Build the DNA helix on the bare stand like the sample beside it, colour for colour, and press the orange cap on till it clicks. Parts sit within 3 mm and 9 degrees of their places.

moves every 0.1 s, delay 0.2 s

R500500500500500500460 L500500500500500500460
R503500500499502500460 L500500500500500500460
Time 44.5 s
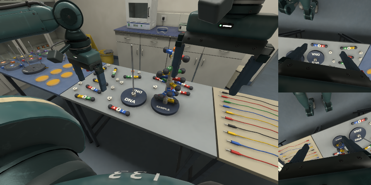C540 R535535304499600500416499554110e589494254 L456562339500600500416500554110e390518304 E532540

R507499499499505500460 L500500500500500500460
R516498498498512501460 L500500500500500500460
R525497498496519503460 L500500500500500500460
R533496498496525504462 L500500500500500500461
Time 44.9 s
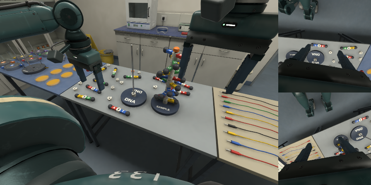C540 R538535303499600498421500562080e591494252 L456562339500600500416500554081e390518304 E532540

R539495497496528505500
R542494497496530506500e523503477
R542494498496531507500e521503476
R542495499497531507500
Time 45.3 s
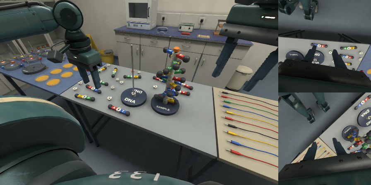C540 R554533302489599494453500588044e600495244 L456562339500600500416500554045e390518304 E532540

R543495499498531507500
R543495500499531507500
R543496501500531506500
R543497502501531506500
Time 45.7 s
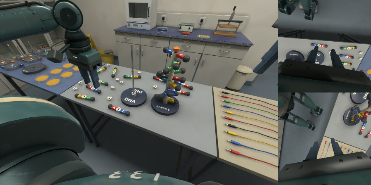C540 R573530302476597500499500600042e609498234 L456562339500600500416500554042e390518304 E532540

R544496503502531507500e513505476
R544496504503530507500e511504476
R543497504504530506500
R543498505504531505500
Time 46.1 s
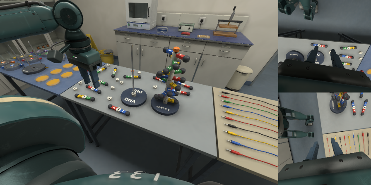C540 R592529303469594515544500590042e615501224 L456562339500600500416500554042e390518304 E532540

R544498507505531505500
R544499508506531504500
R544499509506531504500
R544499510507531503500
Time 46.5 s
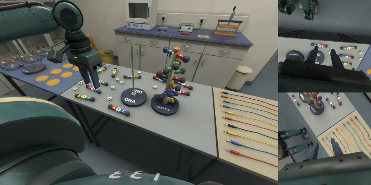C540 R614528306475589539584500554042e619505215 L456562339500600500416500554042e390518304 E532540

R544500511507531502500e501500489
R541500511507528501500
R536500511506525501500
R528501509505520500500
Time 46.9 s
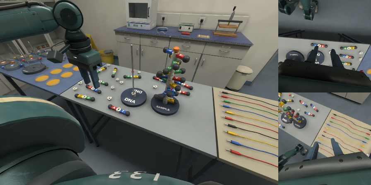C540 R631528310490584553598500517042e620505211 L456562339500600500416500554042e390518304 E532540

R518501506504513499500
R509500502502507499500
hold
hold
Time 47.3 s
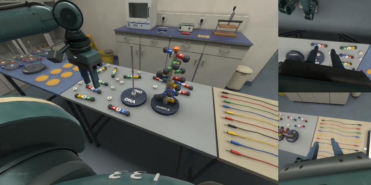C540 R640528312503581559600500495042e620505211 L456562339500600500416500554042e390518304 E532540

hold
R500498501 L500498500
R500494501e499493500 L500494500e501493500
R499488500e500486499 L500488500e500486500
R499482499e500481499 L500483500e500481501
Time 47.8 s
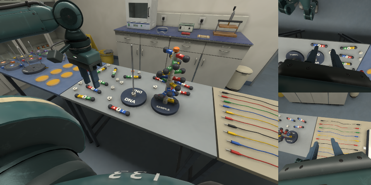C540 R640528313503581559600500495042e620504211 L456562339500600500416500554042e390517304 E532540

R500478500e500479500 L500478500e501479501
R501474500e499477501 L500474500e501476500
R500474500e499477502 L500473500e501475500
R500477500e499478501 L500477500e501477500
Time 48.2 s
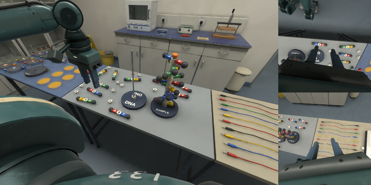C540 R640527313503581559600500495042e619504211 L456561339500600500416500554042e390516304 E532540

R500479500e500480500 L500479500e500479500
R500480500e500480500 L500480500e500480501
R500481500e500480499 L500481500e500480501
R500481500e500479499 L500481500e500480501
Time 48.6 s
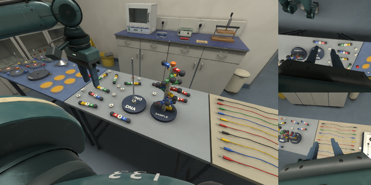C540 R640526313503581559600500495042e619503211 L456560339500600500416500554042e390515304 E532540

R500479500e500479500 L500478500e500478500
R500478500e500479500 L500478500e500478500
R500478500e500479500 L500479500e500478500
R500479500e500478500 L500479500e500479501
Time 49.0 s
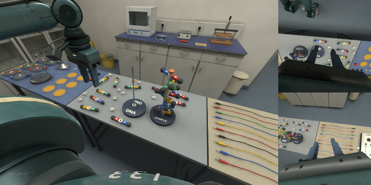C540 R640526313503581559600500495042e619503211 L456560339500600500416500554042e390515304 E532540

R500479500e500478500 L500478500e500479501
R500479500e500478500 L500479500e500478500
R500480500e500479499 L500480500e500479500
R500483500e501480499 L500484500e500481501
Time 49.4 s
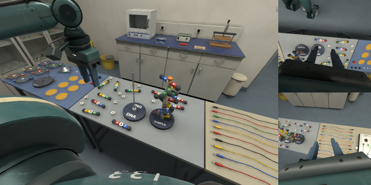C540 R640527313503581559600500495042e619503211 L456561339500600500416500554042e390516304 E532540

R500489500e501485498 L500489500e500486501
R500495500 L500495500
hold
hold
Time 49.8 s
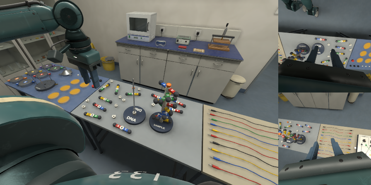C540 R640529313503581559600500495042e620505211 L456563339500600500416500554042e390518304 E532540

hold
hold
hold
L501500501501500500500
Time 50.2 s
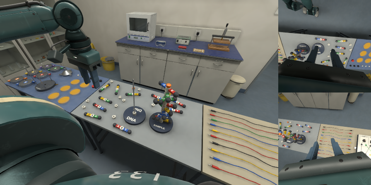C540 R640528313503581559600500495042e620505211 L456562339500600500416500554042e390518304 E532540

L501500504502500499500
L502500510504500498500
L504500516506501497500
L505499521509501495500
L506498527512501494500
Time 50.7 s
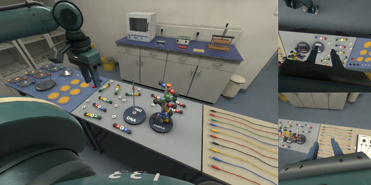C540 R640528313503581559600500495042e620505211 L456562342502600504416500554042e390519305 E532540

L506497533514502493500
L507494538517503493500
L507491543520504493500
L508487547522504493500e499512503
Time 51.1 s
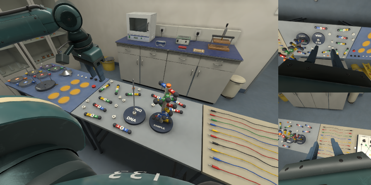C540 R640528313503581559600500495042e620505211 L459561355512597522417497556042e389523305 E532540

L508482550524505494500e499516505
L508478551527506495500e501516506
L509472551529507496500e501516506
L510466550531508498500e503515508
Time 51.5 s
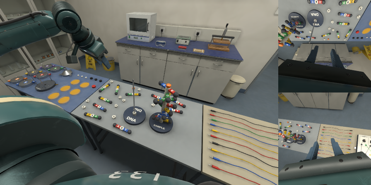C540 R640528313503581559600500495042e620505211 L462556376523582552421485559042e389530307 E532540

L510461548533509500500e504514510
L512457543535510503500
L516452537537510505500
L520449530538510507500e509514514
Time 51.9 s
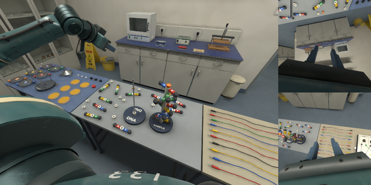C540 R640528313503581559600500495042e620505211 L466540397533550580428459556042e391537311 E532540

Re500497499 L524446522539511509500e511510514
Re499499500 L530445513540512510500e513508515
L537446503540514510500e514508517
L544450494539516510500e518506519
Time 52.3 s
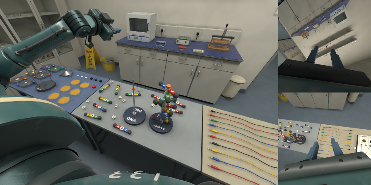C540 R640529313503581559600500495042e620505211 L475519409544505590442425533042e396543318 E532540

L550458484538518512500e520501520
L553468476536519515500e520496519
L555479470535519519500
L555491466533518522500
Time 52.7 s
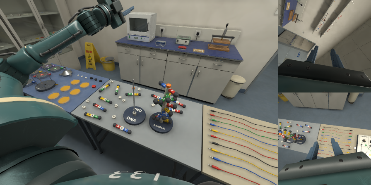C540 R640528313503581559600500495042e619505211 L496498405567468567461408495042e405542326 E532540

L553503464532518524500e521488515
L548515466530517527500e522488514
L541526471528515530500
L532532477526513531500
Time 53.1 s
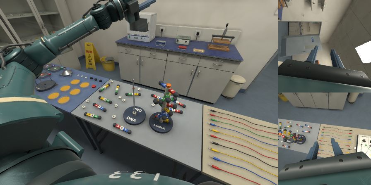C540 R640528313503581559600500495042e619505211 L519496391592472529486411456042e414537333 E532540

L523536484524511532500
L513537492521509533500
L503536499519506533500
L495533505517504531500e513476501
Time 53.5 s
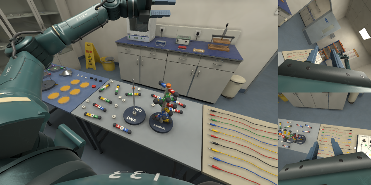C540 R640528313503581559600500495042e619504211 L532510382599512507513435425042e422529337 E532540

L488528509515502530500e511476499
L483522512513500528500e511479499
L480517514511499525500e509482498
L478512514510498522500
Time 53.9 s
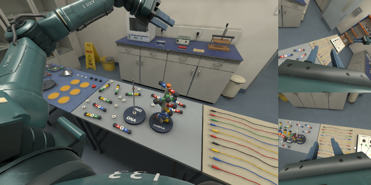C540 R640528313503581559600500495042e619505211 L530523384584553510532466412042e427519337 E532540

L478507513508497519500
L480503512506496516500
L484502509505497513500
L488501506504498509500
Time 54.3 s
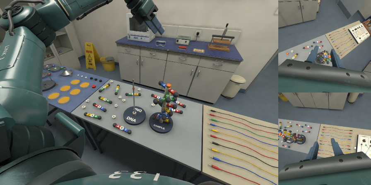C540 R640528313503581559600500495042e619505211 L520528390563575521542490410042e430513336 E532540

L492500504502498506500
R500500500 L496499502
hold
hold
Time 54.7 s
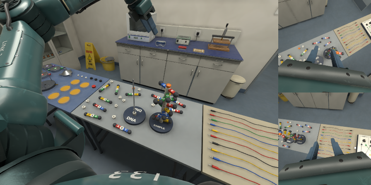C540 R640528313503581559600500495042e619505211 L516528393552581527546500411042e431511335 E532540

B500500501
B502501508
B506503520
B510506534
B514508547
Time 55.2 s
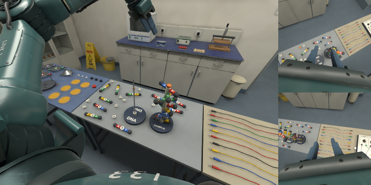C540 R640528313503581559600500495042e620505213 L515528393552581527546500411042e430511335 E532540

B517509557
B519511565
B520512570
B520512573
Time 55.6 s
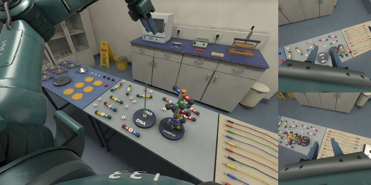C540 R640528313503581559600500495042e620505215 L515528393552581527546500411042e428511335 E532540

B520512573
B520512571
B519511566
B517510558
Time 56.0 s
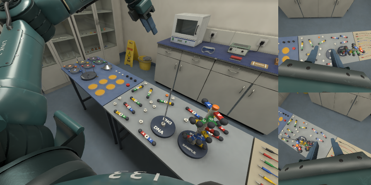C540 R640528313503581559600500495042e620505215 L515528393552581527546500411042e428511335 E532540

B514508548
L500500499 B510506536
B506504523
B503502510
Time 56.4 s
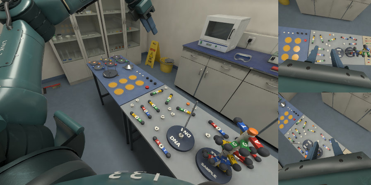C540 R640528313503581558600500495042e620505212 L515528393552581527546500411042e430511335 E532540

hold
hold
hold
hold
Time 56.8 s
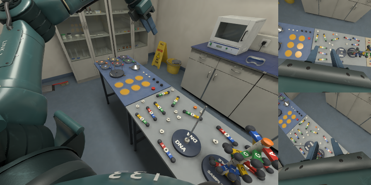C540 R640528313503581559600500495042e619505211 L515528393552581527546500411042e431511335 E532540

hold
R500501500 L500501500
R500504500e500504500 L500504500e500504500
R500509500e500509500 L500509500e500509500
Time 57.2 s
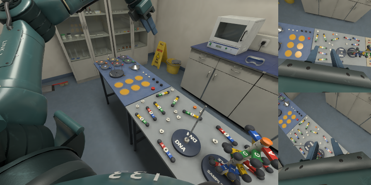C540 R640528313503581559600500495042e619505211 L515528393552581527546500411042e431511335 E532540

R500514500e500515500 L500514500e500515500
R500518500e500519500 L500518500e500519500
R500523500e500521500 L500523500e500521500
R500526500e501523499 L500526500e499523500
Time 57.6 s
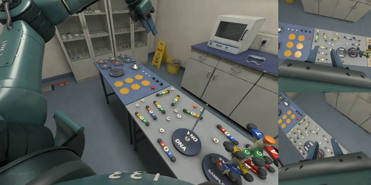C540 R640528313503581559600500495042e620506211 L515529393552581527546500411042e431513335 E532540

R500525500e501523499 L500525500e499523500
R500523500e500522500 L500523500e500522500
R500521500e500521500 L500521500e500522500
R500520500e500521500 L500521500e500521500
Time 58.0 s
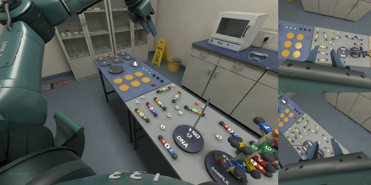C540 R640530313503581559600500495042e620506210 L515530393552581527546500411042e431513335 E532540

R500521500e500521500 L500521500e500521500
R500522500e500521500 L500521500e500521500
R500520500e500521500 L500520500e500521500
R500520500e500521500 L500521500e500521500
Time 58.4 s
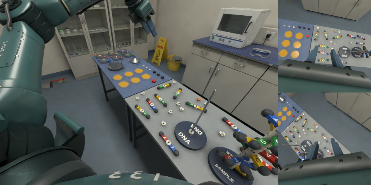C540 R640530313503581559600500495042e620506210 L515530393552581527546500411042e431513335 E532540

R500521500e500521500 L500521500e500521500
R500520500e500520500 L500520500e500520500
R500520500e500520500 L500520500e500520500
R500520500e500520500 L500520500e500520500
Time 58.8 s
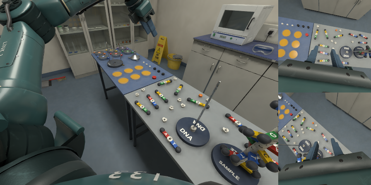C540 R640530313503581559600500495042e620506210 L515530393552581527546500411042e431513335 E532540

R500519500e500520500 L500519500e501520500
R500519500e500520500 L500519500e500520500
R500519500e500519500 L500519500e500519500
R500520500e500519500 L500519500e500519500
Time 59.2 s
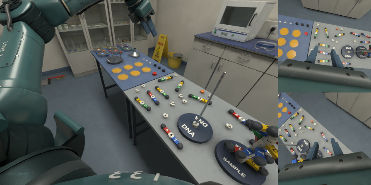C540 R640530313503581559600500495042e620506210 L515530393552581527546500411042e431513335 E532540

R500520500e500519500 L500520500e500519500
R500519500e500519500 L500519500e500519500
R500517500e500519500 L500518500e501519500
R500515500e499518501 L500515500e502518500
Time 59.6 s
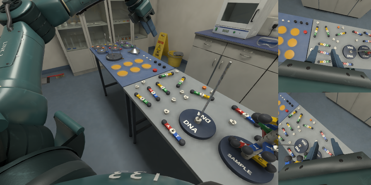C540 R640530313503581559600500495042e620506210 L515530393552581527546500411042e431513335 E532540

R500512500e498515502 L500511500e502515499
R500506500e499508501 L500506500
R500502500
hold
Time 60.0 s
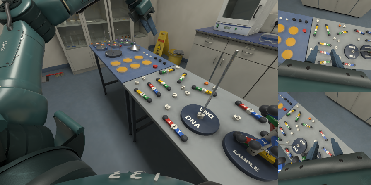C540 R640528313503581559600500495042e619504211 L515528393552581527546500411042e431511335 E532540

hold
L500501500
hold
E493499
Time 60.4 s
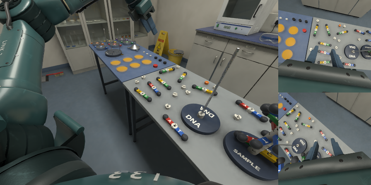C540 R640528313503581559600500495042e619505211 L515528393552581527546500411042e431511335 E532540

E471496
E439491
E411486
E398484
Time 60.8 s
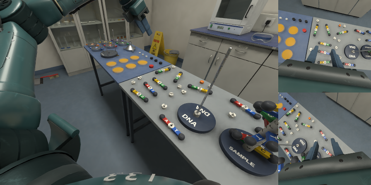C539 R631529327497581559600500506042e621505223 L498529393549581532555500416042e421511327 E526539

E407486
E434490
hold
hold
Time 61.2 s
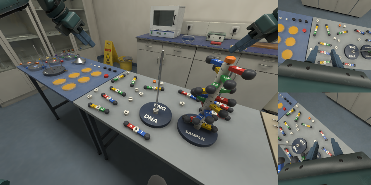C536 R583530369474581553590500544042e614506270 L436530380533581549583500444042e389513289 E504536

hold
hold
hold
hold
L500496500500496500500
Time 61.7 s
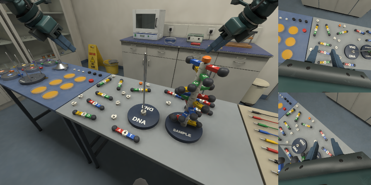C535 R576530374472581552587500549042e612506276 L428530376530581550586500449042e387513283 E501535

L500492499501491500500
L500491497502484500500
L498495494502477499500
L498505491502472499500
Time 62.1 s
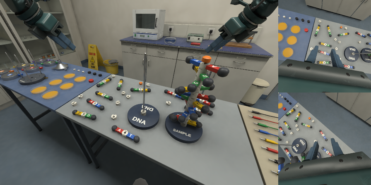C535 R576530374472581552587500549042e612506276 L428527375523580555592500461042e386511281 E501535

L498517488502468500500
L498528486503467500500
L499535485503467500500
L499541483503466500500e507495505
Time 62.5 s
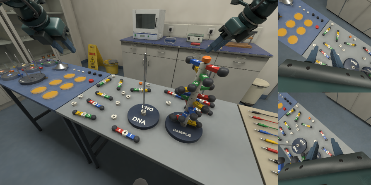C535 R576530374472581552587500549042e612506276 L427534371496578562600500505042e385509278 E501535

L499545482503466501500
L499547482503466501500
L499551481502466501500
R500500500 L499554480502467501500
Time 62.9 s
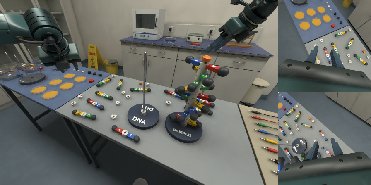C535 R576530374472581552587500549042e612506276 L427556362461575554581500559042e389508283 E501535

L500555480502467501500e526511530
L500551481501469502500e527513529
L500544484501474502500
L501533488501481501500
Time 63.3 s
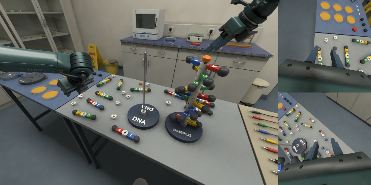C535 R576530373472581552587500549042e612506276 L427576354440573534550500587042e400513295 E501535

L501520492501488500500
L500509496
L500503499500499500500
hold
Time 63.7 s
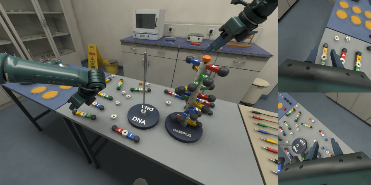C535 R576530373472581552587500549042e612506276 L427587351434572522532500595042e405518300 E501535

hold
hold
L501505501
L503511503
L505520504
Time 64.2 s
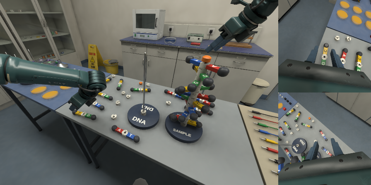C535 R576530373472581552587500549042e612506276 L427587351434572522532500595042e405518301 E501535

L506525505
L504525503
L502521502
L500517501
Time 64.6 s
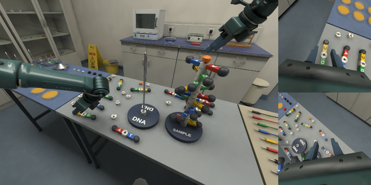C535 R576530373472581552587500549042e612506276 L429596352434572522532500595042e409524304 E501535

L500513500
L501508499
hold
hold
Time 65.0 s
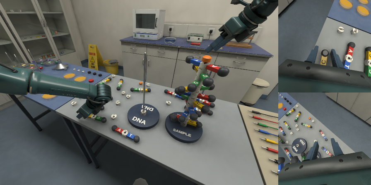C535 R576530373472581552587500549042e612506276 L429603352434572522532500595042e409527306 E501535

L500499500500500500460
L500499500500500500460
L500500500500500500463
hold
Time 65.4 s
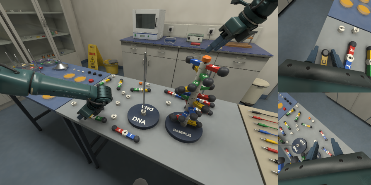C535 R576530373472581552587500549042e612506276 L429603352434572522532500595033e409527306 E501535

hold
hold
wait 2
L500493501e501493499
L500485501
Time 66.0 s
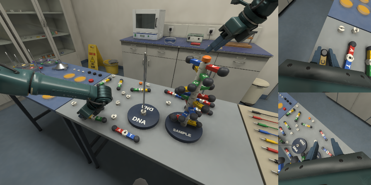C535 R576530373472581552587500549042e612506276 L429603352434572522532500595024e409527306 E501535

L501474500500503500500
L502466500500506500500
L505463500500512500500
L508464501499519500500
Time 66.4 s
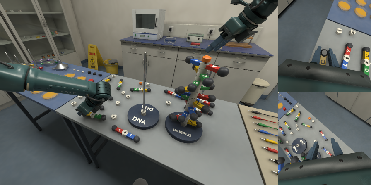C535 R576530373472581551587500549042e612506276 L430595353435572525535500594024e408521303 E501535

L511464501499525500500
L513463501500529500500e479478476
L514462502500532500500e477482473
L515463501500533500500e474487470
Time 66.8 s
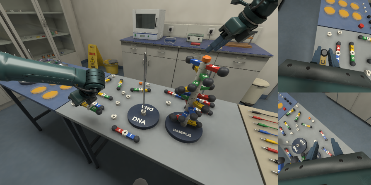C535 R576530373472581551587500549042e612506276 L434579353446572543562500578024e400511295 E501535

L515463501500532499500
L515462501499532500500
L515462501499532500500
L516463501500533500500
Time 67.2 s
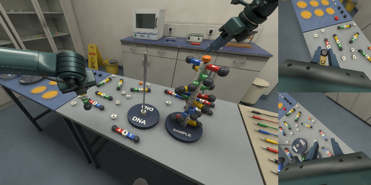C535 R576530373472581551587500549042e612506276 L440561353473572564592500539024e389508282 E501535

L516463500500533500500e482504477
L515463500500533500500e487503482
L516463500500533500500
L517465499500533500500
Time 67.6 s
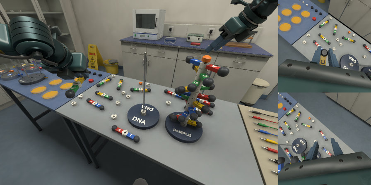C535 R576530373472581552587500549042e612506276 L447545353506572569600500491024e381510272 E501535

L519468499500533500500
L521471499500533501500
L523476499500533501500
L526480498499533500500
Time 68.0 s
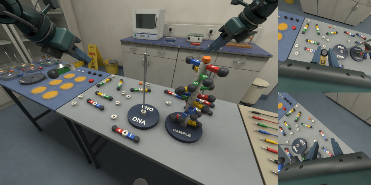C535 R576530373472581552587500549042e612506276 L455530353539572558583500445024e381511273 E501535

L528484498500533500500
L531487498500533500500
L533492498500533500500e528497529
L535496498500533500500
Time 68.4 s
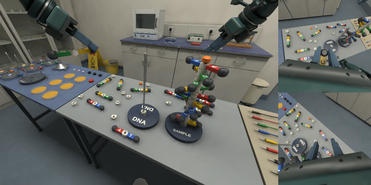C535 R576530373472581552587500548042e612506276 L466521352561572533547500412024e388511284 E501535

L537499497500533500500
L538502498500532500500
L537504498500531500500
L535504498500529500500
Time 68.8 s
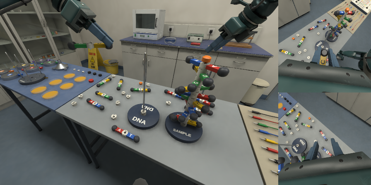C535 R576530373472581552587500549042e612506276 L482520351569572499499499400024e406511298 E501535

L528503499500522500500
L519502499501515500500
L510501499501509500500
L505501500500505500500
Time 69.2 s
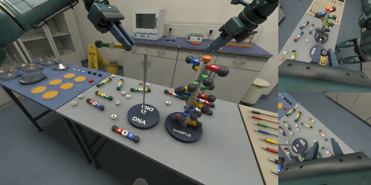C535 R576530373472581552587500548042e612506276 L496521350564572473461499408024e426512306 E501535

hold
L501500501500501500500
hold
L500500500
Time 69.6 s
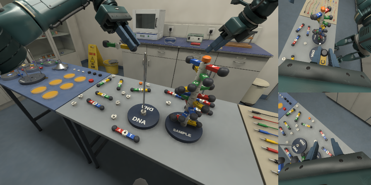C535 R576530373472581552587500549042e612506276 L498522350562572468455500411024e430512307 E501535

hold
hold
hold
L494502499
L487506498
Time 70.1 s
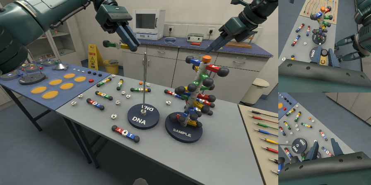C535 R576530373472581552587500549042e612506276 L498522350562572468454500411024e430512307 E501535

L476514496
L468522494500500499500
L463532493e456519491
L462540493499500499500e457521488
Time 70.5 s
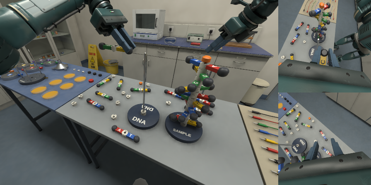C535 R576530373472581552587500549042e612506276 L490526349562572469455500411024e418516306 E501535

L466546493e462524487
L470550494e469525489
L473552495e473525488
L475552495499500499500e476525487
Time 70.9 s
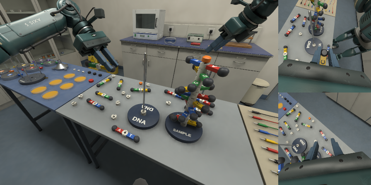C535 R576530373472581551587500549042e612506276 L475544346563571468455500411024e401526301 E501535

L477553496e481525489
L478554496e484522489
L480551496500501500500
L482546497500500499500
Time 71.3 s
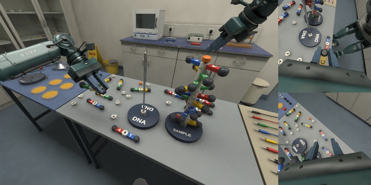C535 R576530373472581551587500549042e612506276 L464568344564570468455500411024e392537296 E501535

L486539498
L490533498500500500500
L493529499
L495529500
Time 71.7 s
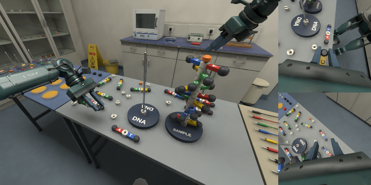C535 R576529373472581552587500549042e612506276 L457587343564569468455500411024e389544293 E501535

L497527500
L499523499
L500516500
L500509500500500500519
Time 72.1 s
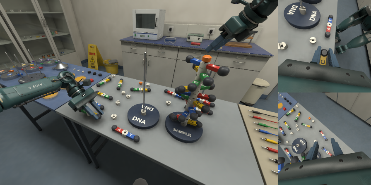C535 R576529373472581552587500549042e612506276 L455599342564569467455500411024e389549293 E501535

L500504500
hold
hold
L500498500
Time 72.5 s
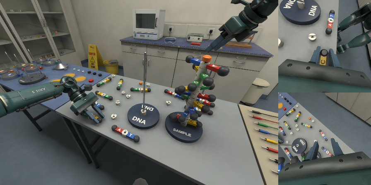C535 R576529373472581552587500549042e612506276 L455603342564569467455500411042e390550293 E501535

L499495501
L496490502
L490483504
L485479507501500501500e498487500
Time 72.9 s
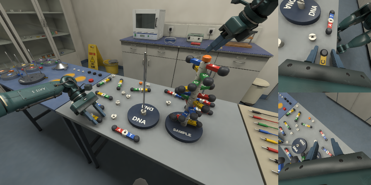C535 R576529373472581552587500549042e612506276 L455601343564570467455500411043e389550293 E501535

L479481511
L476486513501500502500
L480492510
L488495506
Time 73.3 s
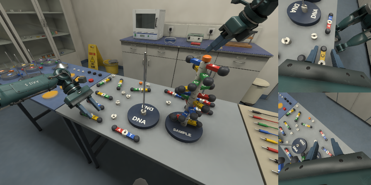C535 R576529373472581552587500549042e612506276 L447593346563571468455500411043e389545293 E501535

L494498503500500501500
hold
hold
hold
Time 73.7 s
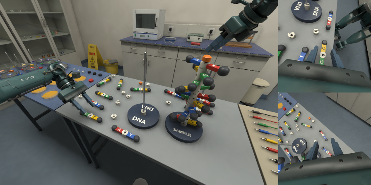C535 R576529373472581552587500549042e612506276 L442591349562572468455500411043e390544294 E501535

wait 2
L500506500500499500500
L500513500500498500500
L500519500500498500500
L500521500500498500500
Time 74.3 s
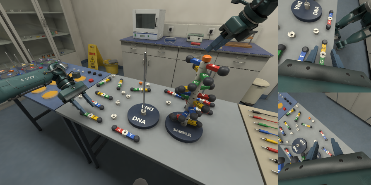C535 R576529373472581552587500549042e612506276 L442593349562572469456500410043e389546293 E501535

L500519500
L500514500
L500507500
hold
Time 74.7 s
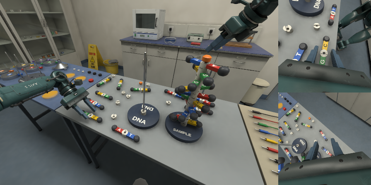C535 R576529373472581552587500549042e612506276 L442601349563572470458500409043e390549293 E501535

hold
L500500500500500500460
L500500500500500500460
L500500500500500500460
hold
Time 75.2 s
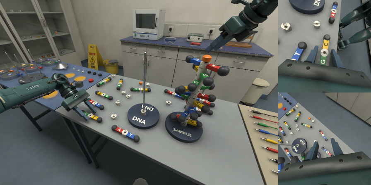C535 R576529373472581552587500549042e612506276 L442602349563572470458500409036e390549293 E501535

hold
hold
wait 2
L500493500
L500485500
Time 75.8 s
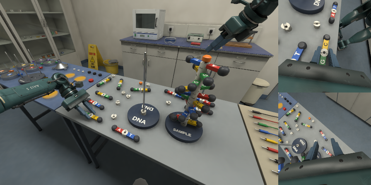C535 R576529373472581552587500549042e612506276 L442602349563572470458500409025e390549293 E501535

L502474500
L505466499
L509462498e498482499
L513461497
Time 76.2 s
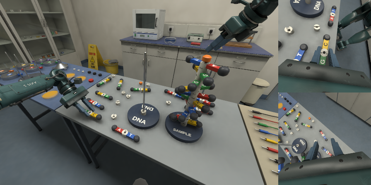C535 R576529373472581552587500549042e612506276 L443594349563572471458500409025e389545293 E501535

L520456496
L526452495500501500500
L528448495
L529448495
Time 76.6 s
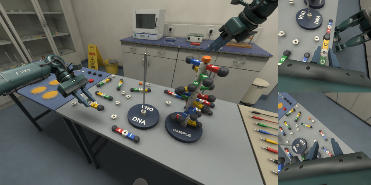C535 R576530373472581552587500549042e612506276 L450576347563572470457500409025e390538293 E501535

L529448494e513474508
L529447495
L530447496500501500500
L532449497
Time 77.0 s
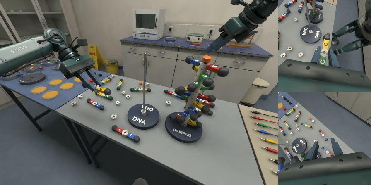C535 R576530373472581551587500549042e612506276 L463553345563572470457500410025e395527297 E501535

L536452499
L539455502
L542463507
L543474511500501500500
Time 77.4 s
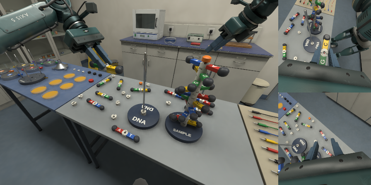C535 R576530373472581552587500549042e612506276 L478531344562572469456500410025e409517302 E501535

L536487513
L527496512
L516501508
L508502505
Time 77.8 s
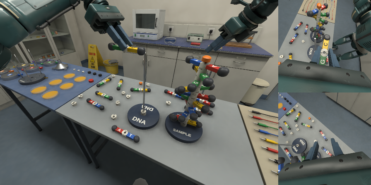C535 R576530373472581552587500548042e612506276 L494521348562572468455499411025e427512307 E501535

L503501503
hold
hold
hold
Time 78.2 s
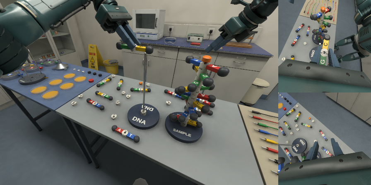C535 R576530373472581552587500549042e612506276 L498521350562572468455500411025e430512308 E501535

hold
L505500500
L511500500
L517500500501499500500
L519500501
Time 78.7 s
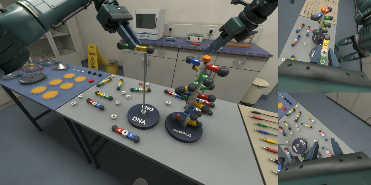C535 R576530373472581552587500549042e612506276 L500521350562572468455500411025e432512308 E501535

L516501501
L512504501
L507507500e500500500
L504509499
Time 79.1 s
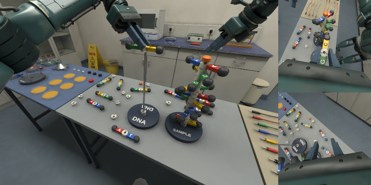C535 R576530373472581552587500549042e612506276 L507522350562572469456500410025e437512308 E501535

L501510499
L499510500
hold
hold
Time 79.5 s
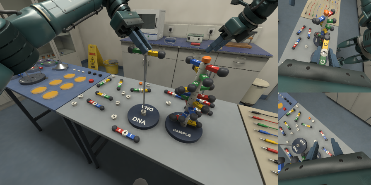C535 R576530373472581552587500549042e612506276 L508527350562572470456500410025e434513309 E501535

hold
L500500500
L500501500
L500507500
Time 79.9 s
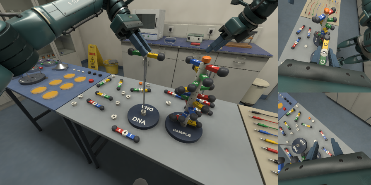C535 R576530373472581552587500549042e612506276 L508527350562572470456500410025e434514309 E501535

L500515500
L500527500
L500537500
L500542500
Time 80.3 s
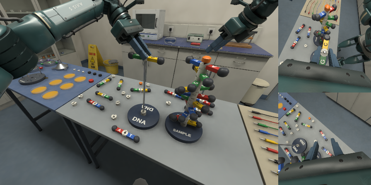C535 R576530373472581552587500549042e612506276 L508534350562572470456500410025e431517309 E501535

L500544500
L500544500
L500543499499500500500e491518501
L500543499
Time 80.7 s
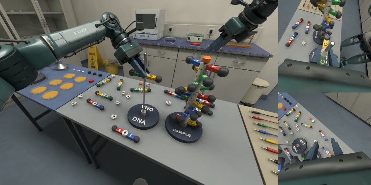C535 R576530373472581552587500549042e612506276 L508553350562572470456500410025e426527311 E501535

L500543500
L500544500
L500543500
L501542499
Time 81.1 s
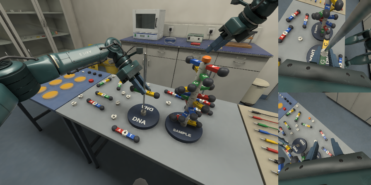C535 R576530373472581552587500549042e612506276 L508572350562572469456500410025e423535312 E501535

L501541499
L501535499500500499500
L501527499
L501518499
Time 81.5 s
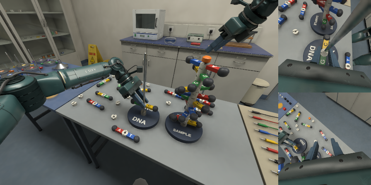C535 R576530373472581552587500549042e612506276 L508589350562572469456500410025e423544312 E501535

L501512499
L501506499
hold
hold
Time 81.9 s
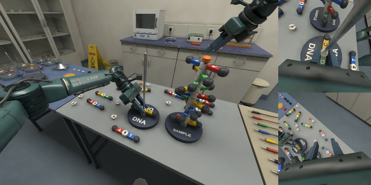C535 R576530373472581552587500549042e612506276 L508594351563571469456500410025e423547312 E501535

L500500500500500500500
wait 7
L500500500500500500511
hold
hold
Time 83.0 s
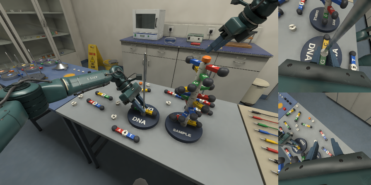C535 R576530373472581552587500549042e612506276 L508594350563571469456500410026e423547312 E501535

hold
L500500500500500500506
L498498501
L495495503500500501500
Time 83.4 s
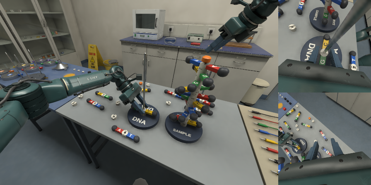C535 R576530373472581552587500549042e612506276 L508594350563571469456500410042e423547312 E501535

L489488506
L483481508500499500500
L477478511500496500500
L473478513500493500500
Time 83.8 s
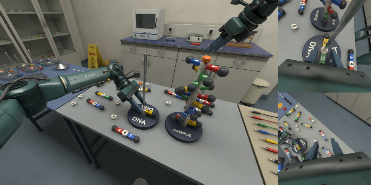C535 R576530373472581552587500549042e612506276 L502588353563572470457500410042e421545311 E501535

L466483517500487500500
L456491520500480500500
L449498523500475500500
L447503523500473500500
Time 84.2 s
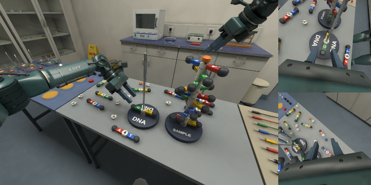C535 R576530373472581552587500549042e612506276 L488582360567572483475500403042e409542307 E501535

L447507523500473500500e465498478
L447508523500474500500e469498478
L446508523500474500500e474499479
L446509523500474500500e478501480
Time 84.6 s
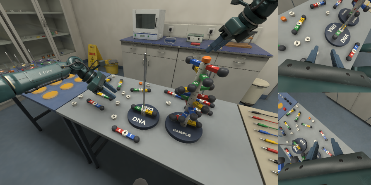C535 R576530373472581552587500549042e612506276 L464584371569572511516500401042e393541297 E501535

L446509523500474500500e481500482
L446509522500474501500e485499484
L446509522500474501500e488499486
L445509523500474500500e491500489
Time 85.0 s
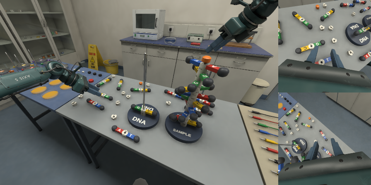C535 R576530373472581552587500549042e612506276 L440588380559572537553500415042e385541289 E501535

L449509521500476500500e494500492
L455508519500478500500e498499496
L465506514500483500500e499498499
L477503509500489501500
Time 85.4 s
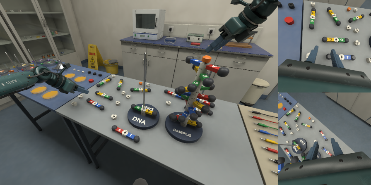C535 R576530373472581552587500549042e612506276 L418592390542572555580499440042e382541286 E501535

L489502505500494501500
L497501502
hold
hold
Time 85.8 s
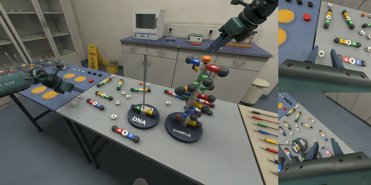C535 R576530373472581552587500549042e612506276 L411593392536572559586500449042e382541286 E501535

hold
L499506500
L498513501
L498518502
L498520502
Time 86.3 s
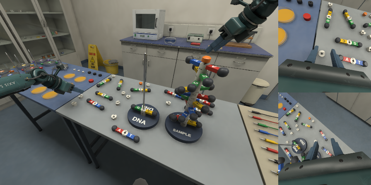C535 R576530373472581552587500549042e612506276 L411596392536572559586500449042e383542286 E501535

L499518501
L499514500
L500507500
hold
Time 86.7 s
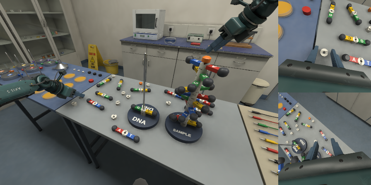C535 R576530373472581552587500549042e612506276 L410603393536572559586500449042e384546287 E501535

hold
L499500500500500500460
L500500500500500500460
L500500500500500500461
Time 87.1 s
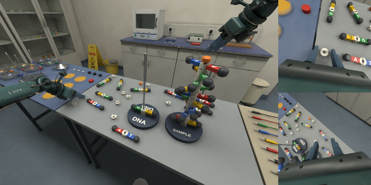C535 R576530373472581552587500549042e612506276 L410604393536572559586500449039e384546287 E501535

hold
hold
hold
hold
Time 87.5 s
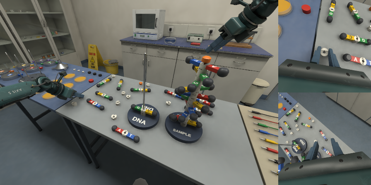C535 R576530373472581552587500549042e612506276 L410604393536572559586500449024e384546287 E501535

hold
L500494500
L501485500
L504474499500501500500
L508468497500502500500
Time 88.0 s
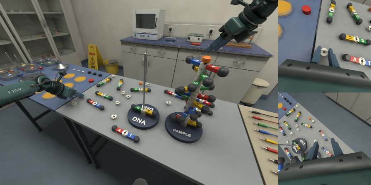C535 R576530373472581552587500549042e612506276 L410601393536572560586500449024e383545287 E501535

L515466495500504500500
L523467493500506500500
L532467491500509500500
L540466488500511500500
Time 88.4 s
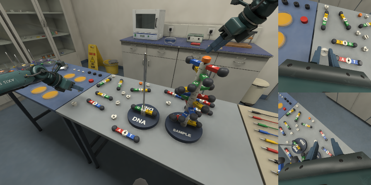C535 R576530373472581552587500549042e612506276 L417586391539572557583500444024e382538286 E501535

L545464487500511500500e504483502
L546463487500512500500e507482505
L546464487500512500500e509484507
L546463487500512500500e511485509
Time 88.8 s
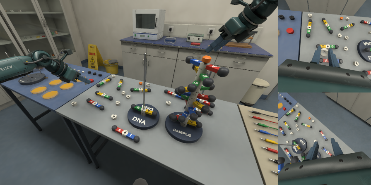C535 R576530373472581551587500549042e612506276 L435570386548572550572500431024e384531287 E501535

L546463486500512500500e513484510
L545463486499512500500
L545463487500512500500
L546463487500512499500
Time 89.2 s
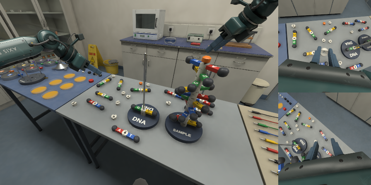C535 R576530373472581552587500549042e612506276 L456554379556572540558500419024e390524291 E501535

L546464487500511499500
L546464487500511500500
L546465485500512500500
L546466483500513500500
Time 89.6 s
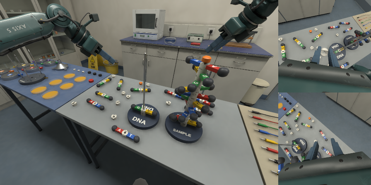C535 R576530373472581552587500548042e612506276 L476538373563572530543500410024e400518297 E501535

L547469481500513500500e531482509
L548473477500513500500
L545481473500512500500
L541488472500511500500
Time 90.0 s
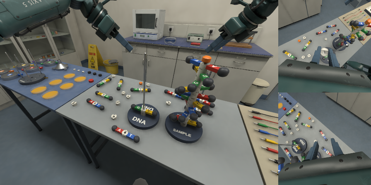C535 R576530373472581552587500549042e612506276 L497524364567572517525500403024e414510302 E501535

L531495475500509499500
L521500481500507499500
L512502488500504500500
L506502493500502500500
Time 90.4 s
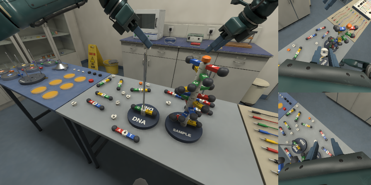C535 R576530373472581552587500549042e612506276 L511521354569572508511500401024e420508303 E501535

L502501497
hold
hold
hold
hold
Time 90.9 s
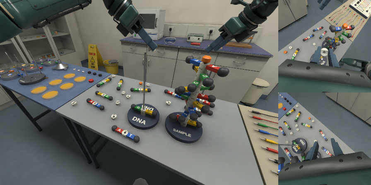C535 R576530373472581552587500549042e612506276 L513522352569572506509500400024e420508303 E501535

L495500500
L489501499
L487503499
L489505500
L495508500
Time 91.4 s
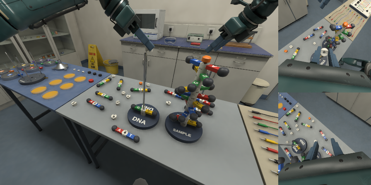C535 R576530373472581552587500549042e612506276 L509522352569572507509500400024e417509303 E501535

L499510500
L500510500
L500511500
hold
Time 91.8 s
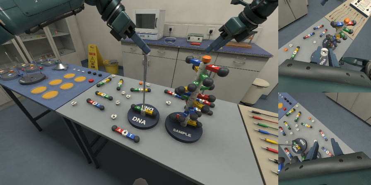C535 R576530373472581552587500549042e612506276 L508526352569572507509500400024e415511303 E501535

hold
hold
L500500500
L500501500
L500506500
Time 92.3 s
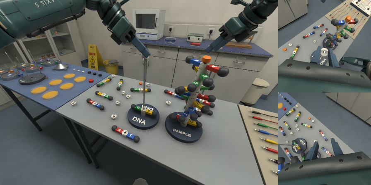C535 R576530373472581552587500549042e612506276 L508528352569572506509500400024e414512303 E501535

L500514500
L500525500
L500534500e492512501
L500540500e492515502
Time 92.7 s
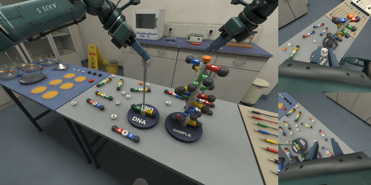C535 R576530373472581552587500549042e612506276 L508534352569572507509500400024e413515303 E501535

L500541499e492516502
L500542500
L501541500
L501541500
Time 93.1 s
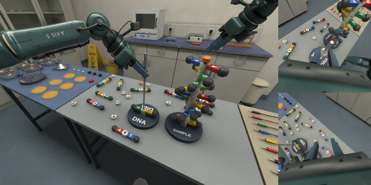C535 R576530373472581552587500549042e612506276 L508552352569572507509500400024e409522304 E501535

L500541499
L500542499
L501541500
L501541500e500517502
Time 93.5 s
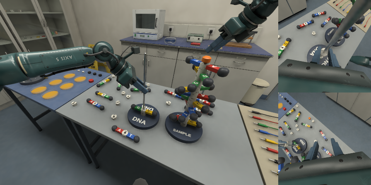C535 R576530373472581552587500549042e612506276 L508570352569572507509501400024e408530305 E501535

L501539499e501515502
L501533499
L501525499
L501518499
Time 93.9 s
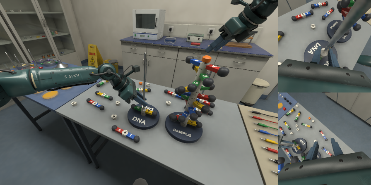C535 R576530373472581551587500549042e612506276 L508586352569572507510501400024e408537306 E501535

L501512499
L501507499499501500500
hold
hold
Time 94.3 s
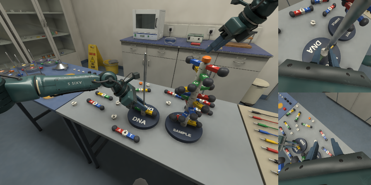C535 R576530373472581552587500549042e612506276 L508590352570571507509501400024e408540306 E501535

L500500500500500500500
hold
hold
hold
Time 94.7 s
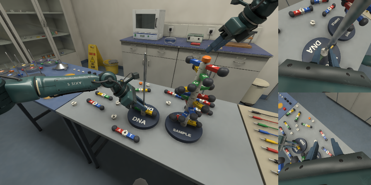C535 R576530373472581552587500549042e612506276 L508590352570571507509501400024e408540306 E501535

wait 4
L500500500500500500512
hold
hold
hold
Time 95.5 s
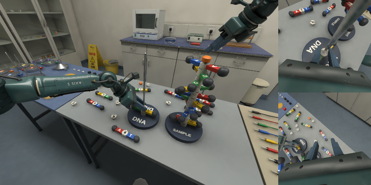C535 R576530373472581552587500549042e612506276 L508590352570571507509501400032e408540306 E501535

L500500500500500500506
L497499500
L494496499499500501500
L487489497499501501500
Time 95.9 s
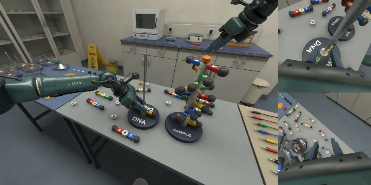C535 R576530373472581552587500549042e612506276 L507590352570571507509501400042e407540306 E501535

L480481495500502500500
L475477490500505500500
L472476484500510500500
L473489472500518500500
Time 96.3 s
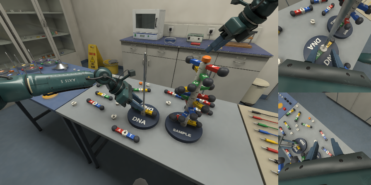C535 R576530373472581552587500549042e612506276 L501585350569572505507500400042e401537302 E501535

L476507458500526500500
L481520454499528500500
L487526457499526500500
L493524467499521500500e499510499
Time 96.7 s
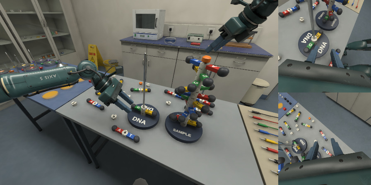C535 R576530373472581552587500549042e612506276 L489583336568572485477501403042e393541297 E501535

L496517479500513500500
L498509489500507500500
hold
hold
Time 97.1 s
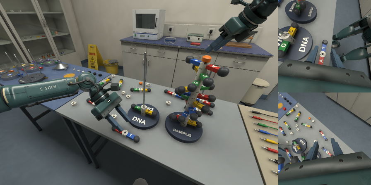C535 R576530373472581551587500549042e612506276 L486591324561572468453501412042e393545296 E501535

hold
hold
L501506501
L502513503500499500500
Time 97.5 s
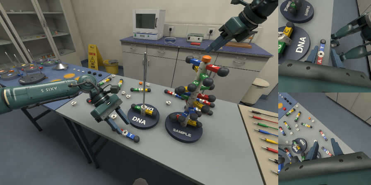C535 R576530373472581552587500549042e612506276 L486592323561572466452500412042e393545296 E501535

L502519504
L502521503500499500500
L502519502
L501514501
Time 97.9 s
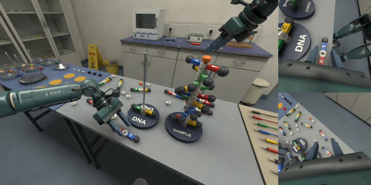C535 R576530373472581552587500549042e612506276 L487599324561572467453500412042e394548297 E501535

L500508500
hold
hold
L500500500500500500460
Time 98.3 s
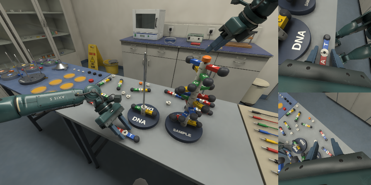C535 R576530373472581552587500549042e612506276 L487603325561572467453500412042e395550297 E501535

L500500500500500500460
L500500500500500500461
hold
hold
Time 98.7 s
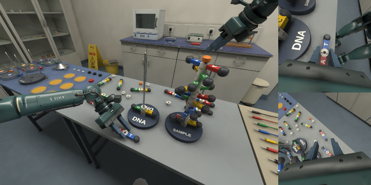C535 R576530373472581552587500549042e612506276 L487603325561572467453500412026e395550297 E501535

hold
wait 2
L500493500
L500484500500499500500
L500473500
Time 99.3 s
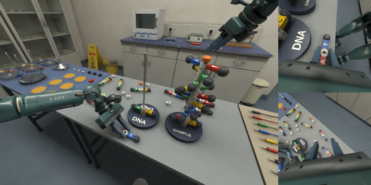C535 R576530373472581551587500549042e612506276 L487602325561572467453500412025e395550297 E501535

L501465500500498500500
L503461501500496500500e497479499
L505459501500495500500
L507453502500492500500
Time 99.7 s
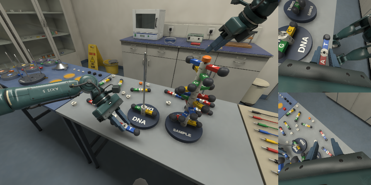C535 R576530373472581552587500549042e612506276 L488586325563572471457500410025e393544297 E501535

L509447503500489500500
L510442503500488500500
L510441503500488500500e504468498
L510441504500488500500
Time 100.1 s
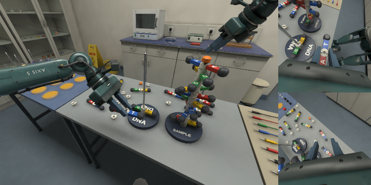C535 R576530373472581552587500549042e612506276 L492565326566572479470500405025e393533296 E501535

L511441505500487500500
L511441509500486500500
L511443515500485500500
L511451524500485500500e519469501
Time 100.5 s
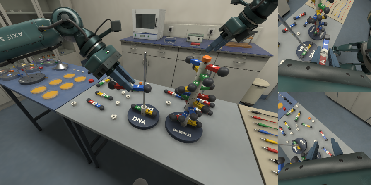C535 R576530373472581552587500549042e612506276 L496538328569572493490500401025e396519295 E501535

L511461532500484500500
L508477532501487500500
L504493528501491500500
L502500519500495499500
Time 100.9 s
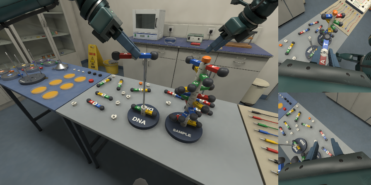C535 R576530373472581552587500549042e612506276 L500522340569572507511500401025e405508296 E501535

L501502511500497499500
hold
L500500501
hold
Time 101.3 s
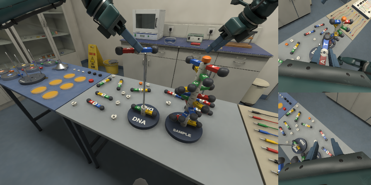C535 R576530373472581552587500549042e612506276 L501522346569572511517500401025e407508297 E501535

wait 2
L503500503
L508500507
L512500511500499500500
L514500512
L511502510500499500500
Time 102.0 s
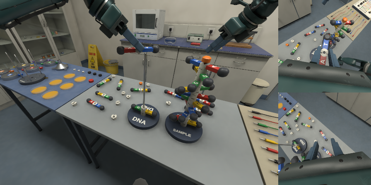C535 R576530373472581552587500549042e612506276 L503522348569572511517500401025e410508299 E501535

L508504508
L505506504
L503508501
L501510500
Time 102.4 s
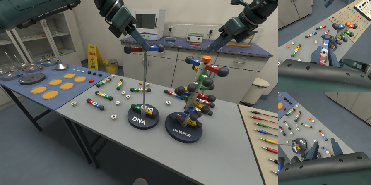C535 R576530373472581552587500549042e612506276 L508523352568572512518500402025e415508301 E501535

L499509500
L500510500
hold
L500500500
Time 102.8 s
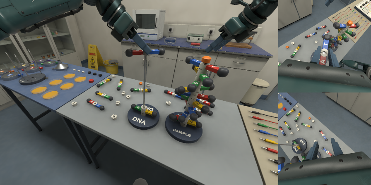C535 R576530373472581552587500549042e612506276 L508527352568572512518500402025e414510302 E501535

hold
L500500500
L500505500
L500512500
L500523500
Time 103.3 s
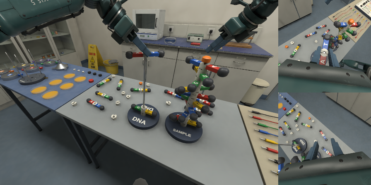C535 R576530373472581552587500549042e612506276 L508527352568572512518500402025e413510302 E501535

L500532500e493510501
L500538500
L500539500
L500540500
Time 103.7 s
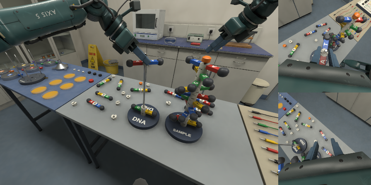C535 R576530373472581551587500549042e612506276 L508538352568572512518500402025e410515302 E501535

L500539500
L500539500
L500539500
L500540499
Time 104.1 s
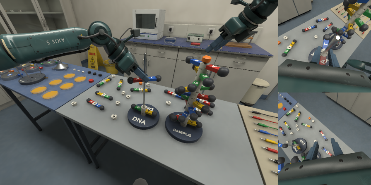C535 R576530373472581552587500549042e612506276 L508556352568572512518500402025e408523304 E501535

L500539499e498514502
L500539500e499514502
L501537500e501516503
L500531500e500515502
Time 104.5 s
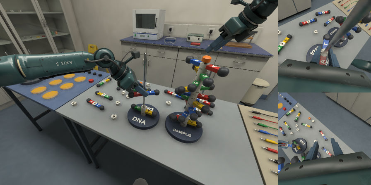C535 R576530373472581552587500549042e612506276 L508573352568572513518500402025e407530305 E501535

L500523499e501511502
L500515500e501506501
L501510500
L501505500
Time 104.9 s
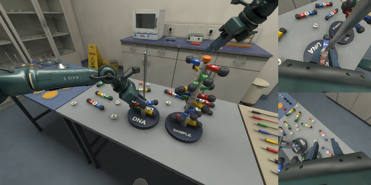C535 R576530373472581552587500549042e612506276 L508586352568572513518500402025e408535306 E501535

hold
hold
L500500500
hold
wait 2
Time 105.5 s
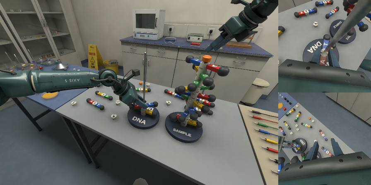C535 R576529373472581552587500549042e612506276 L508587352568572513518500402025e408535306 E501535

L500500500500500500511
hold
hold
hold
L500500500500500500506
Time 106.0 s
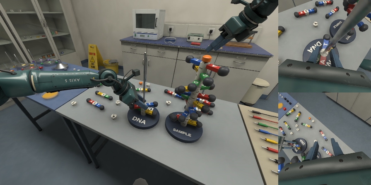C535 R576529373472581552587500549042e612506276 L508587352568572513518500402036e408535306 E501535

L497497499
L492493498
L485486498500499500500
L478479499500497500500
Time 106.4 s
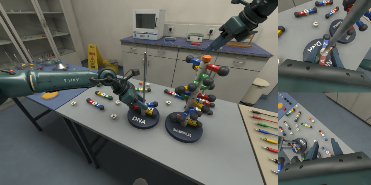C535 R576529373472581552587500549042e612506276 L506585352568572513518500402042e406534305 E501535

L473477502500492500500
L470479506500486500500
L466484512500478500500
L462488516500472500500
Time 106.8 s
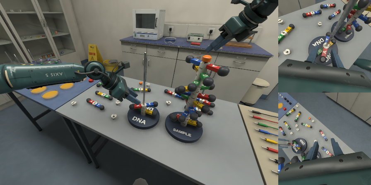C535 R576529373472581552587500549042e612506276 L495576353566572521530500405042e397529299 E501535

L460493517500468500500e486475480
L459497516500467500500e490477482
L458500515500467500500
L456504514500466500500
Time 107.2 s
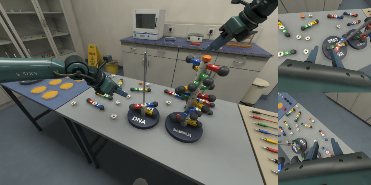C535 R576529373472581552587500549042e612506276 L478573360550572548569500427042e390519290 E501535

L457506513500466500500
L456508512500467500500
L456510511500467500500e499502500
L456511510500466500500e503501504
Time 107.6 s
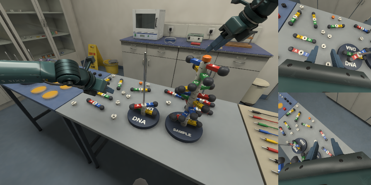C535 R576529373472581552587500549042e612506276 L459575365521572566595500469042e387518286 E501535

L456512510500466500500e505503507
L456514509500467500500e507504509
L456515508500467500500e508505510
L455515508500467500500e510506512
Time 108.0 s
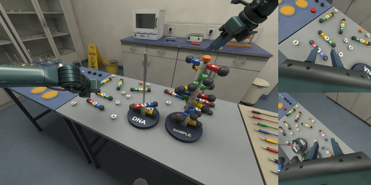C535 R576529373472581552587500549042e612506276 L439581370487572568598500519042e389520289 E501535

L455516507500467501500
L456517506500467501500
L460515506500470500500
L465513505501473500500
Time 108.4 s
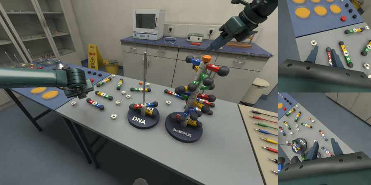C535 R576529373472581552587500549042e612506276 L419588373455572553577500564042e393523294 E501535

L474510503500480500500
L484506502500488500500
L492503501500494501500
hold
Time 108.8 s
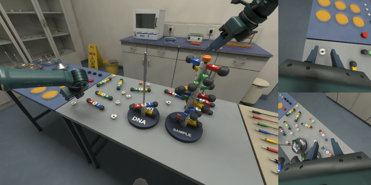C535 R576530373472581552587500549042e612506276 L408592374442572537553500585042e397527298 E501535

L500500501500500500500
hold
hold
L500506500
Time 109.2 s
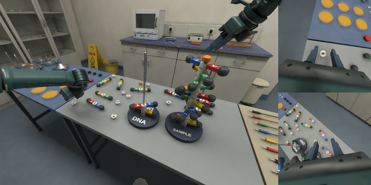C535 R576529373472581552587500549042e612506276 L407593375441572536551500586042e397527298 E501535

L499512500e502502502
L499518501
L499521501
L499519500
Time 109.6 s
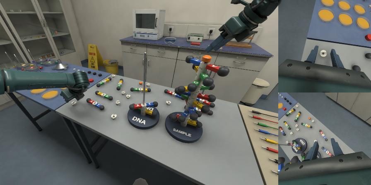C535 R576530373472581552587500549042e612506276 L407597375441572536552500586042e398529299 E501535

L500514500
L501507500
hold
L500500500
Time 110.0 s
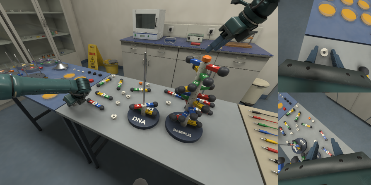C535 R576530373472581552587500549042e612506276 L406604375440572536552500586042e399532300 E501535

L500500500500500500460
L500500500500500500460
L500500500500500500460
hold
hold
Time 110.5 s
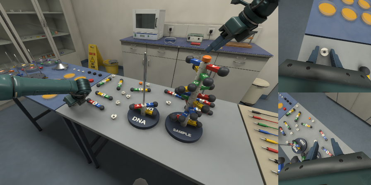C535 R576530373472581552587500549042e612506276 L406604375440572536552500586028e399532300 E501535

hold
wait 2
L500493500
L501486500
L503476500500502500500
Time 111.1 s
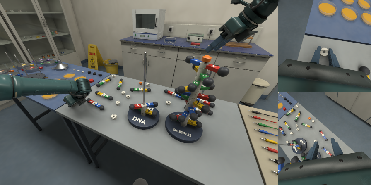C535 R576530373472581552587500549042e612506276 L406603375440572536552500586025e399532300 E501535

L507468499500504500500
L515465499500508500500
L522467499500512500500e497480492
L531467498500518500500
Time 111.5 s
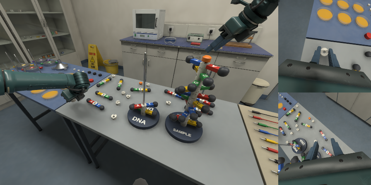C535 R576530373472581552587500549042e612506276 L410590375443572540558500582025e397526297 E501535

L539466497500522500500
L544464497500524500500
L546463498499526500500
L546463497499526500500e500483492
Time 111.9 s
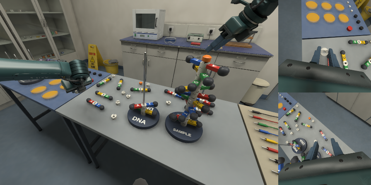C535 R576529373472581551587500549042e612506276 L424577374456572554577500564025e395517294 E501535

L546463497500526500500e502483493
L547463497500526500500e503485495
L547463497500526500500e504487497
L546463497500526499500e505489498
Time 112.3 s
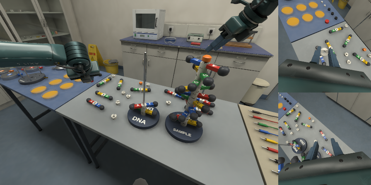C535 R576529373472581551587500549042e612506276 L444560372480572566596500529025e396510291 E501535

L546463496500526499500e507490499
L547463496500526500500
L547464496500526500500
L547465494500527500500
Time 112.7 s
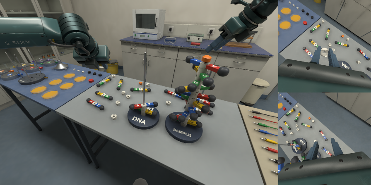C535 R576530373472581551587500548042e612506276 L465543370507572569599500490025e399506291 E501535

L548467492500527500500
L550470489500528500500
L551474486500529500500
L549481482500529500500
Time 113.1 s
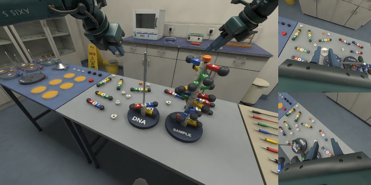C535 R576529373472581552587500549042e612506276 L486528367534572561587500452025e407504295 E501535

L545489479500526500500
L534496481500520500500
L523500485500514500500e509502505
L513502490500508500500
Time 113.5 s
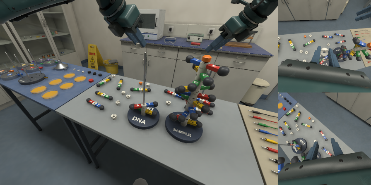C535 R576529373472581552587500549042e612506276 L507521359555572542561500421025e415506300 E501535

L507501495500504500500
L503501498
L501501499500501500500
hold
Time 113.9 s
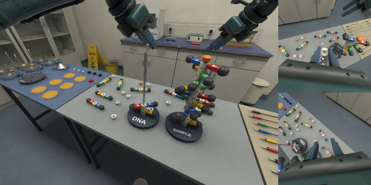C535 R576529373472581552587500549042e612506276 L512521355559572536552500415025e417506301 E501535

hold
hold
L495500498
L490500495
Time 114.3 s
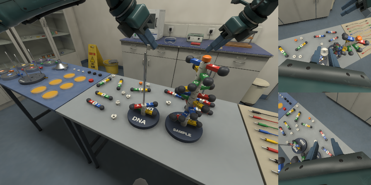C535 R576529373472581552587500549042e612506276 L512522355559572536551500414025e417506301 E501535

L488501493
L491504494
L495508497
L499510499
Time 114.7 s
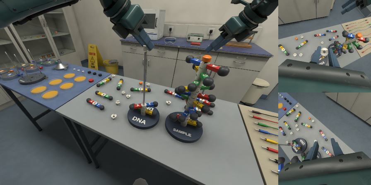C535 R576529373472581552587500549042e612506276 L508522353559572536552500414025e412507299 E501535

L500510500
L500509500
L500510500
hold
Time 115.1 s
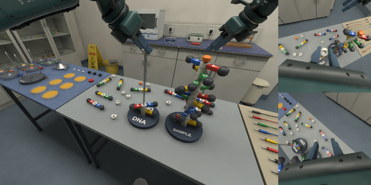C535 R576529373472581552587500549042e612506276 L507526352559572536552500414025e411508300 E501535

hold
hold
L500506500
L500514500
L500527500
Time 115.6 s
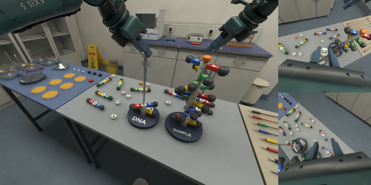C535 R576529373472581552587500549042e612506276 L507527352559572536552500414025e410509300 E501535

L500536500
L500541500
L500542500e493514502
L500543500e494514502
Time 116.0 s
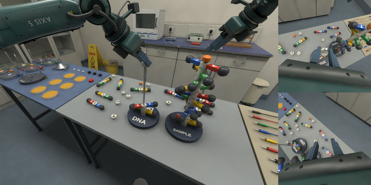C535 R576529373472581552587500549042e612506276 L507540352559572536552500414025e408515301 E501535

L500542500e495516503
L500542500e497517504
L500542500500500499500e499516504
L500542499
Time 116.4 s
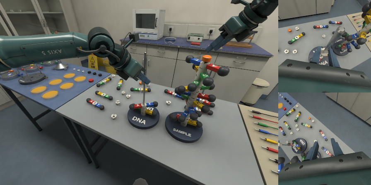C535 R576529373472581551587500549042e612506276 L507559352559572536552500414025e406522302 E501535

L500541499
L500534500
L500526500
L500518500
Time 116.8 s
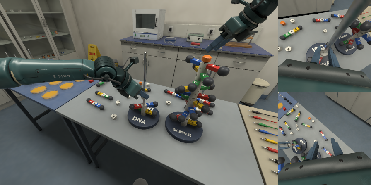C535 R576529373472581551587500549042e612506276 L507577352560571537552500415025e406529304 E501535

L500512500
L500506499
hold
hold
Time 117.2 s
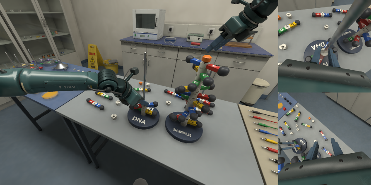C535 R576529373472581552587500549042e612506276 L507583353560571537552500414025e406532305 E501535

L500500500500500500500
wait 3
L500500500500500500511
hold
hold
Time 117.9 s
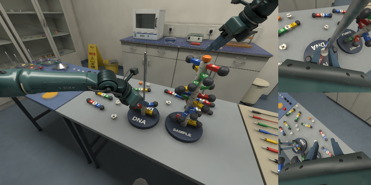C535 R576529373472581552587500549042e612506276 L507583352560571537552500415025e405532304 E501535

L500500501
L499499500499500500506
L496497497499500501500
L490491494
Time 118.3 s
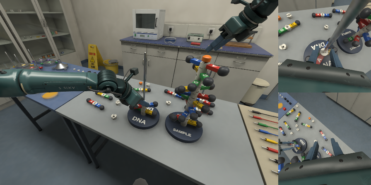C535 R576529373472581552587500549042e612506276 L507583353560571537552500414040e405532304 E501535

L483484492500498500500
L478481492500495500500
L474483495500490500500
L471489500500484500500
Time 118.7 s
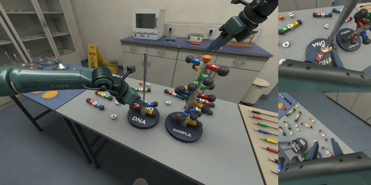C535 R576529373472581552587500549042e612506276 L502578350559572538554500416042e399529300 E501535

L468496506500478500500
L465501510500473500500e491495491
L463503512500471500500
L462504512500469500500
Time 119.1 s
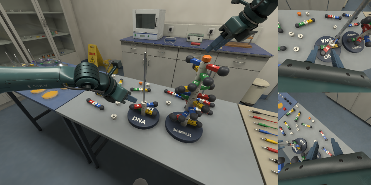C535 R576529373472581552587500549042e612506276 L488575351546572552575500433042e393527295 E501535

L462505512500468500500
L463505513500469500500
L464506513500469500500e506499505
L464507513500469500500e509498507
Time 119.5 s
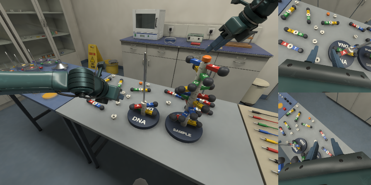C535 R576530373472581552587500549042e612506276 L472577356518572567597500474042e391528294 E501535

L465508514500469500500e511501509
L466511514500468500500e513503511
L468511514500469500500
L469512515500469501500
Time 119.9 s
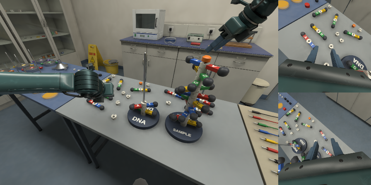C535 R576530373472581552587500548042e612506276 L456580362486572568598499521042e396528297 E501535

L470514516500469501500
L474516516500470500500
L478516515500473500500
L483513513500479500500
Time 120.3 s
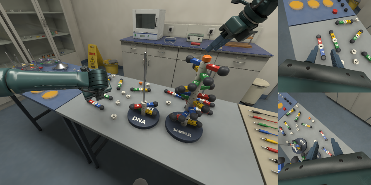C535 R576529373472581552587500549042e612506276 L443586369456572554577500563042e404532303 E501535

L490509509500486500500
L495505505501492500500
L498502502
hold
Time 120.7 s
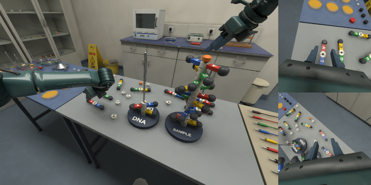C535 R576529373472581552587500549042e612506276 L436591374442572539556500583042e410536307 E501535

hold
L500500500
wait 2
L500506500
L501513499
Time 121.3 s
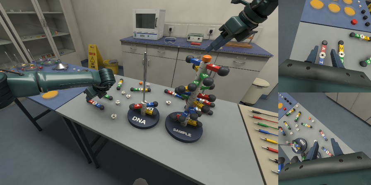C535 R576529373472581552587500549042e612506276 L436591374442572539556500583042e410536307 E501535

L502519498
L502522498
L501520499e504506502
L500514500500501500500
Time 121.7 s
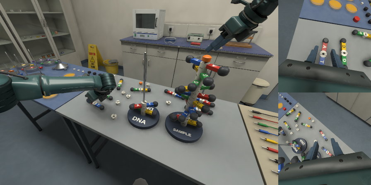C535 R576529373472581552587500549042e612506276 L436599373442572539555500583042e411540307 E501535

L500507499
L500503499
hold
L500500500500500500460
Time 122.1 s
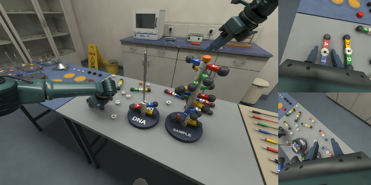C535 R576529373472581552587500549042e612506276 L437603373443572539556500583042e411541308 E501535

L500500500500500500460
L500500500500500500463
hold
hold
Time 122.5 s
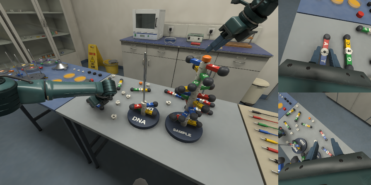C535 R576530373472581552587500549042e612506276 L437603373443572539556500583025e411541308 E501535

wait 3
L500493500
L500484500
L502473499500502500500
L506466498499505500500
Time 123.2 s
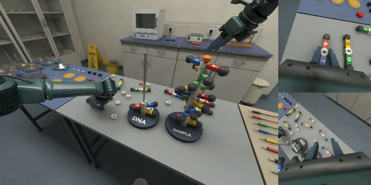C535 R576530373472581551587500549042e612506276 L437601373443572539556500583025e411539307 E501535

L511462496499510500500
L515461494500515500500
L522458491500522500500
L528454489500527500500
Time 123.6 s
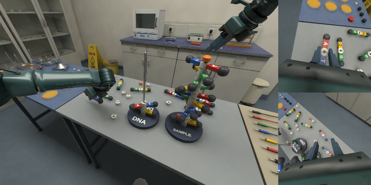C535 R576530373472581551587500549042e612506276 L441584371449572547568500573025e407531305 E501535

L532451488500530500500e485475485
L533450487500531500500e486476484
L533450487500531500500e487478484
L532451487500532500500e490483486
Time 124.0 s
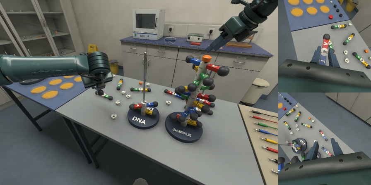C535 R576530373472581551587500549042e612506276 L453565367471572563591500543025e400521299 E501535

L533450487499532500500
L533450487499531500500
L535451486500531500500
L536453485500532500500
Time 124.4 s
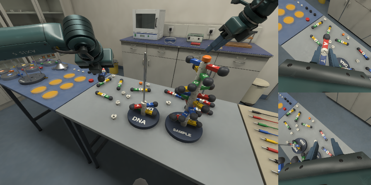C535 R576530373472581552587500549042e612506276 L467543361503572569600500496025e397514294 E501535

L540457483500531501500
L544463481500530500500
L547477479500525500500
L547491479500520500500e521493510
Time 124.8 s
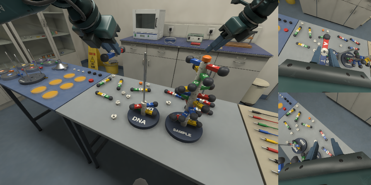C535 R576530373472581552587500549042e612506276 L484523353534572560587500451025e401510295 E501535

L538502483500512500500
L526507488500505500500
L515508493500502500500
L508505497
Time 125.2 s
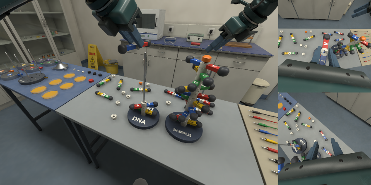C535 R576530373472581552587500549042e612506276 L502519345548572550572500431025e409508298 E501535

L503502499
hold
hold
hold
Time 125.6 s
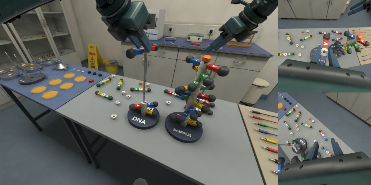C535 R576530373472581552587500549042e612506276 L505521344549572549571500430025e410508299 E501535

hold
L501500505
L502500510
L503501515500501500500
L503500517
L502501515
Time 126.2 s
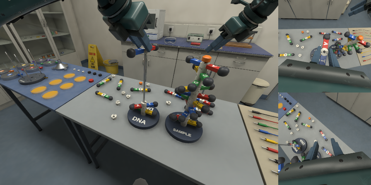C535 R576530373472581552587500549042e612506276 L506521347549572549571500430025e412508300 E501535

L502504511
L501507506
L501509503
L501510500
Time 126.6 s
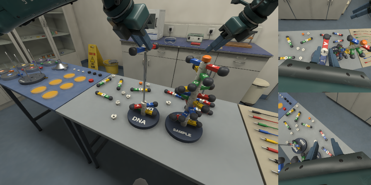C535 R576530373472581552587500549042e612506276 L507523352549572549571500429025e414510302 E501535

L500509499
L500507500
hold
hold
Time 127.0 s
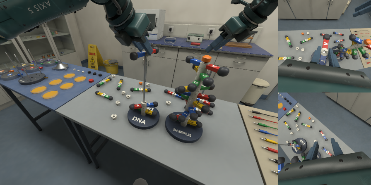C535 R576530373472581551587500549042e612506276 L507526353549572549571500429025e413511302 E501535

hold
L500506500
L500513500
L500524500
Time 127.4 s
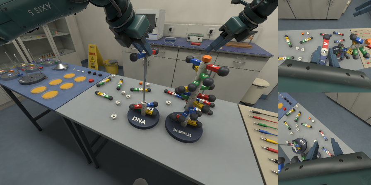C535 R576530373472581552587500549042e612506276 L507528353549572549571500429025e413512302 E501535

L500534500
L500539500500501499500
L500540500e493516502
L500541500
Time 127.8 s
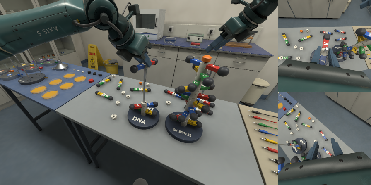C535 R576530373472581552587500549042e612506276 L507541353549572549571500429025e410518303 E501535

L500540500
L500541500
L500540499
L500540499
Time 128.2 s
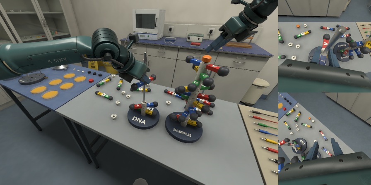C535 R576530373472581552587500549042e612506276 L507559353550572549570500429025e408526305 E501535

L500538500
L500532500e501513502
L500524500
L500516500
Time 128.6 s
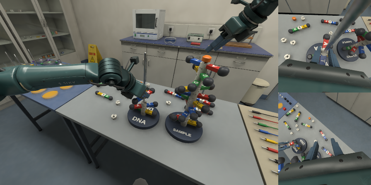C535 R576530373472581551587500549042e612506276 L507576353549572549570500429025e407534305 E501535

L500512500
L500506500
hold
hold
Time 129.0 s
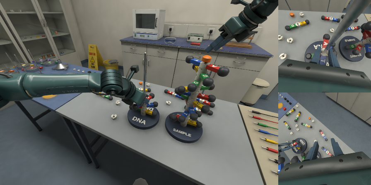C535 R576530373472581552587500549042e612506276 L507580353550571549570500429025e407537306 E501535

L500500500500500500500
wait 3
L500501501500500500511
hold
hold
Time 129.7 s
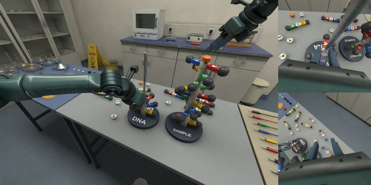C535 R576530373472581552587500549042e612506276 L507580353550571550570500429025e407537306 E501535

hold
L499498498500500500506
L497496496499500501500
L493491493
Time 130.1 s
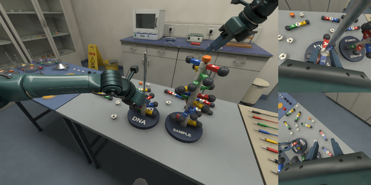C535 R576530373472581552587500549042e612506276 L507580353550571549570500429042e407537306 E501535

L487484489
L482479487500499500500
L477478487500498500500
L472483494500497500500
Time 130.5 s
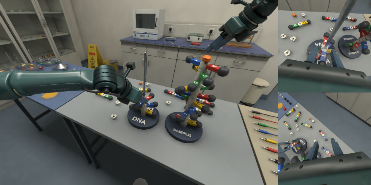C535 R576530373472581552587500549042e612506276 L502574348549572549571500429042e402533302 E501535

L465497509500495500500
L463511523500493500500e481504485
L467523533499492500500
L472529538500492500500
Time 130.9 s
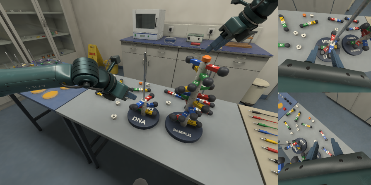C535 R576530373472581552587500549042e612506276 L487572351545572553576500435042e392533295 E501535

L475533539500492500500
L477531538500493500500
L481528534500494500500
L485523527500495500500
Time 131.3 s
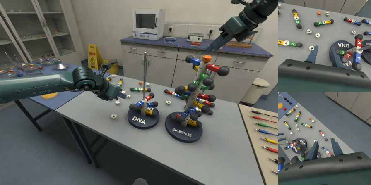C535 R576529373472581552587500549042e612506276 L476585368539572557583500444042e392540295 E501535

L490515518
L494508510501498500500
hold
hold
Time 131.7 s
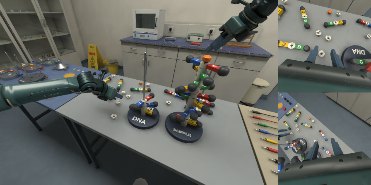C535 R576529373472581552587500549042e612506276 L471592377536572559586500448042e393543297 E501535

hold
hold
hold
L500506500
L500513500e500502500
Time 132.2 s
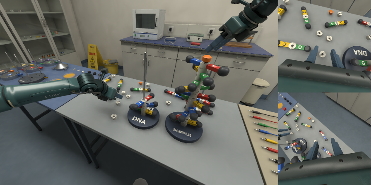C535 R576529373472581552587500549042e612506276 L471592377536572560586500449042e393543297 E501535

L500518500
L499520500
L499519499
L500514500
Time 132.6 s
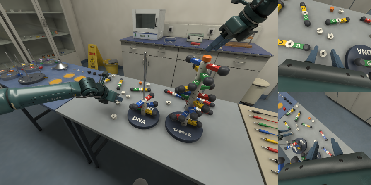C535 R576529373472581552587500549042e612506276 L471600377536572560586500449042e394546297 E501535

L501507500
hold
hold
L499499500500500500460
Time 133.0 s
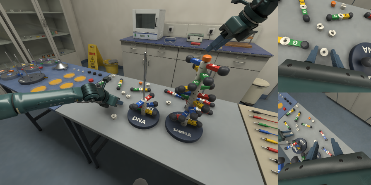C535 R576529373472581552587500549042e612506276 L471603377536572560586500449042e394548297 E501535

L499499500500500500460
L500500500500500500463
hold
hold
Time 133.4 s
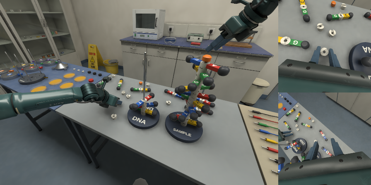C535 R576529373472581552587500549042e612506276 L471603377536572560586500449025e394548297 E501535

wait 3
L500494500
L500486500
L502475500
L504467500
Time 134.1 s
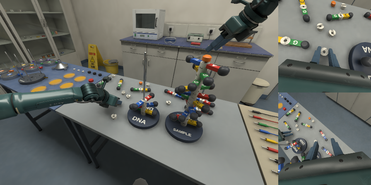C535 R576529373472581551587500549042e612506276 L471601377536572560586500449024e394546297 E501535

L506463499500501500500e501480502
L509461498500502500500
L515457497500503500500
L519453496499503500500
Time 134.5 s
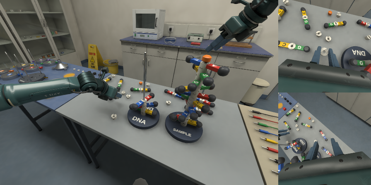C535 R576530373472581552587500549042e612506276 L473588376536572560585500448024e394540297 E501535

L521449496500503501500
L522447496500503501500
L523446496500503500500e517472506
L523446496500503500500
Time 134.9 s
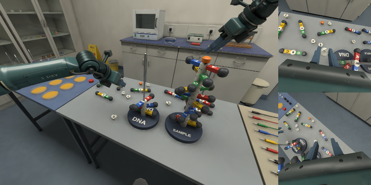C535 R576530373472581552587500548042e612506276 L481566375539572558583500444024e399531300 E501535

L523447494500504500500
L524447492500505500500
L526450489500506500500
L529453485501508500500
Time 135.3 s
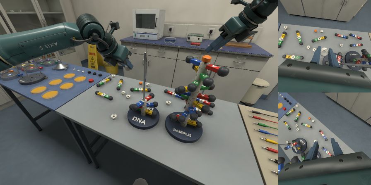C535 R576530373472581551587500549042e612506276 L491542372542572555579500439024e408519302 E501535

L531463478501511500500
L531473473500513500500
L524486475500511499500
L517496479500509499500
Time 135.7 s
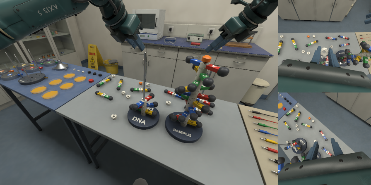C535 R576530373472581552587500549042e612506276 L504524364549572549570501429024e417511303 E501535

L510502486500506500500
L506502492499504500500
hold
hold
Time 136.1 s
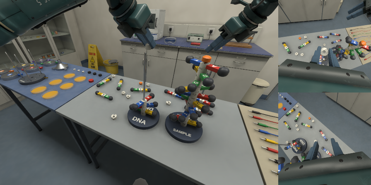C535 R576530373472581552587500549042e612506276 L511522356555572543561500421024e418511304 E501535

hold
hold
hold
L495500497500499500500
L491501494500498500500
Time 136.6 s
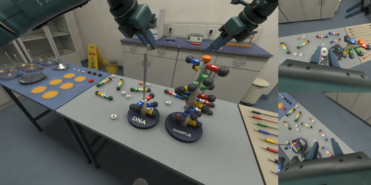C535 R576530373472581552587500549042e612506276 L511522355556572542560500420024e418511304 E501535

L490502493500497500500
L491504494
L495507496500499500500
L499509499
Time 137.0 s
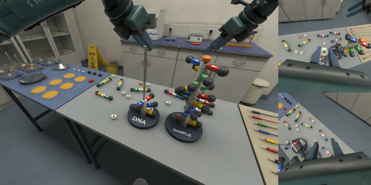C535 R576530373472581552587500549042e612506276 L507523353554572544563500422024e413512302 E501535

L501510500
L500509500
L500506500
hold
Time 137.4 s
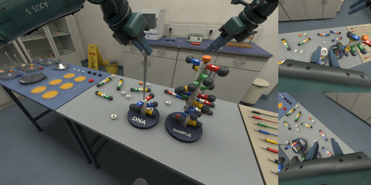C535 R576530373472581552587500549042e612506276 L507526352554572544563500422024e412513302 E501535

hold
hold
L500505500e498498498
L500512500e497501499
L500522500
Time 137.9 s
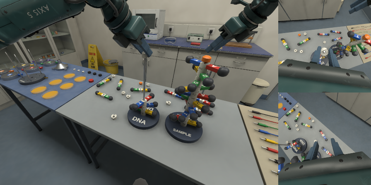C535 R576530373472581552587500549042e612506276 L507527352554572544563500422024e411513302 E501535

L500532500
L500537500
L500538500
L500538500
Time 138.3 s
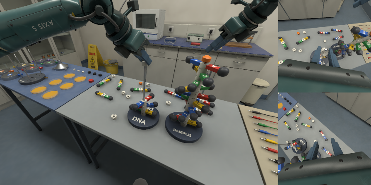C535 R576530373472581552587500549042e612506276 L507538352554572544563500422024e409519303 E501535

L500538500
L500538500
L500538500
L500537500e496515501
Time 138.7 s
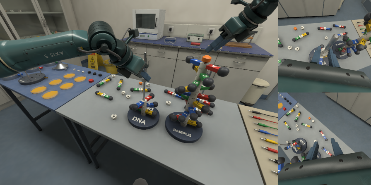C535 R576530373472581552587500549042e612506276 L507555353554572544563500422024e407527304 E501535

L500536500e497515501
L500529499e499512501
L500521500
L500514500
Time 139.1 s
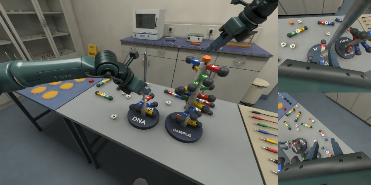C535 R576530373472581552587500549042e612506276 L507571353554572544563500423024e406533305 E501535

L500510500
hold
hold
hold
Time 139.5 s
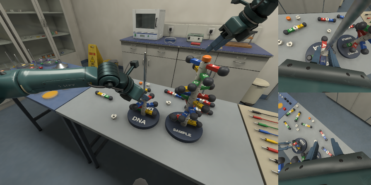C535 R576529373472581552587500549042e612506276 L507576353554571545563500423024e406535305 E501535

L500500500500500500500
hold
hold
hold
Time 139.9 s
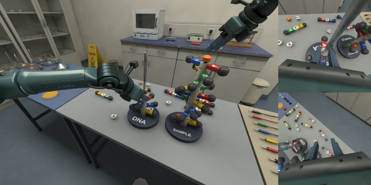C535 R576529373472581552587500549042e612506276 L507576353555571545563500423024e406535305 E501535

L500501501500500500512
R500501500 L500500500500500500518
R498506502500498501500 L497498497499500501500
R495514505501495501500 L493494494
R489526510503491502500 L487487491
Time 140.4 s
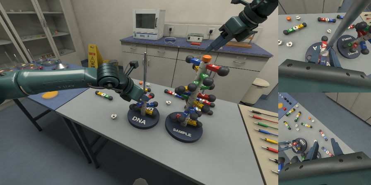C535 R576530374471581551587500549042e612507277 L507576352554571544563500423039e405535305 E501535

R484537515503487502500 L481481490
R481547518503485503500 L475481493499498501500
R479553520504485503500 L470486498499497501500
R480555520504487503500 L464492504499496501500
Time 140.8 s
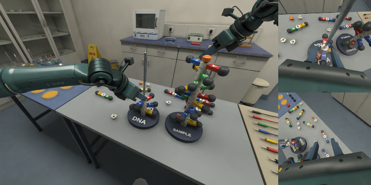C535 R571543379461578549579500562042e612515282 L500570349554572544564500423042e398532300 E501535

R481554519503489503500e488527522 L458497509498495502500e476497480
R481555518502490503500 L452499513498494502500
R482555518502492502500 L447500516498493502500
R483551516501494501500 L445502517498493502500
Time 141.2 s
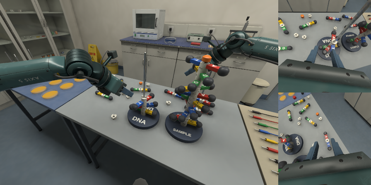C535 R562567388449574544565500576042e607528292 L483567351549574546569500427042e388531291 E501535

R486544514501496501500 L446503518498493502500
R490531510501498501500 L447504520497493502500
R495519506501499500500 L448506522497493502500
R498508503 L449508523498492502500e493501490
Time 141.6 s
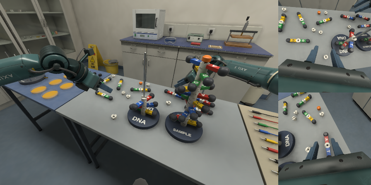C535 R555588394444572541559500581042e599540299 L459567359542577549576500435042e380534282 E501535

L451509525498492502500
R500500500 L457510524498493502500
L466512522498495502500
L477509517499496501500
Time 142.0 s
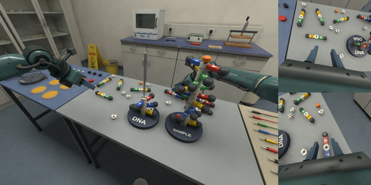C535 R554592396444572541558499581042e598542300 L437571370534580550583500444042e378535279 E501535

L487506510
L494502504
L498500502500499501500
hold
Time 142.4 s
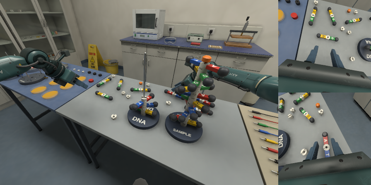C535 R554592396444572541558499581042e598542300 L428575376531581550585500448042e378537280 E501535

L501500500500500500500
hold
R502504499500502500500
R503509499500505500500
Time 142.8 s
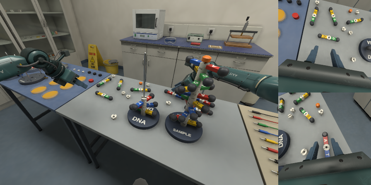C535 R554592396444572541558500581042e598542300 L428575376530581550586500448042e379536281 E501535

R503515499
R501518499500502500500
R500517499
R500512500
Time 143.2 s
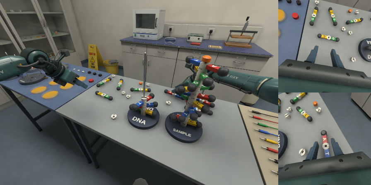C535 R555596395446572543562500578042e600544299 L428575376530581550586500448042e379536281 E501535

R500507500
hold
hold
R500499500500500500460
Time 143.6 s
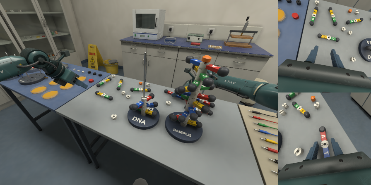C535 R555601395446572544563500578042e600546299 L428575376530581550586500448042e379536281 E501535

R500499500500500500460
R500500500500500500461
hold
hold
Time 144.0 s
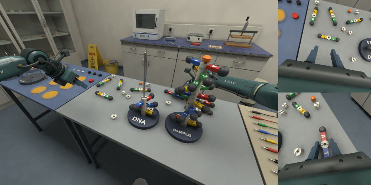C535 R555601395446572544563500578026e600545299 L428575376530581550586500448042e379536281 E501535

hold
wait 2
R500494500
R499486500
R498474499500501500500
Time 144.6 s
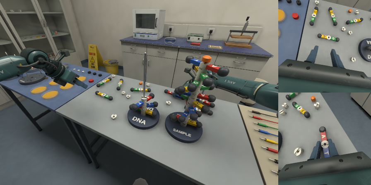C535 R555600395446572544563500578025e600545299 L428575376530581550586500448042e378536281 E501535

R495466497
R492462496500502500500e504474497
R487462494500503500500
R480458491500505500500
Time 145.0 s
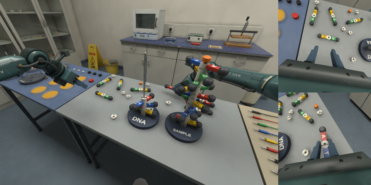C535 R553586394447572545564500577025e602536298 L428575376530581550586500448042e378536281 E501535

R475454488500506500500
R472451486500506501500
R471451486499506501500
R471451486499507500500
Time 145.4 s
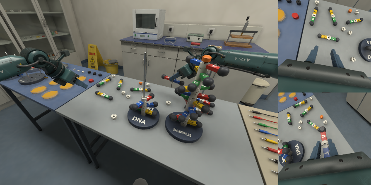C535 R543566389451572549570500571025e602522295 L428575376530581550586500448042e379536281 E501535

R471450486500507500500e485460492
R472449486500507500500
R471450486500507500500
R471451485500508500500
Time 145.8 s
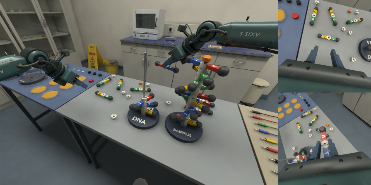C535 R530544383456572554577500563025e596506291 L428575376530581550586500448042e379536281 E501535

R470453482500510500500
R469457476500514500500
R469462471500518500500
R470472464500524500500
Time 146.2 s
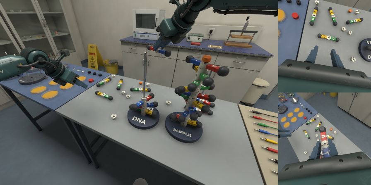C535 R517524374465572560586500550025e585490286 L428575376530581550586500448042e378536281 E501535

R472484459500529500500e459465471
R477495458500530500500e464477480
R483503462500528500500e469488489
R489507471501522501500e474492493
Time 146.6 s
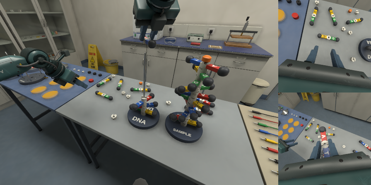C535 R504516357492572569599499513025e569476275 L428575376530581550586500448042e379536281 E501535

R493507479500516501500e479494493
R496505487500510501500e487497497
R498504493500505500500e494501502
R499502497499502500500
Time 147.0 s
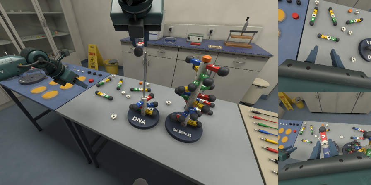C535 R501519347509572569599500487025e560473272 L428575376530581550586500448042e379536281 E501535

hold
hold
hold
hold
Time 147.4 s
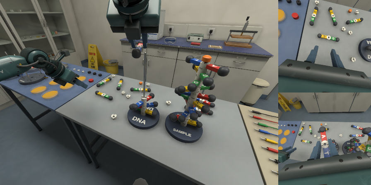C535 R500519346510572568599500485025e560473272 L428575376530581550586500448042e379536281 E501535

R497500501
R494500501
R492500501
R493500501
R496500501
hold
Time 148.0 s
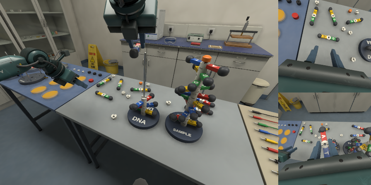C535 R498519347510572568599500485025e557474273 L428575376530581550586500448042e379536281 E501535

R500500500
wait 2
R504500502
R510500505
R515500508500501500500
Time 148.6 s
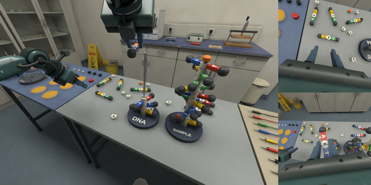C535 R498519347510572568599500485025e557474273 L428575376530581550586500448042e379536281 E501535

R516501508
R514502507
R510503505
R506506503
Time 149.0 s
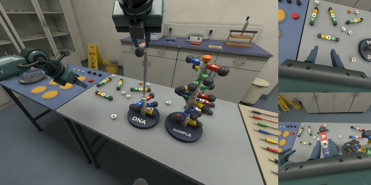C535 R504520351511572568599500484025e562475274 L428575376530581550586500448042e378536281 E501535

R502509502
R500510501
R499509500
R499505499
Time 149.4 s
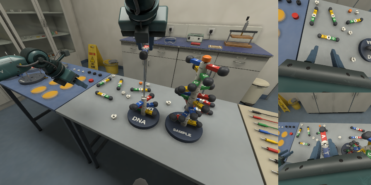C535 R506523352511572568599500484025e563475275 L428575376530581550586500448042e379536281 E501535

hold
hold
R500507500
R500515500
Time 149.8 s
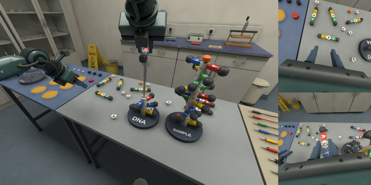C535 R505524352511572569599500484025e563475275 L428575376530581550586500448042e378536281 E501535

R500526500
R500535499
R500541499e493504507
R500542499e491505508
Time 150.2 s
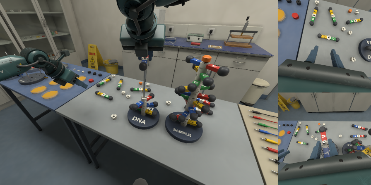C535 R505535352511572569599500484025e562477278 L428575376530581550586500448042e378536281 E501535

R500542499e491507510
R500542499e490509512
R500542498e489510513
R500541498e489511514
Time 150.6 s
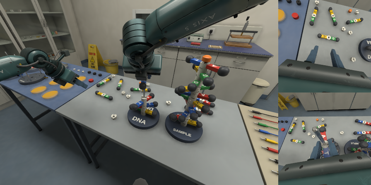C535 R505553352511571569599500484025e558480282 L428575376530581550586500448042e379536281 E501535

R500534498e495514516
R500526498e501515517
R500518498e502512512
R500512498e500506506
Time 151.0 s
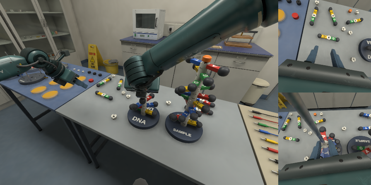C535 R505568352511571569599500484025e555486289 L428575376530581550586500448042e379536281 E501535

R500506498499500500500
hold
hold
R500500500500500500500
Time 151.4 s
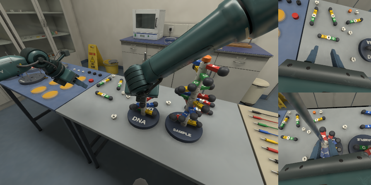C535 R505571352511571570599500484025e554487290 L428575376530581550586500448042e379536281 E501535

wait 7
R500500500500500500511
hold
hold
hold
R500499501500500500506
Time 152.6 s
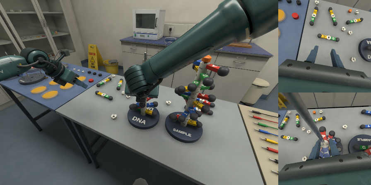C535 R505571352511571570599500484036e554487290 L428575376530581550586500448042e379536281 E501535

R500496500499500500500
R500491498
R500482497
R500473498
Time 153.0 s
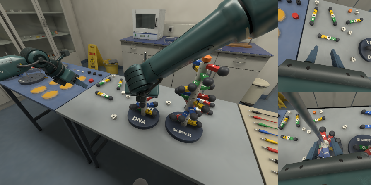C535 R505570352511571569599500484042e555486290 L428575376530581550586500448042e379536281 E501535

R500466499
R500465499
R499465499
R499465500e506490487
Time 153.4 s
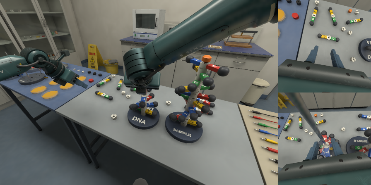C535 R505558351511572569599500484042e560482285 L428575376530581550586500448042e379536281 E501535

R500465499
R500465499
R500465499
R499465499
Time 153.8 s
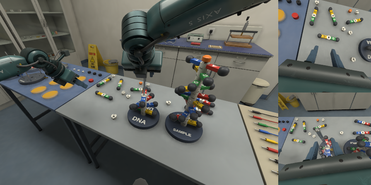C535 R505542350511572569599500484042e563478280 L428575376530581550586500448042e379536281 E501535

R499465499
R500465499
R500468503500497500500
R499472508500492500500
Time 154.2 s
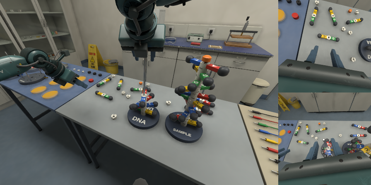C535 R505527350511572569599500484042e565476276 L428575376530581550586500448042e379536281 E501535

R499483516500484500500
R499496524500476500500
R500507528500471500500e531522519
R502511529500468500500e532528521
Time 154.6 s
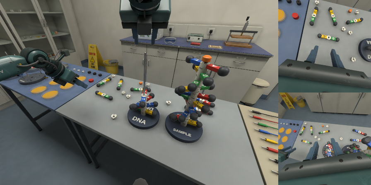C535 R505517354499572569600500502042e572480280 L428575376530581550586500448042e379536281 E501535

R504515527500468500500
R507519525500468500500
R510526523500468500500
R514533521500468500500
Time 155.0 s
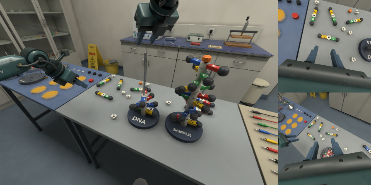C535 R506522367467572561588500547042e585494290 L428575376530581550586500448042e378536281 E501535

R518540518500469500500
R523546514501470500500
R525550510501472500500
R527552506500476500500
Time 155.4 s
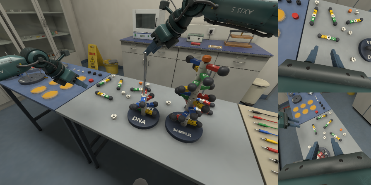C535 R514537375443572539557501582042e593516298 L428575376530581550586500448042e379536281 E501535

R527552502500480500500
R527552499501483500500
R527552497501485499500
R528552496500487499500
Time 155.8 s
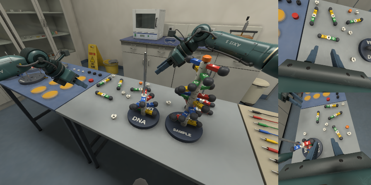C535 R527563378432572516523500597042e596533301 L428574376530581550586500448042e378536281 E501535

R526548496500489500500e502522500
R523543496500491500500
R518532496500493500500
R511521498500495499500
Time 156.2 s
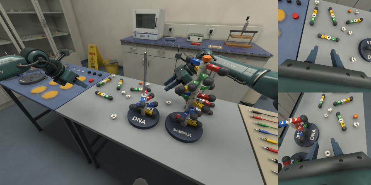C535 R537582376430572506508500600042e597543301 L428575376530581550586500448042e378536281 E501535

R505511499
hold
R501500500500500500500
hold
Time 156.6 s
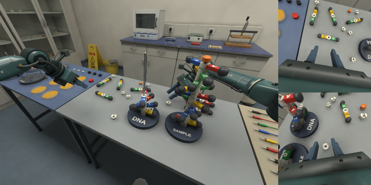C535 R542591375431572502502500600042e596546301 L428575376530581550586500448042e379536281 E501535

hold
R500501500
R500506499
R500512499
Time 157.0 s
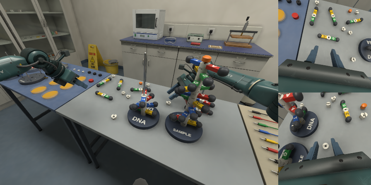C535 R542591375431572501502500600042e596546301 L428575376530581550586500448042e379536281 E501535

R499518499
R499521498
R499519498
R500514499
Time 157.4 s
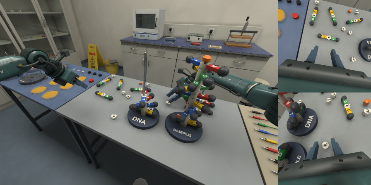C535 R541599374431572501502500600042e596550301 L428575376530581550586500448042e379536281 E501535

R500507500
hold
hold
R500500500500500500460
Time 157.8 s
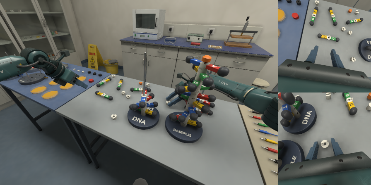C535 R541602374431572502502500600042e596552301 L428575376530581550586500448042e379536281 E501535

R500500500500500500460
R500500500500500500460
hold
hold
hold
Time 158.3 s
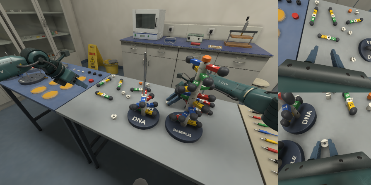C535 R541602374431572502502500600024e596552301 L428575376530581550586500448042e379536281 E501535

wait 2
R500494500
R500485501
R499474502500502500500
R499466504500504500500
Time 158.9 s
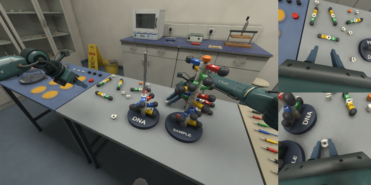C535 R541599374431572502502500600023e596550301 L428575376530581550586500448042e378536281 E501535

R499461507500508500500
R497460511500512500500
R496455516500518500500e506474496 Le500501500
R496450520500523500500e505469495
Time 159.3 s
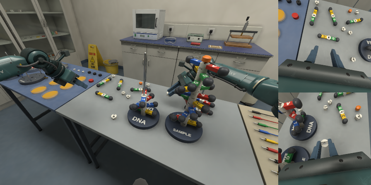C535 R541582377431572510514500599023e599543300 L428575376530581550586500448042e378536281 E501535

R495446522501525500500
R494445523501526500500
R494444523500527500500
R494444522500527500500
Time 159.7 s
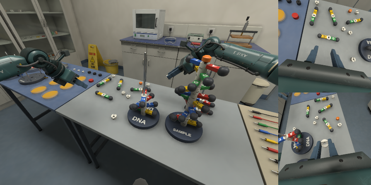C535 R539559387440572534548500587023e599529299 L428575376530581550586500448042e378537281 E501535

R493443520501528500500
R490443514501528500500
R483446502500527501500e474456493
R476452490500525501500
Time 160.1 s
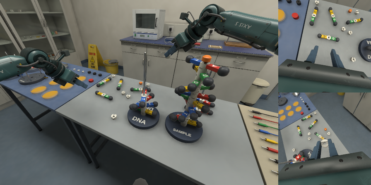C535 R535534395458572555580500561023e590512299 L428575376530581550586500448042e379537281 E501535

R470464474501520500500
R467478462500515500500
R467491455499509500500
R467499452499504500500
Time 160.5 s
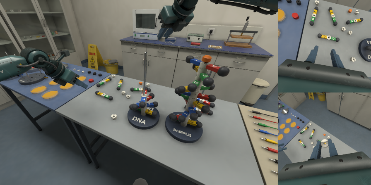C535 R522518385477571566594500534023e582495292 L428575376530581550586500448042e379537281 E501535

R469504453
R471505456499501501500
R477504465e494486487
R484502476
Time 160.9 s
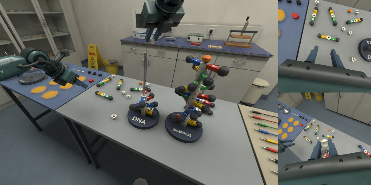C535 R509519364480572567596500530023e581487285 L428575376530581550586500448042e379537281 E501535

R491501486
R495502492500500500500 L500500500
hold
R499500499
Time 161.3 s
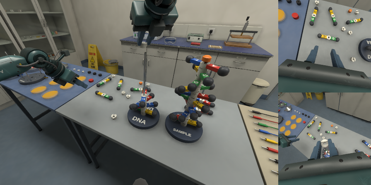C535 R504519357480572566596500529023e579484282 L428575376530581550586500448042e378537281 E501535

hold
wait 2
R501500497500497500500
R502500494500493500500
R504500491500490500500
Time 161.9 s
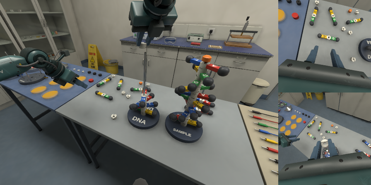C535 R504519356479572566595500531023e580484282 L428575376530581550586500448042e379537281 E501535

R504500489500488500500
R503502490499490500500
R502505493499493500500
R501508497500496500500
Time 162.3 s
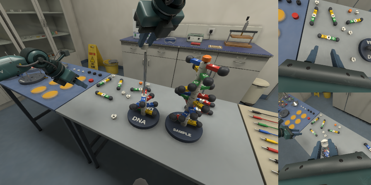C535 R505520352469572562589500545023e587487281 L428575376530581550586500448042e378537281 E501535

R500510499
R500511500
R500510500
R500508500
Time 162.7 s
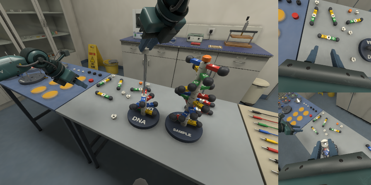C535 R505523351466571561587500548023e589489282 L428575376530581550586500448042e378537281 E501535

hold
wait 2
R500505500
R500501500
R500499501
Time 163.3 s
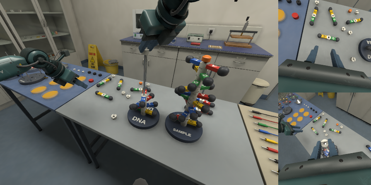C535 R505523351466571562587499548023e590489282 L428575376530581550586500448042e378537281 E501535

hold
R499501501
R499504500
R500506500
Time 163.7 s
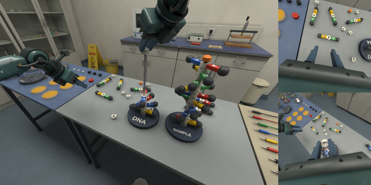C535 R505523351467572561588500548023e589489282 L428574376530581550586500448042e378537281 E501535

R500508500
hold
hold
R499505500
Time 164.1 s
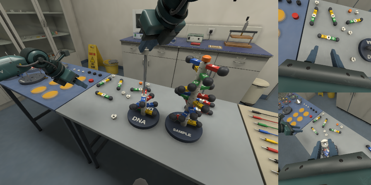C535 R505523352466571562588499548023e590489282 L428574376530581551586500448042e378537281 E501535

R499501500
R499500500
R498499500
R498501500
R499503500
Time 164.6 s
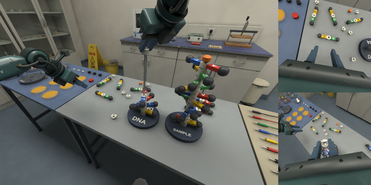C535 R505523351467572561588500548023e589489282 L428575376530581550586500448042e378537281 E501535

R499506500
R499508500
R499509500
hold
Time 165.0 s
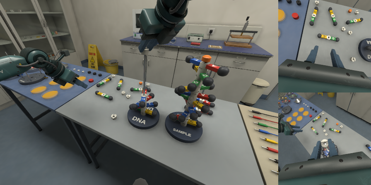C535 R505523351466571562588499548023e589489282 L428574376530581551586500448042e378537281 E501535

hold
R499504500
R499500500
R499493500
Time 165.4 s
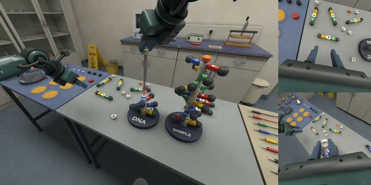C535 R505523351467571562588499548023e589489282 L428575376530581550586500448042e378537281 E501535

R498488501499501500500
R498490505500505500500e490491497
R498496508501509500500
R498499509501510500500
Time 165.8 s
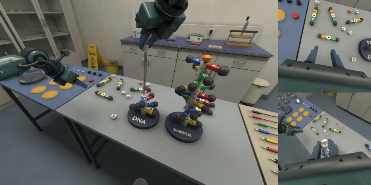C535 R504520352468572561589500546023e587487282 L428574376530581550586500448042e378537281 E501535

R498500509500510500500
R498500508500509500500
R499500506500507500500
R499499503
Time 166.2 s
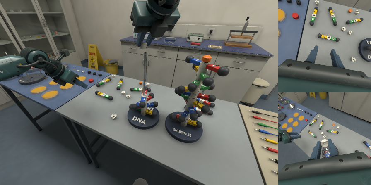C535 R503519356478572566595500532023e580484282 L428575376530581550586500448042e378537281 E501535

hold
hold
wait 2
R501500497500497500500
R503500493500493500500
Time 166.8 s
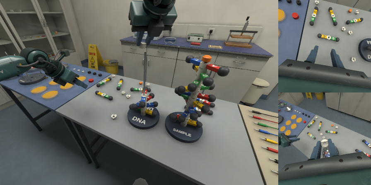C535 R503519357480572566596500529023e579484282 L428575376530581550586500448042e378537281 E501535

R504501490500490500500
R504501489500488500500
R503503491500490500500
R502506493500493500500
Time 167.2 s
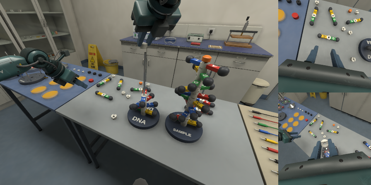C535 R504519353472572564592500540023e586486281 L428575376530581550586500448042e378537281 E501535

R501509496499496500500
R500510499
R500510500
R500513500
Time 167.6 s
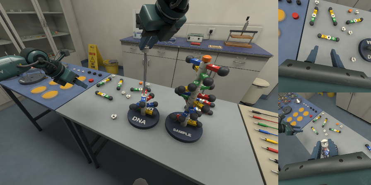C535 R505522351466572561587500549023e589489282 L428575376530581550586500448042e378537281 E501535

hold
R500513500497500499500
hold
hold
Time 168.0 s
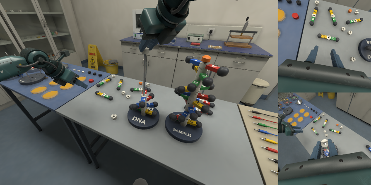C535 R505522351466570563587499548023e590489281 L428575376530581551586500448042e378537281 E501535

R499504501
R500493500
R500492500
R500496501
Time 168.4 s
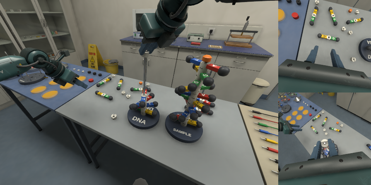C535 R505524351466572561587500549023e589489282 L428575376530581550586500448042e378537281 E501535

R500501501
R500505500
R500506500
R500508500
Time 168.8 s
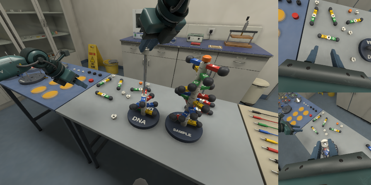C535 R505523351466572561587500549023e590489282 L428575376530581550586500448042e378537281 E501535

hold
hold
hold
R500506500
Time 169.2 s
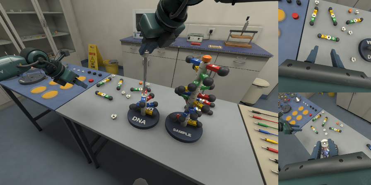C535 R505525351466572561587500549023e590490282 L428575376530581550586500448042e378537281 E501535

R500513499
R500524499e502502501
R500532500e501504503
R500537500e501506506
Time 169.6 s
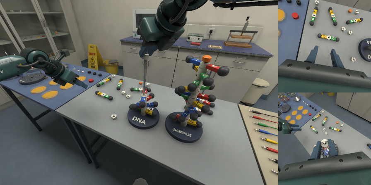C535 R505529351466572561588500548023e590490283 L428575376530581550586500448042e378537281 E501535

R500539499e501508508
R500540499e500508508
R500540499e498510510
R500540498e498511511
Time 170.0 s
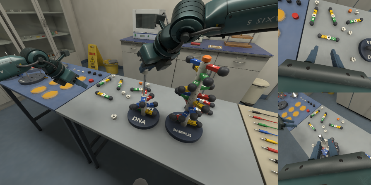C535 R505545351467572561588500548023e590494286 L428575376530581550586500448042e378537281 E501535

R500538498e497511511
R500532498499499500500e497510510
R500524498
R500517498
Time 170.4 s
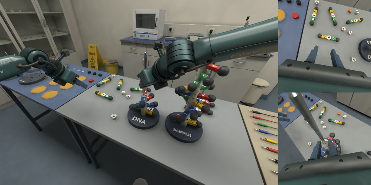C535 R506562351467571561588500548023e589498291 L428575376530581550586500448042e378537281 E501535

R500512498
R500507498
hold
hold
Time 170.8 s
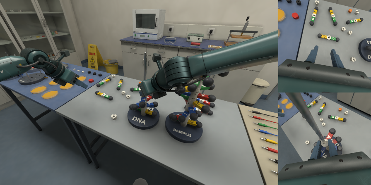C535 R506568352466571562587499549023e589501292 L428575376530581550586500448042e378537281 E501535

R500500500500500500500
hold
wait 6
R500500500500500500513 L500495500
R500500499500500500519 L500491500
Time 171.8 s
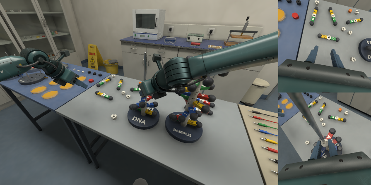C535 R506568352466571562587499549023e589501292 L428575376530581550586500448042e378537281 E501535

R502497495498500500500
R505491492 L500499501
R507482487
R509474484
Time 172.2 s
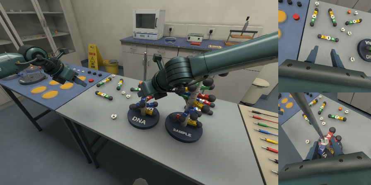C535 R506566349466572561587500549042e590500291 L428572376530581550586500448042e379536281 E501535

R508468486
R506465491499500499500e507484481
R505457497
R506449501499501499500
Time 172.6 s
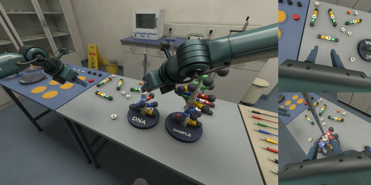C535 R510553343466572560587500549042e595494283 L428573376530581550586500448042e379536281 E501535

R513447507498501498500
R523449512497500498500
R535458518497500499500
R544469522498500499500 L501500500
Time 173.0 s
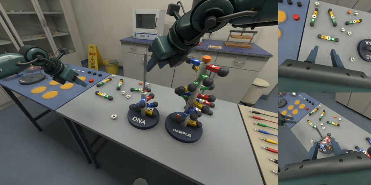C535 R516531346468575558587500548042e599492277 L428573376530581550586500448042e379536281 E501535

R550481525498500498500e516511494
R554490526498500498500
R555498526498500498500
R555504526498501498500
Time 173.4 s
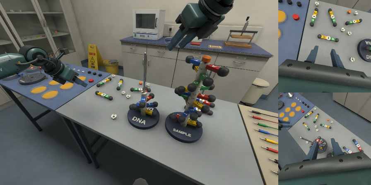C535 R537521355469577555587500549042e606497274 L428573376530581550586500448042e379536281 E501535

R555508526498501498500
R554511526498500499500
R549512524498500499500e505511503
R542511520
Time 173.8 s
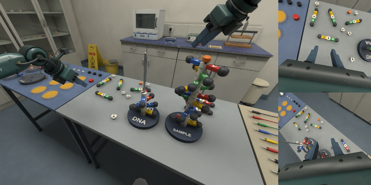C535 R562524367470580552587501549042e612504275 L428573376530581550586500448042e379536281 E501535

R529507514
R519505509500501499500
R508502504
hold
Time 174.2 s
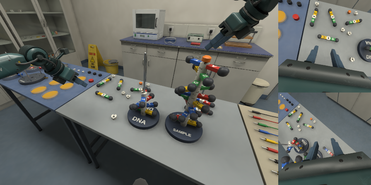C535 R576527373471581552588500548042e612507277 L428573376530581550586500448042e379536281 E501535

hold
R500500500
hold
B501502498
B503506494
B506511489
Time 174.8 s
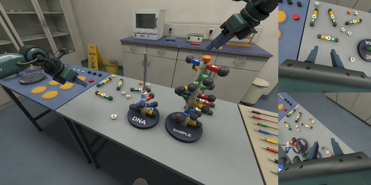C535 R576528373472581552588500548042e612507277 L428573376530581550586500448042e379536281 E501535

B509516485
B511520482
B513523478
B515526474
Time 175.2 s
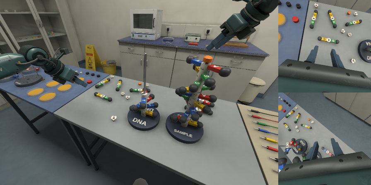C535 R576528373472581552588500548042e611507277 L428573376530581550586500448042e378536283 E501535

B517529471
B519532469
B520534468
B521535466
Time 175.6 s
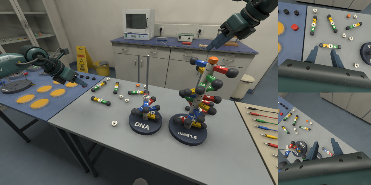C535 R576528373472581552588500548042e611507277 L428573376530581550586500448042e378536284 E501535

B521536465
B521536464
B521536464
B521536465
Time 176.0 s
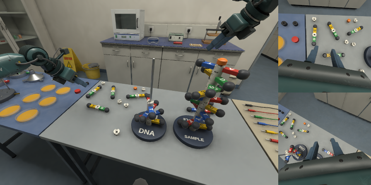C535 R576528373472581552588500548042e611507276 L428573376530581550586500448042e378536284 E501535

B521535466
B519533468
B518530470
B516528472
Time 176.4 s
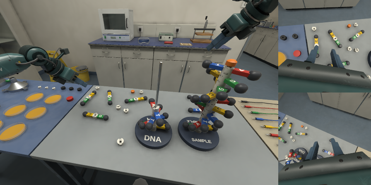C535 R576528373472581552588500548042e611507277 L428573376530581550586500448042e378536283 E501535

B514525475
B512522479
B510518483
B508513487
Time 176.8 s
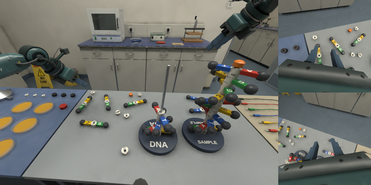C535 R576528373472581552588500548042e612507277 L428573376530581550586500448042e378536282 E501535

B506509491
B503505495
hold
hold
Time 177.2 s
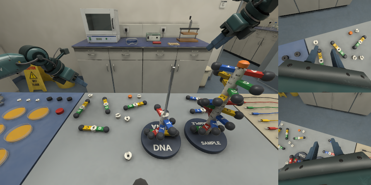C535 R576528373472581552588500548042e612507277 L428573376530581550586500448042e379536281 E501535

hold
hold
hold
hold
L500501499501497500500
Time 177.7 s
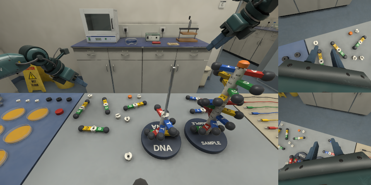C535 R576528373472581552588500548042e612507277 L428573376530581550586500448042e379536281 E501535

L499502497501493499500
L497504495502487499500
L495508492504481499500
L494515488505476499500
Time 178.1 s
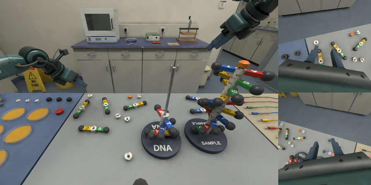C535 R576528373472581552588500548042e612507277 L428574375525580555591500458042e377536279 E501535

L493521485506472498500
L493525485506474498500
L494527486505478499500
L496522490503485500500
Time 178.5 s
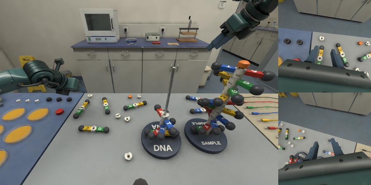C535 R576528373472581552588500548042e612507277 L425582369504574567600500494042e374539274 E501535

L497514494502491500500
L498507497
hold
hold
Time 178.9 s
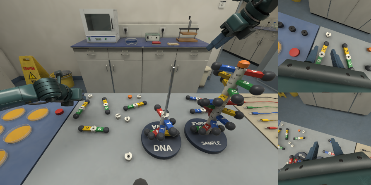C535 R576528373472581552588500548042e612507277 L424589365493572569600500510042e374542274 E501535

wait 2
L500504500
L500509500
L499516500500501500500
L498521500500502500500
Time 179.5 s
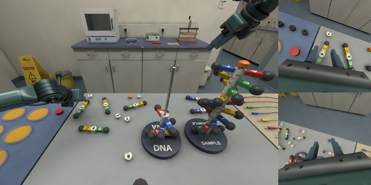C535 R576528373472581552588500548042e612507277 L423591365493572569600500510042e374542274 E501535

L498521500e500503500
L499518500500501500500
L500513501
L500510500
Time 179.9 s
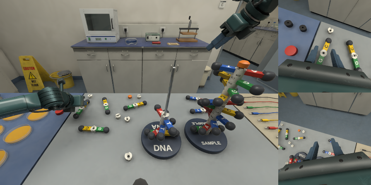C535 R576528373472581552588500548042e612507277 L423600366495572569600500508042e375544274 E501535

L500505500
hold
hold
L500500500500500500460
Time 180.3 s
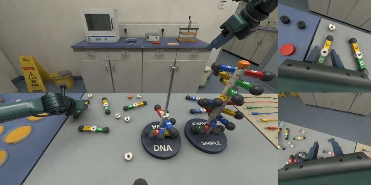C535 R576528373472581552588500548042e612508277 L423603366495572569600500507042e375545275 E501535

L500500500500500500460
L500500500500500500460
hold
hold
L500500500500500500463
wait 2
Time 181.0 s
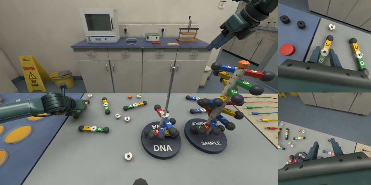C535 R576528373472581552588500548042e612508277 L423603366495572569600500507025e375546275 E501535

hold
hold
L500494500
L501486500
L503476499500502500500
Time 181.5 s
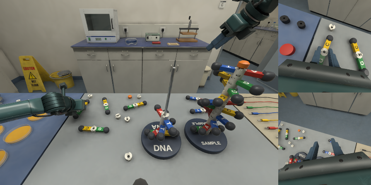C535 R576528373472581552588500548042e612507277 L423602366495572569600500507024e375545275 E501535

L506469496500504500500
L512466494500508500500
L518468491500512500500
L527467487500518500500
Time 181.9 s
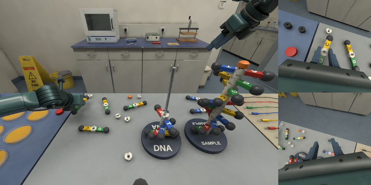C535 R576528373472581552588500548042e612507277 L425591365498572569600500503024e373542273 E501535

L534466484500522500500e498487494
L538464482500525500500
L539463481499526500500
L540462480499527500500
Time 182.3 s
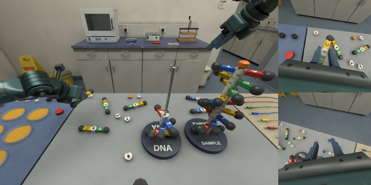C535 R576527373472581552588500548042e612507277 L437575359518572567597500475024e373536270 E501535

L540463480500527500500
L540463480500527500500
L540463480500527500500
L540463480500527500500
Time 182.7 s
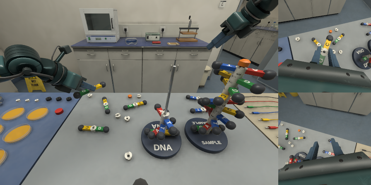C535 R576527373472581552588500548042e612507277 L455558350542572555579500439024e375531274 E501535

L539462480499527500500
L539462480499527500500e520483524
L540463479500527500500
L541465478500527500500
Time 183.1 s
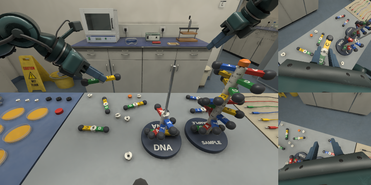C535 R576527373472581552588500548042e612507277 L472542341561572533548500412024e382525283 E501535

L542468478500528500500
L544471478500529499500
L545475476499529499500
L544482476499527500500
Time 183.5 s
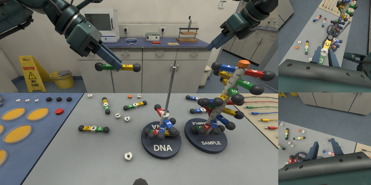C535 R576528373472581552588500548042e612507277 L491527331569572505507500400024e397520296 E501535

L542489478500525500500
L533496483500519499500
L523501489500513500500e523496508
L513502493500507500500e513497504
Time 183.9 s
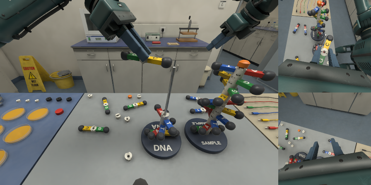C535 R576527373472581552588500548042e612507277 L510520321566572477468500405024e416517305 E501535

L507502496500504500500
L503501499
hold
hold
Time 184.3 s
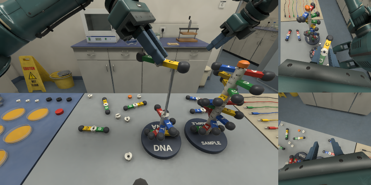C535 R576528373472581552588500548042e612507277 L515521318563572471458500409024e420516307 E501535

hold
hold
L504500500
L510500501
L515500502
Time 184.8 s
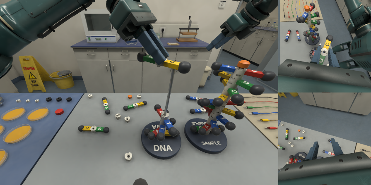C535 R576528373472581552588500548042e612507277 L516521318563572471458500409024e420516307 E501535

L518500502
L515501502
L511504502
L506507501
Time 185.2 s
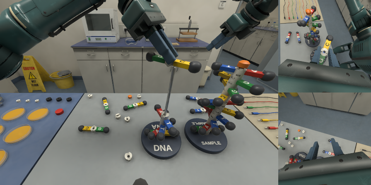C535 R576528373472581552588500548042e612507277 L522521319563572471458499409024e426515308 E501535

L503509499
L500510499
L499510500
hold
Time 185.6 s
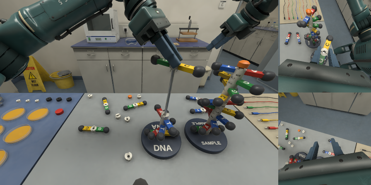C535 R576528373472581552588500548042e612507277 L524525319563572471458500409024e427517309 E501535

hold
L500500500
hold
L500501500
L500507500
L500515500
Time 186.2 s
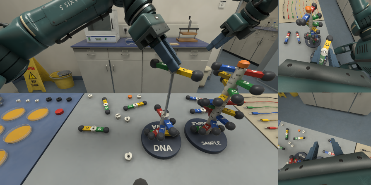C535 R576528373472581552588500548042e612507277 L524526319563572471458500409024e426518309 E501535

L500527500
L500537500
L500542500
L500543500e490520501
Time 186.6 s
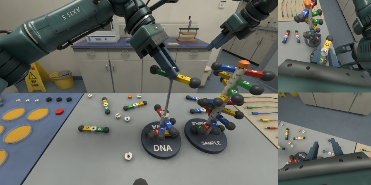C535 R576528373472581552588500548042e612507277 L524535319563572471458500409024e424524310 E501535

L499543499e492520501
L500542499e494520501
L500536500e494517500
L500528499
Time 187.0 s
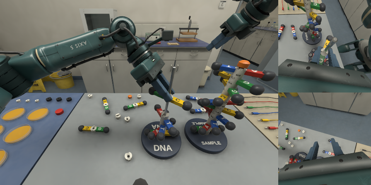C535 R576528373472581552588500548042e612507277 L524554319563572471459500409024e420533311 E501535

L500520499
L500513499500501500500
L500506499
hold
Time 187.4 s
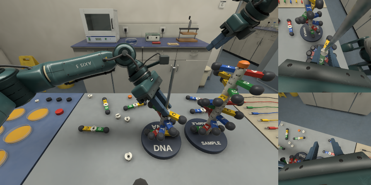C535 R576528373472581552588500548042e612507277 L524566319563572471459500409024e419538311 E501535

hold
L500500500500500500500
hold
hold
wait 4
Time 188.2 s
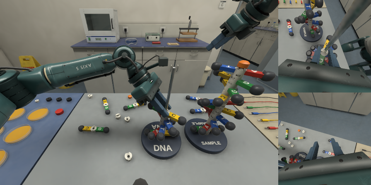C535 R576528373472581552588500548042e612507277 L524566319564572471458501409024e419538311 E501535

hold
L500500500500500500512
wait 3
L499499500500500500506
L496498502
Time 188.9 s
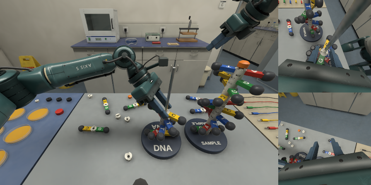C535 R576528373472581552588500548042e612507277 L524566319564572471458501409036e419538311 E501535

L492494503500500501500
L486486505
L481479504
L478477497500499500500
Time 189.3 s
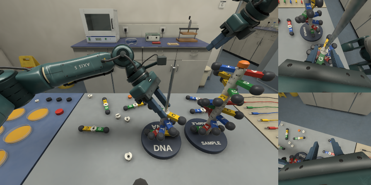C535 R576528373472581552588500548042e612507277 L522564320563572471458500409042e417537310 E501535

L476482488500498500500
L474501479500497500500
L473522475500496500500
L474538476499495500500
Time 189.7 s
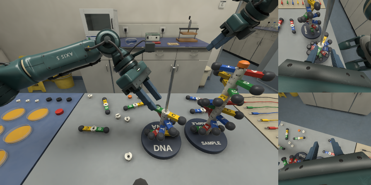C535 R576528373472581552588500548042e612507277 L511555317564572473460501408042e406535305 E501535

L476545480499495500500
L478548482500496500500e473519478
L479547484500496500500e474517477
L482542487499497500500e480517480
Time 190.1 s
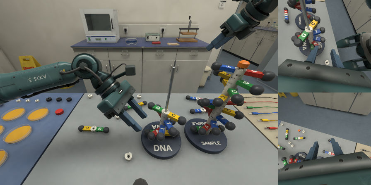C535 R576528373472581552588500548042e613507277 L500573307566572477467500406042e392543296 E501535

L486535490499498500500e485513484
L490524493500498500500e490508488
L494515496
L498506498
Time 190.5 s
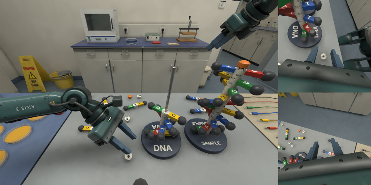C535 R576528373472581552588500548042e612507277 L493590302567572480472500404042e385549288 E501535

hold
L500500500
hold
hold
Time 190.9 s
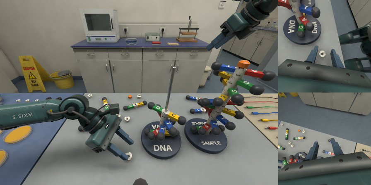C535 R576527373472581552588500548042e612507277 L492592301567572481472500404042e384550287 E501535

L500506500
L500513500
L501518500
L501520500
L501518500
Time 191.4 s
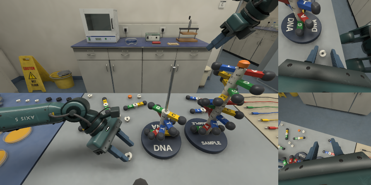C535 R576527373472581552588500548042e612507277 L492597301567572480472500404042e385552287 E501535

L500514500
L500508500
hold
hold
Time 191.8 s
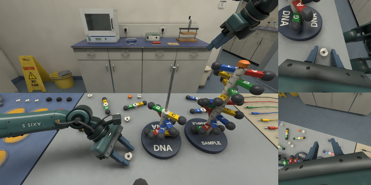C535 R576527373472581552588500548042e612507277 L492603301567572480472500404042e385555287 E501535

L500499500500500500460
L500499500500500500460
L500500500500500500460
hold
hold
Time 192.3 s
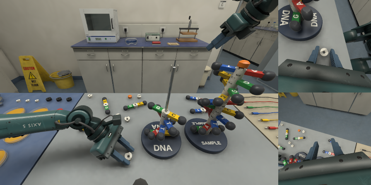C535 R576528373472581552588500548042e612507277 L492603301567572480472500404027e385555287 E501535

hold
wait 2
L500494500
L500487500
L501476501
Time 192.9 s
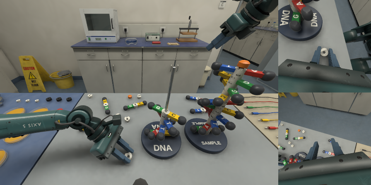C535 R576528373472581552588500548042e612507277 L492603301567572480472500404024e385554287 E501535

L503468500500501500500
L505464500500502500500
L508462500500503500500e507482510
L511458500500504500500e512478514
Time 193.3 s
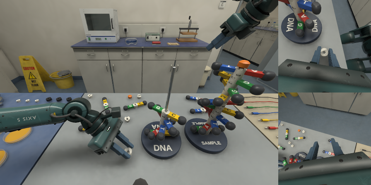C535 R576527373472581552588500548042e612507277 L493591302566572480471500404024e386550289 E501535

L515454500500505500500
L517450501500505500500
L518447501500505500500
L518446501500506500500
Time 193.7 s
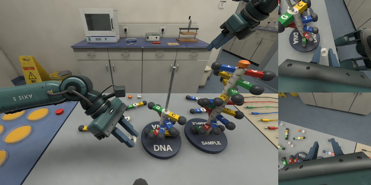C535 R576527373472581552588500548042e612507277 L499572302565572476465500406024e392540296 E501535

L519446501500506500500
L520447502500506500500e528471514
L521448504500506500500
L523449507500507500500
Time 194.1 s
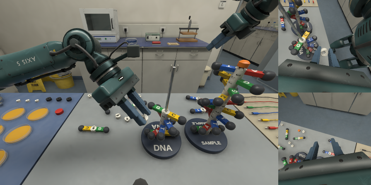C535 R576527373472581552588500548042e612507277 L507548302563572470457500410024e404528303 E501535

L526452512500507500500
L530462518500507500500
L530473523500507499500
L525486523500505499500
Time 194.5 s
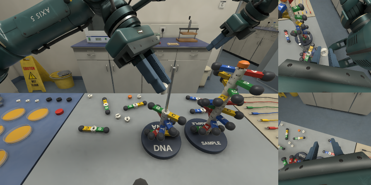C535 R576528373472581552588500548042e612507277 L518526306559572463448499415024e423518308 E501535

L518496519500503499500
L511501512
L505502507501500500500
L502501504
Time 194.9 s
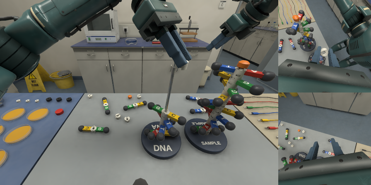C535 R576528373472581552588500548042e612507277 L527521314556572459441499419024e436516310 E501535

L501500501500500500500
L500500500
hold
hold
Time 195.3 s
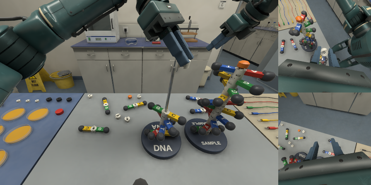C535 R576528373472581552588500548042e612507277 L528521315556572459441500419024e436516310 E501535

L496500504
L492501507500499500500
L490502507
L491504506500499500500
L495507503
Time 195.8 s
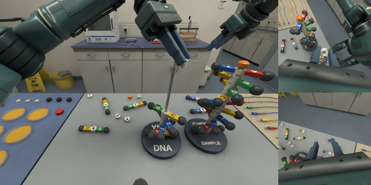C535 R576528373472581552588500548042e612507277 L526522317557572460442500419024e434517310 E501535

L498510500
L500510500
L500509500
hold
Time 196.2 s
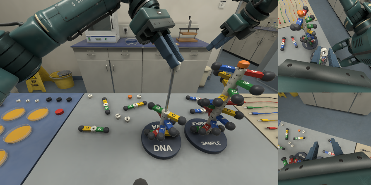C535 R576528373472581552588500548042e612507277 L524524318557571460443500418024e432519310 E501535

L500510500
hold
hold
hold
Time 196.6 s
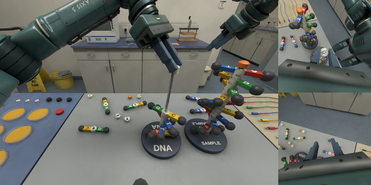C535 R576528373472581552588500548042e612507277 L524527318557572460443500418024e432520310 E501535

hold
L500505500
L500513500
L500525500e492509501
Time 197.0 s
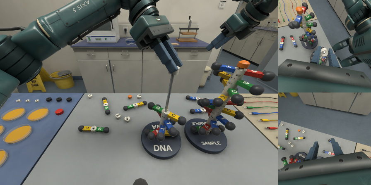C535 R576528373472581552588500548042e612507277 L524528318557572460443500418024e432520311 E501535

L500534500e491515502
L500540500
L500541499
L500540499
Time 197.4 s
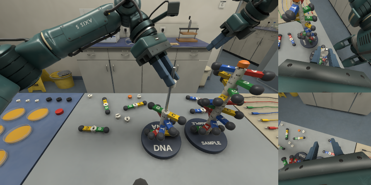C535 R576528373472581552588500548042e612507277 L524541318557572460443500418024e428527312 E501535

L500539499
L500533499
L500524499
L500517500
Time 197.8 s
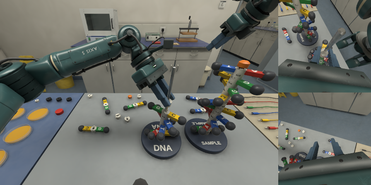C535 R576528373472581552588500548042e612507277 L524558318557572460443500418024e425536312 E501535

L500512500
L500506500
hold
hold
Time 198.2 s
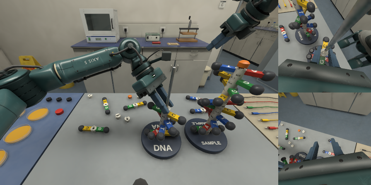C535 R576527373472581552588500548042e612507277 L524562319558571460443500418024e425539312 E501535

hold
L500500500500500500500
hold
hold
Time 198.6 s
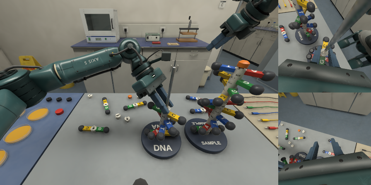C535 R576528373472581552588500548042e612507277 L524562318558571460443500418024e425539312 E501535

hold
L500500500500500500500
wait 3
L500500500500500500512
hold
hold
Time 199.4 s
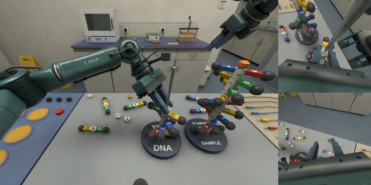C535 R576528373472581552588500548042e612507277 L524562318558571460443500418026e424539312 E501535

hold
L499499501500500501506
L496496503
L491492505501500501500
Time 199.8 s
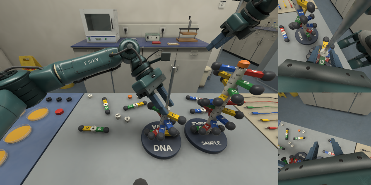C535 R576527373472581552588500548042e612507277 L524562319558571460443500418042e425539312 E501535

L484486510501498501500
L478482514500496501500
L473485517500491501500
L469491518501485501500
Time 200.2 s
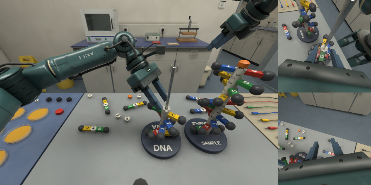C535 R576528373472581552588500548042e612507277 L518556323558572462445500416042e421536311 E501535

L462499521501478501500
L456506523501472502500
L452511525501468503500
L451512525500467503500
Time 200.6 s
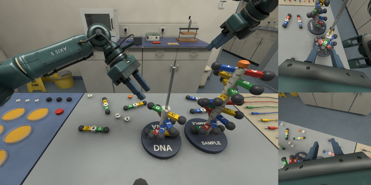C535 R576528373472581552588500548042e612507277 L501555332565574483474500403042e403535303 E501535

L451514525500468503500e463496469
L452515526500468503500
L452516525499467503500
L451517525499467503500
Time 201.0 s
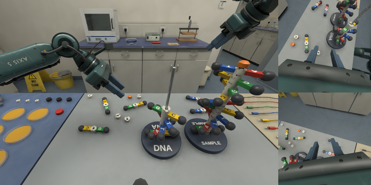C535 R576528373472581552588500548042e612507277 L479562343562577515523500403042e387534290 E501535

L451518525499467503500
L452518525499468502500
L456517522498471502500
L462515519498475502500
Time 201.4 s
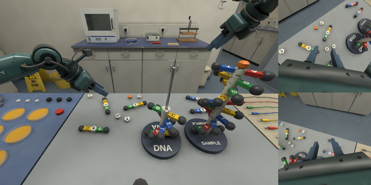C535 R576528373472581552588500548042e612508277 L458569354545579541567500426042e379535281 E501535

L473511513499482501500
L485507507500489501500e499499498
L493503503500495501500e500495499
Le500498500
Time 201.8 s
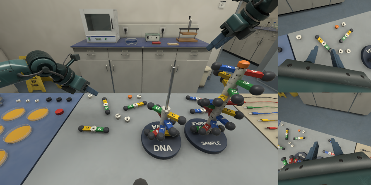C535 R576528373472581552588500548042e612507277 L445574360531581550585500447042e377536278 E501535

hold
hold
R503506498500497500500 L501495500
R505514495501493501500 L501492500
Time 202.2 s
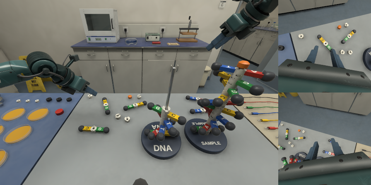C535 R576528373472581552588500548042e612507277 L445575360530581550586500448042e377535278 E501535

R509526491501486501500 L501498501
R511537489501479502500 L500506501
R512548488502474503500 L500507500
R513555487502471503500
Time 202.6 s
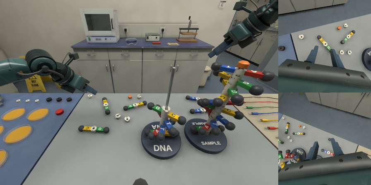C535 R579539370461580546576500565042e618515275 L445574361530581550586500448042e377535278 E501535

R512558487502470503500
R511558488502470503500
R510558488501470503500
R509557489501470503500e488522521
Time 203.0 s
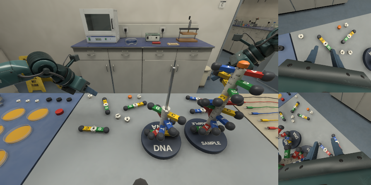C535 R585563365441576527541500591042e622530275 L445575361530581550586500448042e377536278 E501535

R508552491501473503500
R507545493500477503500
R505533495500483502500
R503519497500490501500
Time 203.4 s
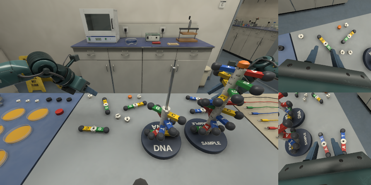C535 R588586360431572502502500600042e615540286 L445575361530581550586500448042e377535278 E501535

R502508498500495500500
hold
hold
hold
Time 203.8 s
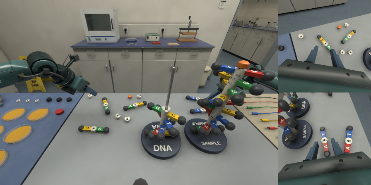C535 R589591360430571495492500600042e611543290 L445575361530581550586500448042e377535278 E501535

hold
R501505500
R501510499
R501516498
R501518498500499500500
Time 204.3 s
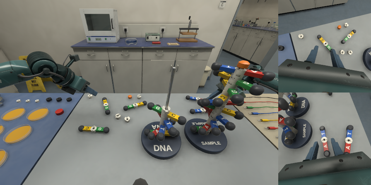C535 R589593359430572495493500600042e611544290 L445575361530581550586500448042e377536278 E501535

R501516499
R500512499
R500506500
R500502500
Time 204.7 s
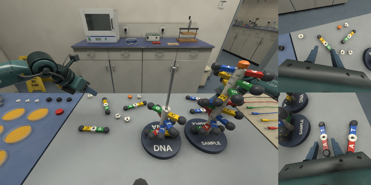C535 R590600359430572494492500600042e610547290 L445575361530581550586500448042e377536278 E501535

hold
R500500500500500499460
R500500500500500499460
R500500500500500500462
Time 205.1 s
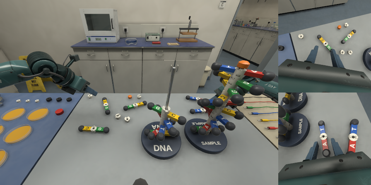C535 R590601359431572494492500600038e610547290 L445575361530581550586500448042e377536278 E501535

hold
hold
hold
hold
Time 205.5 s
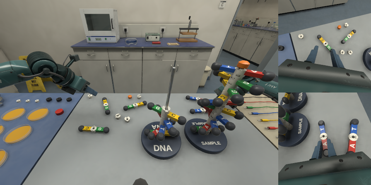C535 R590601359431572494492500600017e610547290 L445575361530581550586500448042e377536278 E501535

hold
R500495500
R500488500
R498477500
R492472500500501500500
R475479500500503500500
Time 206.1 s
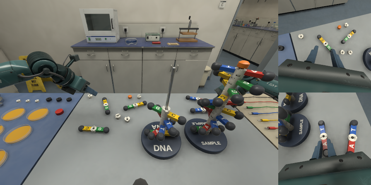C535 R590597359431572494492500600017e611545289 L445575361530581550586500448042e377536278 E501535

R460490500500505501500e510489489 Le500501500
R454498500500506501500
R457503500500505500500
R471511500501504500500
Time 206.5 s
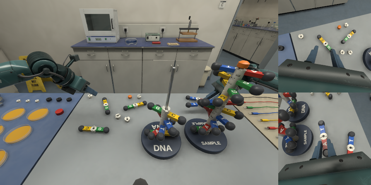C535 R577590359431572498497500600017e615540286 L445575361530581550586500448042e377536278 E501535

R484517500
R494521500
R498520500
R500515500
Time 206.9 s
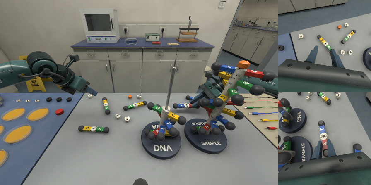C535 R566595359431572501502500600017e615543286 L445575361530581550586500448042e377536278 E501535

R501509500
hold
R500501500
hold
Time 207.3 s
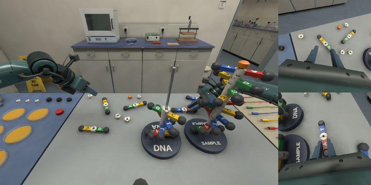C535 R566601359430572501502500600017e615545286 L445575361530581550586500448042e377536278 E501535

hold
R500501500500500500511
hold
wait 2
R502497500500500500514 L504499500500501500500
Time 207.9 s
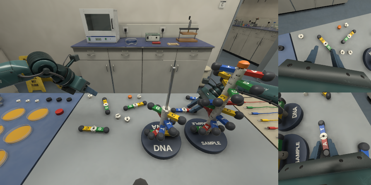C535 R566601359431572501502500600028e615545286 L445575361530581550586500448042e377536278 E501535

R506493500 L510499500500504499500
R512487501500501500500 L521497500501509499500
R517481502500502500500 L535496500502515499500
R519478507500506499500 L547495499502519498500e517496522
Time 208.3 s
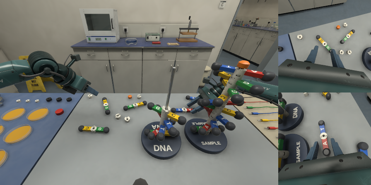C535 R568599359431572502502500600042e616544285 L448574361533581549583500445042e378536280 E501535

R518478514499512498500 L555495499502522498500
R516480519499518497500 L559496499502523498500
R514482522500524497500e506485492 L560499499501522497500
R515483520500528497500 L560500499501520497500
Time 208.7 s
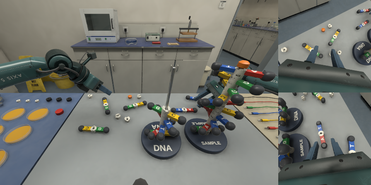C535 R576589363433573510515500599042e617539283 L470572360548578540563500422042e388535292 E501535

R519483515499530496500 L560502499501519498500
R523482511498530496500 L560504499501517498500e541505527
R525481508498530497500 L559507499501516498500e543506524
R525481505498528498500 L558509500501515498500e546509521
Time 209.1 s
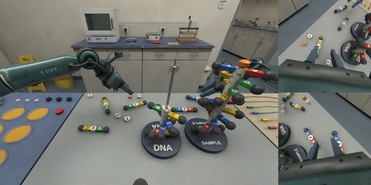C535 R583581371447577535555500584042e621532277 L497572360561576524537500407042e405537304 E501535

R523483503498525498500 L558511500501513497500e548511519
R518487502498519498500 L558512500501511498500
R511492501498513499500 L557514500500510498500
R506496501499507500500 L557515500500509498500
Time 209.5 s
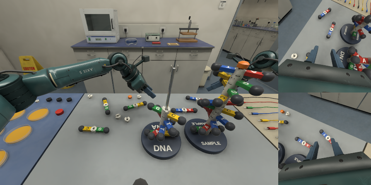C535 R594574373467580550583500556042e624527271 L522577359567574511516500401042e426542313 E501535

L557518500501508499500
R501500500 L553517501501506499500
L547516501500504499500
L536514501500502499500
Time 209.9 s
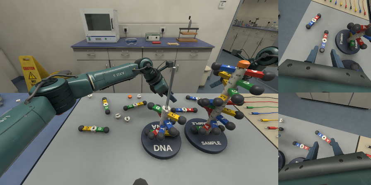C535 R596572373471581552587500548042e624526271 L550585359569572500501500400042e452547313 E501535

L524510501501501500500
L512505502
hold
L500500501500500500500
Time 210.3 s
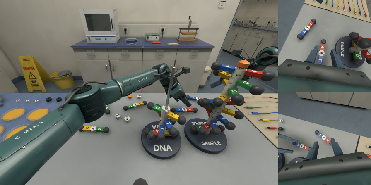C535 R596572373471581552587500549042e624526271 L562589359569572499498500400042e468549309 E501535

hold
hold
hold
hold
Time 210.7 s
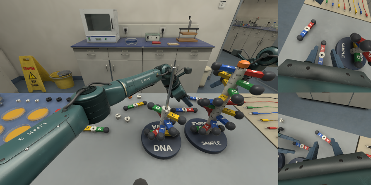C535 R596572373471581552587500549042e624526271 L562589359569572499498500400042e468549309 E501535

L500501500e499493501
Le498487501
Le500487501
Le500489500
L500501500e501488500
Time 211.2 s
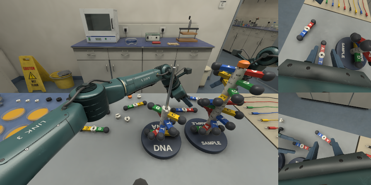C535 R596572373471581552587500549042e624526271 L562589359569572499498500400042e468545310 E501535

Le502490500
hold
hold
hold
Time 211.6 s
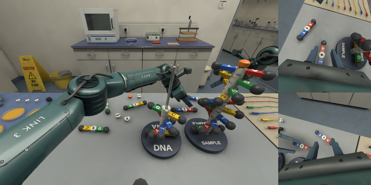C535 R596572373471581552587500549042e624526271 L562589359569572499498500400042e468541310 E501535

hold
hold
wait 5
L499507501
L499514501500499500500
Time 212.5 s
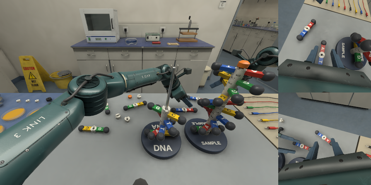C535 R596572373471581552587500549042e624526271 L562590359569572499498500400042e469541310 E501535

L499521501
L499523501500499500500
L500521500
L500515500
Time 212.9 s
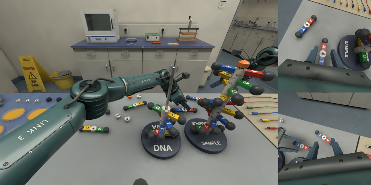C535 R596572373471581552587500549042e624526271 L562598359569572500499500400042e469546309 E501535

L500508500
hold
hold
L500500500500500500460
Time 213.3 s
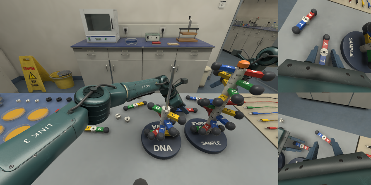C535 R596572373471581552587500549042e624526271 L562602360569572500500500400042e470549309 E501535

L500500500500500500460
L500500500500500500460
hold
hold
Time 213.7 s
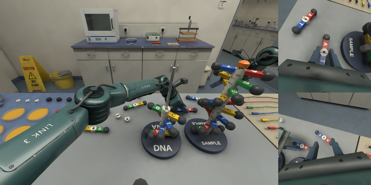C535 R596572373471581552587500549042e624526271 L562602360569572500500500400025e470549309 E501535

hold
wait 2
L500494500
L500486500
L498475499
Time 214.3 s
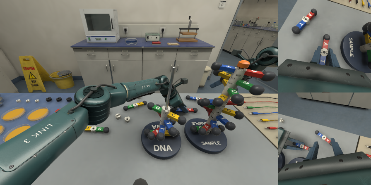C535 R596572373471581552587500549042e624526271 L562601360569572500500500400025e469548309 E501535

L496466497
L492463495
L488463492e477469505
L483459488
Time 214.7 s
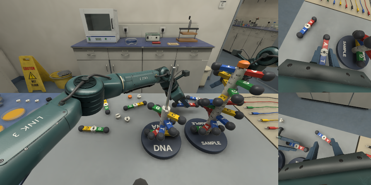C535 R596572373471581552587500549042e624526271 L559586358569572500500500400025e464539311 E501535

L479455485
L476452483
L475451482
L475450482
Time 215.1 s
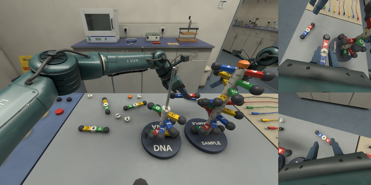C535 R596572373471581552587500549042e624526271 L551568352570572500500501400025e450523312 E501535

L475449482
L474449483e474469486
L474450482
L475451481
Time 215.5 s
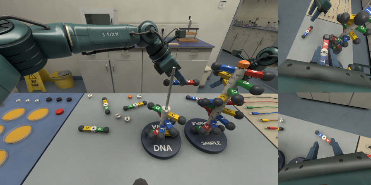C535 R596572373471581552587500549042e624526271 L540546345570572500500500400025e436509307 E501535

L474452479
L473456474
L472462469
L474475463e470484478
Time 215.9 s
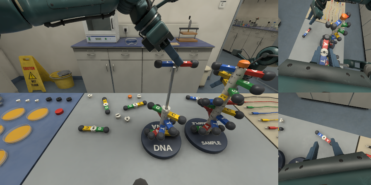C535 R596572373471581552587500549042e624526271 L528525335570572500499500400025e425499300 E501535

L477489460e469488478
L483502466
L490508476
L496508486
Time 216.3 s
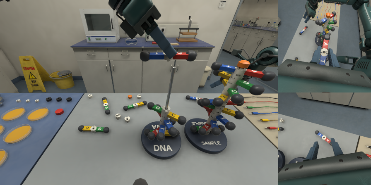C535 R596572373471581552587500549042e624526271 L518519319570572500499500400025e412494291 E501535

L498505492
hold
hold
hold
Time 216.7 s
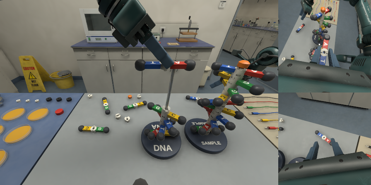C535 R596572373471581552587500549042e624526271 L517521314570572499499500400025e409495289 E501535

L500500500
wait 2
L504500503
L509500506
L513500509500501501500
L515500511
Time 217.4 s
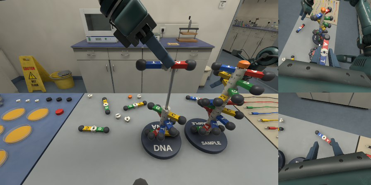C535 R596572373471581552587500549042e624526271 L519521316570572499499500400025e411495290 E501535

L513501509
L510504506
L506507503500500499500
L503509501
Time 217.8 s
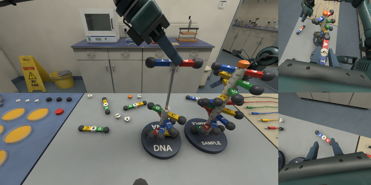C535 R596572373471581552587500549042e624526271 L524522319569572499498500400025e417495293 E501535

L500510500
L500513500
L500513500
hold
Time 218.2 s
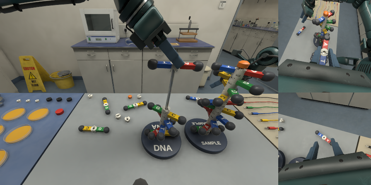C535 R596572373471581552587500549042e624526271 L525526320570572499498500400025e417496294 E501535

L501501500
hold
L501502500
L501506500
L500513500
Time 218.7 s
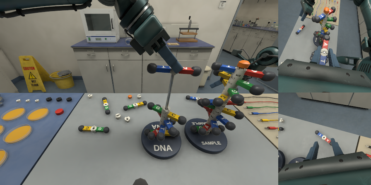C535 R596572373471581552587500549042e624526271 L525526320570572499498500400025e417496295 E501535

L500523500
L500532500e497507503
L500536499
L500538499
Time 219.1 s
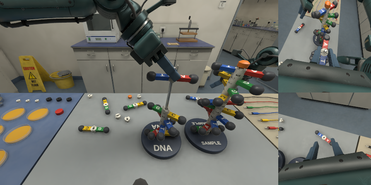C535 R596572373471581552587500549042e624526271 L525536320570572499498500400025e415499296 E501535

L500538499
L500536499
L500528499
L500521499
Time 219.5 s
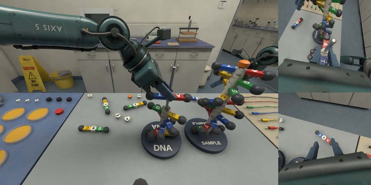C535 R596572373471581552587500549042e624526271 L525552320570572499498500400025e415504299 E501535

L500515499
L500510499
L500507499
hold
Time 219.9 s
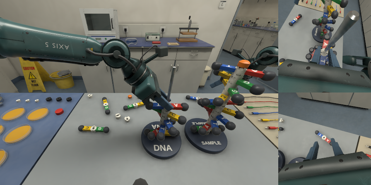C535 R596572373471581552587500549042e624526271 L525558320570571499498501400025e415506300 E501535

hold
L500500500500500500500
hold
hold
hold
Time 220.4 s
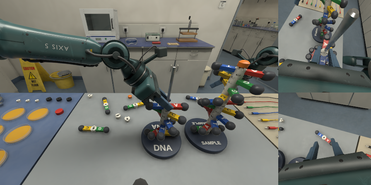C535 R596572373471581552587500549042e624526271 L525558320571570499498501400025e414506300 E501535

L500500500500500500500
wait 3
L500500500500500500511
hold
hold
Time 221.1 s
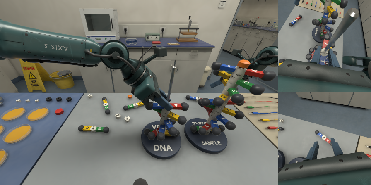C535 R596572373471581552587500549042e624526271 L525558320571570499498501400028e414506300 E501535

hold
L499500500500500500506
L496499500500500501500
L491496500499501502500
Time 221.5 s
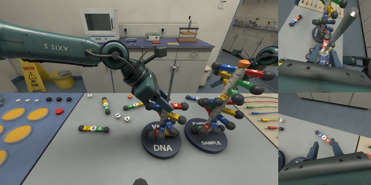C535 R596572373471581552587500549042e624526271 L524558320571570499498501400042e414506300 E501535

L485486501
L481478505500500501500
L481475510
L482476517
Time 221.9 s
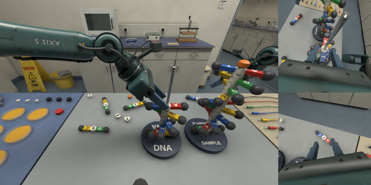C535 R596572373471581552587500549042e624526271 L518552321569572499498500400042e409506297 E501535

L484480530500499500500
L485487541500496500500
L488504547500493500500
L491521549500491500500e507512510
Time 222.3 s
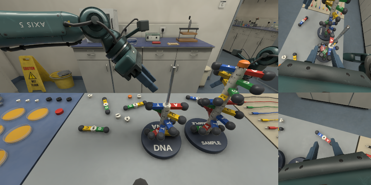C535 R596572373471581552587500549042e624526271 L511544333569572500501500400042e407508297 E501535

L493532548500490500500e509513511
L494535545500489500500e509514511
L494537543500488500500e509516511
L494538543501488500500e511518512
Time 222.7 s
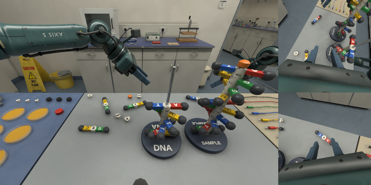C535 R596572373471581552587500549042e624526271 L507556354569572510515499401042e410514302 E501535

L495540542501489500500e513520512
L495540541500489500500e516520512
L495540540500488500500
L496540539501489500500
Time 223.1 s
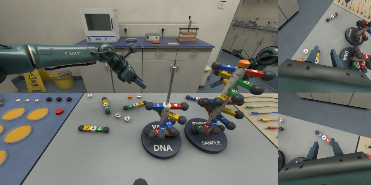C535 R596572373471581552587500549042e624526271 L505573372566572521532499405042e416523307 E501535

L497536535501490500500
L497530529500491500500
L498520519500494500500
L499512511501496500500
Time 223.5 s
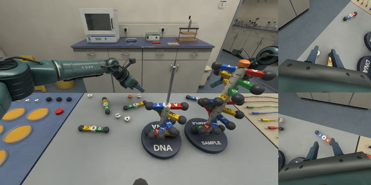C535 R596572373471581552587500549042e624526271 L503589387562572531545499411042e425533312 E501535

L500505506
hold
hold
hold
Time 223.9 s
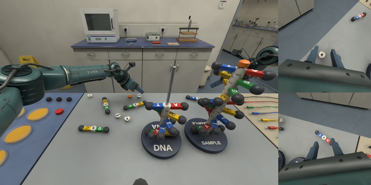C535 R596572373471581552587500549042e624526271 L503592391561572534549500413042e427536312 E501535

hold
L499506500
L498512500
L497517500
L498519500
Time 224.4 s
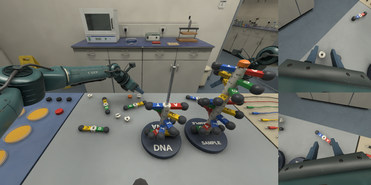C535 R596572373471581552587500549042e624526271 L503595391560572534548500413042e427537313 E501535

L499518500
L500513500
L500507500
hold
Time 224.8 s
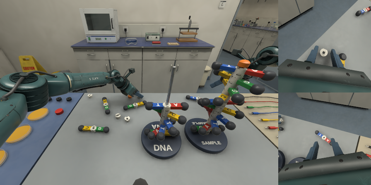C535 R596572373471581552587500549042e624526271 L502602391560572534549500413042e427542313 E501535

hold
L500500500500500500460
L500500500500500500460
L500500500500500500463
hold
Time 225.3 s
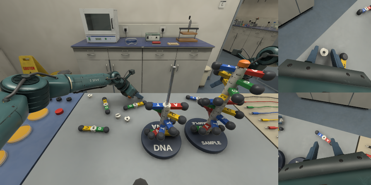C535 R596572373471581552587500549042e624526271 L502602391560572534549500413032e427542313 E501535

hold
hold
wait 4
L500493500
L500485499
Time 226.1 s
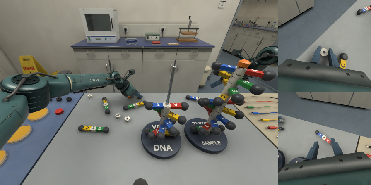C535 R596572373471581552587500549042e624526271 L502602391560572534549500413024e427542313 E501535

L501474497500502500500
L503466494500504500500
L506463488500506500500
L509463482499509500500
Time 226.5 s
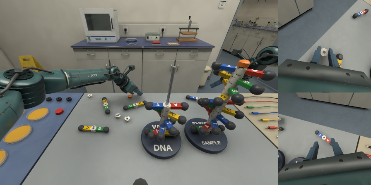C535 R596572373471581552587500549042e624526271 L503592389561572532546500411024e425536312 E501535

L513461474499513500500
L517457468500517500500e497479496
L519455465500518500500e500479496
L519454464500519500500e503481497
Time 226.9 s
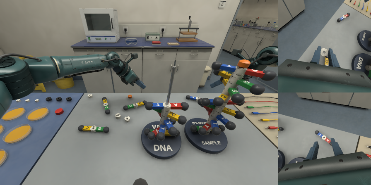C535 R596572373471581552587500549042e624526271 L508574379566572520529500404024e423527310 E501535

L519454464500519500500e506482497
L519454464499519500500
L519454464499519500500
L518454464500519500500
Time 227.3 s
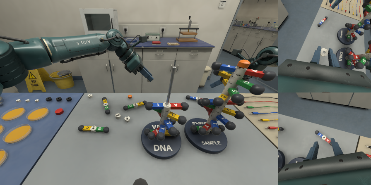C535 R596572373471581552587500549042e624526271 L516554363569572501501500400024e425519309 E501535

L518455462500519500500
L517456461499519500500
L516459458499520500500
L514464455500521500500
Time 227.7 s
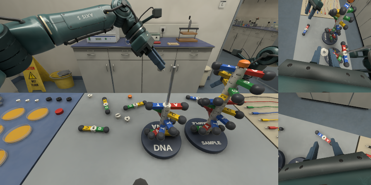C535 R596572373471581552587500549042e624526271 L524534346566572481472500404024e433512308 E501535

L510472451500521500500e512486494
L505480451499520500500e505489494
L501490459499516500500
L499498470500511500500
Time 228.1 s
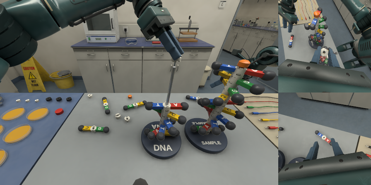C535 R596572373471581552587500549042e624526271 L529521325557572461444500417024e439506306 E501535

L498502482500506500500
L498502490499503499500
hold
L500500500500501500500
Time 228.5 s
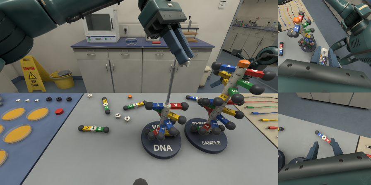C535 R596572373471581552587500549042e624526271 L528521315553572455435500424024e437506306 E501535

hold
hold
hold
L496500503
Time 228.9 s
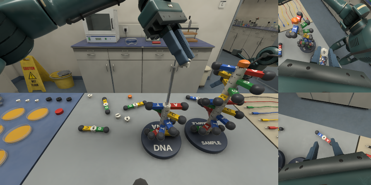C535 R596572373471581552587500549042e624526271 L528521315552572454434500425024e437506306 E501535

L492501506
L490503508
L492506507
L495508503
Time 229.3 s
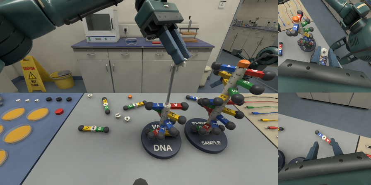C535 R596572373471581552587500549042e624526271 L525521317552572454434500425024e436507306 E501535

L498510500
L500512500
L501511500
L501512500
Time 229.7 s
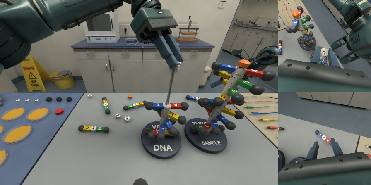C535 R596572373471581552587500549042e624526271 L524524318553571454434501425024e434509307 E501535

hold
hold
hold
hold
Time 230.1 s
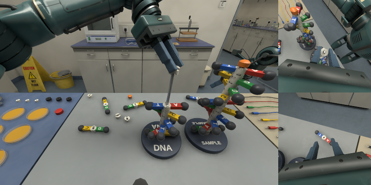C535 R596572373471581552587500549042e624526271 L524527318552572454434500425024e434510307 E501535

hold
L500506499
L500514499
L501528499e494511504
L500538499e492515505
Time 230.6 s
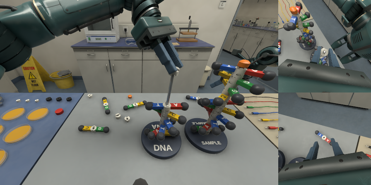C535 R596572373471581552587500549042e624526271 L524530318552572454434500425024e433511307 E501535

L500542499e492519506
L500542499e493518505
L500536499e495515504
L500528499e497512503
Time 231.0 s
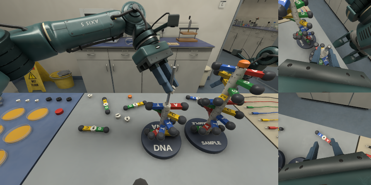C535 R596572373471581552587500549042e624526271 L524547318553572454434500425025e429518310 E501535

L500520499e498509502
L499514499e500507502
L499508500e501503501
Le500501500
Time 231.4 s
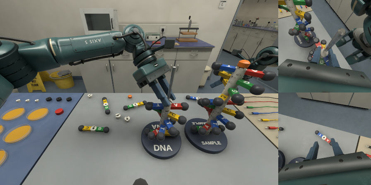C535 R596572373471581552587500549042e624526271 L524555318553571455434501425024e428522311 E501535

hold
hold
L500500500500500500500
hold
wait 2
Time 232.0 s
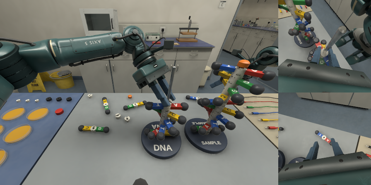C535 R596572373471581552587500549042e624526271 L524554318554571454434501425024e427523310 E501535

L500500500500500500500
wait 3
L500500500500500500512
hold
hold
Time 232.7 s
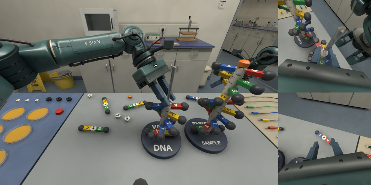C535 R596572373471581552587500549042e624526271 L524555318554571454434501425026e427523311 E501535

hold
L499499501500500501506
L496498503500500502500
L492495506
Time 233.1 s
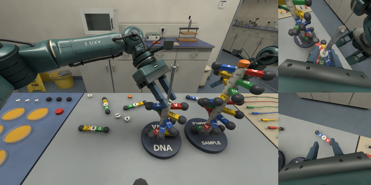C535 R596572373471581552587500549042e624526271 L524555318553571454434501425042e428523311 E501535

L486488510
L480482513501499501500
L474484512501497501500
L468491509501495501500
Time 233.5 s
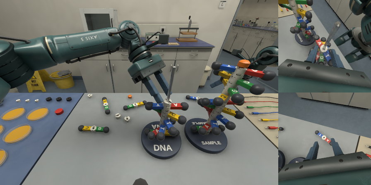C535 R596572373471581552587500549042e624526271 L518550322552572455435500424042e425521309 E501535

L458501507501492502500
L451510506502489503500e453501480
L449519505502487504500e452502476
L450525503502487504500
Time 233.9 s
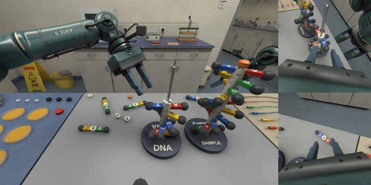C535 R596572373471581552587500549042e624526271 L501550326555575463444500417042e409520304 E501535

L452531503502487504500
L454535504502487504500
L456537504502487504500
L458539503501487505500e472512473
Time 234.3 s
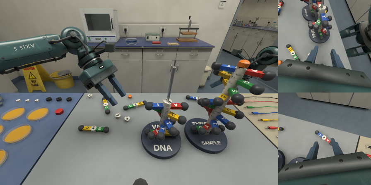C535 R596572373471581552587500549042e624526271 L479563328557579477462500407042e390525292 E501535

L459541504501487505500e476512474
L461540504501487504500e479513475
L466538503500489504500
L472532502500491503500
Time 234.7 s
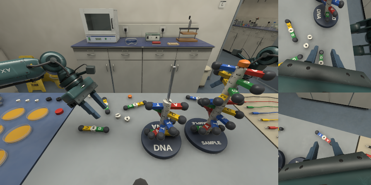C535 R596572373471581552587500549042e624526271 L461580330555583490482500402042e379531280 E501535

L481522502501494502500
L489513501501496502500
L495506500
L499502500
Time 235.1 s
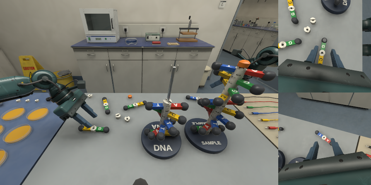C535 R596572373471581552587500549042e624526271 L452591330553585496492500400042e375535275 E501535

hold
hold
hold
L500506501
L501512501
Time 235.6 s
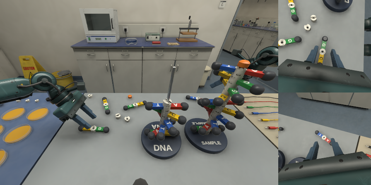C535 R596572373471581552587500549042e624526271 L451591330553585496492500400042e375535275 E501535

L501518501
L501521501
L501519501
L500514501
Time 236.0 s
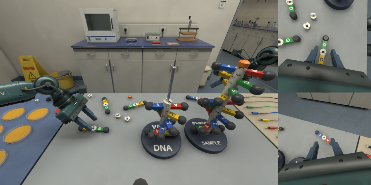C535 R596572373471581552587500549042e624526271 L452597331553585496492500400042e376538276 E501535

L500507500
hold
hold
L500500500499500500460
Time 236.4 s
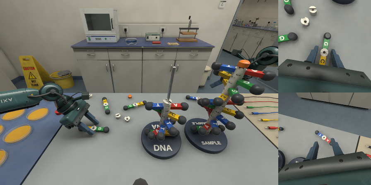C535 R596572373471581552587500549042e624526271 L452602331553585496492500400042e376539277 E501535

L500500500500500500460
L500500500500500500460
hold
hold
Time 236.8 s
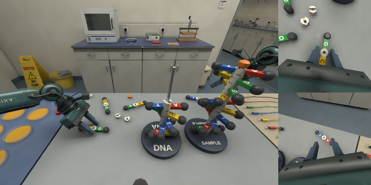C535 R596572373471581552587500549042e624526271 L452602331553585496492500400027e376539277 E501535

hold
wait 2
L500493500
L501485500
L503474500500499500500e498489496
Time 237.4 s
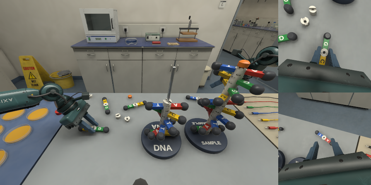C535 R596572373471581552587500549042e624526271 L452602331552585496492500400025e376539277 E501535

L505465499500498500500e500486498
L510462497500496500500e501486499
L516462496500494500500
L523459495500491500500
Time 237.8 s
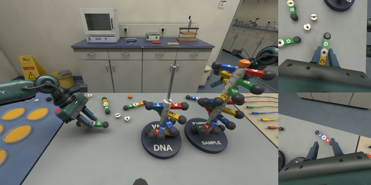C535 R596572373471581552587500549042e624526271 L454590330553585497495500400025e376533276 E501535

L529454493500489500500
L532451492500488500500
L532450492500488500500e513471508
L532450492500488500500e516467508
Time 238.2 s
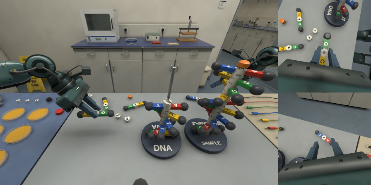C535 R596572373471581552587500549042e624526271 L465571328553585505509500400025e378526278 E501535

L533450492500487500500e519466508
L533451492500487500500e523465508
L533451493500487500500e526464506
L534451492500487500500e529463504
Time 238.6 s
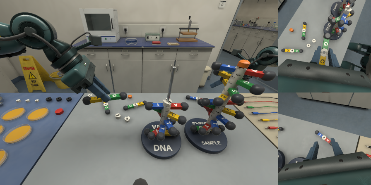C535 R596572373471581552587500549042e624526271 L479548324551585514527500404025e387510281 E501535

L536452491501488500500e533462502
L540457490501488499500e537462500
L544464489500488499500e542464499
L547477488500490500500e545469499
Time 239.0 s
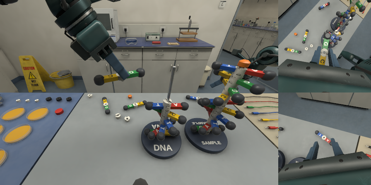C535 R596572373471581552587500549042e624526271 L495527320547585524545500411025e402493282 E501535

L548490488500492500500e544476499
L539501491501495499500e534485500
L527507493e522492502
L515507496
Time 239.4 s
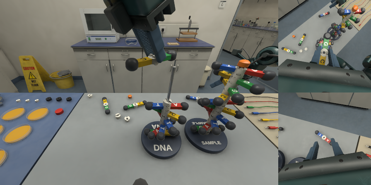C535 R596572373471581552587500549042e624526271 L515518314543585530557500418025e420482282 E501535

L508505498
hold
hold
hold
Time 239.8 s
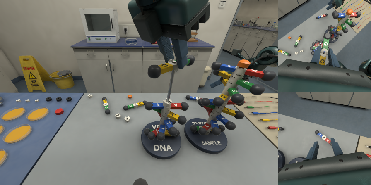C535 R596572373471581552587500549042e624526271 L522521313544585531557500418025e424481283 E501535

L500500500
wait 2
L501500504500499500500
L503500509
L505500514
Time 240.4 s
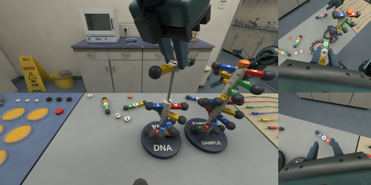C535 R596572373471581552587500549042e624526271 L522521313544585531557500418025e424481283 E501535

L506500516
L505502513
L504504509
L502507505
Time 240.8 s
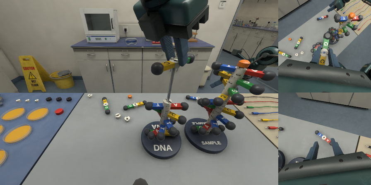C535 R596572373471581552587500549042e624526271 L524521319543585531558500419025e427483286 E501535

L501509502
L500510500
L500509500
L500505500
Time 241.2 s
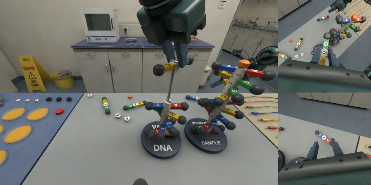C535 R596572373471581552587500549042e624526271 L525524321543585531558500419025e428484287 E501535

hold
hold
L500506499
L500514499
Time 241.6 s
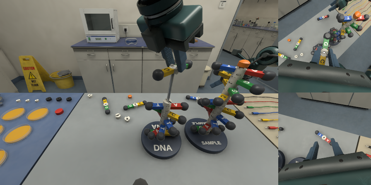C535 R596572373471581552587500549042e624526271 L525526321543585531558500419025e427484287 E501535

L500524500
L500533500e501504504
L500538500e502504504
L500537499
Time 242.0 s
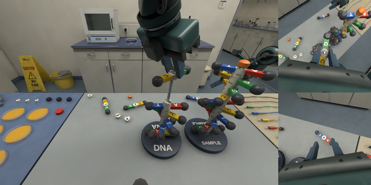C535 R596572373471581552587500549042e624526271 L525534321543585531558500419025e427486289 E501535

L500530499
L500523500
L500516499
L500511499
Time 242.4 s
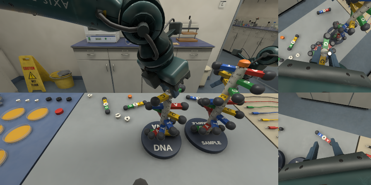C535 R596572373471581552587500549042e624526271 L525549321543585531558500419025e428487291 E501535

hold
L500507499499500501500
hold
hold
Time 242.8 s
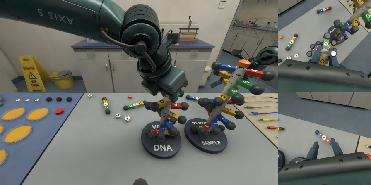C535 R596572373471581552587500549042e624526271 L525551321544584532558500419025e428488291 E501535

L500500500500500500500
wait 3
L500500500
hold
hold
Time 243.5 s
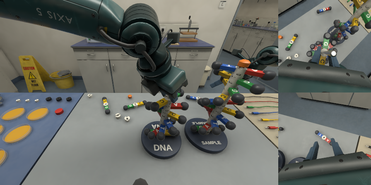C535 R596572373471581552587500549042e624526271 L525551321544584532558500419025e428488291 E501535

hold
L500500500500500500511
hold
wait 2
L499499499500500500506
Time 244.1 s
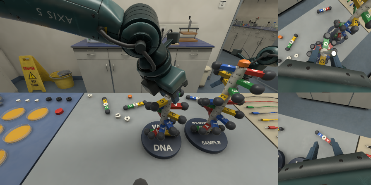C535 R596572373471581552587500549042e624526271 L525551321544584532558500419036e428488291 E501535

L496498497499500501500
L491495494
L484486491
L478479489
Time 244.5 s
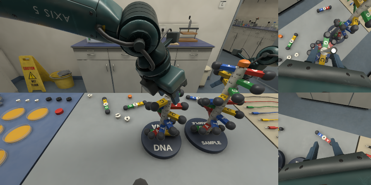C535 R596572373471581552587500549042e624526271 L523550319543585531558500419042e426487290 E501535

L472480491
L467483494
L458487499500499500500
L450491504500498500500
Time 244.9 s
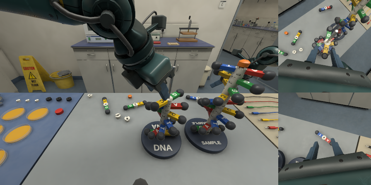C535 R596572373471581552587500549042e624526271 L511541315543585531558500419042e413488285 E501535

L444496511500495500500e454518479
L443502517500491500500e458520477
L445508523501488499500e463523479
L447514529501485499500e469524483
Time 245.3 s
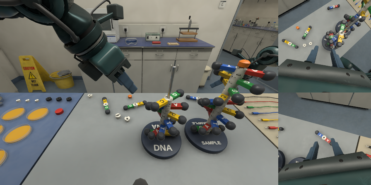C535 R596572373471581552587500549042e624526271 L487539320541584535564500424042e393496276 E501535

L451519533502482499500e477521488
L455522536502480499500e484517492
L459526539503479499500e490514497
L462528542503478499500e495511503
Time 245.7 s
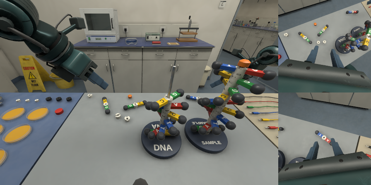C535 R596572373471581552587500549042e624526271 L465547334533582546582500442042e382505270 E501535

L464530543503477499500e500508508
L467531544504476499500e504507514
L470532544504475499500e505514521
L471533545504475499500
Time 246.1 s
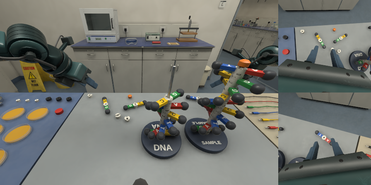C535 R596572373471581552587500549042e624526271 L449560353516580558596500473042e382509273 E501535

L472534545504476500500
L473533545505476501500e517517531
L474534545505475501500
L474534544504476501500
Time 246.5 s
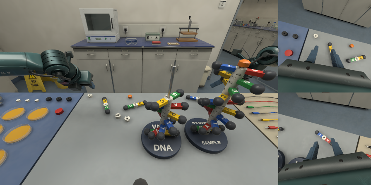C535 R596572373471581552587500549042e624526271 L436575372494576564600500510042e387516285 E501535

L477531540504478501500
L481526534504481501500
L487518525503486501500
L494511515502492501500
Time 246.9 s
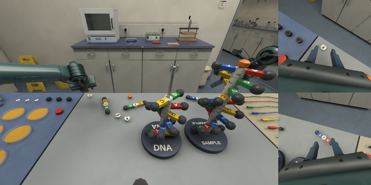C535 R596572373471581552587500549042e624526271 L425589389471573562591500542042e397524298 E501535

L499504507501497500500
hold
L501500501
hold
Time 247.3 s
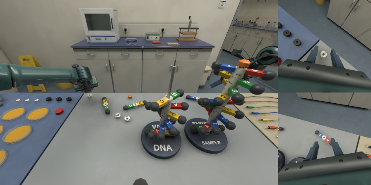C535 R596572373471581552587500549042e624526271 L423592393467572561588500548042e401527301 E501535

hold
L501501500
L501506500
L501512500
L500518500
L500521500e504508504
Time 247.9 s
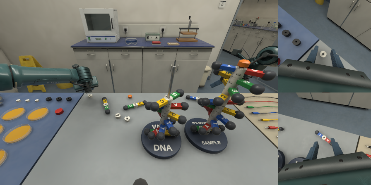C535 R596572373471581552587500549042e624526271 L423593393467572561588500548042e401528301 E501535

L500519500e505505504
L501513500e503506503
L500507500e501504501
hold
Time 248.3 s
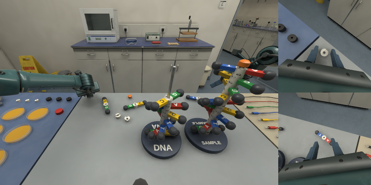C535 R596572373471581552587500549042e624526271 L423601393466572561588500548042e403531303 E501535

hold
L501499500500500500460
L501500500500500500460
L500500500500500500463
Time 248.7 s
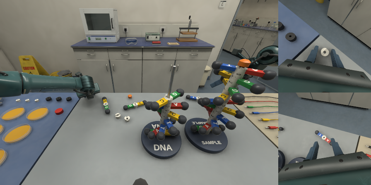C535 R596572373471581552587500549042e624526271 L423602393467572561588500548041e403531303 E501535

hold
hold
hold
hold
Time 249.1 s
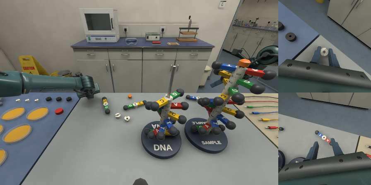C535 R596572373471581552587500549042e624526271 L424602393466572561588500548025e403531303 E501535

hold
L500494500
L501486500
L504475498500501500500
L507467495500503500500
L513466491500507500500
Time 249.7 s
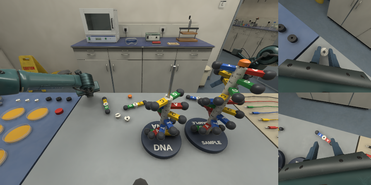C535 R596572373471581552587500549042e624526271 L424596392467572561588500548025e402528302 E501535

L521469486500510500500
L530470481500514500500e491481488
L537469476499518500500e491479486
L540467474499520500500
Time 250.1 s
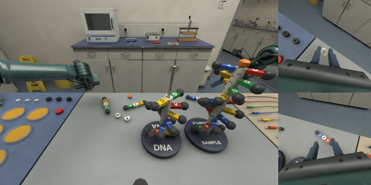C535 R596572373471581552587500549042e624526271 L433582386477572566594500534025e398521297 E501535

L541467474500520500500
L542467473500520500500
L542467472499520500500e497484489
L542466473499520500500e499483490
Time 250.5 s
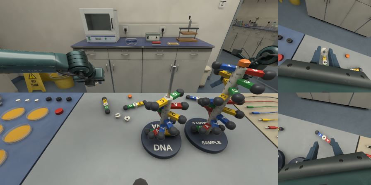C535 R596572373471581552587500549042e624526271 L451567375497572570600500504025e395514291 E501535

L542466473500520500500e501485492
L542467473500520500500e502487494
L542467473499521499500e504488496
L541467473499521499500e506488497
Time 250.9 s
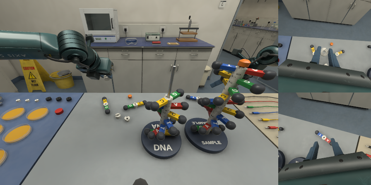C535 R596572373471581552587500549042e624526271 L470552362518572567597501474025e395507288 E501535

L541467472500520500500
L542467472500520500500
L542467472500520500500
L542469472500520500500
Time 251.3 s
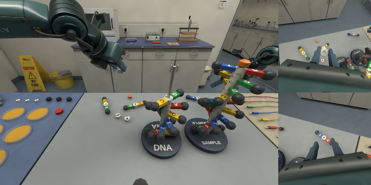C535 R596572373471581552587500549042e624526271 L488537350538572558584500445025e399502287 E501535

L543471471500521500500
L545474470499522500500
L546478469499522500500e525493511
L545485470500521499500e526494511
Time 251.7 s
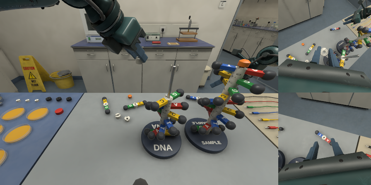C535 R596572373471581552587500549042e624526271 L507524337554572543562500422025e407498291 E501535

L542491471500519499500
L533498477500515500500
L524502484500510500500
L514502491500506499500
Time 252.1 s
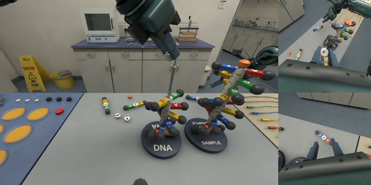C535 R596572373471581552587500549042e624526271 L525520324564572527538500408025e418497296 E501535

L507502495500503499500
L503501498
L501500499
hold
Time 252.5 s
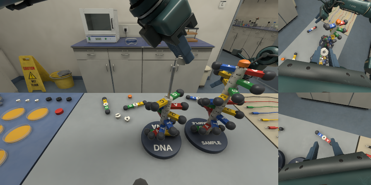C535 R596572373471581552587500549042e624526271 L529521321566572523533500406025e421497297 E501535

hold
hold
L494500499500501500500
L489500497
L488502497500501500500
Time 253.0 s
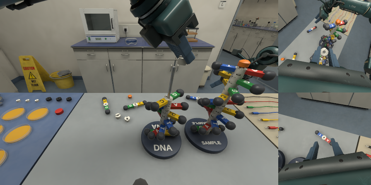C535 R596572373471581552587500549042e624526271 L528521321566572523532500405025e420498297 E501535

L490505497
L494508498
L498510499
L500510500
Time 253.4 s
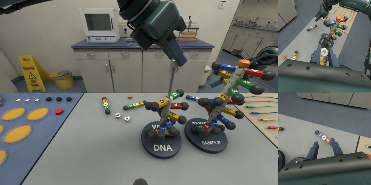C535 R596572373471581552587500549042e624526271 L524523320566572522532500405025e415499296 E501535

L501509500
L501506500
L500502500
hold
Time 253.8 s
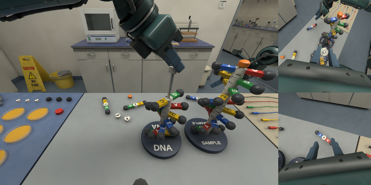C535 R596572373471581552587500549042e624526271 L524526320566572522532500405025e415501297 E501535

hold
L500505500
L500511500
L500521500
L500529500500501500500
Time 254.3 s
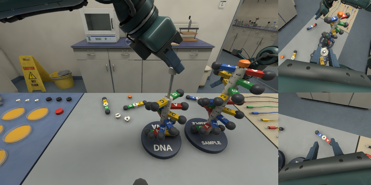C535 R596572373471581552587500549042e624526271 L524528320566572522532500405025e414501297 E501535

L500533500
L500532500e498507503
L500526500
L500518500
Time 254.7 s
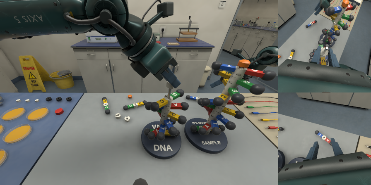C535 R596572373471581552587500549042e624526271 L524540320566572522531500405025e413505299 E501535

L500513500
L500510500
hold
hold
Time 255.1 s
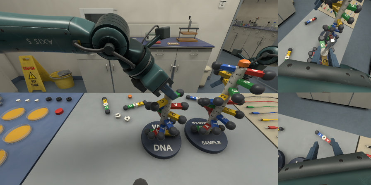C535 R596572373471581552587500549042e624526271 L524547320567571522531501405025e413507300 E501535

hold
L500500501500500500500
hold
hold
hold
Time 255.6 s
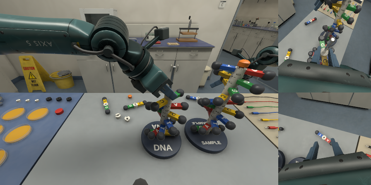C535 R596572373471581552587500549042e624526271 L524547320567571522531501405025e413507300 E501535

L500501500500500500511
hold
hold
hold
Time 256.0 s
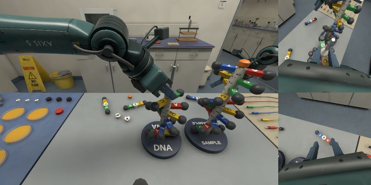C535 R596572373471581552587500549042e624526271 L524547320567571522531501405031e413507300 E501535

L500499500500500500506
L498498498499500501500
L493497497
L486491497500499501500
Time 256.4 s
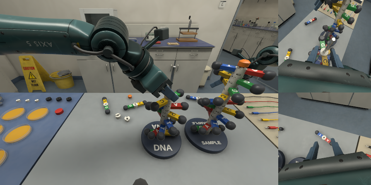C535 R596572373471581552587500549042e624526271 L524547320567571522531500405042e413507300 E501535

L479483498500497501500
L474483503500494500500
L470489511500490500500
L466500521500483500500
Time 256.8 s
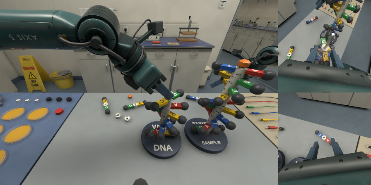C535 R596572373471581552587500549042e624526271 L517542319565572524534500406042e405506295 E501535

L463509530500477500500e481497484
L461517535500474500500e485498486
L460521537500472500500
L460526536500470500500
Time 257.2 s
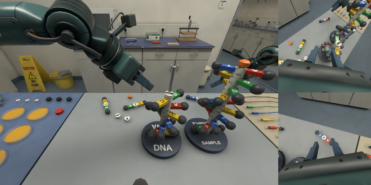C535 R596572373471581552587500549042e624526271 L502543330556572541559500419042e397506289 E501535

L461529535500470500500
L462532534500471500500
L462534533501471500500
L464536531501470501500e509508513
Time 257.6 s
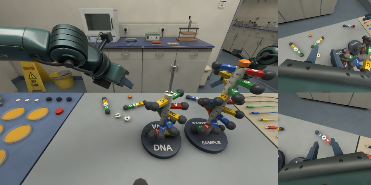C535 R596572373471581552587500549042e624526271 L484555346534572561588499452042e395509289 E501535

L466538530500471501500e513509516
L467539529500471500500e514513518
L466540528500471500500e516517520
L470537525500474500500e517518519
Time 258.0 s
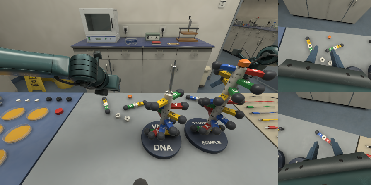C535 R596572373471581552587500549042e624526271 L468572359504572569600500494042e399514295 E501535

L474534522500477500500e516518517
L481526516501483500500
L488516509501489500500
L494508504500494500500
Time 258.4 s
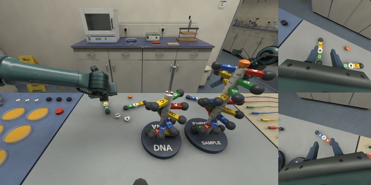C535 R596572373471581552587500549042e624526271 L456588370478572566595500531042e406521302 E501535

hold
hold
hold
hold
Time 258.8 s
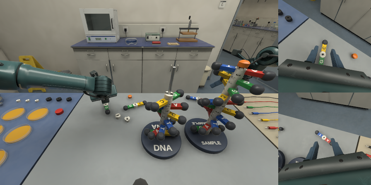C535 R596572373471581552587500549042e624526271 L454591372474572564592500538042e407523303 E501535

L500505500
L500512499500501500500
L500519499
L500521498
L500518499
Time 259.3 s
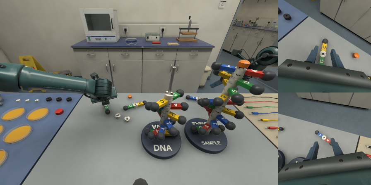C535 R596572373471581552587500549042e624526271 L454596371474572564593500537042e407525304 E501535

L500514500
L500507500
hold
hold
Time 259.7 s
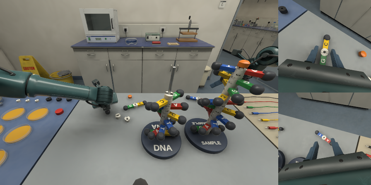C535 R596572373471581552587500549042e624526271 L453602371474572564593500537042e408529305 E501535

L500500500500500500460
L500500500500500500460
L500500500500500500461
hold
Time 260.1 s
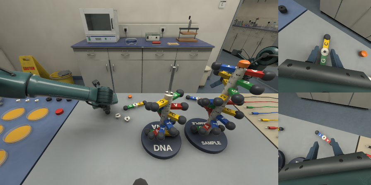C535 R596572373471581552587500549042e624526271 L453602371474572564593500537030e408529305 E501535

hold
hold
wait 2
L500493500e501493499
L501485500
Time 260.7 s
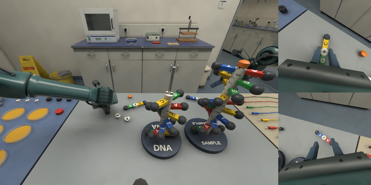C535 R596572373471581552587500549042e624526271 L453602371474572564593500537025e408529305 E501535

L503474498500501500500
L505466495500502500500
L511463491500503500500
L516464487500504500500e500478493
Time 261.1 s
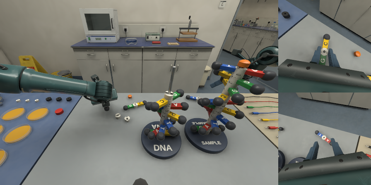C535 R596572373471581552587500549042e624526271 L455591370475572565593500536025e406523303 E501535

L522462482500507501500e503476493
L528459478500508501500e505476493
L531457476500509500500e506476492
L532456475500509500500e507476492
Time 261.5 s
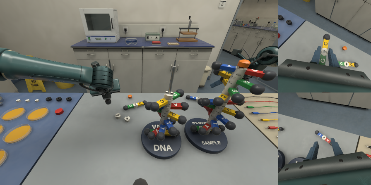C535 R596572373471581552587500549042e624526271 L464574362481572567596500527025e407513300 E501535

L532455474500509500500e509476492
L532455474499509500500e510476491
L532456475500510500500e512477491
L532456475500510500500e513478491
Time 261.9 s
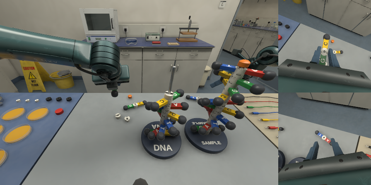C535 R596572373471581552587500549042e624526271 L478554351491572569599500513025e411502296 E501535

L532455474500509500500e515478491
L533456474500509500500e516479490
L534457474500510500500
L535459473500510500500
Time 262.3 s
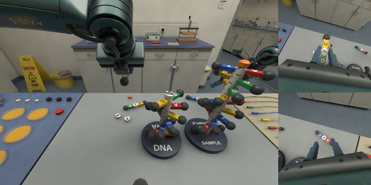C535 R596572373471581552587500549042e624526271 L493534339501572570600500498025e417492292 E501535

L538464470500511500500
L541472467500511500500
L542484467500511500500
L540496468500511500500
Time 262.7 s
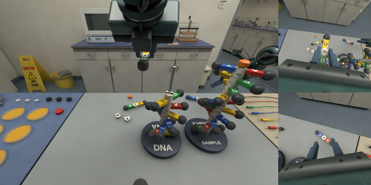C535 R596572373471581552587500549042e624526271 L509519325512572568598500482025e428485288 E501535

L532504474500509500500
L522508482500506499500
L513508490500503499500
L506505495500502500500
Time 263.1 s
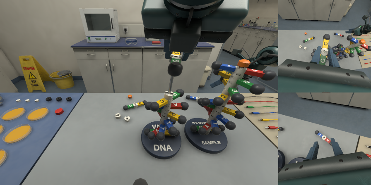C535 R596572373471581552587500549042e624526271 L524519314521572566595500469025e437483288 E501535

L503503498
hold
hold
hold
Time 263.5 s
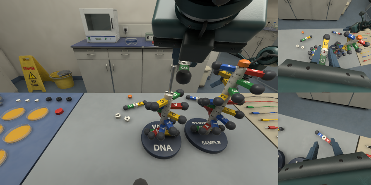C535 R596572373471581552587500549042e624526271 L526521312522572566595500468025e439483288 E501535

hold
L498499505
L497499509
L496500513
L496501515500499500500e495502502
L496502514
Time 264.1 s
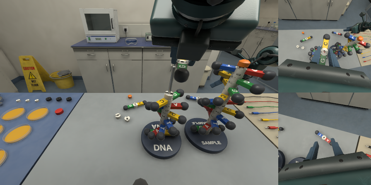C535 R596572373471581552587500549042e624526271 L525520315522572566595500468025e437484289 E501535

L497502510
L499505506
L500508503
L500510500
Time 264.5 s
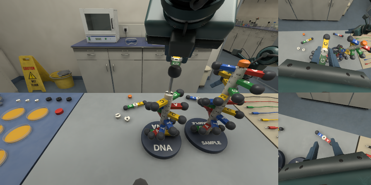C535 R596572373471581552587500549042e624526271 L523521320522572566595500469025e436485290 E501535

L500509499
L501507500
hold
hold
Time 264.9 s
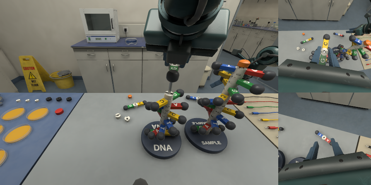C535 R596572373471581552587500549042e624526271 L523525321522572566595500469025e436486291 E501535

hold
L500506500
L500515500
L499526500
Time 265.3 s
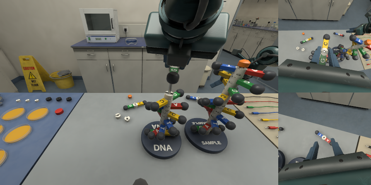C535 R596572373471581552587500549042e624526271 L523526321522572566595500469025e436486291 E501535

L499533500
L500532500
L500526500
L500518499
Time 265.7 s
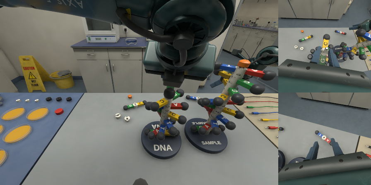C535 R596572373471581552587500549042e624526271 L523539321521572566595500469025e437490294 E501535

L500512500
hold
L500504500
L500504500
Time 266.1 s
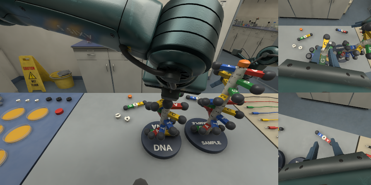C535 R596572373471581552587500549042e624526271 L523544321522571567595500469025e438491296 E501535

hold
L500500500500500500500
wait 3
L500500501500500500511
hold
hold
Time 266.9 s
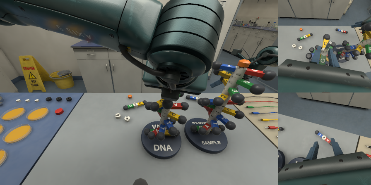C535 R596572373471581552587500549042e624526271 L523544321522571567595500469025e438491296 E501535

L500500500
L500500499500500500506
L499498497
L498495493499500501500
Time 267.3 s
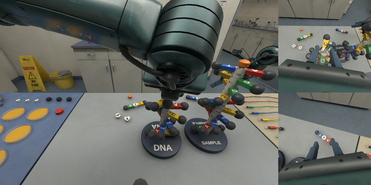C535 R596572373471581552587500549042e624526271 L523544321522571567595500469042e438491296 E501535

L494488488
L490480484
L483478484500498500500
L475480489500496500500
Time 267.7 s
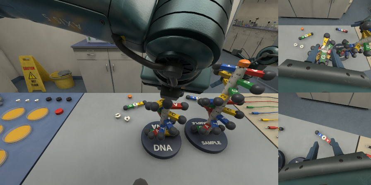C535 R596572373471581552587500549042e624526271 L521539316521572566595500469042e436488293 E501535

L465488499500494500500
L456499508500491500500
L456515517500489500500
L463529524500489500500e476513503
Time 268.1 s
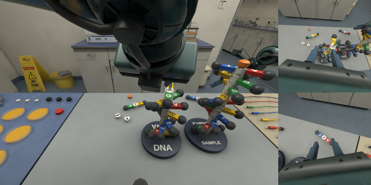C535 R596572373471581552587500549042e624526271 L506533315516572568597500478042e423488290 E501535

L469538527499489500500
L473542527500490500500
L476544527500490500500
L478544527500490500500
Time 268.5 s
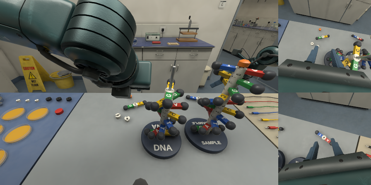C535 R596572373471581552587500549042e624526271 L491549326504572569600500494042e415495293 E501535

L480544527500490500500e499521514
L481545527500491500500e501521514
L482546527500491500500e502524515
L483546526500491500500e502526514
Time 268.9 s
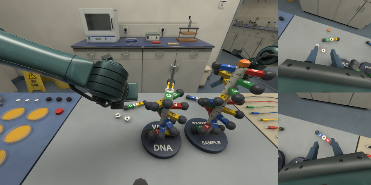C535 R596572373471581552587500549042e624526271 L482569338494572569600500509042e414505299 E501535

L485541524500492500500e503525512
L487535521500493500500e503522510
L490525515500495500500e502516507
L494516509500497500500e500509504
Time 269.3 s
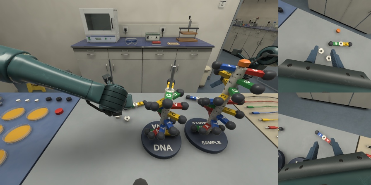C535 R596572373471581552587500549042e624526271 L475587349485572568598500521042e415516305 E501535

L497508505
hold
hold
hold
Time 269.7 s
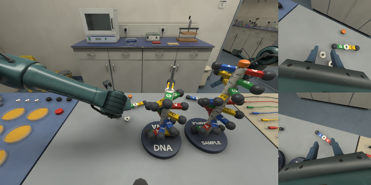C535 R596572373471581552587500549042e624526271 L474592352483572567597500524042e416519306 E501535

hold
L500505499
L500512498
L501518498
L501521498
L500519499
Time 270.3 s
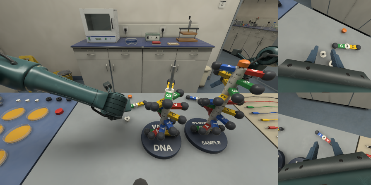C535 R596572373471581552587500549042e624526271 L474595351483572567597500524042e417521307 E501535

L500514500
L500507500
hold
hold
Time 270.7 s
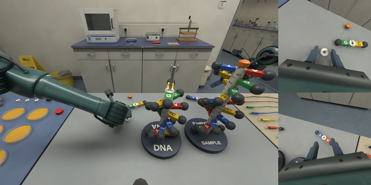C535 R596572373471581552587500549042e624526271 L474603351483572567597500524042e418526309 E501535

L500500500500500500460
L500500500500500500460
L500500500500500500464
hold
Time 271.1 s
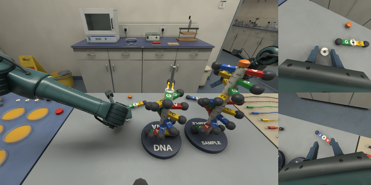C535 R596572373471581552587500549042e624526271 L474603351483572567597500524031e418526309 E501535

hold
hold
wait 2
L500494500
L500487500e499489497
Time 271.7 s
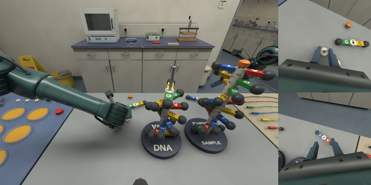C535 R596572373471581552587500549042e624526271 L474603351483572567597500524025e418526309 E501535

L501476499e498483495
L502468499e496480493
L504464498500501500500e497480492
L507463496500502500500e498478491
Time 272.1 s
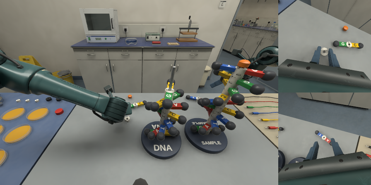C535 R596572373471581552587500549042e624526271 L474593351484572567597500524025e416519306 E501535

L511459495500502500500
L514455494500503500500
L516451492500504500500
L517448492500504500500
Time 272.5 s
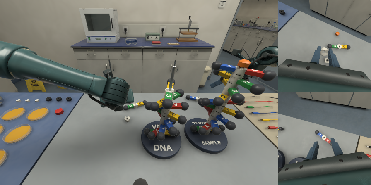C535 R596572373471581552587500549042e624526271 L479575348486572568598500520025e416510302 E501535

L518447492500504500500e507474487
L518447492501504501500e508473486
L520448490501504501500
L521449489500505500500
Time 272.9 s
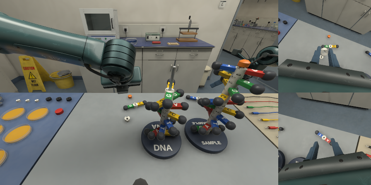C535 R596572373471581552587500549042e624526271 L487551345490572569599500514025e418498297 E501535

L525452488500505500500
L530455486500505500500
L537462483500505500500
L541469480500505500500
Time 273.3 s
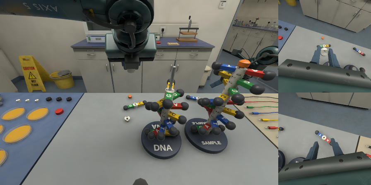C535 R596572373471581552587500549042e624526271 L498530339495572569600500506025e425490293 E501535

L542480479500505500500e534486492
L541490480500505500500
L532497484
L523501489501502499500
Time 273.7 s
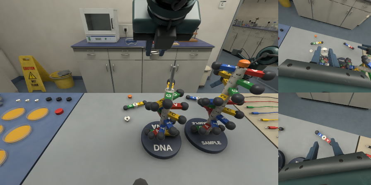C535 R596572373471581552587500549042e624526271 L516520330500572569600501499025e440484290 E501535

L514502494
L507501497500501500500
L503500498
hold
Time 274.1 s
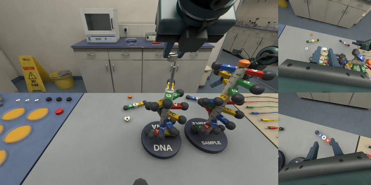C535 R596572373471581552587500549042e624526271 L523521326502572569600500497025e446484289 E501535

hold
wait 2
L499500495500499500500
L499501490500498500500
L499502488500498500500
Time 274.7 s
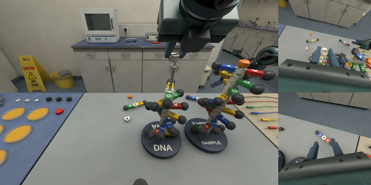C535 R596572373471581552587500549042e624526271 L523521326502572569600500497025e447484288 E501535

L499503490500498500500
L500507494
L501510498
L500510501
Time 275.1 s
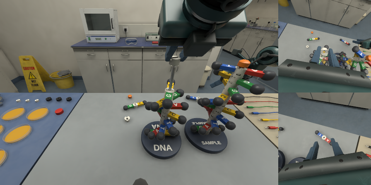C535 R596572373471581552587500549042e624526271 L523522321500572569600500500025e447483287 E501535

L500509501
L500506500
hold
hold
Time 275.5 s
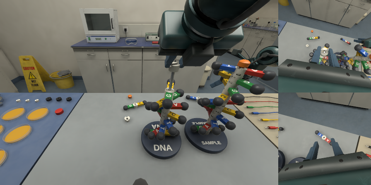C535 R596572373471581552587500549042e624526271 L523526321500572569600500499025e448484288 E501535

hold
L500505500
L500512500
L500521500
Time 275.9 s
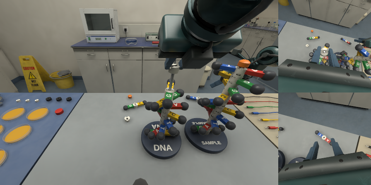C535 R596572373471581552587500549042e624526271 L523527321500572569600500500025e448484289 E501535

L500527500
L500525500
L500520500
L500514500
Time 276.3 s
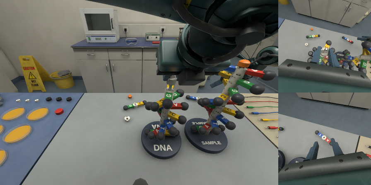C535 R596572373471581552587500549042e624526271 L523537321500572570600500500025e449486291 E501535

L499510500
hold
hold
hold
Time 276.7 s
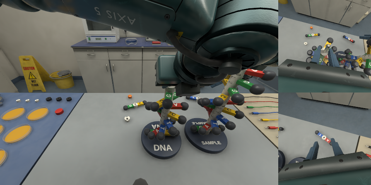C535 R596572373471581552587500549042e624526271 L523541321500571570600500500025e449488292 E501535

L500500501500500500500
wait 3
L500501500500500500511
hold
L500500500
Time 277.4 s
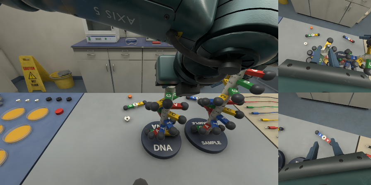C535 R596572373471581552587500549042e624526271 L523541321501571570600500500026e449487292 E501535

hold
L500498498500500500506
L500496494499500500500
L498490489
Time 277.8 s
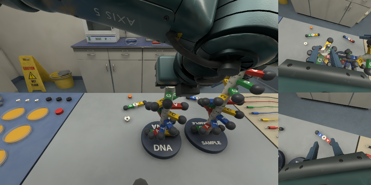C535 R596572373471581552587500549042e624526271 L523541321501571570600500499040e449487292 E501535

L495482483500501500500
L490478479499503500500
L479480480499507501500
L468488489498513501500
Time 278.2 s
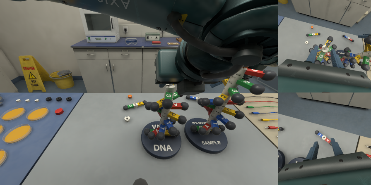C535 R596572373471581552587500549042e624526271 L521535315502572569600500498042e446484289 E501535

L459502502496521501500
L459517516495526501500
L469531529495528501500
L481540537495527502500
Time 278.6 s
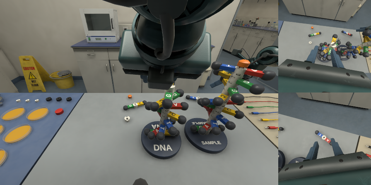C535 R596572373471581552587500549042e624526271 L506532313517575564596500474042e419492292 E501535

L488543541496526503500
L492543541497524502500e475544507
L495543541497523502500e485537506
L497543542498522503500
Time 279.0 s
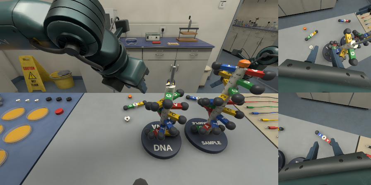C535 R596572373471581552587500549042e624526271 L498549329538579548579500438042e401515297 E501535

L498544542498522503500
L500543542498521502500
L500543542499521502500
L501541540499520503500
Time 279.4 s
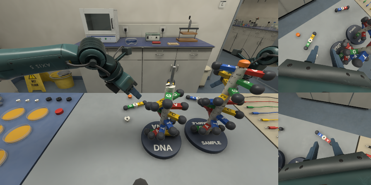C535 R596572373471581552587500549042e624526271 L497569348548582530554499416042e402530302 E501535

L501537537500518503500
L502530530500515502500
L501520520500511501500
L501511512500506501500
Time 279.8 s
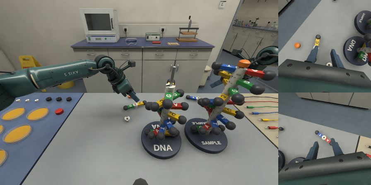C535 R596572373471581552587500549042e624526271 L497587365552584515529500404042e412542308 E501535

hold
L501500501
L500499500501500500500
hold
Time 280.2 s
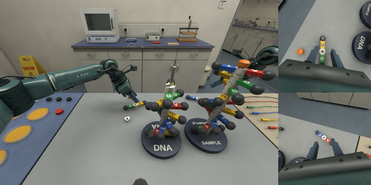C535 R596572373471581552587500549042e624526271 L497591369552585511521499402042e416544309 E501535

hold
L500506501
L500513501
L501519501
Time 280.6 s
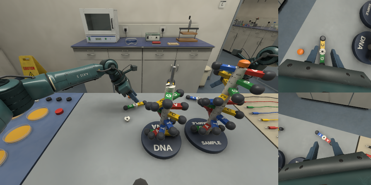C535 R596572373471581552587500549042e624526271 L497591369552585512521500402042e415544309 E501535

L501521501
L500520501
L500515501
L500508500
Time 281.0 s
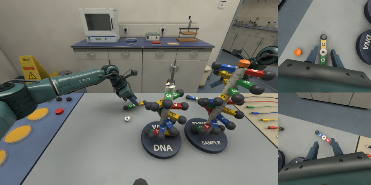C535 R596572373471581552587500549042e624526271 L497600370552585511521500402042e416548309 E501535

hold
hold
L500500500500500500460
L500500500500500500460
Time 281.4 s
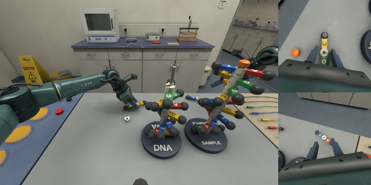C535 R596572373471581552587500549042e624526271 L497603370552585512521500402042e417549309 E501535

L500500500500500500460
L500500500500500500467
hold
hold
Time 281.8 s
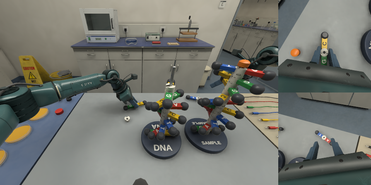C535 R596572373471581552587500549042e624526271 L497603370552585512521500402025e417549309 E501535

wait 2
L500493500
L500485500
L501474498500499500500
L502466495500496500500
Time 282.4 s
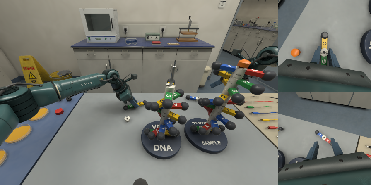C535 R596572373471581552587500549042e624526271 L497601370552585512521500402024e416548309 E501535

L503462491500493500500
L505462487500490500500
L508459481500486500500e490468494
L509455476500482500500
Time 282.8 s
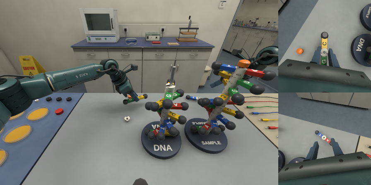C535 R596572373471581552587500549042e624526271 L498586367551585516529500404024e413539308 E501535

L510452472499479500500
L510451472499478500500
L511450472500478500500
L511450472500478500500
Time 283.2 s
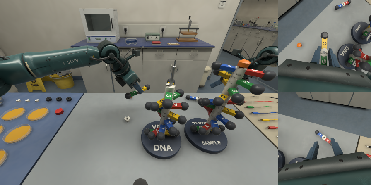C535 R596572373471581552587500549042e624526271 L502566356545585529554500416024e411522305 E501535

L511450472500477500500
L511449471500477500500
L512450471500477500500e527456484
L514452470500476500500
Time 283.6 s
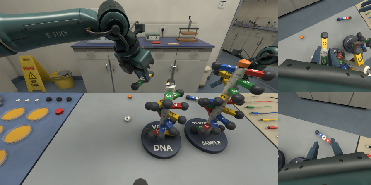C535 R596572373471581552587500549042e624526271 L508540342531585544581500442024e418505301 E501535

L518455467500474500500
L523461465500472500500
L529475466500472500500
L532490468500473500500
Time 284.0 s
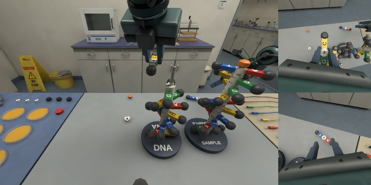C535 R596572373471581552587500549042e624526271 L514523329515585551596500472024e435487291 E501535

L527501476501479500500
L520507485501486500500
L512508492500492499500
L507505497500496499500
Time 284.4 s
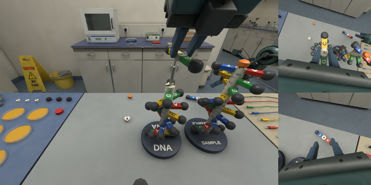C535 R596572373471581552587500549042e624526271 L527520316495585553600501509024e455481284 E501535

L503502499
hold
hold
hold
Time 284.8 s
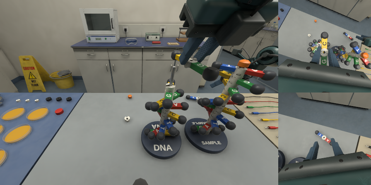C535 R596572373471581552587500549042e624526271 L529521315493585553599500513024e458481283 E501535

hold
L496500503
L492500507
L489500510
L487500512500499500500
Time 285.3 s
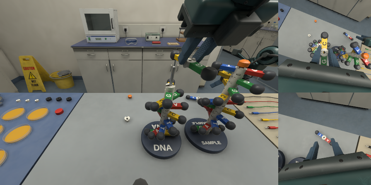C535 R596572373471581552587500549042e624526271 L528521316493585553599500513024e456481284 E501535

L489501510
L492503507
L496507504
L498509502
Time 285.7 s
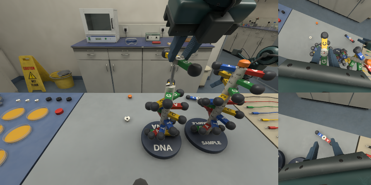C535 R596572373471581552587500549042e624526271 L523522320493585553599500513024e452482286 E501535

L500510501
L500509500
L500505499
hold
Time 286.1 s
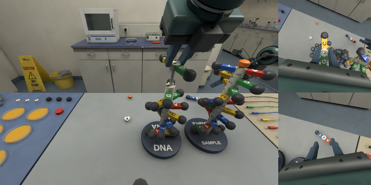C535 R596572373471581552587500549042e624526271 L523526321493585553599500513024e452483287 E501535

L500500500
hold
L500501500
L500505500
L500509500
L500516500
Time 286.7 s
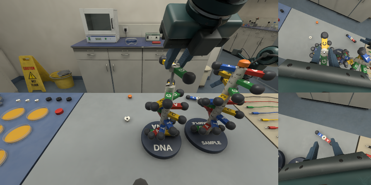C535 R596572373471581552587500549042e624526271 L523528321493585553599500513024e451483288 E501535

L500522500
L500520500
L500515500
L500511500
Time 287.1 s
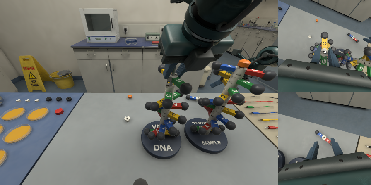C535 R596572373471581552587500549042e624526271 L523535321493585553599500514024e451485290 E501535

L500508499
L500504500
L500503500
hold
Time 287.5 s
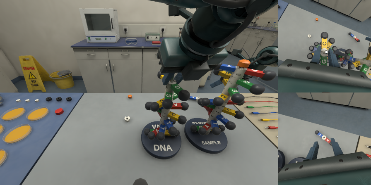C535 R596572373471581552587500549042e624526271 L523538321493584553599500514024e451486290 E501535

hold
L500500500500500500500
hold
hold
hold
L500500500500500500512
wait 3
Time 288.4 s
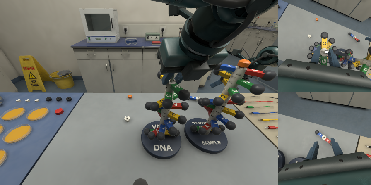C535 R596572373471581552587500549042e624526271 L523538321493584553599500514036e451486290 E501535

L500499499500500500506
L501496495499500500500
L501490489
L500482484
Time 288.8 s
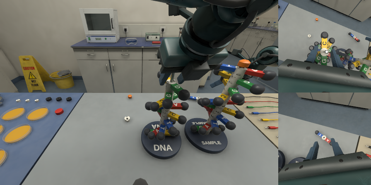C535 R596572373471581552587500549042e624526271 L523537320493585553599500514042e451486290 E501535

L497476481
L491474481
L482473484
L470473487501501501500
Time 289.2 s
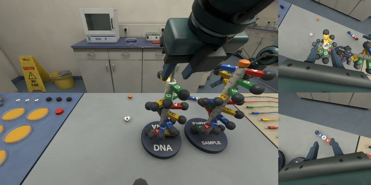C535 R596572373471581552587500549042e624526271 L521528312493585552599500514042e449481286 E501535

L461482493501504501500
L457503505502508500500
L460524516503512500500
L470539522503513500500
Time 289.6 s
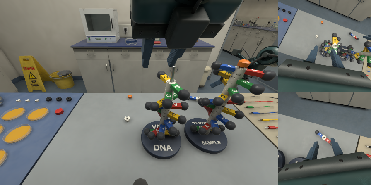C535 R596572373471581552587500549042e624526271 L505521310497584555600500507042e432480284 E501535

L480546524504513500500
L486550524504513500500
L489551524503513500500e476529514
L491551525503512500500e479530513
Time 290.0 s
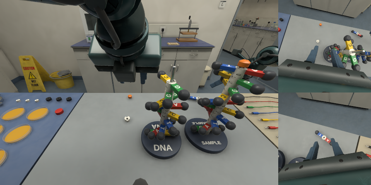C535 R596572373471581552587500549042e624526271 L495540320508580559599500487042e416493291 E501535

L493550525504512499500e480533513
L494551524503512498500e481535511
L494551524503512498500e482536509
L495551525504512499500e483538508
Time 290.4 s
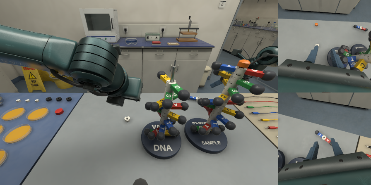C535 R596572373471581552587500549042e624526271 L492563332520577561595500469042e407507297 E501535

L495548524504511499500e486536506
L495543522503510498500e488532503
L496535518502508498500e490525501
L497524512501505499500
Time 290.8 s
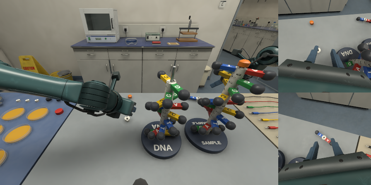C535 R596572373471581552587500549042e624526271 L489585342532573560588500453042e400522299 E501535

L498513507501503500500
hold
L500501501
hold
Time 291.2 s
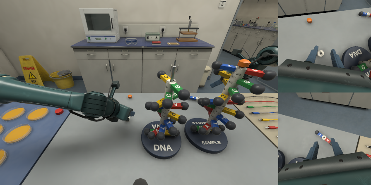C535 R596572373471581552587500549042e624526271 L488592345536572559586500448042e399527299 E501535

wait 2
L499506501
L498512502
L496518502
L496521502
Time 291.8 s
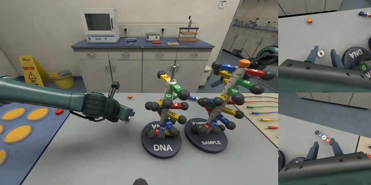C535 R596572373471581552587500549042e624526271 L488593346535572559586500449042e399529300 E501535

L497519501e501510502
L499514501
L500507500
L500503500
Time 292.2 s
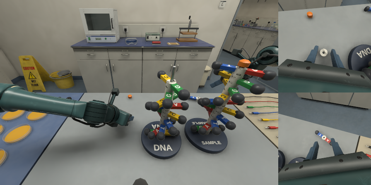C535 R596572373471581552587500549042e624526271 L487602347535572560586500449042e399534301 E501535

hold
L500500500500500500460
L500500499500500499460
L500500499500500499464
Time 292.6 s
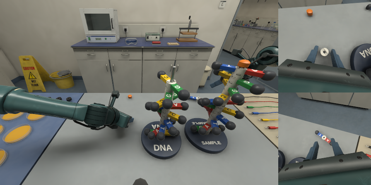C535 R596572373471581552587500549042e624526271 L487603347535572560586500449041e399535301 E501535

L500500500500500500500
hold
hold
hold
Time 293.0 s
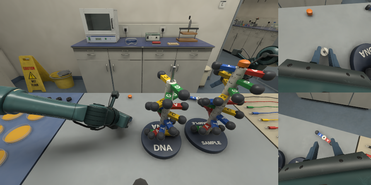C535 R596572373471581552587500549042e624526271 L487603346536572560586500449024e399535300 E501535

hold
L500493500
L500485500
L502473499500501500500
L504465498500503500500e498474494
L506461496500505500500e498470492
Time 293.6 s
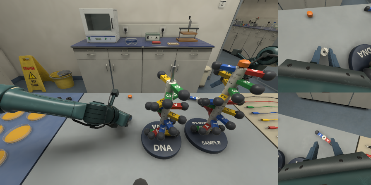C535 R596572373471581552587500549042e624526271 L487598346536572559586500448024e398531299 E501535

L509460495500507501500e499471492
L513455492500510501500e500469490
L517449490500512500500
L519445489499514500500
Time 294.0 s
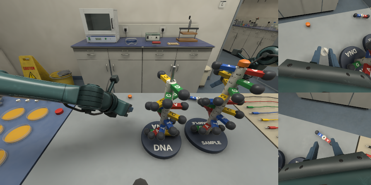C535 R596572373471581552587500549042e624526271 L490581344541572556581500441024e398518296 E501535

L519444489499514500500
L519443488500514500500
L520444488500515500500
L521444487500515500500
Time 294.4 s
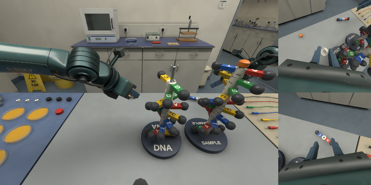C535 R596572373471581552587500549042e624526271 L498556340551572547567500426024e399507291 E501535

L522445486500516500500e514486501
L525447484500517500500
L531452481499518500500
L537466478499520500500
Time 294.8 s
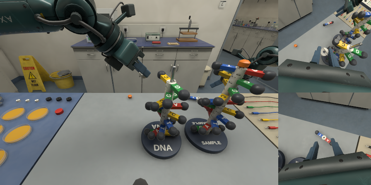C535 R596572373471581552587500549042e624526271 L508531334561572534548500412024e405502292 E501535

L540481476500520500500
L534496479500515499500
L525506484500509499500
L515507491500505500500
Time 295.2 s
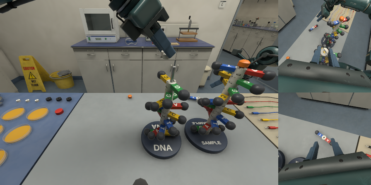C535 R596572373471581552587500549042e624526271 L524518324568572515521500402024e418500298 E501535

L508505495500503500500
hold
hold
hold
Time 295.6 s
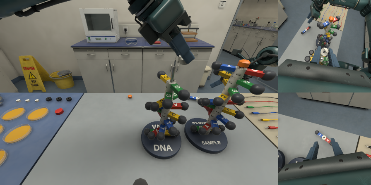C535 R596572373471581552587500549042e624526271 L529521320569572510514500401024e421501299 E501535

hold
hold
L494500500
L489501500
L488502500
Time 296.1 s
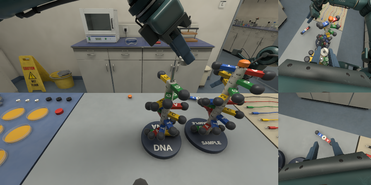C535 R596572373471581552587500549042e624526271 L528521320569572510514500401024e420501299 E501535

L490505500
L494508500
L498510500
L500510500
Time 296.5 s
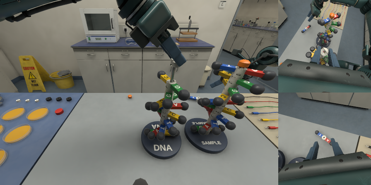C535 R596572373471581552587500549042e624526271 L524523320569572510514500401024e416503299 E501535

L500509501
hold
L500502500
hold
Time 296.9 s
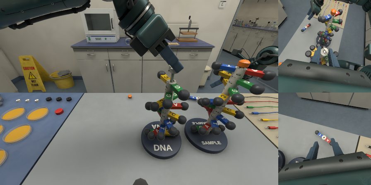C535 R596572373471581552587500549042e624526271 L524526320569572510514500401024e415504299 E501535

hold
L500505500
L500511500e498500499
L500515500
L500515499
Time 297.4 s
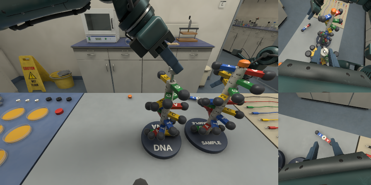C535 R596572373471581552587500549042e624526271 L524528320569572510514500401024e414505299 E501535

L500514500
L500510500
L500506500
hold
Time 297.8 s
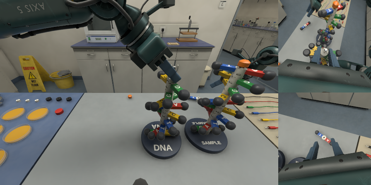C535 R596572373471581552587500549042e624526271 L524533320569571510514500401024e413506300 E501535

hold
L500500500500500500500
hold
hold
hold
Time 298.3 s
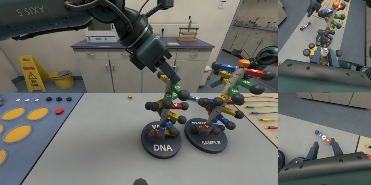C535 R596572373471581552587500549042e624526271 L524533320570571510514500401024e413506300 E501535

L500501501500500500512
hold
L500501500
hold
R499499501500499500500 L499498500500500500506
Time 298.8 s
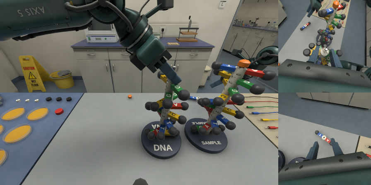C535 R596572373471581552587500549042e624526271 L524534320570571510514500401036e413507300 E501535

R497496503500497500500 L495497499500500501500
R493496506501494501500 L489493499
R490501510503488502500 L481486500500499501500
R487511513504483503500 L476483505499497501500
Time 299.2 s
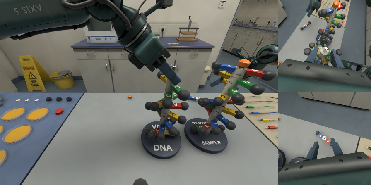C535 R594571375468580551585500553042e623526272 L522532320569572510514500401042e411506299 E501535

R486526514504479504500 L473489515499494501500
R487537513504478504500 L470499524500491501500
R490538510504481504500 L465510532500487502500
R493530506503486503500 L460516534499483503500
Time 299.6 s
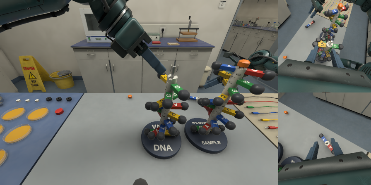C535 R589581380450575543566500575042e618534282 L510528326567573516523500403042e404507295 E501535

R496520503502491502500 L456518532499482503500e478504485
R498511502501495501500 L453518529499482503500
L451518527499482502500
L450519526499482502500
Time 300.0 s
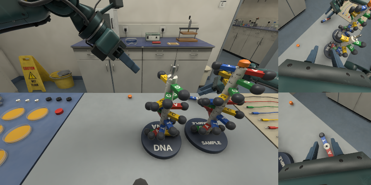C535 R587590382441572537553500585042e613541288 L491535340558576531547500412042e394510289 E501535

L449518524498483503500
L449518523498483503500
L448518523498482502500e485507485
R500500500 L450517521498483502500
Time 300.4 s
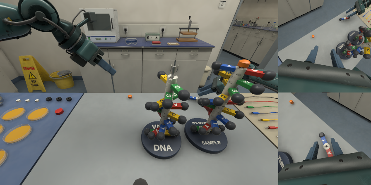C535 R587590382441572537553500585042e613541288 L469543351545578543569500427042e385515282 E501535

L455514518498485502500
L464512514499488502500
L476509510499492501500
L486505506500495500500
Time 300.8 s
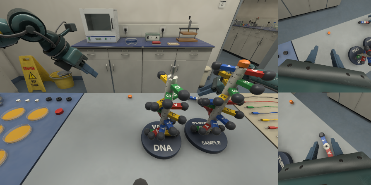C535 R587590382441572537553500585042e613541288 L449550359533581549583500445042e380518277 E501535

hold
L499500500
hold
hold
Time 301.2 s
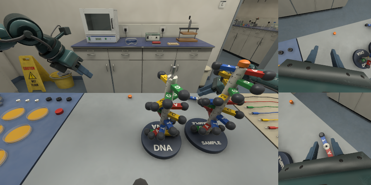C535 R587590382441572537553500585042e613541288 L445552361531581551586500448042e379519277 E501535

R500505500
R500511500500499500500
R500517501
R500519500
R500517500
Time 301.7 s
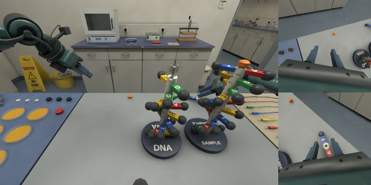C535 R587595382441572537553500585042e613544288 L445551361531581551586500448042e379519277 E501535

R500512500
R500507500
R500502500
hold
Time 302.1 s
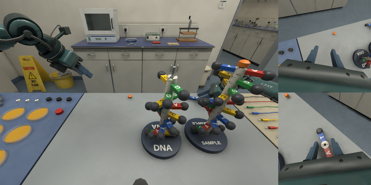C535 R587600382441572537553500585042e612546289 L445551361531581551586500448042e379519277 E501535

R500499500500500500460
R501500500500500500460
R500500500500500500463
hold
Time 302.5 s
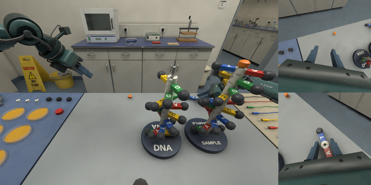C535 R587600382441572537553500585028e612546289 L445551361531581551586500448042e379519277 E501535

R500500500
hold
hold
hold
R500493500
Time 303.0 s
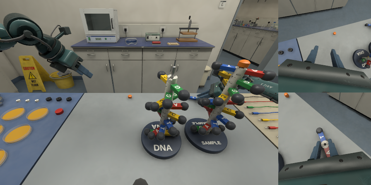C535 R587600382441572537553500585024e612546289 L445551361531581551586500448042e379519277 E501535

R500485500
R499474498500501500500
R497466496e507480493 Le500500500
R494461494500501500500
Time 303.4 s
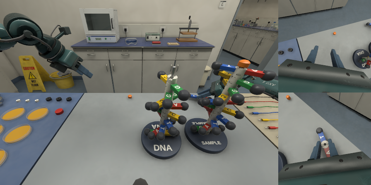C535 R587594382441572537553500585024e613543288 L445551361531581551586500448042e379519277 E501535

R491460491500502500500
R488457486500502500500
R484452482500503500500
R482448480500503500500
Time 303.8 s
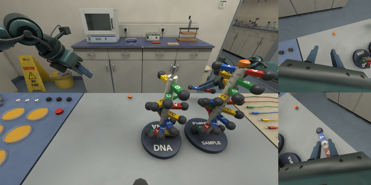C535 R583576378442572539555500583024e618534282 L445551361531581551586500448042e379519277 E501535

R482447480500503501500
R482447480500503501500e505477484
R481447480500504500500
R479447478500504500500
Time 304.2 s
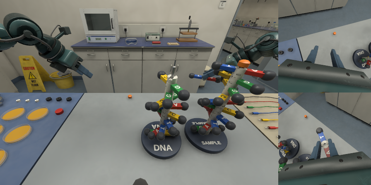C535 R575553369444572542560500580024e622524274 L445551361531581551586500448042e379519277 E501535

R478449476499503500500
R476453473500503500500
R472458469500504500500
R468465465500504501500
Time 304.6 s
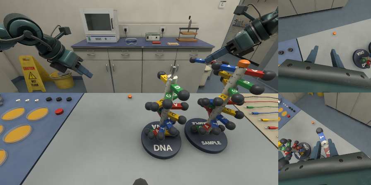C535 R565531358447572545564499577024e622516269 L445552361531581551586500448042e379519277 E501535

R465472461500504501500e499483486
R463480459500504500500
R462487457499504500500
R461494456499504501500
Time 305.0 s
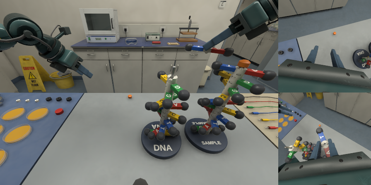C535 R550518342450572548569499572024e622509263 L445551361531581551586500448042e379519277 E501535

R461500455500503501500
R462503457500503500500
R465504461499503500500e491481494
R473504469499502500500
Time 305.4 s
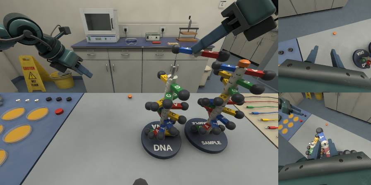C535 R533517322453572551573499568024e620504260 L445551361531581551586500448042e379519277 E501535

R481503478500502500500
R489502487
R494500493
R497500498
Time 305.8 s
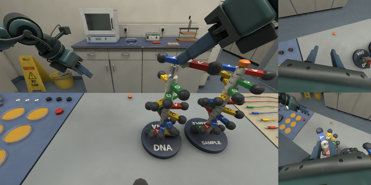C535 R524519312455572553575499566024e617498258 L445551361531581551586500448042e380519277 E501535

R499500500
hold
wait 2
R499500504
R498500509
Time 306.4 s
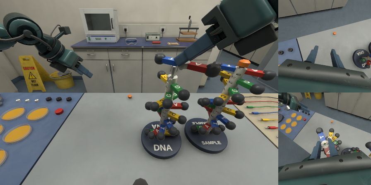C535 R523519312454572552575499566024e616497258 L445551361531581551586500448042e379519277 E501535

R497500514
R497500516500501500500
R497502514
R498504510
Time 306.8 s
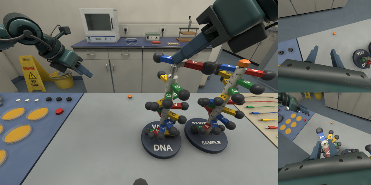C535 R522519316454572552575500566024e615497261 L445551361531581551586500448042e379519277 E501535

R499507506
R499509502
R499510500
R500509499e502500498
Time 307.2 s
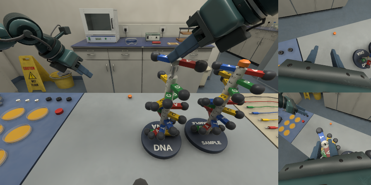C535 R521521320455572553576500565024e614497263 L445551361531581551586500448042e379519277 E501535

hold
R500501500
R500501500
hold
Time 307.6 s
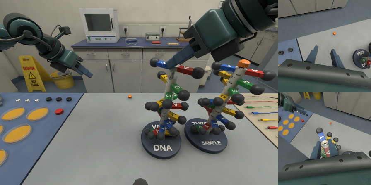C535 R521524320455572553576499565024e614497263 L445551361531581551586500448042e379519277 E501535

R500501500
R500506500
R500511499
R500512499
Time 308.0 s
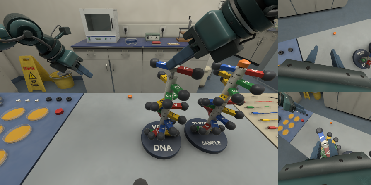C535 R521525320455572553576499565024e614497263 L445552361531581551586500448042e379519277 E501535

R500511499
R500507499
hold
R500502499499500500500
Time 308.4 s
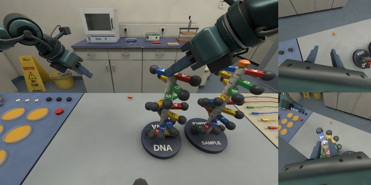C535 R521529320455571553576499565024e615499263 L445552361531581551586500448042e379519277 E501535

hold
R500500500500500500500
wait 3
R500500500500500500512
hold
hold
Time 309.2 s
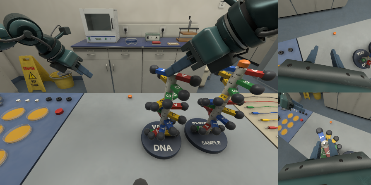C535 R521529320455571553576500565028e615499263 L445551361531581551586500448042e379519277 E501535

hold
R500500500500500500506 L500500500499500500497
R502497497499500500500 L504503502
R505494494 L509506506500501501500
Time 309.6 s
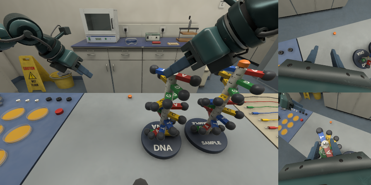C535 R521529320455571553576500565042e615499263 L445551361531581550586500448042e380519277 E501535

R510485492 L517512512500503501500
R513477490 L526519518499505501500
R514471497499501499500 L534526524499506501500
R514469507499502499500 L538531527499506501500
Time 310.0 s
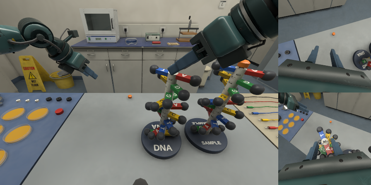C535 R525523316454572553576500565042e618500260 L453557366532582548583500445039e385519284 E501535

R518474522499503499500 L538534528499507501500
R524482536498504498500e495497506 L539535527499507501500
R530494544497504498500e496500509 L539536527499507501500
R534503545498504498500 L537537526499507501500
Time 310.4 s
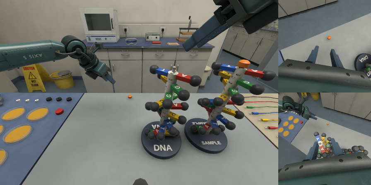C535 R533512325458574553578500562042e616499261 L470571377535583543577500437039e399523299 E501535

R537511544498505498500 L534534524499506501500
R537514543498505498500 L529530521499505500500
R537514543499504498500 L521522515500504500500
R537515542499504498500 L513514509500503500500
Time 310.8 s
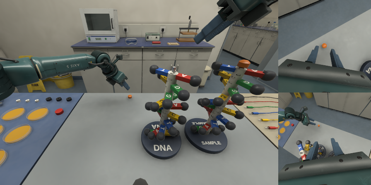C535 R549515344463577552582501557042e617503265 L484586388538585538571500430039e416532309 E501535

R537516541498505498500e496505512 L506506505
R537517540498505498500e494504514
R533516537498504499500e493505515
R529514532499503499500
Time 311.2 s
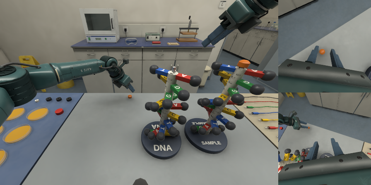C535 R566522362469580552586500552042e615506272 L488590390538585536569500428039e421536311 E501535

R521510523499502499500 L500500500
R513506514500502499500
R506502507
hold
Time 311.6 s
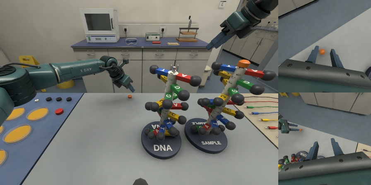C535 R575527373471581551587500549042e612507277 L488590390538585537569500428039e421535311 E501535

hold
hold
L499507500
L499515501
L499522502
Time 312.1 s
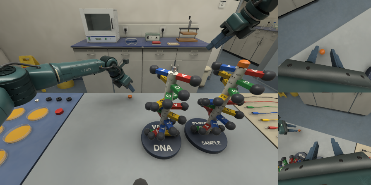C535 R576527373472581552588500548042e612507277 L488591390538585537569500428039e421536311 E501535

L500524501
L500521501
L500516500
L500509500
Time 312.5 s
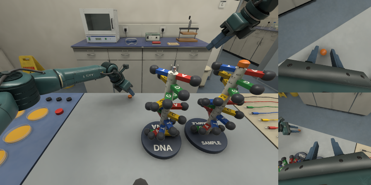C535 R576527373472581552588500548042e612507277 L488600391538585537569500428039e422541311 E501535

hold
hold
L500499500500500500461
hold
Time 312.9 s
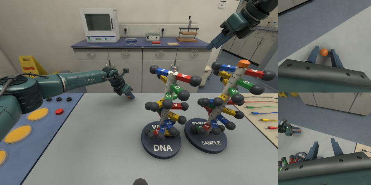C535 R576527373472581552588500548042e612507277 L488603391538585537569500428039e422542312 E501535

L500500500
hold
hold
hold
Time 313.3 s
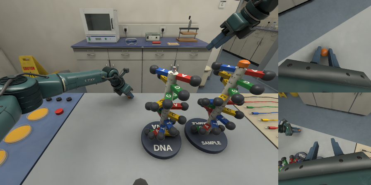C535 R576527373472581552588500548042e612507277 L488603391538585537569500428023e422542312 E501535

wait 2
L500493500e500493501
L500485499
L501473497500501500500
L503465494500503500500
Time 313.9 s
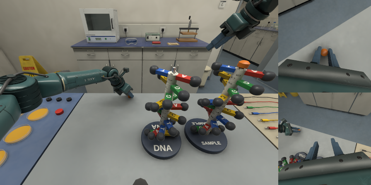C535 R576528373472581552588500548042e612508277 L488601391538585537569500428023e422540311 E501535

L505461489500505500500
L507462484500507500500
L510458477500511500500
L513454471500514500500
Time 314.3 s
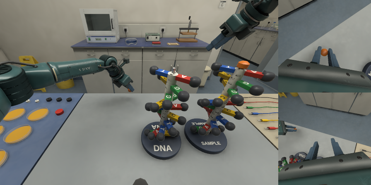C535 R576528373472581552588500548042e612508277 L490585386541585534564500423023e418533310 E501535

L514451468499515500500
L515450467499515500500
L515450467500516500500e500477493
L514450466500516500500
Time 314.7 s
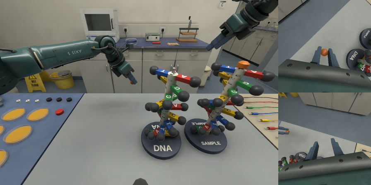C535 R576528373472581552588500548042e612508277 L496563372547585524546500411023e415524307 E501535

L515449467499515500500
L515450467499515501500
L515452466500516501500
L516453464500517500500
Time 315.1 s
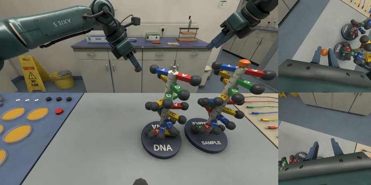C535 R576527373472581552588500548042e612507277 L502540358551585513524500403023e418513305 E501535

L517457460500518500500
L519463456500519500500
L521477452499519500500
L520490452499518500500e508493499
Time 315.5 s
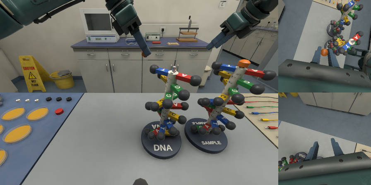C535 R576527373472581552588500548042e612507277 L510521340553585499497501400023e423506303 E501535

L516501461499514500500e503498500
L511507473500510499500e501502502
L507509485500506499500
L503505492499503500500
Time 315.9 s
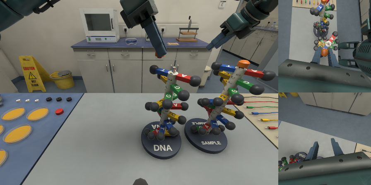C535 R576527373472581552588500548042e612508277 L517520323551585487475500403023e425505303 E501535

L501502497
L501501499
hold
hold
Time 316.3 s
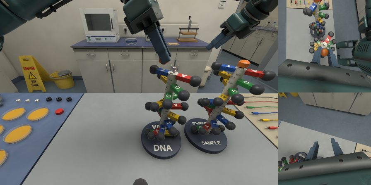C535 R576527373472581552588500548042e612508277 L518522320551585485472500404023e426505303 E501535

hold
L503500500
L508500499
L512500498
L514500498
L511501498
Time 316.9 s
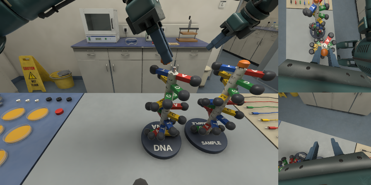C535 R576527373472581552588500548042e612508277 L520522320551585485472499404023e428505304 E501535

L508503498
L504504499
L502506500
L500507500
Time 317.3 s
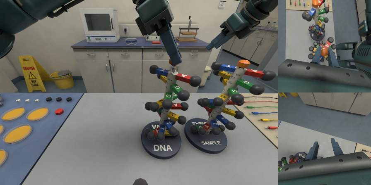C535 R576527373472581552588500548042e612507277 L525523319551585485472500404023e431505304 E501535

L500508500
L500508500
hold
hold
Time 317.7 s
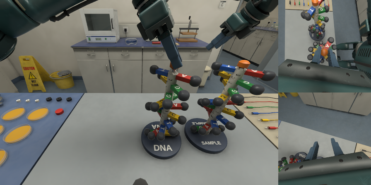C535 R576527373472581552588500548042e612508277 L525525319551585485472499404023e430506305 E501535

hold
L500503500
L500506500
L500510500
L500514500
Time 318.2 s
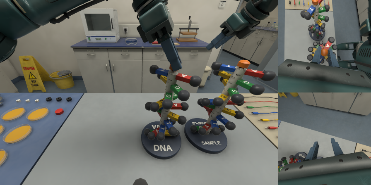C535 R576527373472581552588500548042e612508277 L525526319552584485473500404023e430506305 E501535

L500518500
L500522500
hold
L500518500
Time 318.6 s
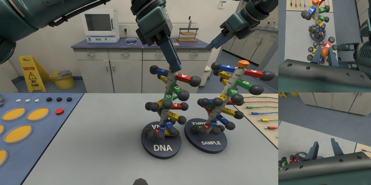C535 R576527373472581552588500548042e612508277 L525527319553583486473501404023e428508306 E501535

hold
hold
L500508500
L500502500
L501500500
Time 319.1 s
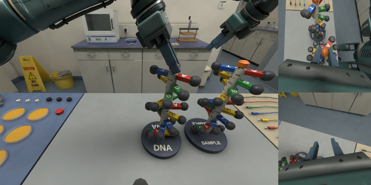C535 R576527373472581552588500548042e612508277 L524528319553584486473501404023e428508306 E501535

L501498500
hold
hold
hold
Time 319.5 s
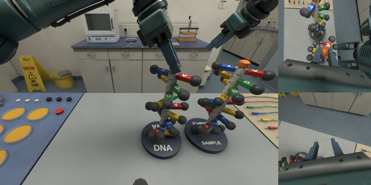C535 R576527373472581552588500548042e612507277 L525528319551585485472500404023e430507305 E501535

L500500500500500500500
hold
hold
hold
L500500500500500500512
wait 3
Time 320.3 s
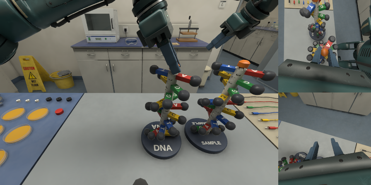C535 R576527373472581552588500548042e612508277 L524528319551585485472500404029e429507305 E501535

L499498500500500500508
L495492502
L489486504
L480482506500498500500
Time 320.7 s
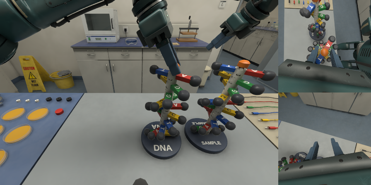C535 R576527373472581552588500548042e612508277 L524527319551585485472500404043e429507305 E501535

L474481508500496500500
R500500500 L469486510500493499500
L464495513500488499527
L456505516500483499500
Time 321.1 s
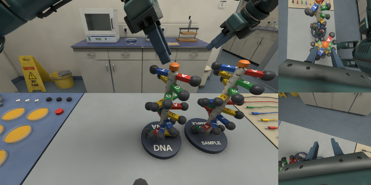C535 R576527373472581552588500548042e612508277 L515519322552585488477500403043e422505302 E501535

L451511519500478499500
L447515522500475499500e453510477
L446517523500474499500e456511475
L446519524500474499500e461513475
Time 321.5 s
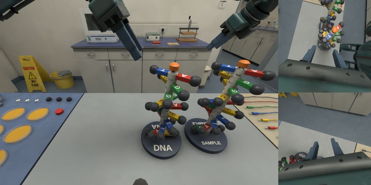C535 R576527373472581552588500548042e612508277 L495522330555584503505500400066e402509295 E501535

L448522526500474499500e466514476
L450524527501473499500
L452527528501473499500
L454530530501473499500
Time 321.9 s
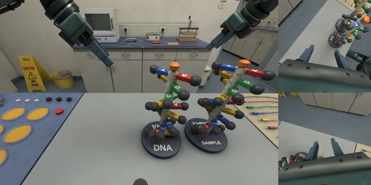C535 R576527373472581552588500548042e612507277 L471531341551583524544500410070e387516284 E501535

L458531531501474499500
L465531529501477500500
L474527524501481500500
L484519516501487500500
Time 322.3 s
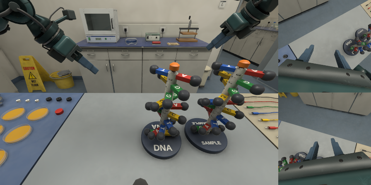C535 R576527373472581552588500548042e612508277 L452544354539581544575499434070e380522279 E501535

L491510509501493500500
L496505504500497500500
L499501501
hold
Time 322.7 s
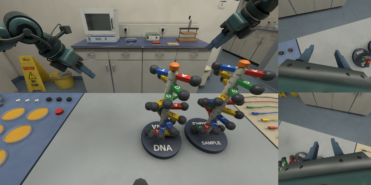C535 R576527373472581552588500548042e612508277 L445551361531581550585500448070e379524279 E501535

hold
hold
hold
hold
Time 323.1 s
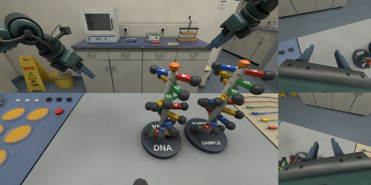C535 R576527373472581552588500548042e612508277 L445552361530581550586500448070e379524279 E501535

hold
hold
hold
hold
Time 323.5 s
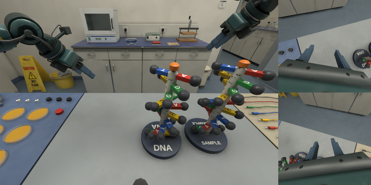C535 R576527373472581552588500548042e612507277 L445551361531581550586500448070e379524279 E501535

done
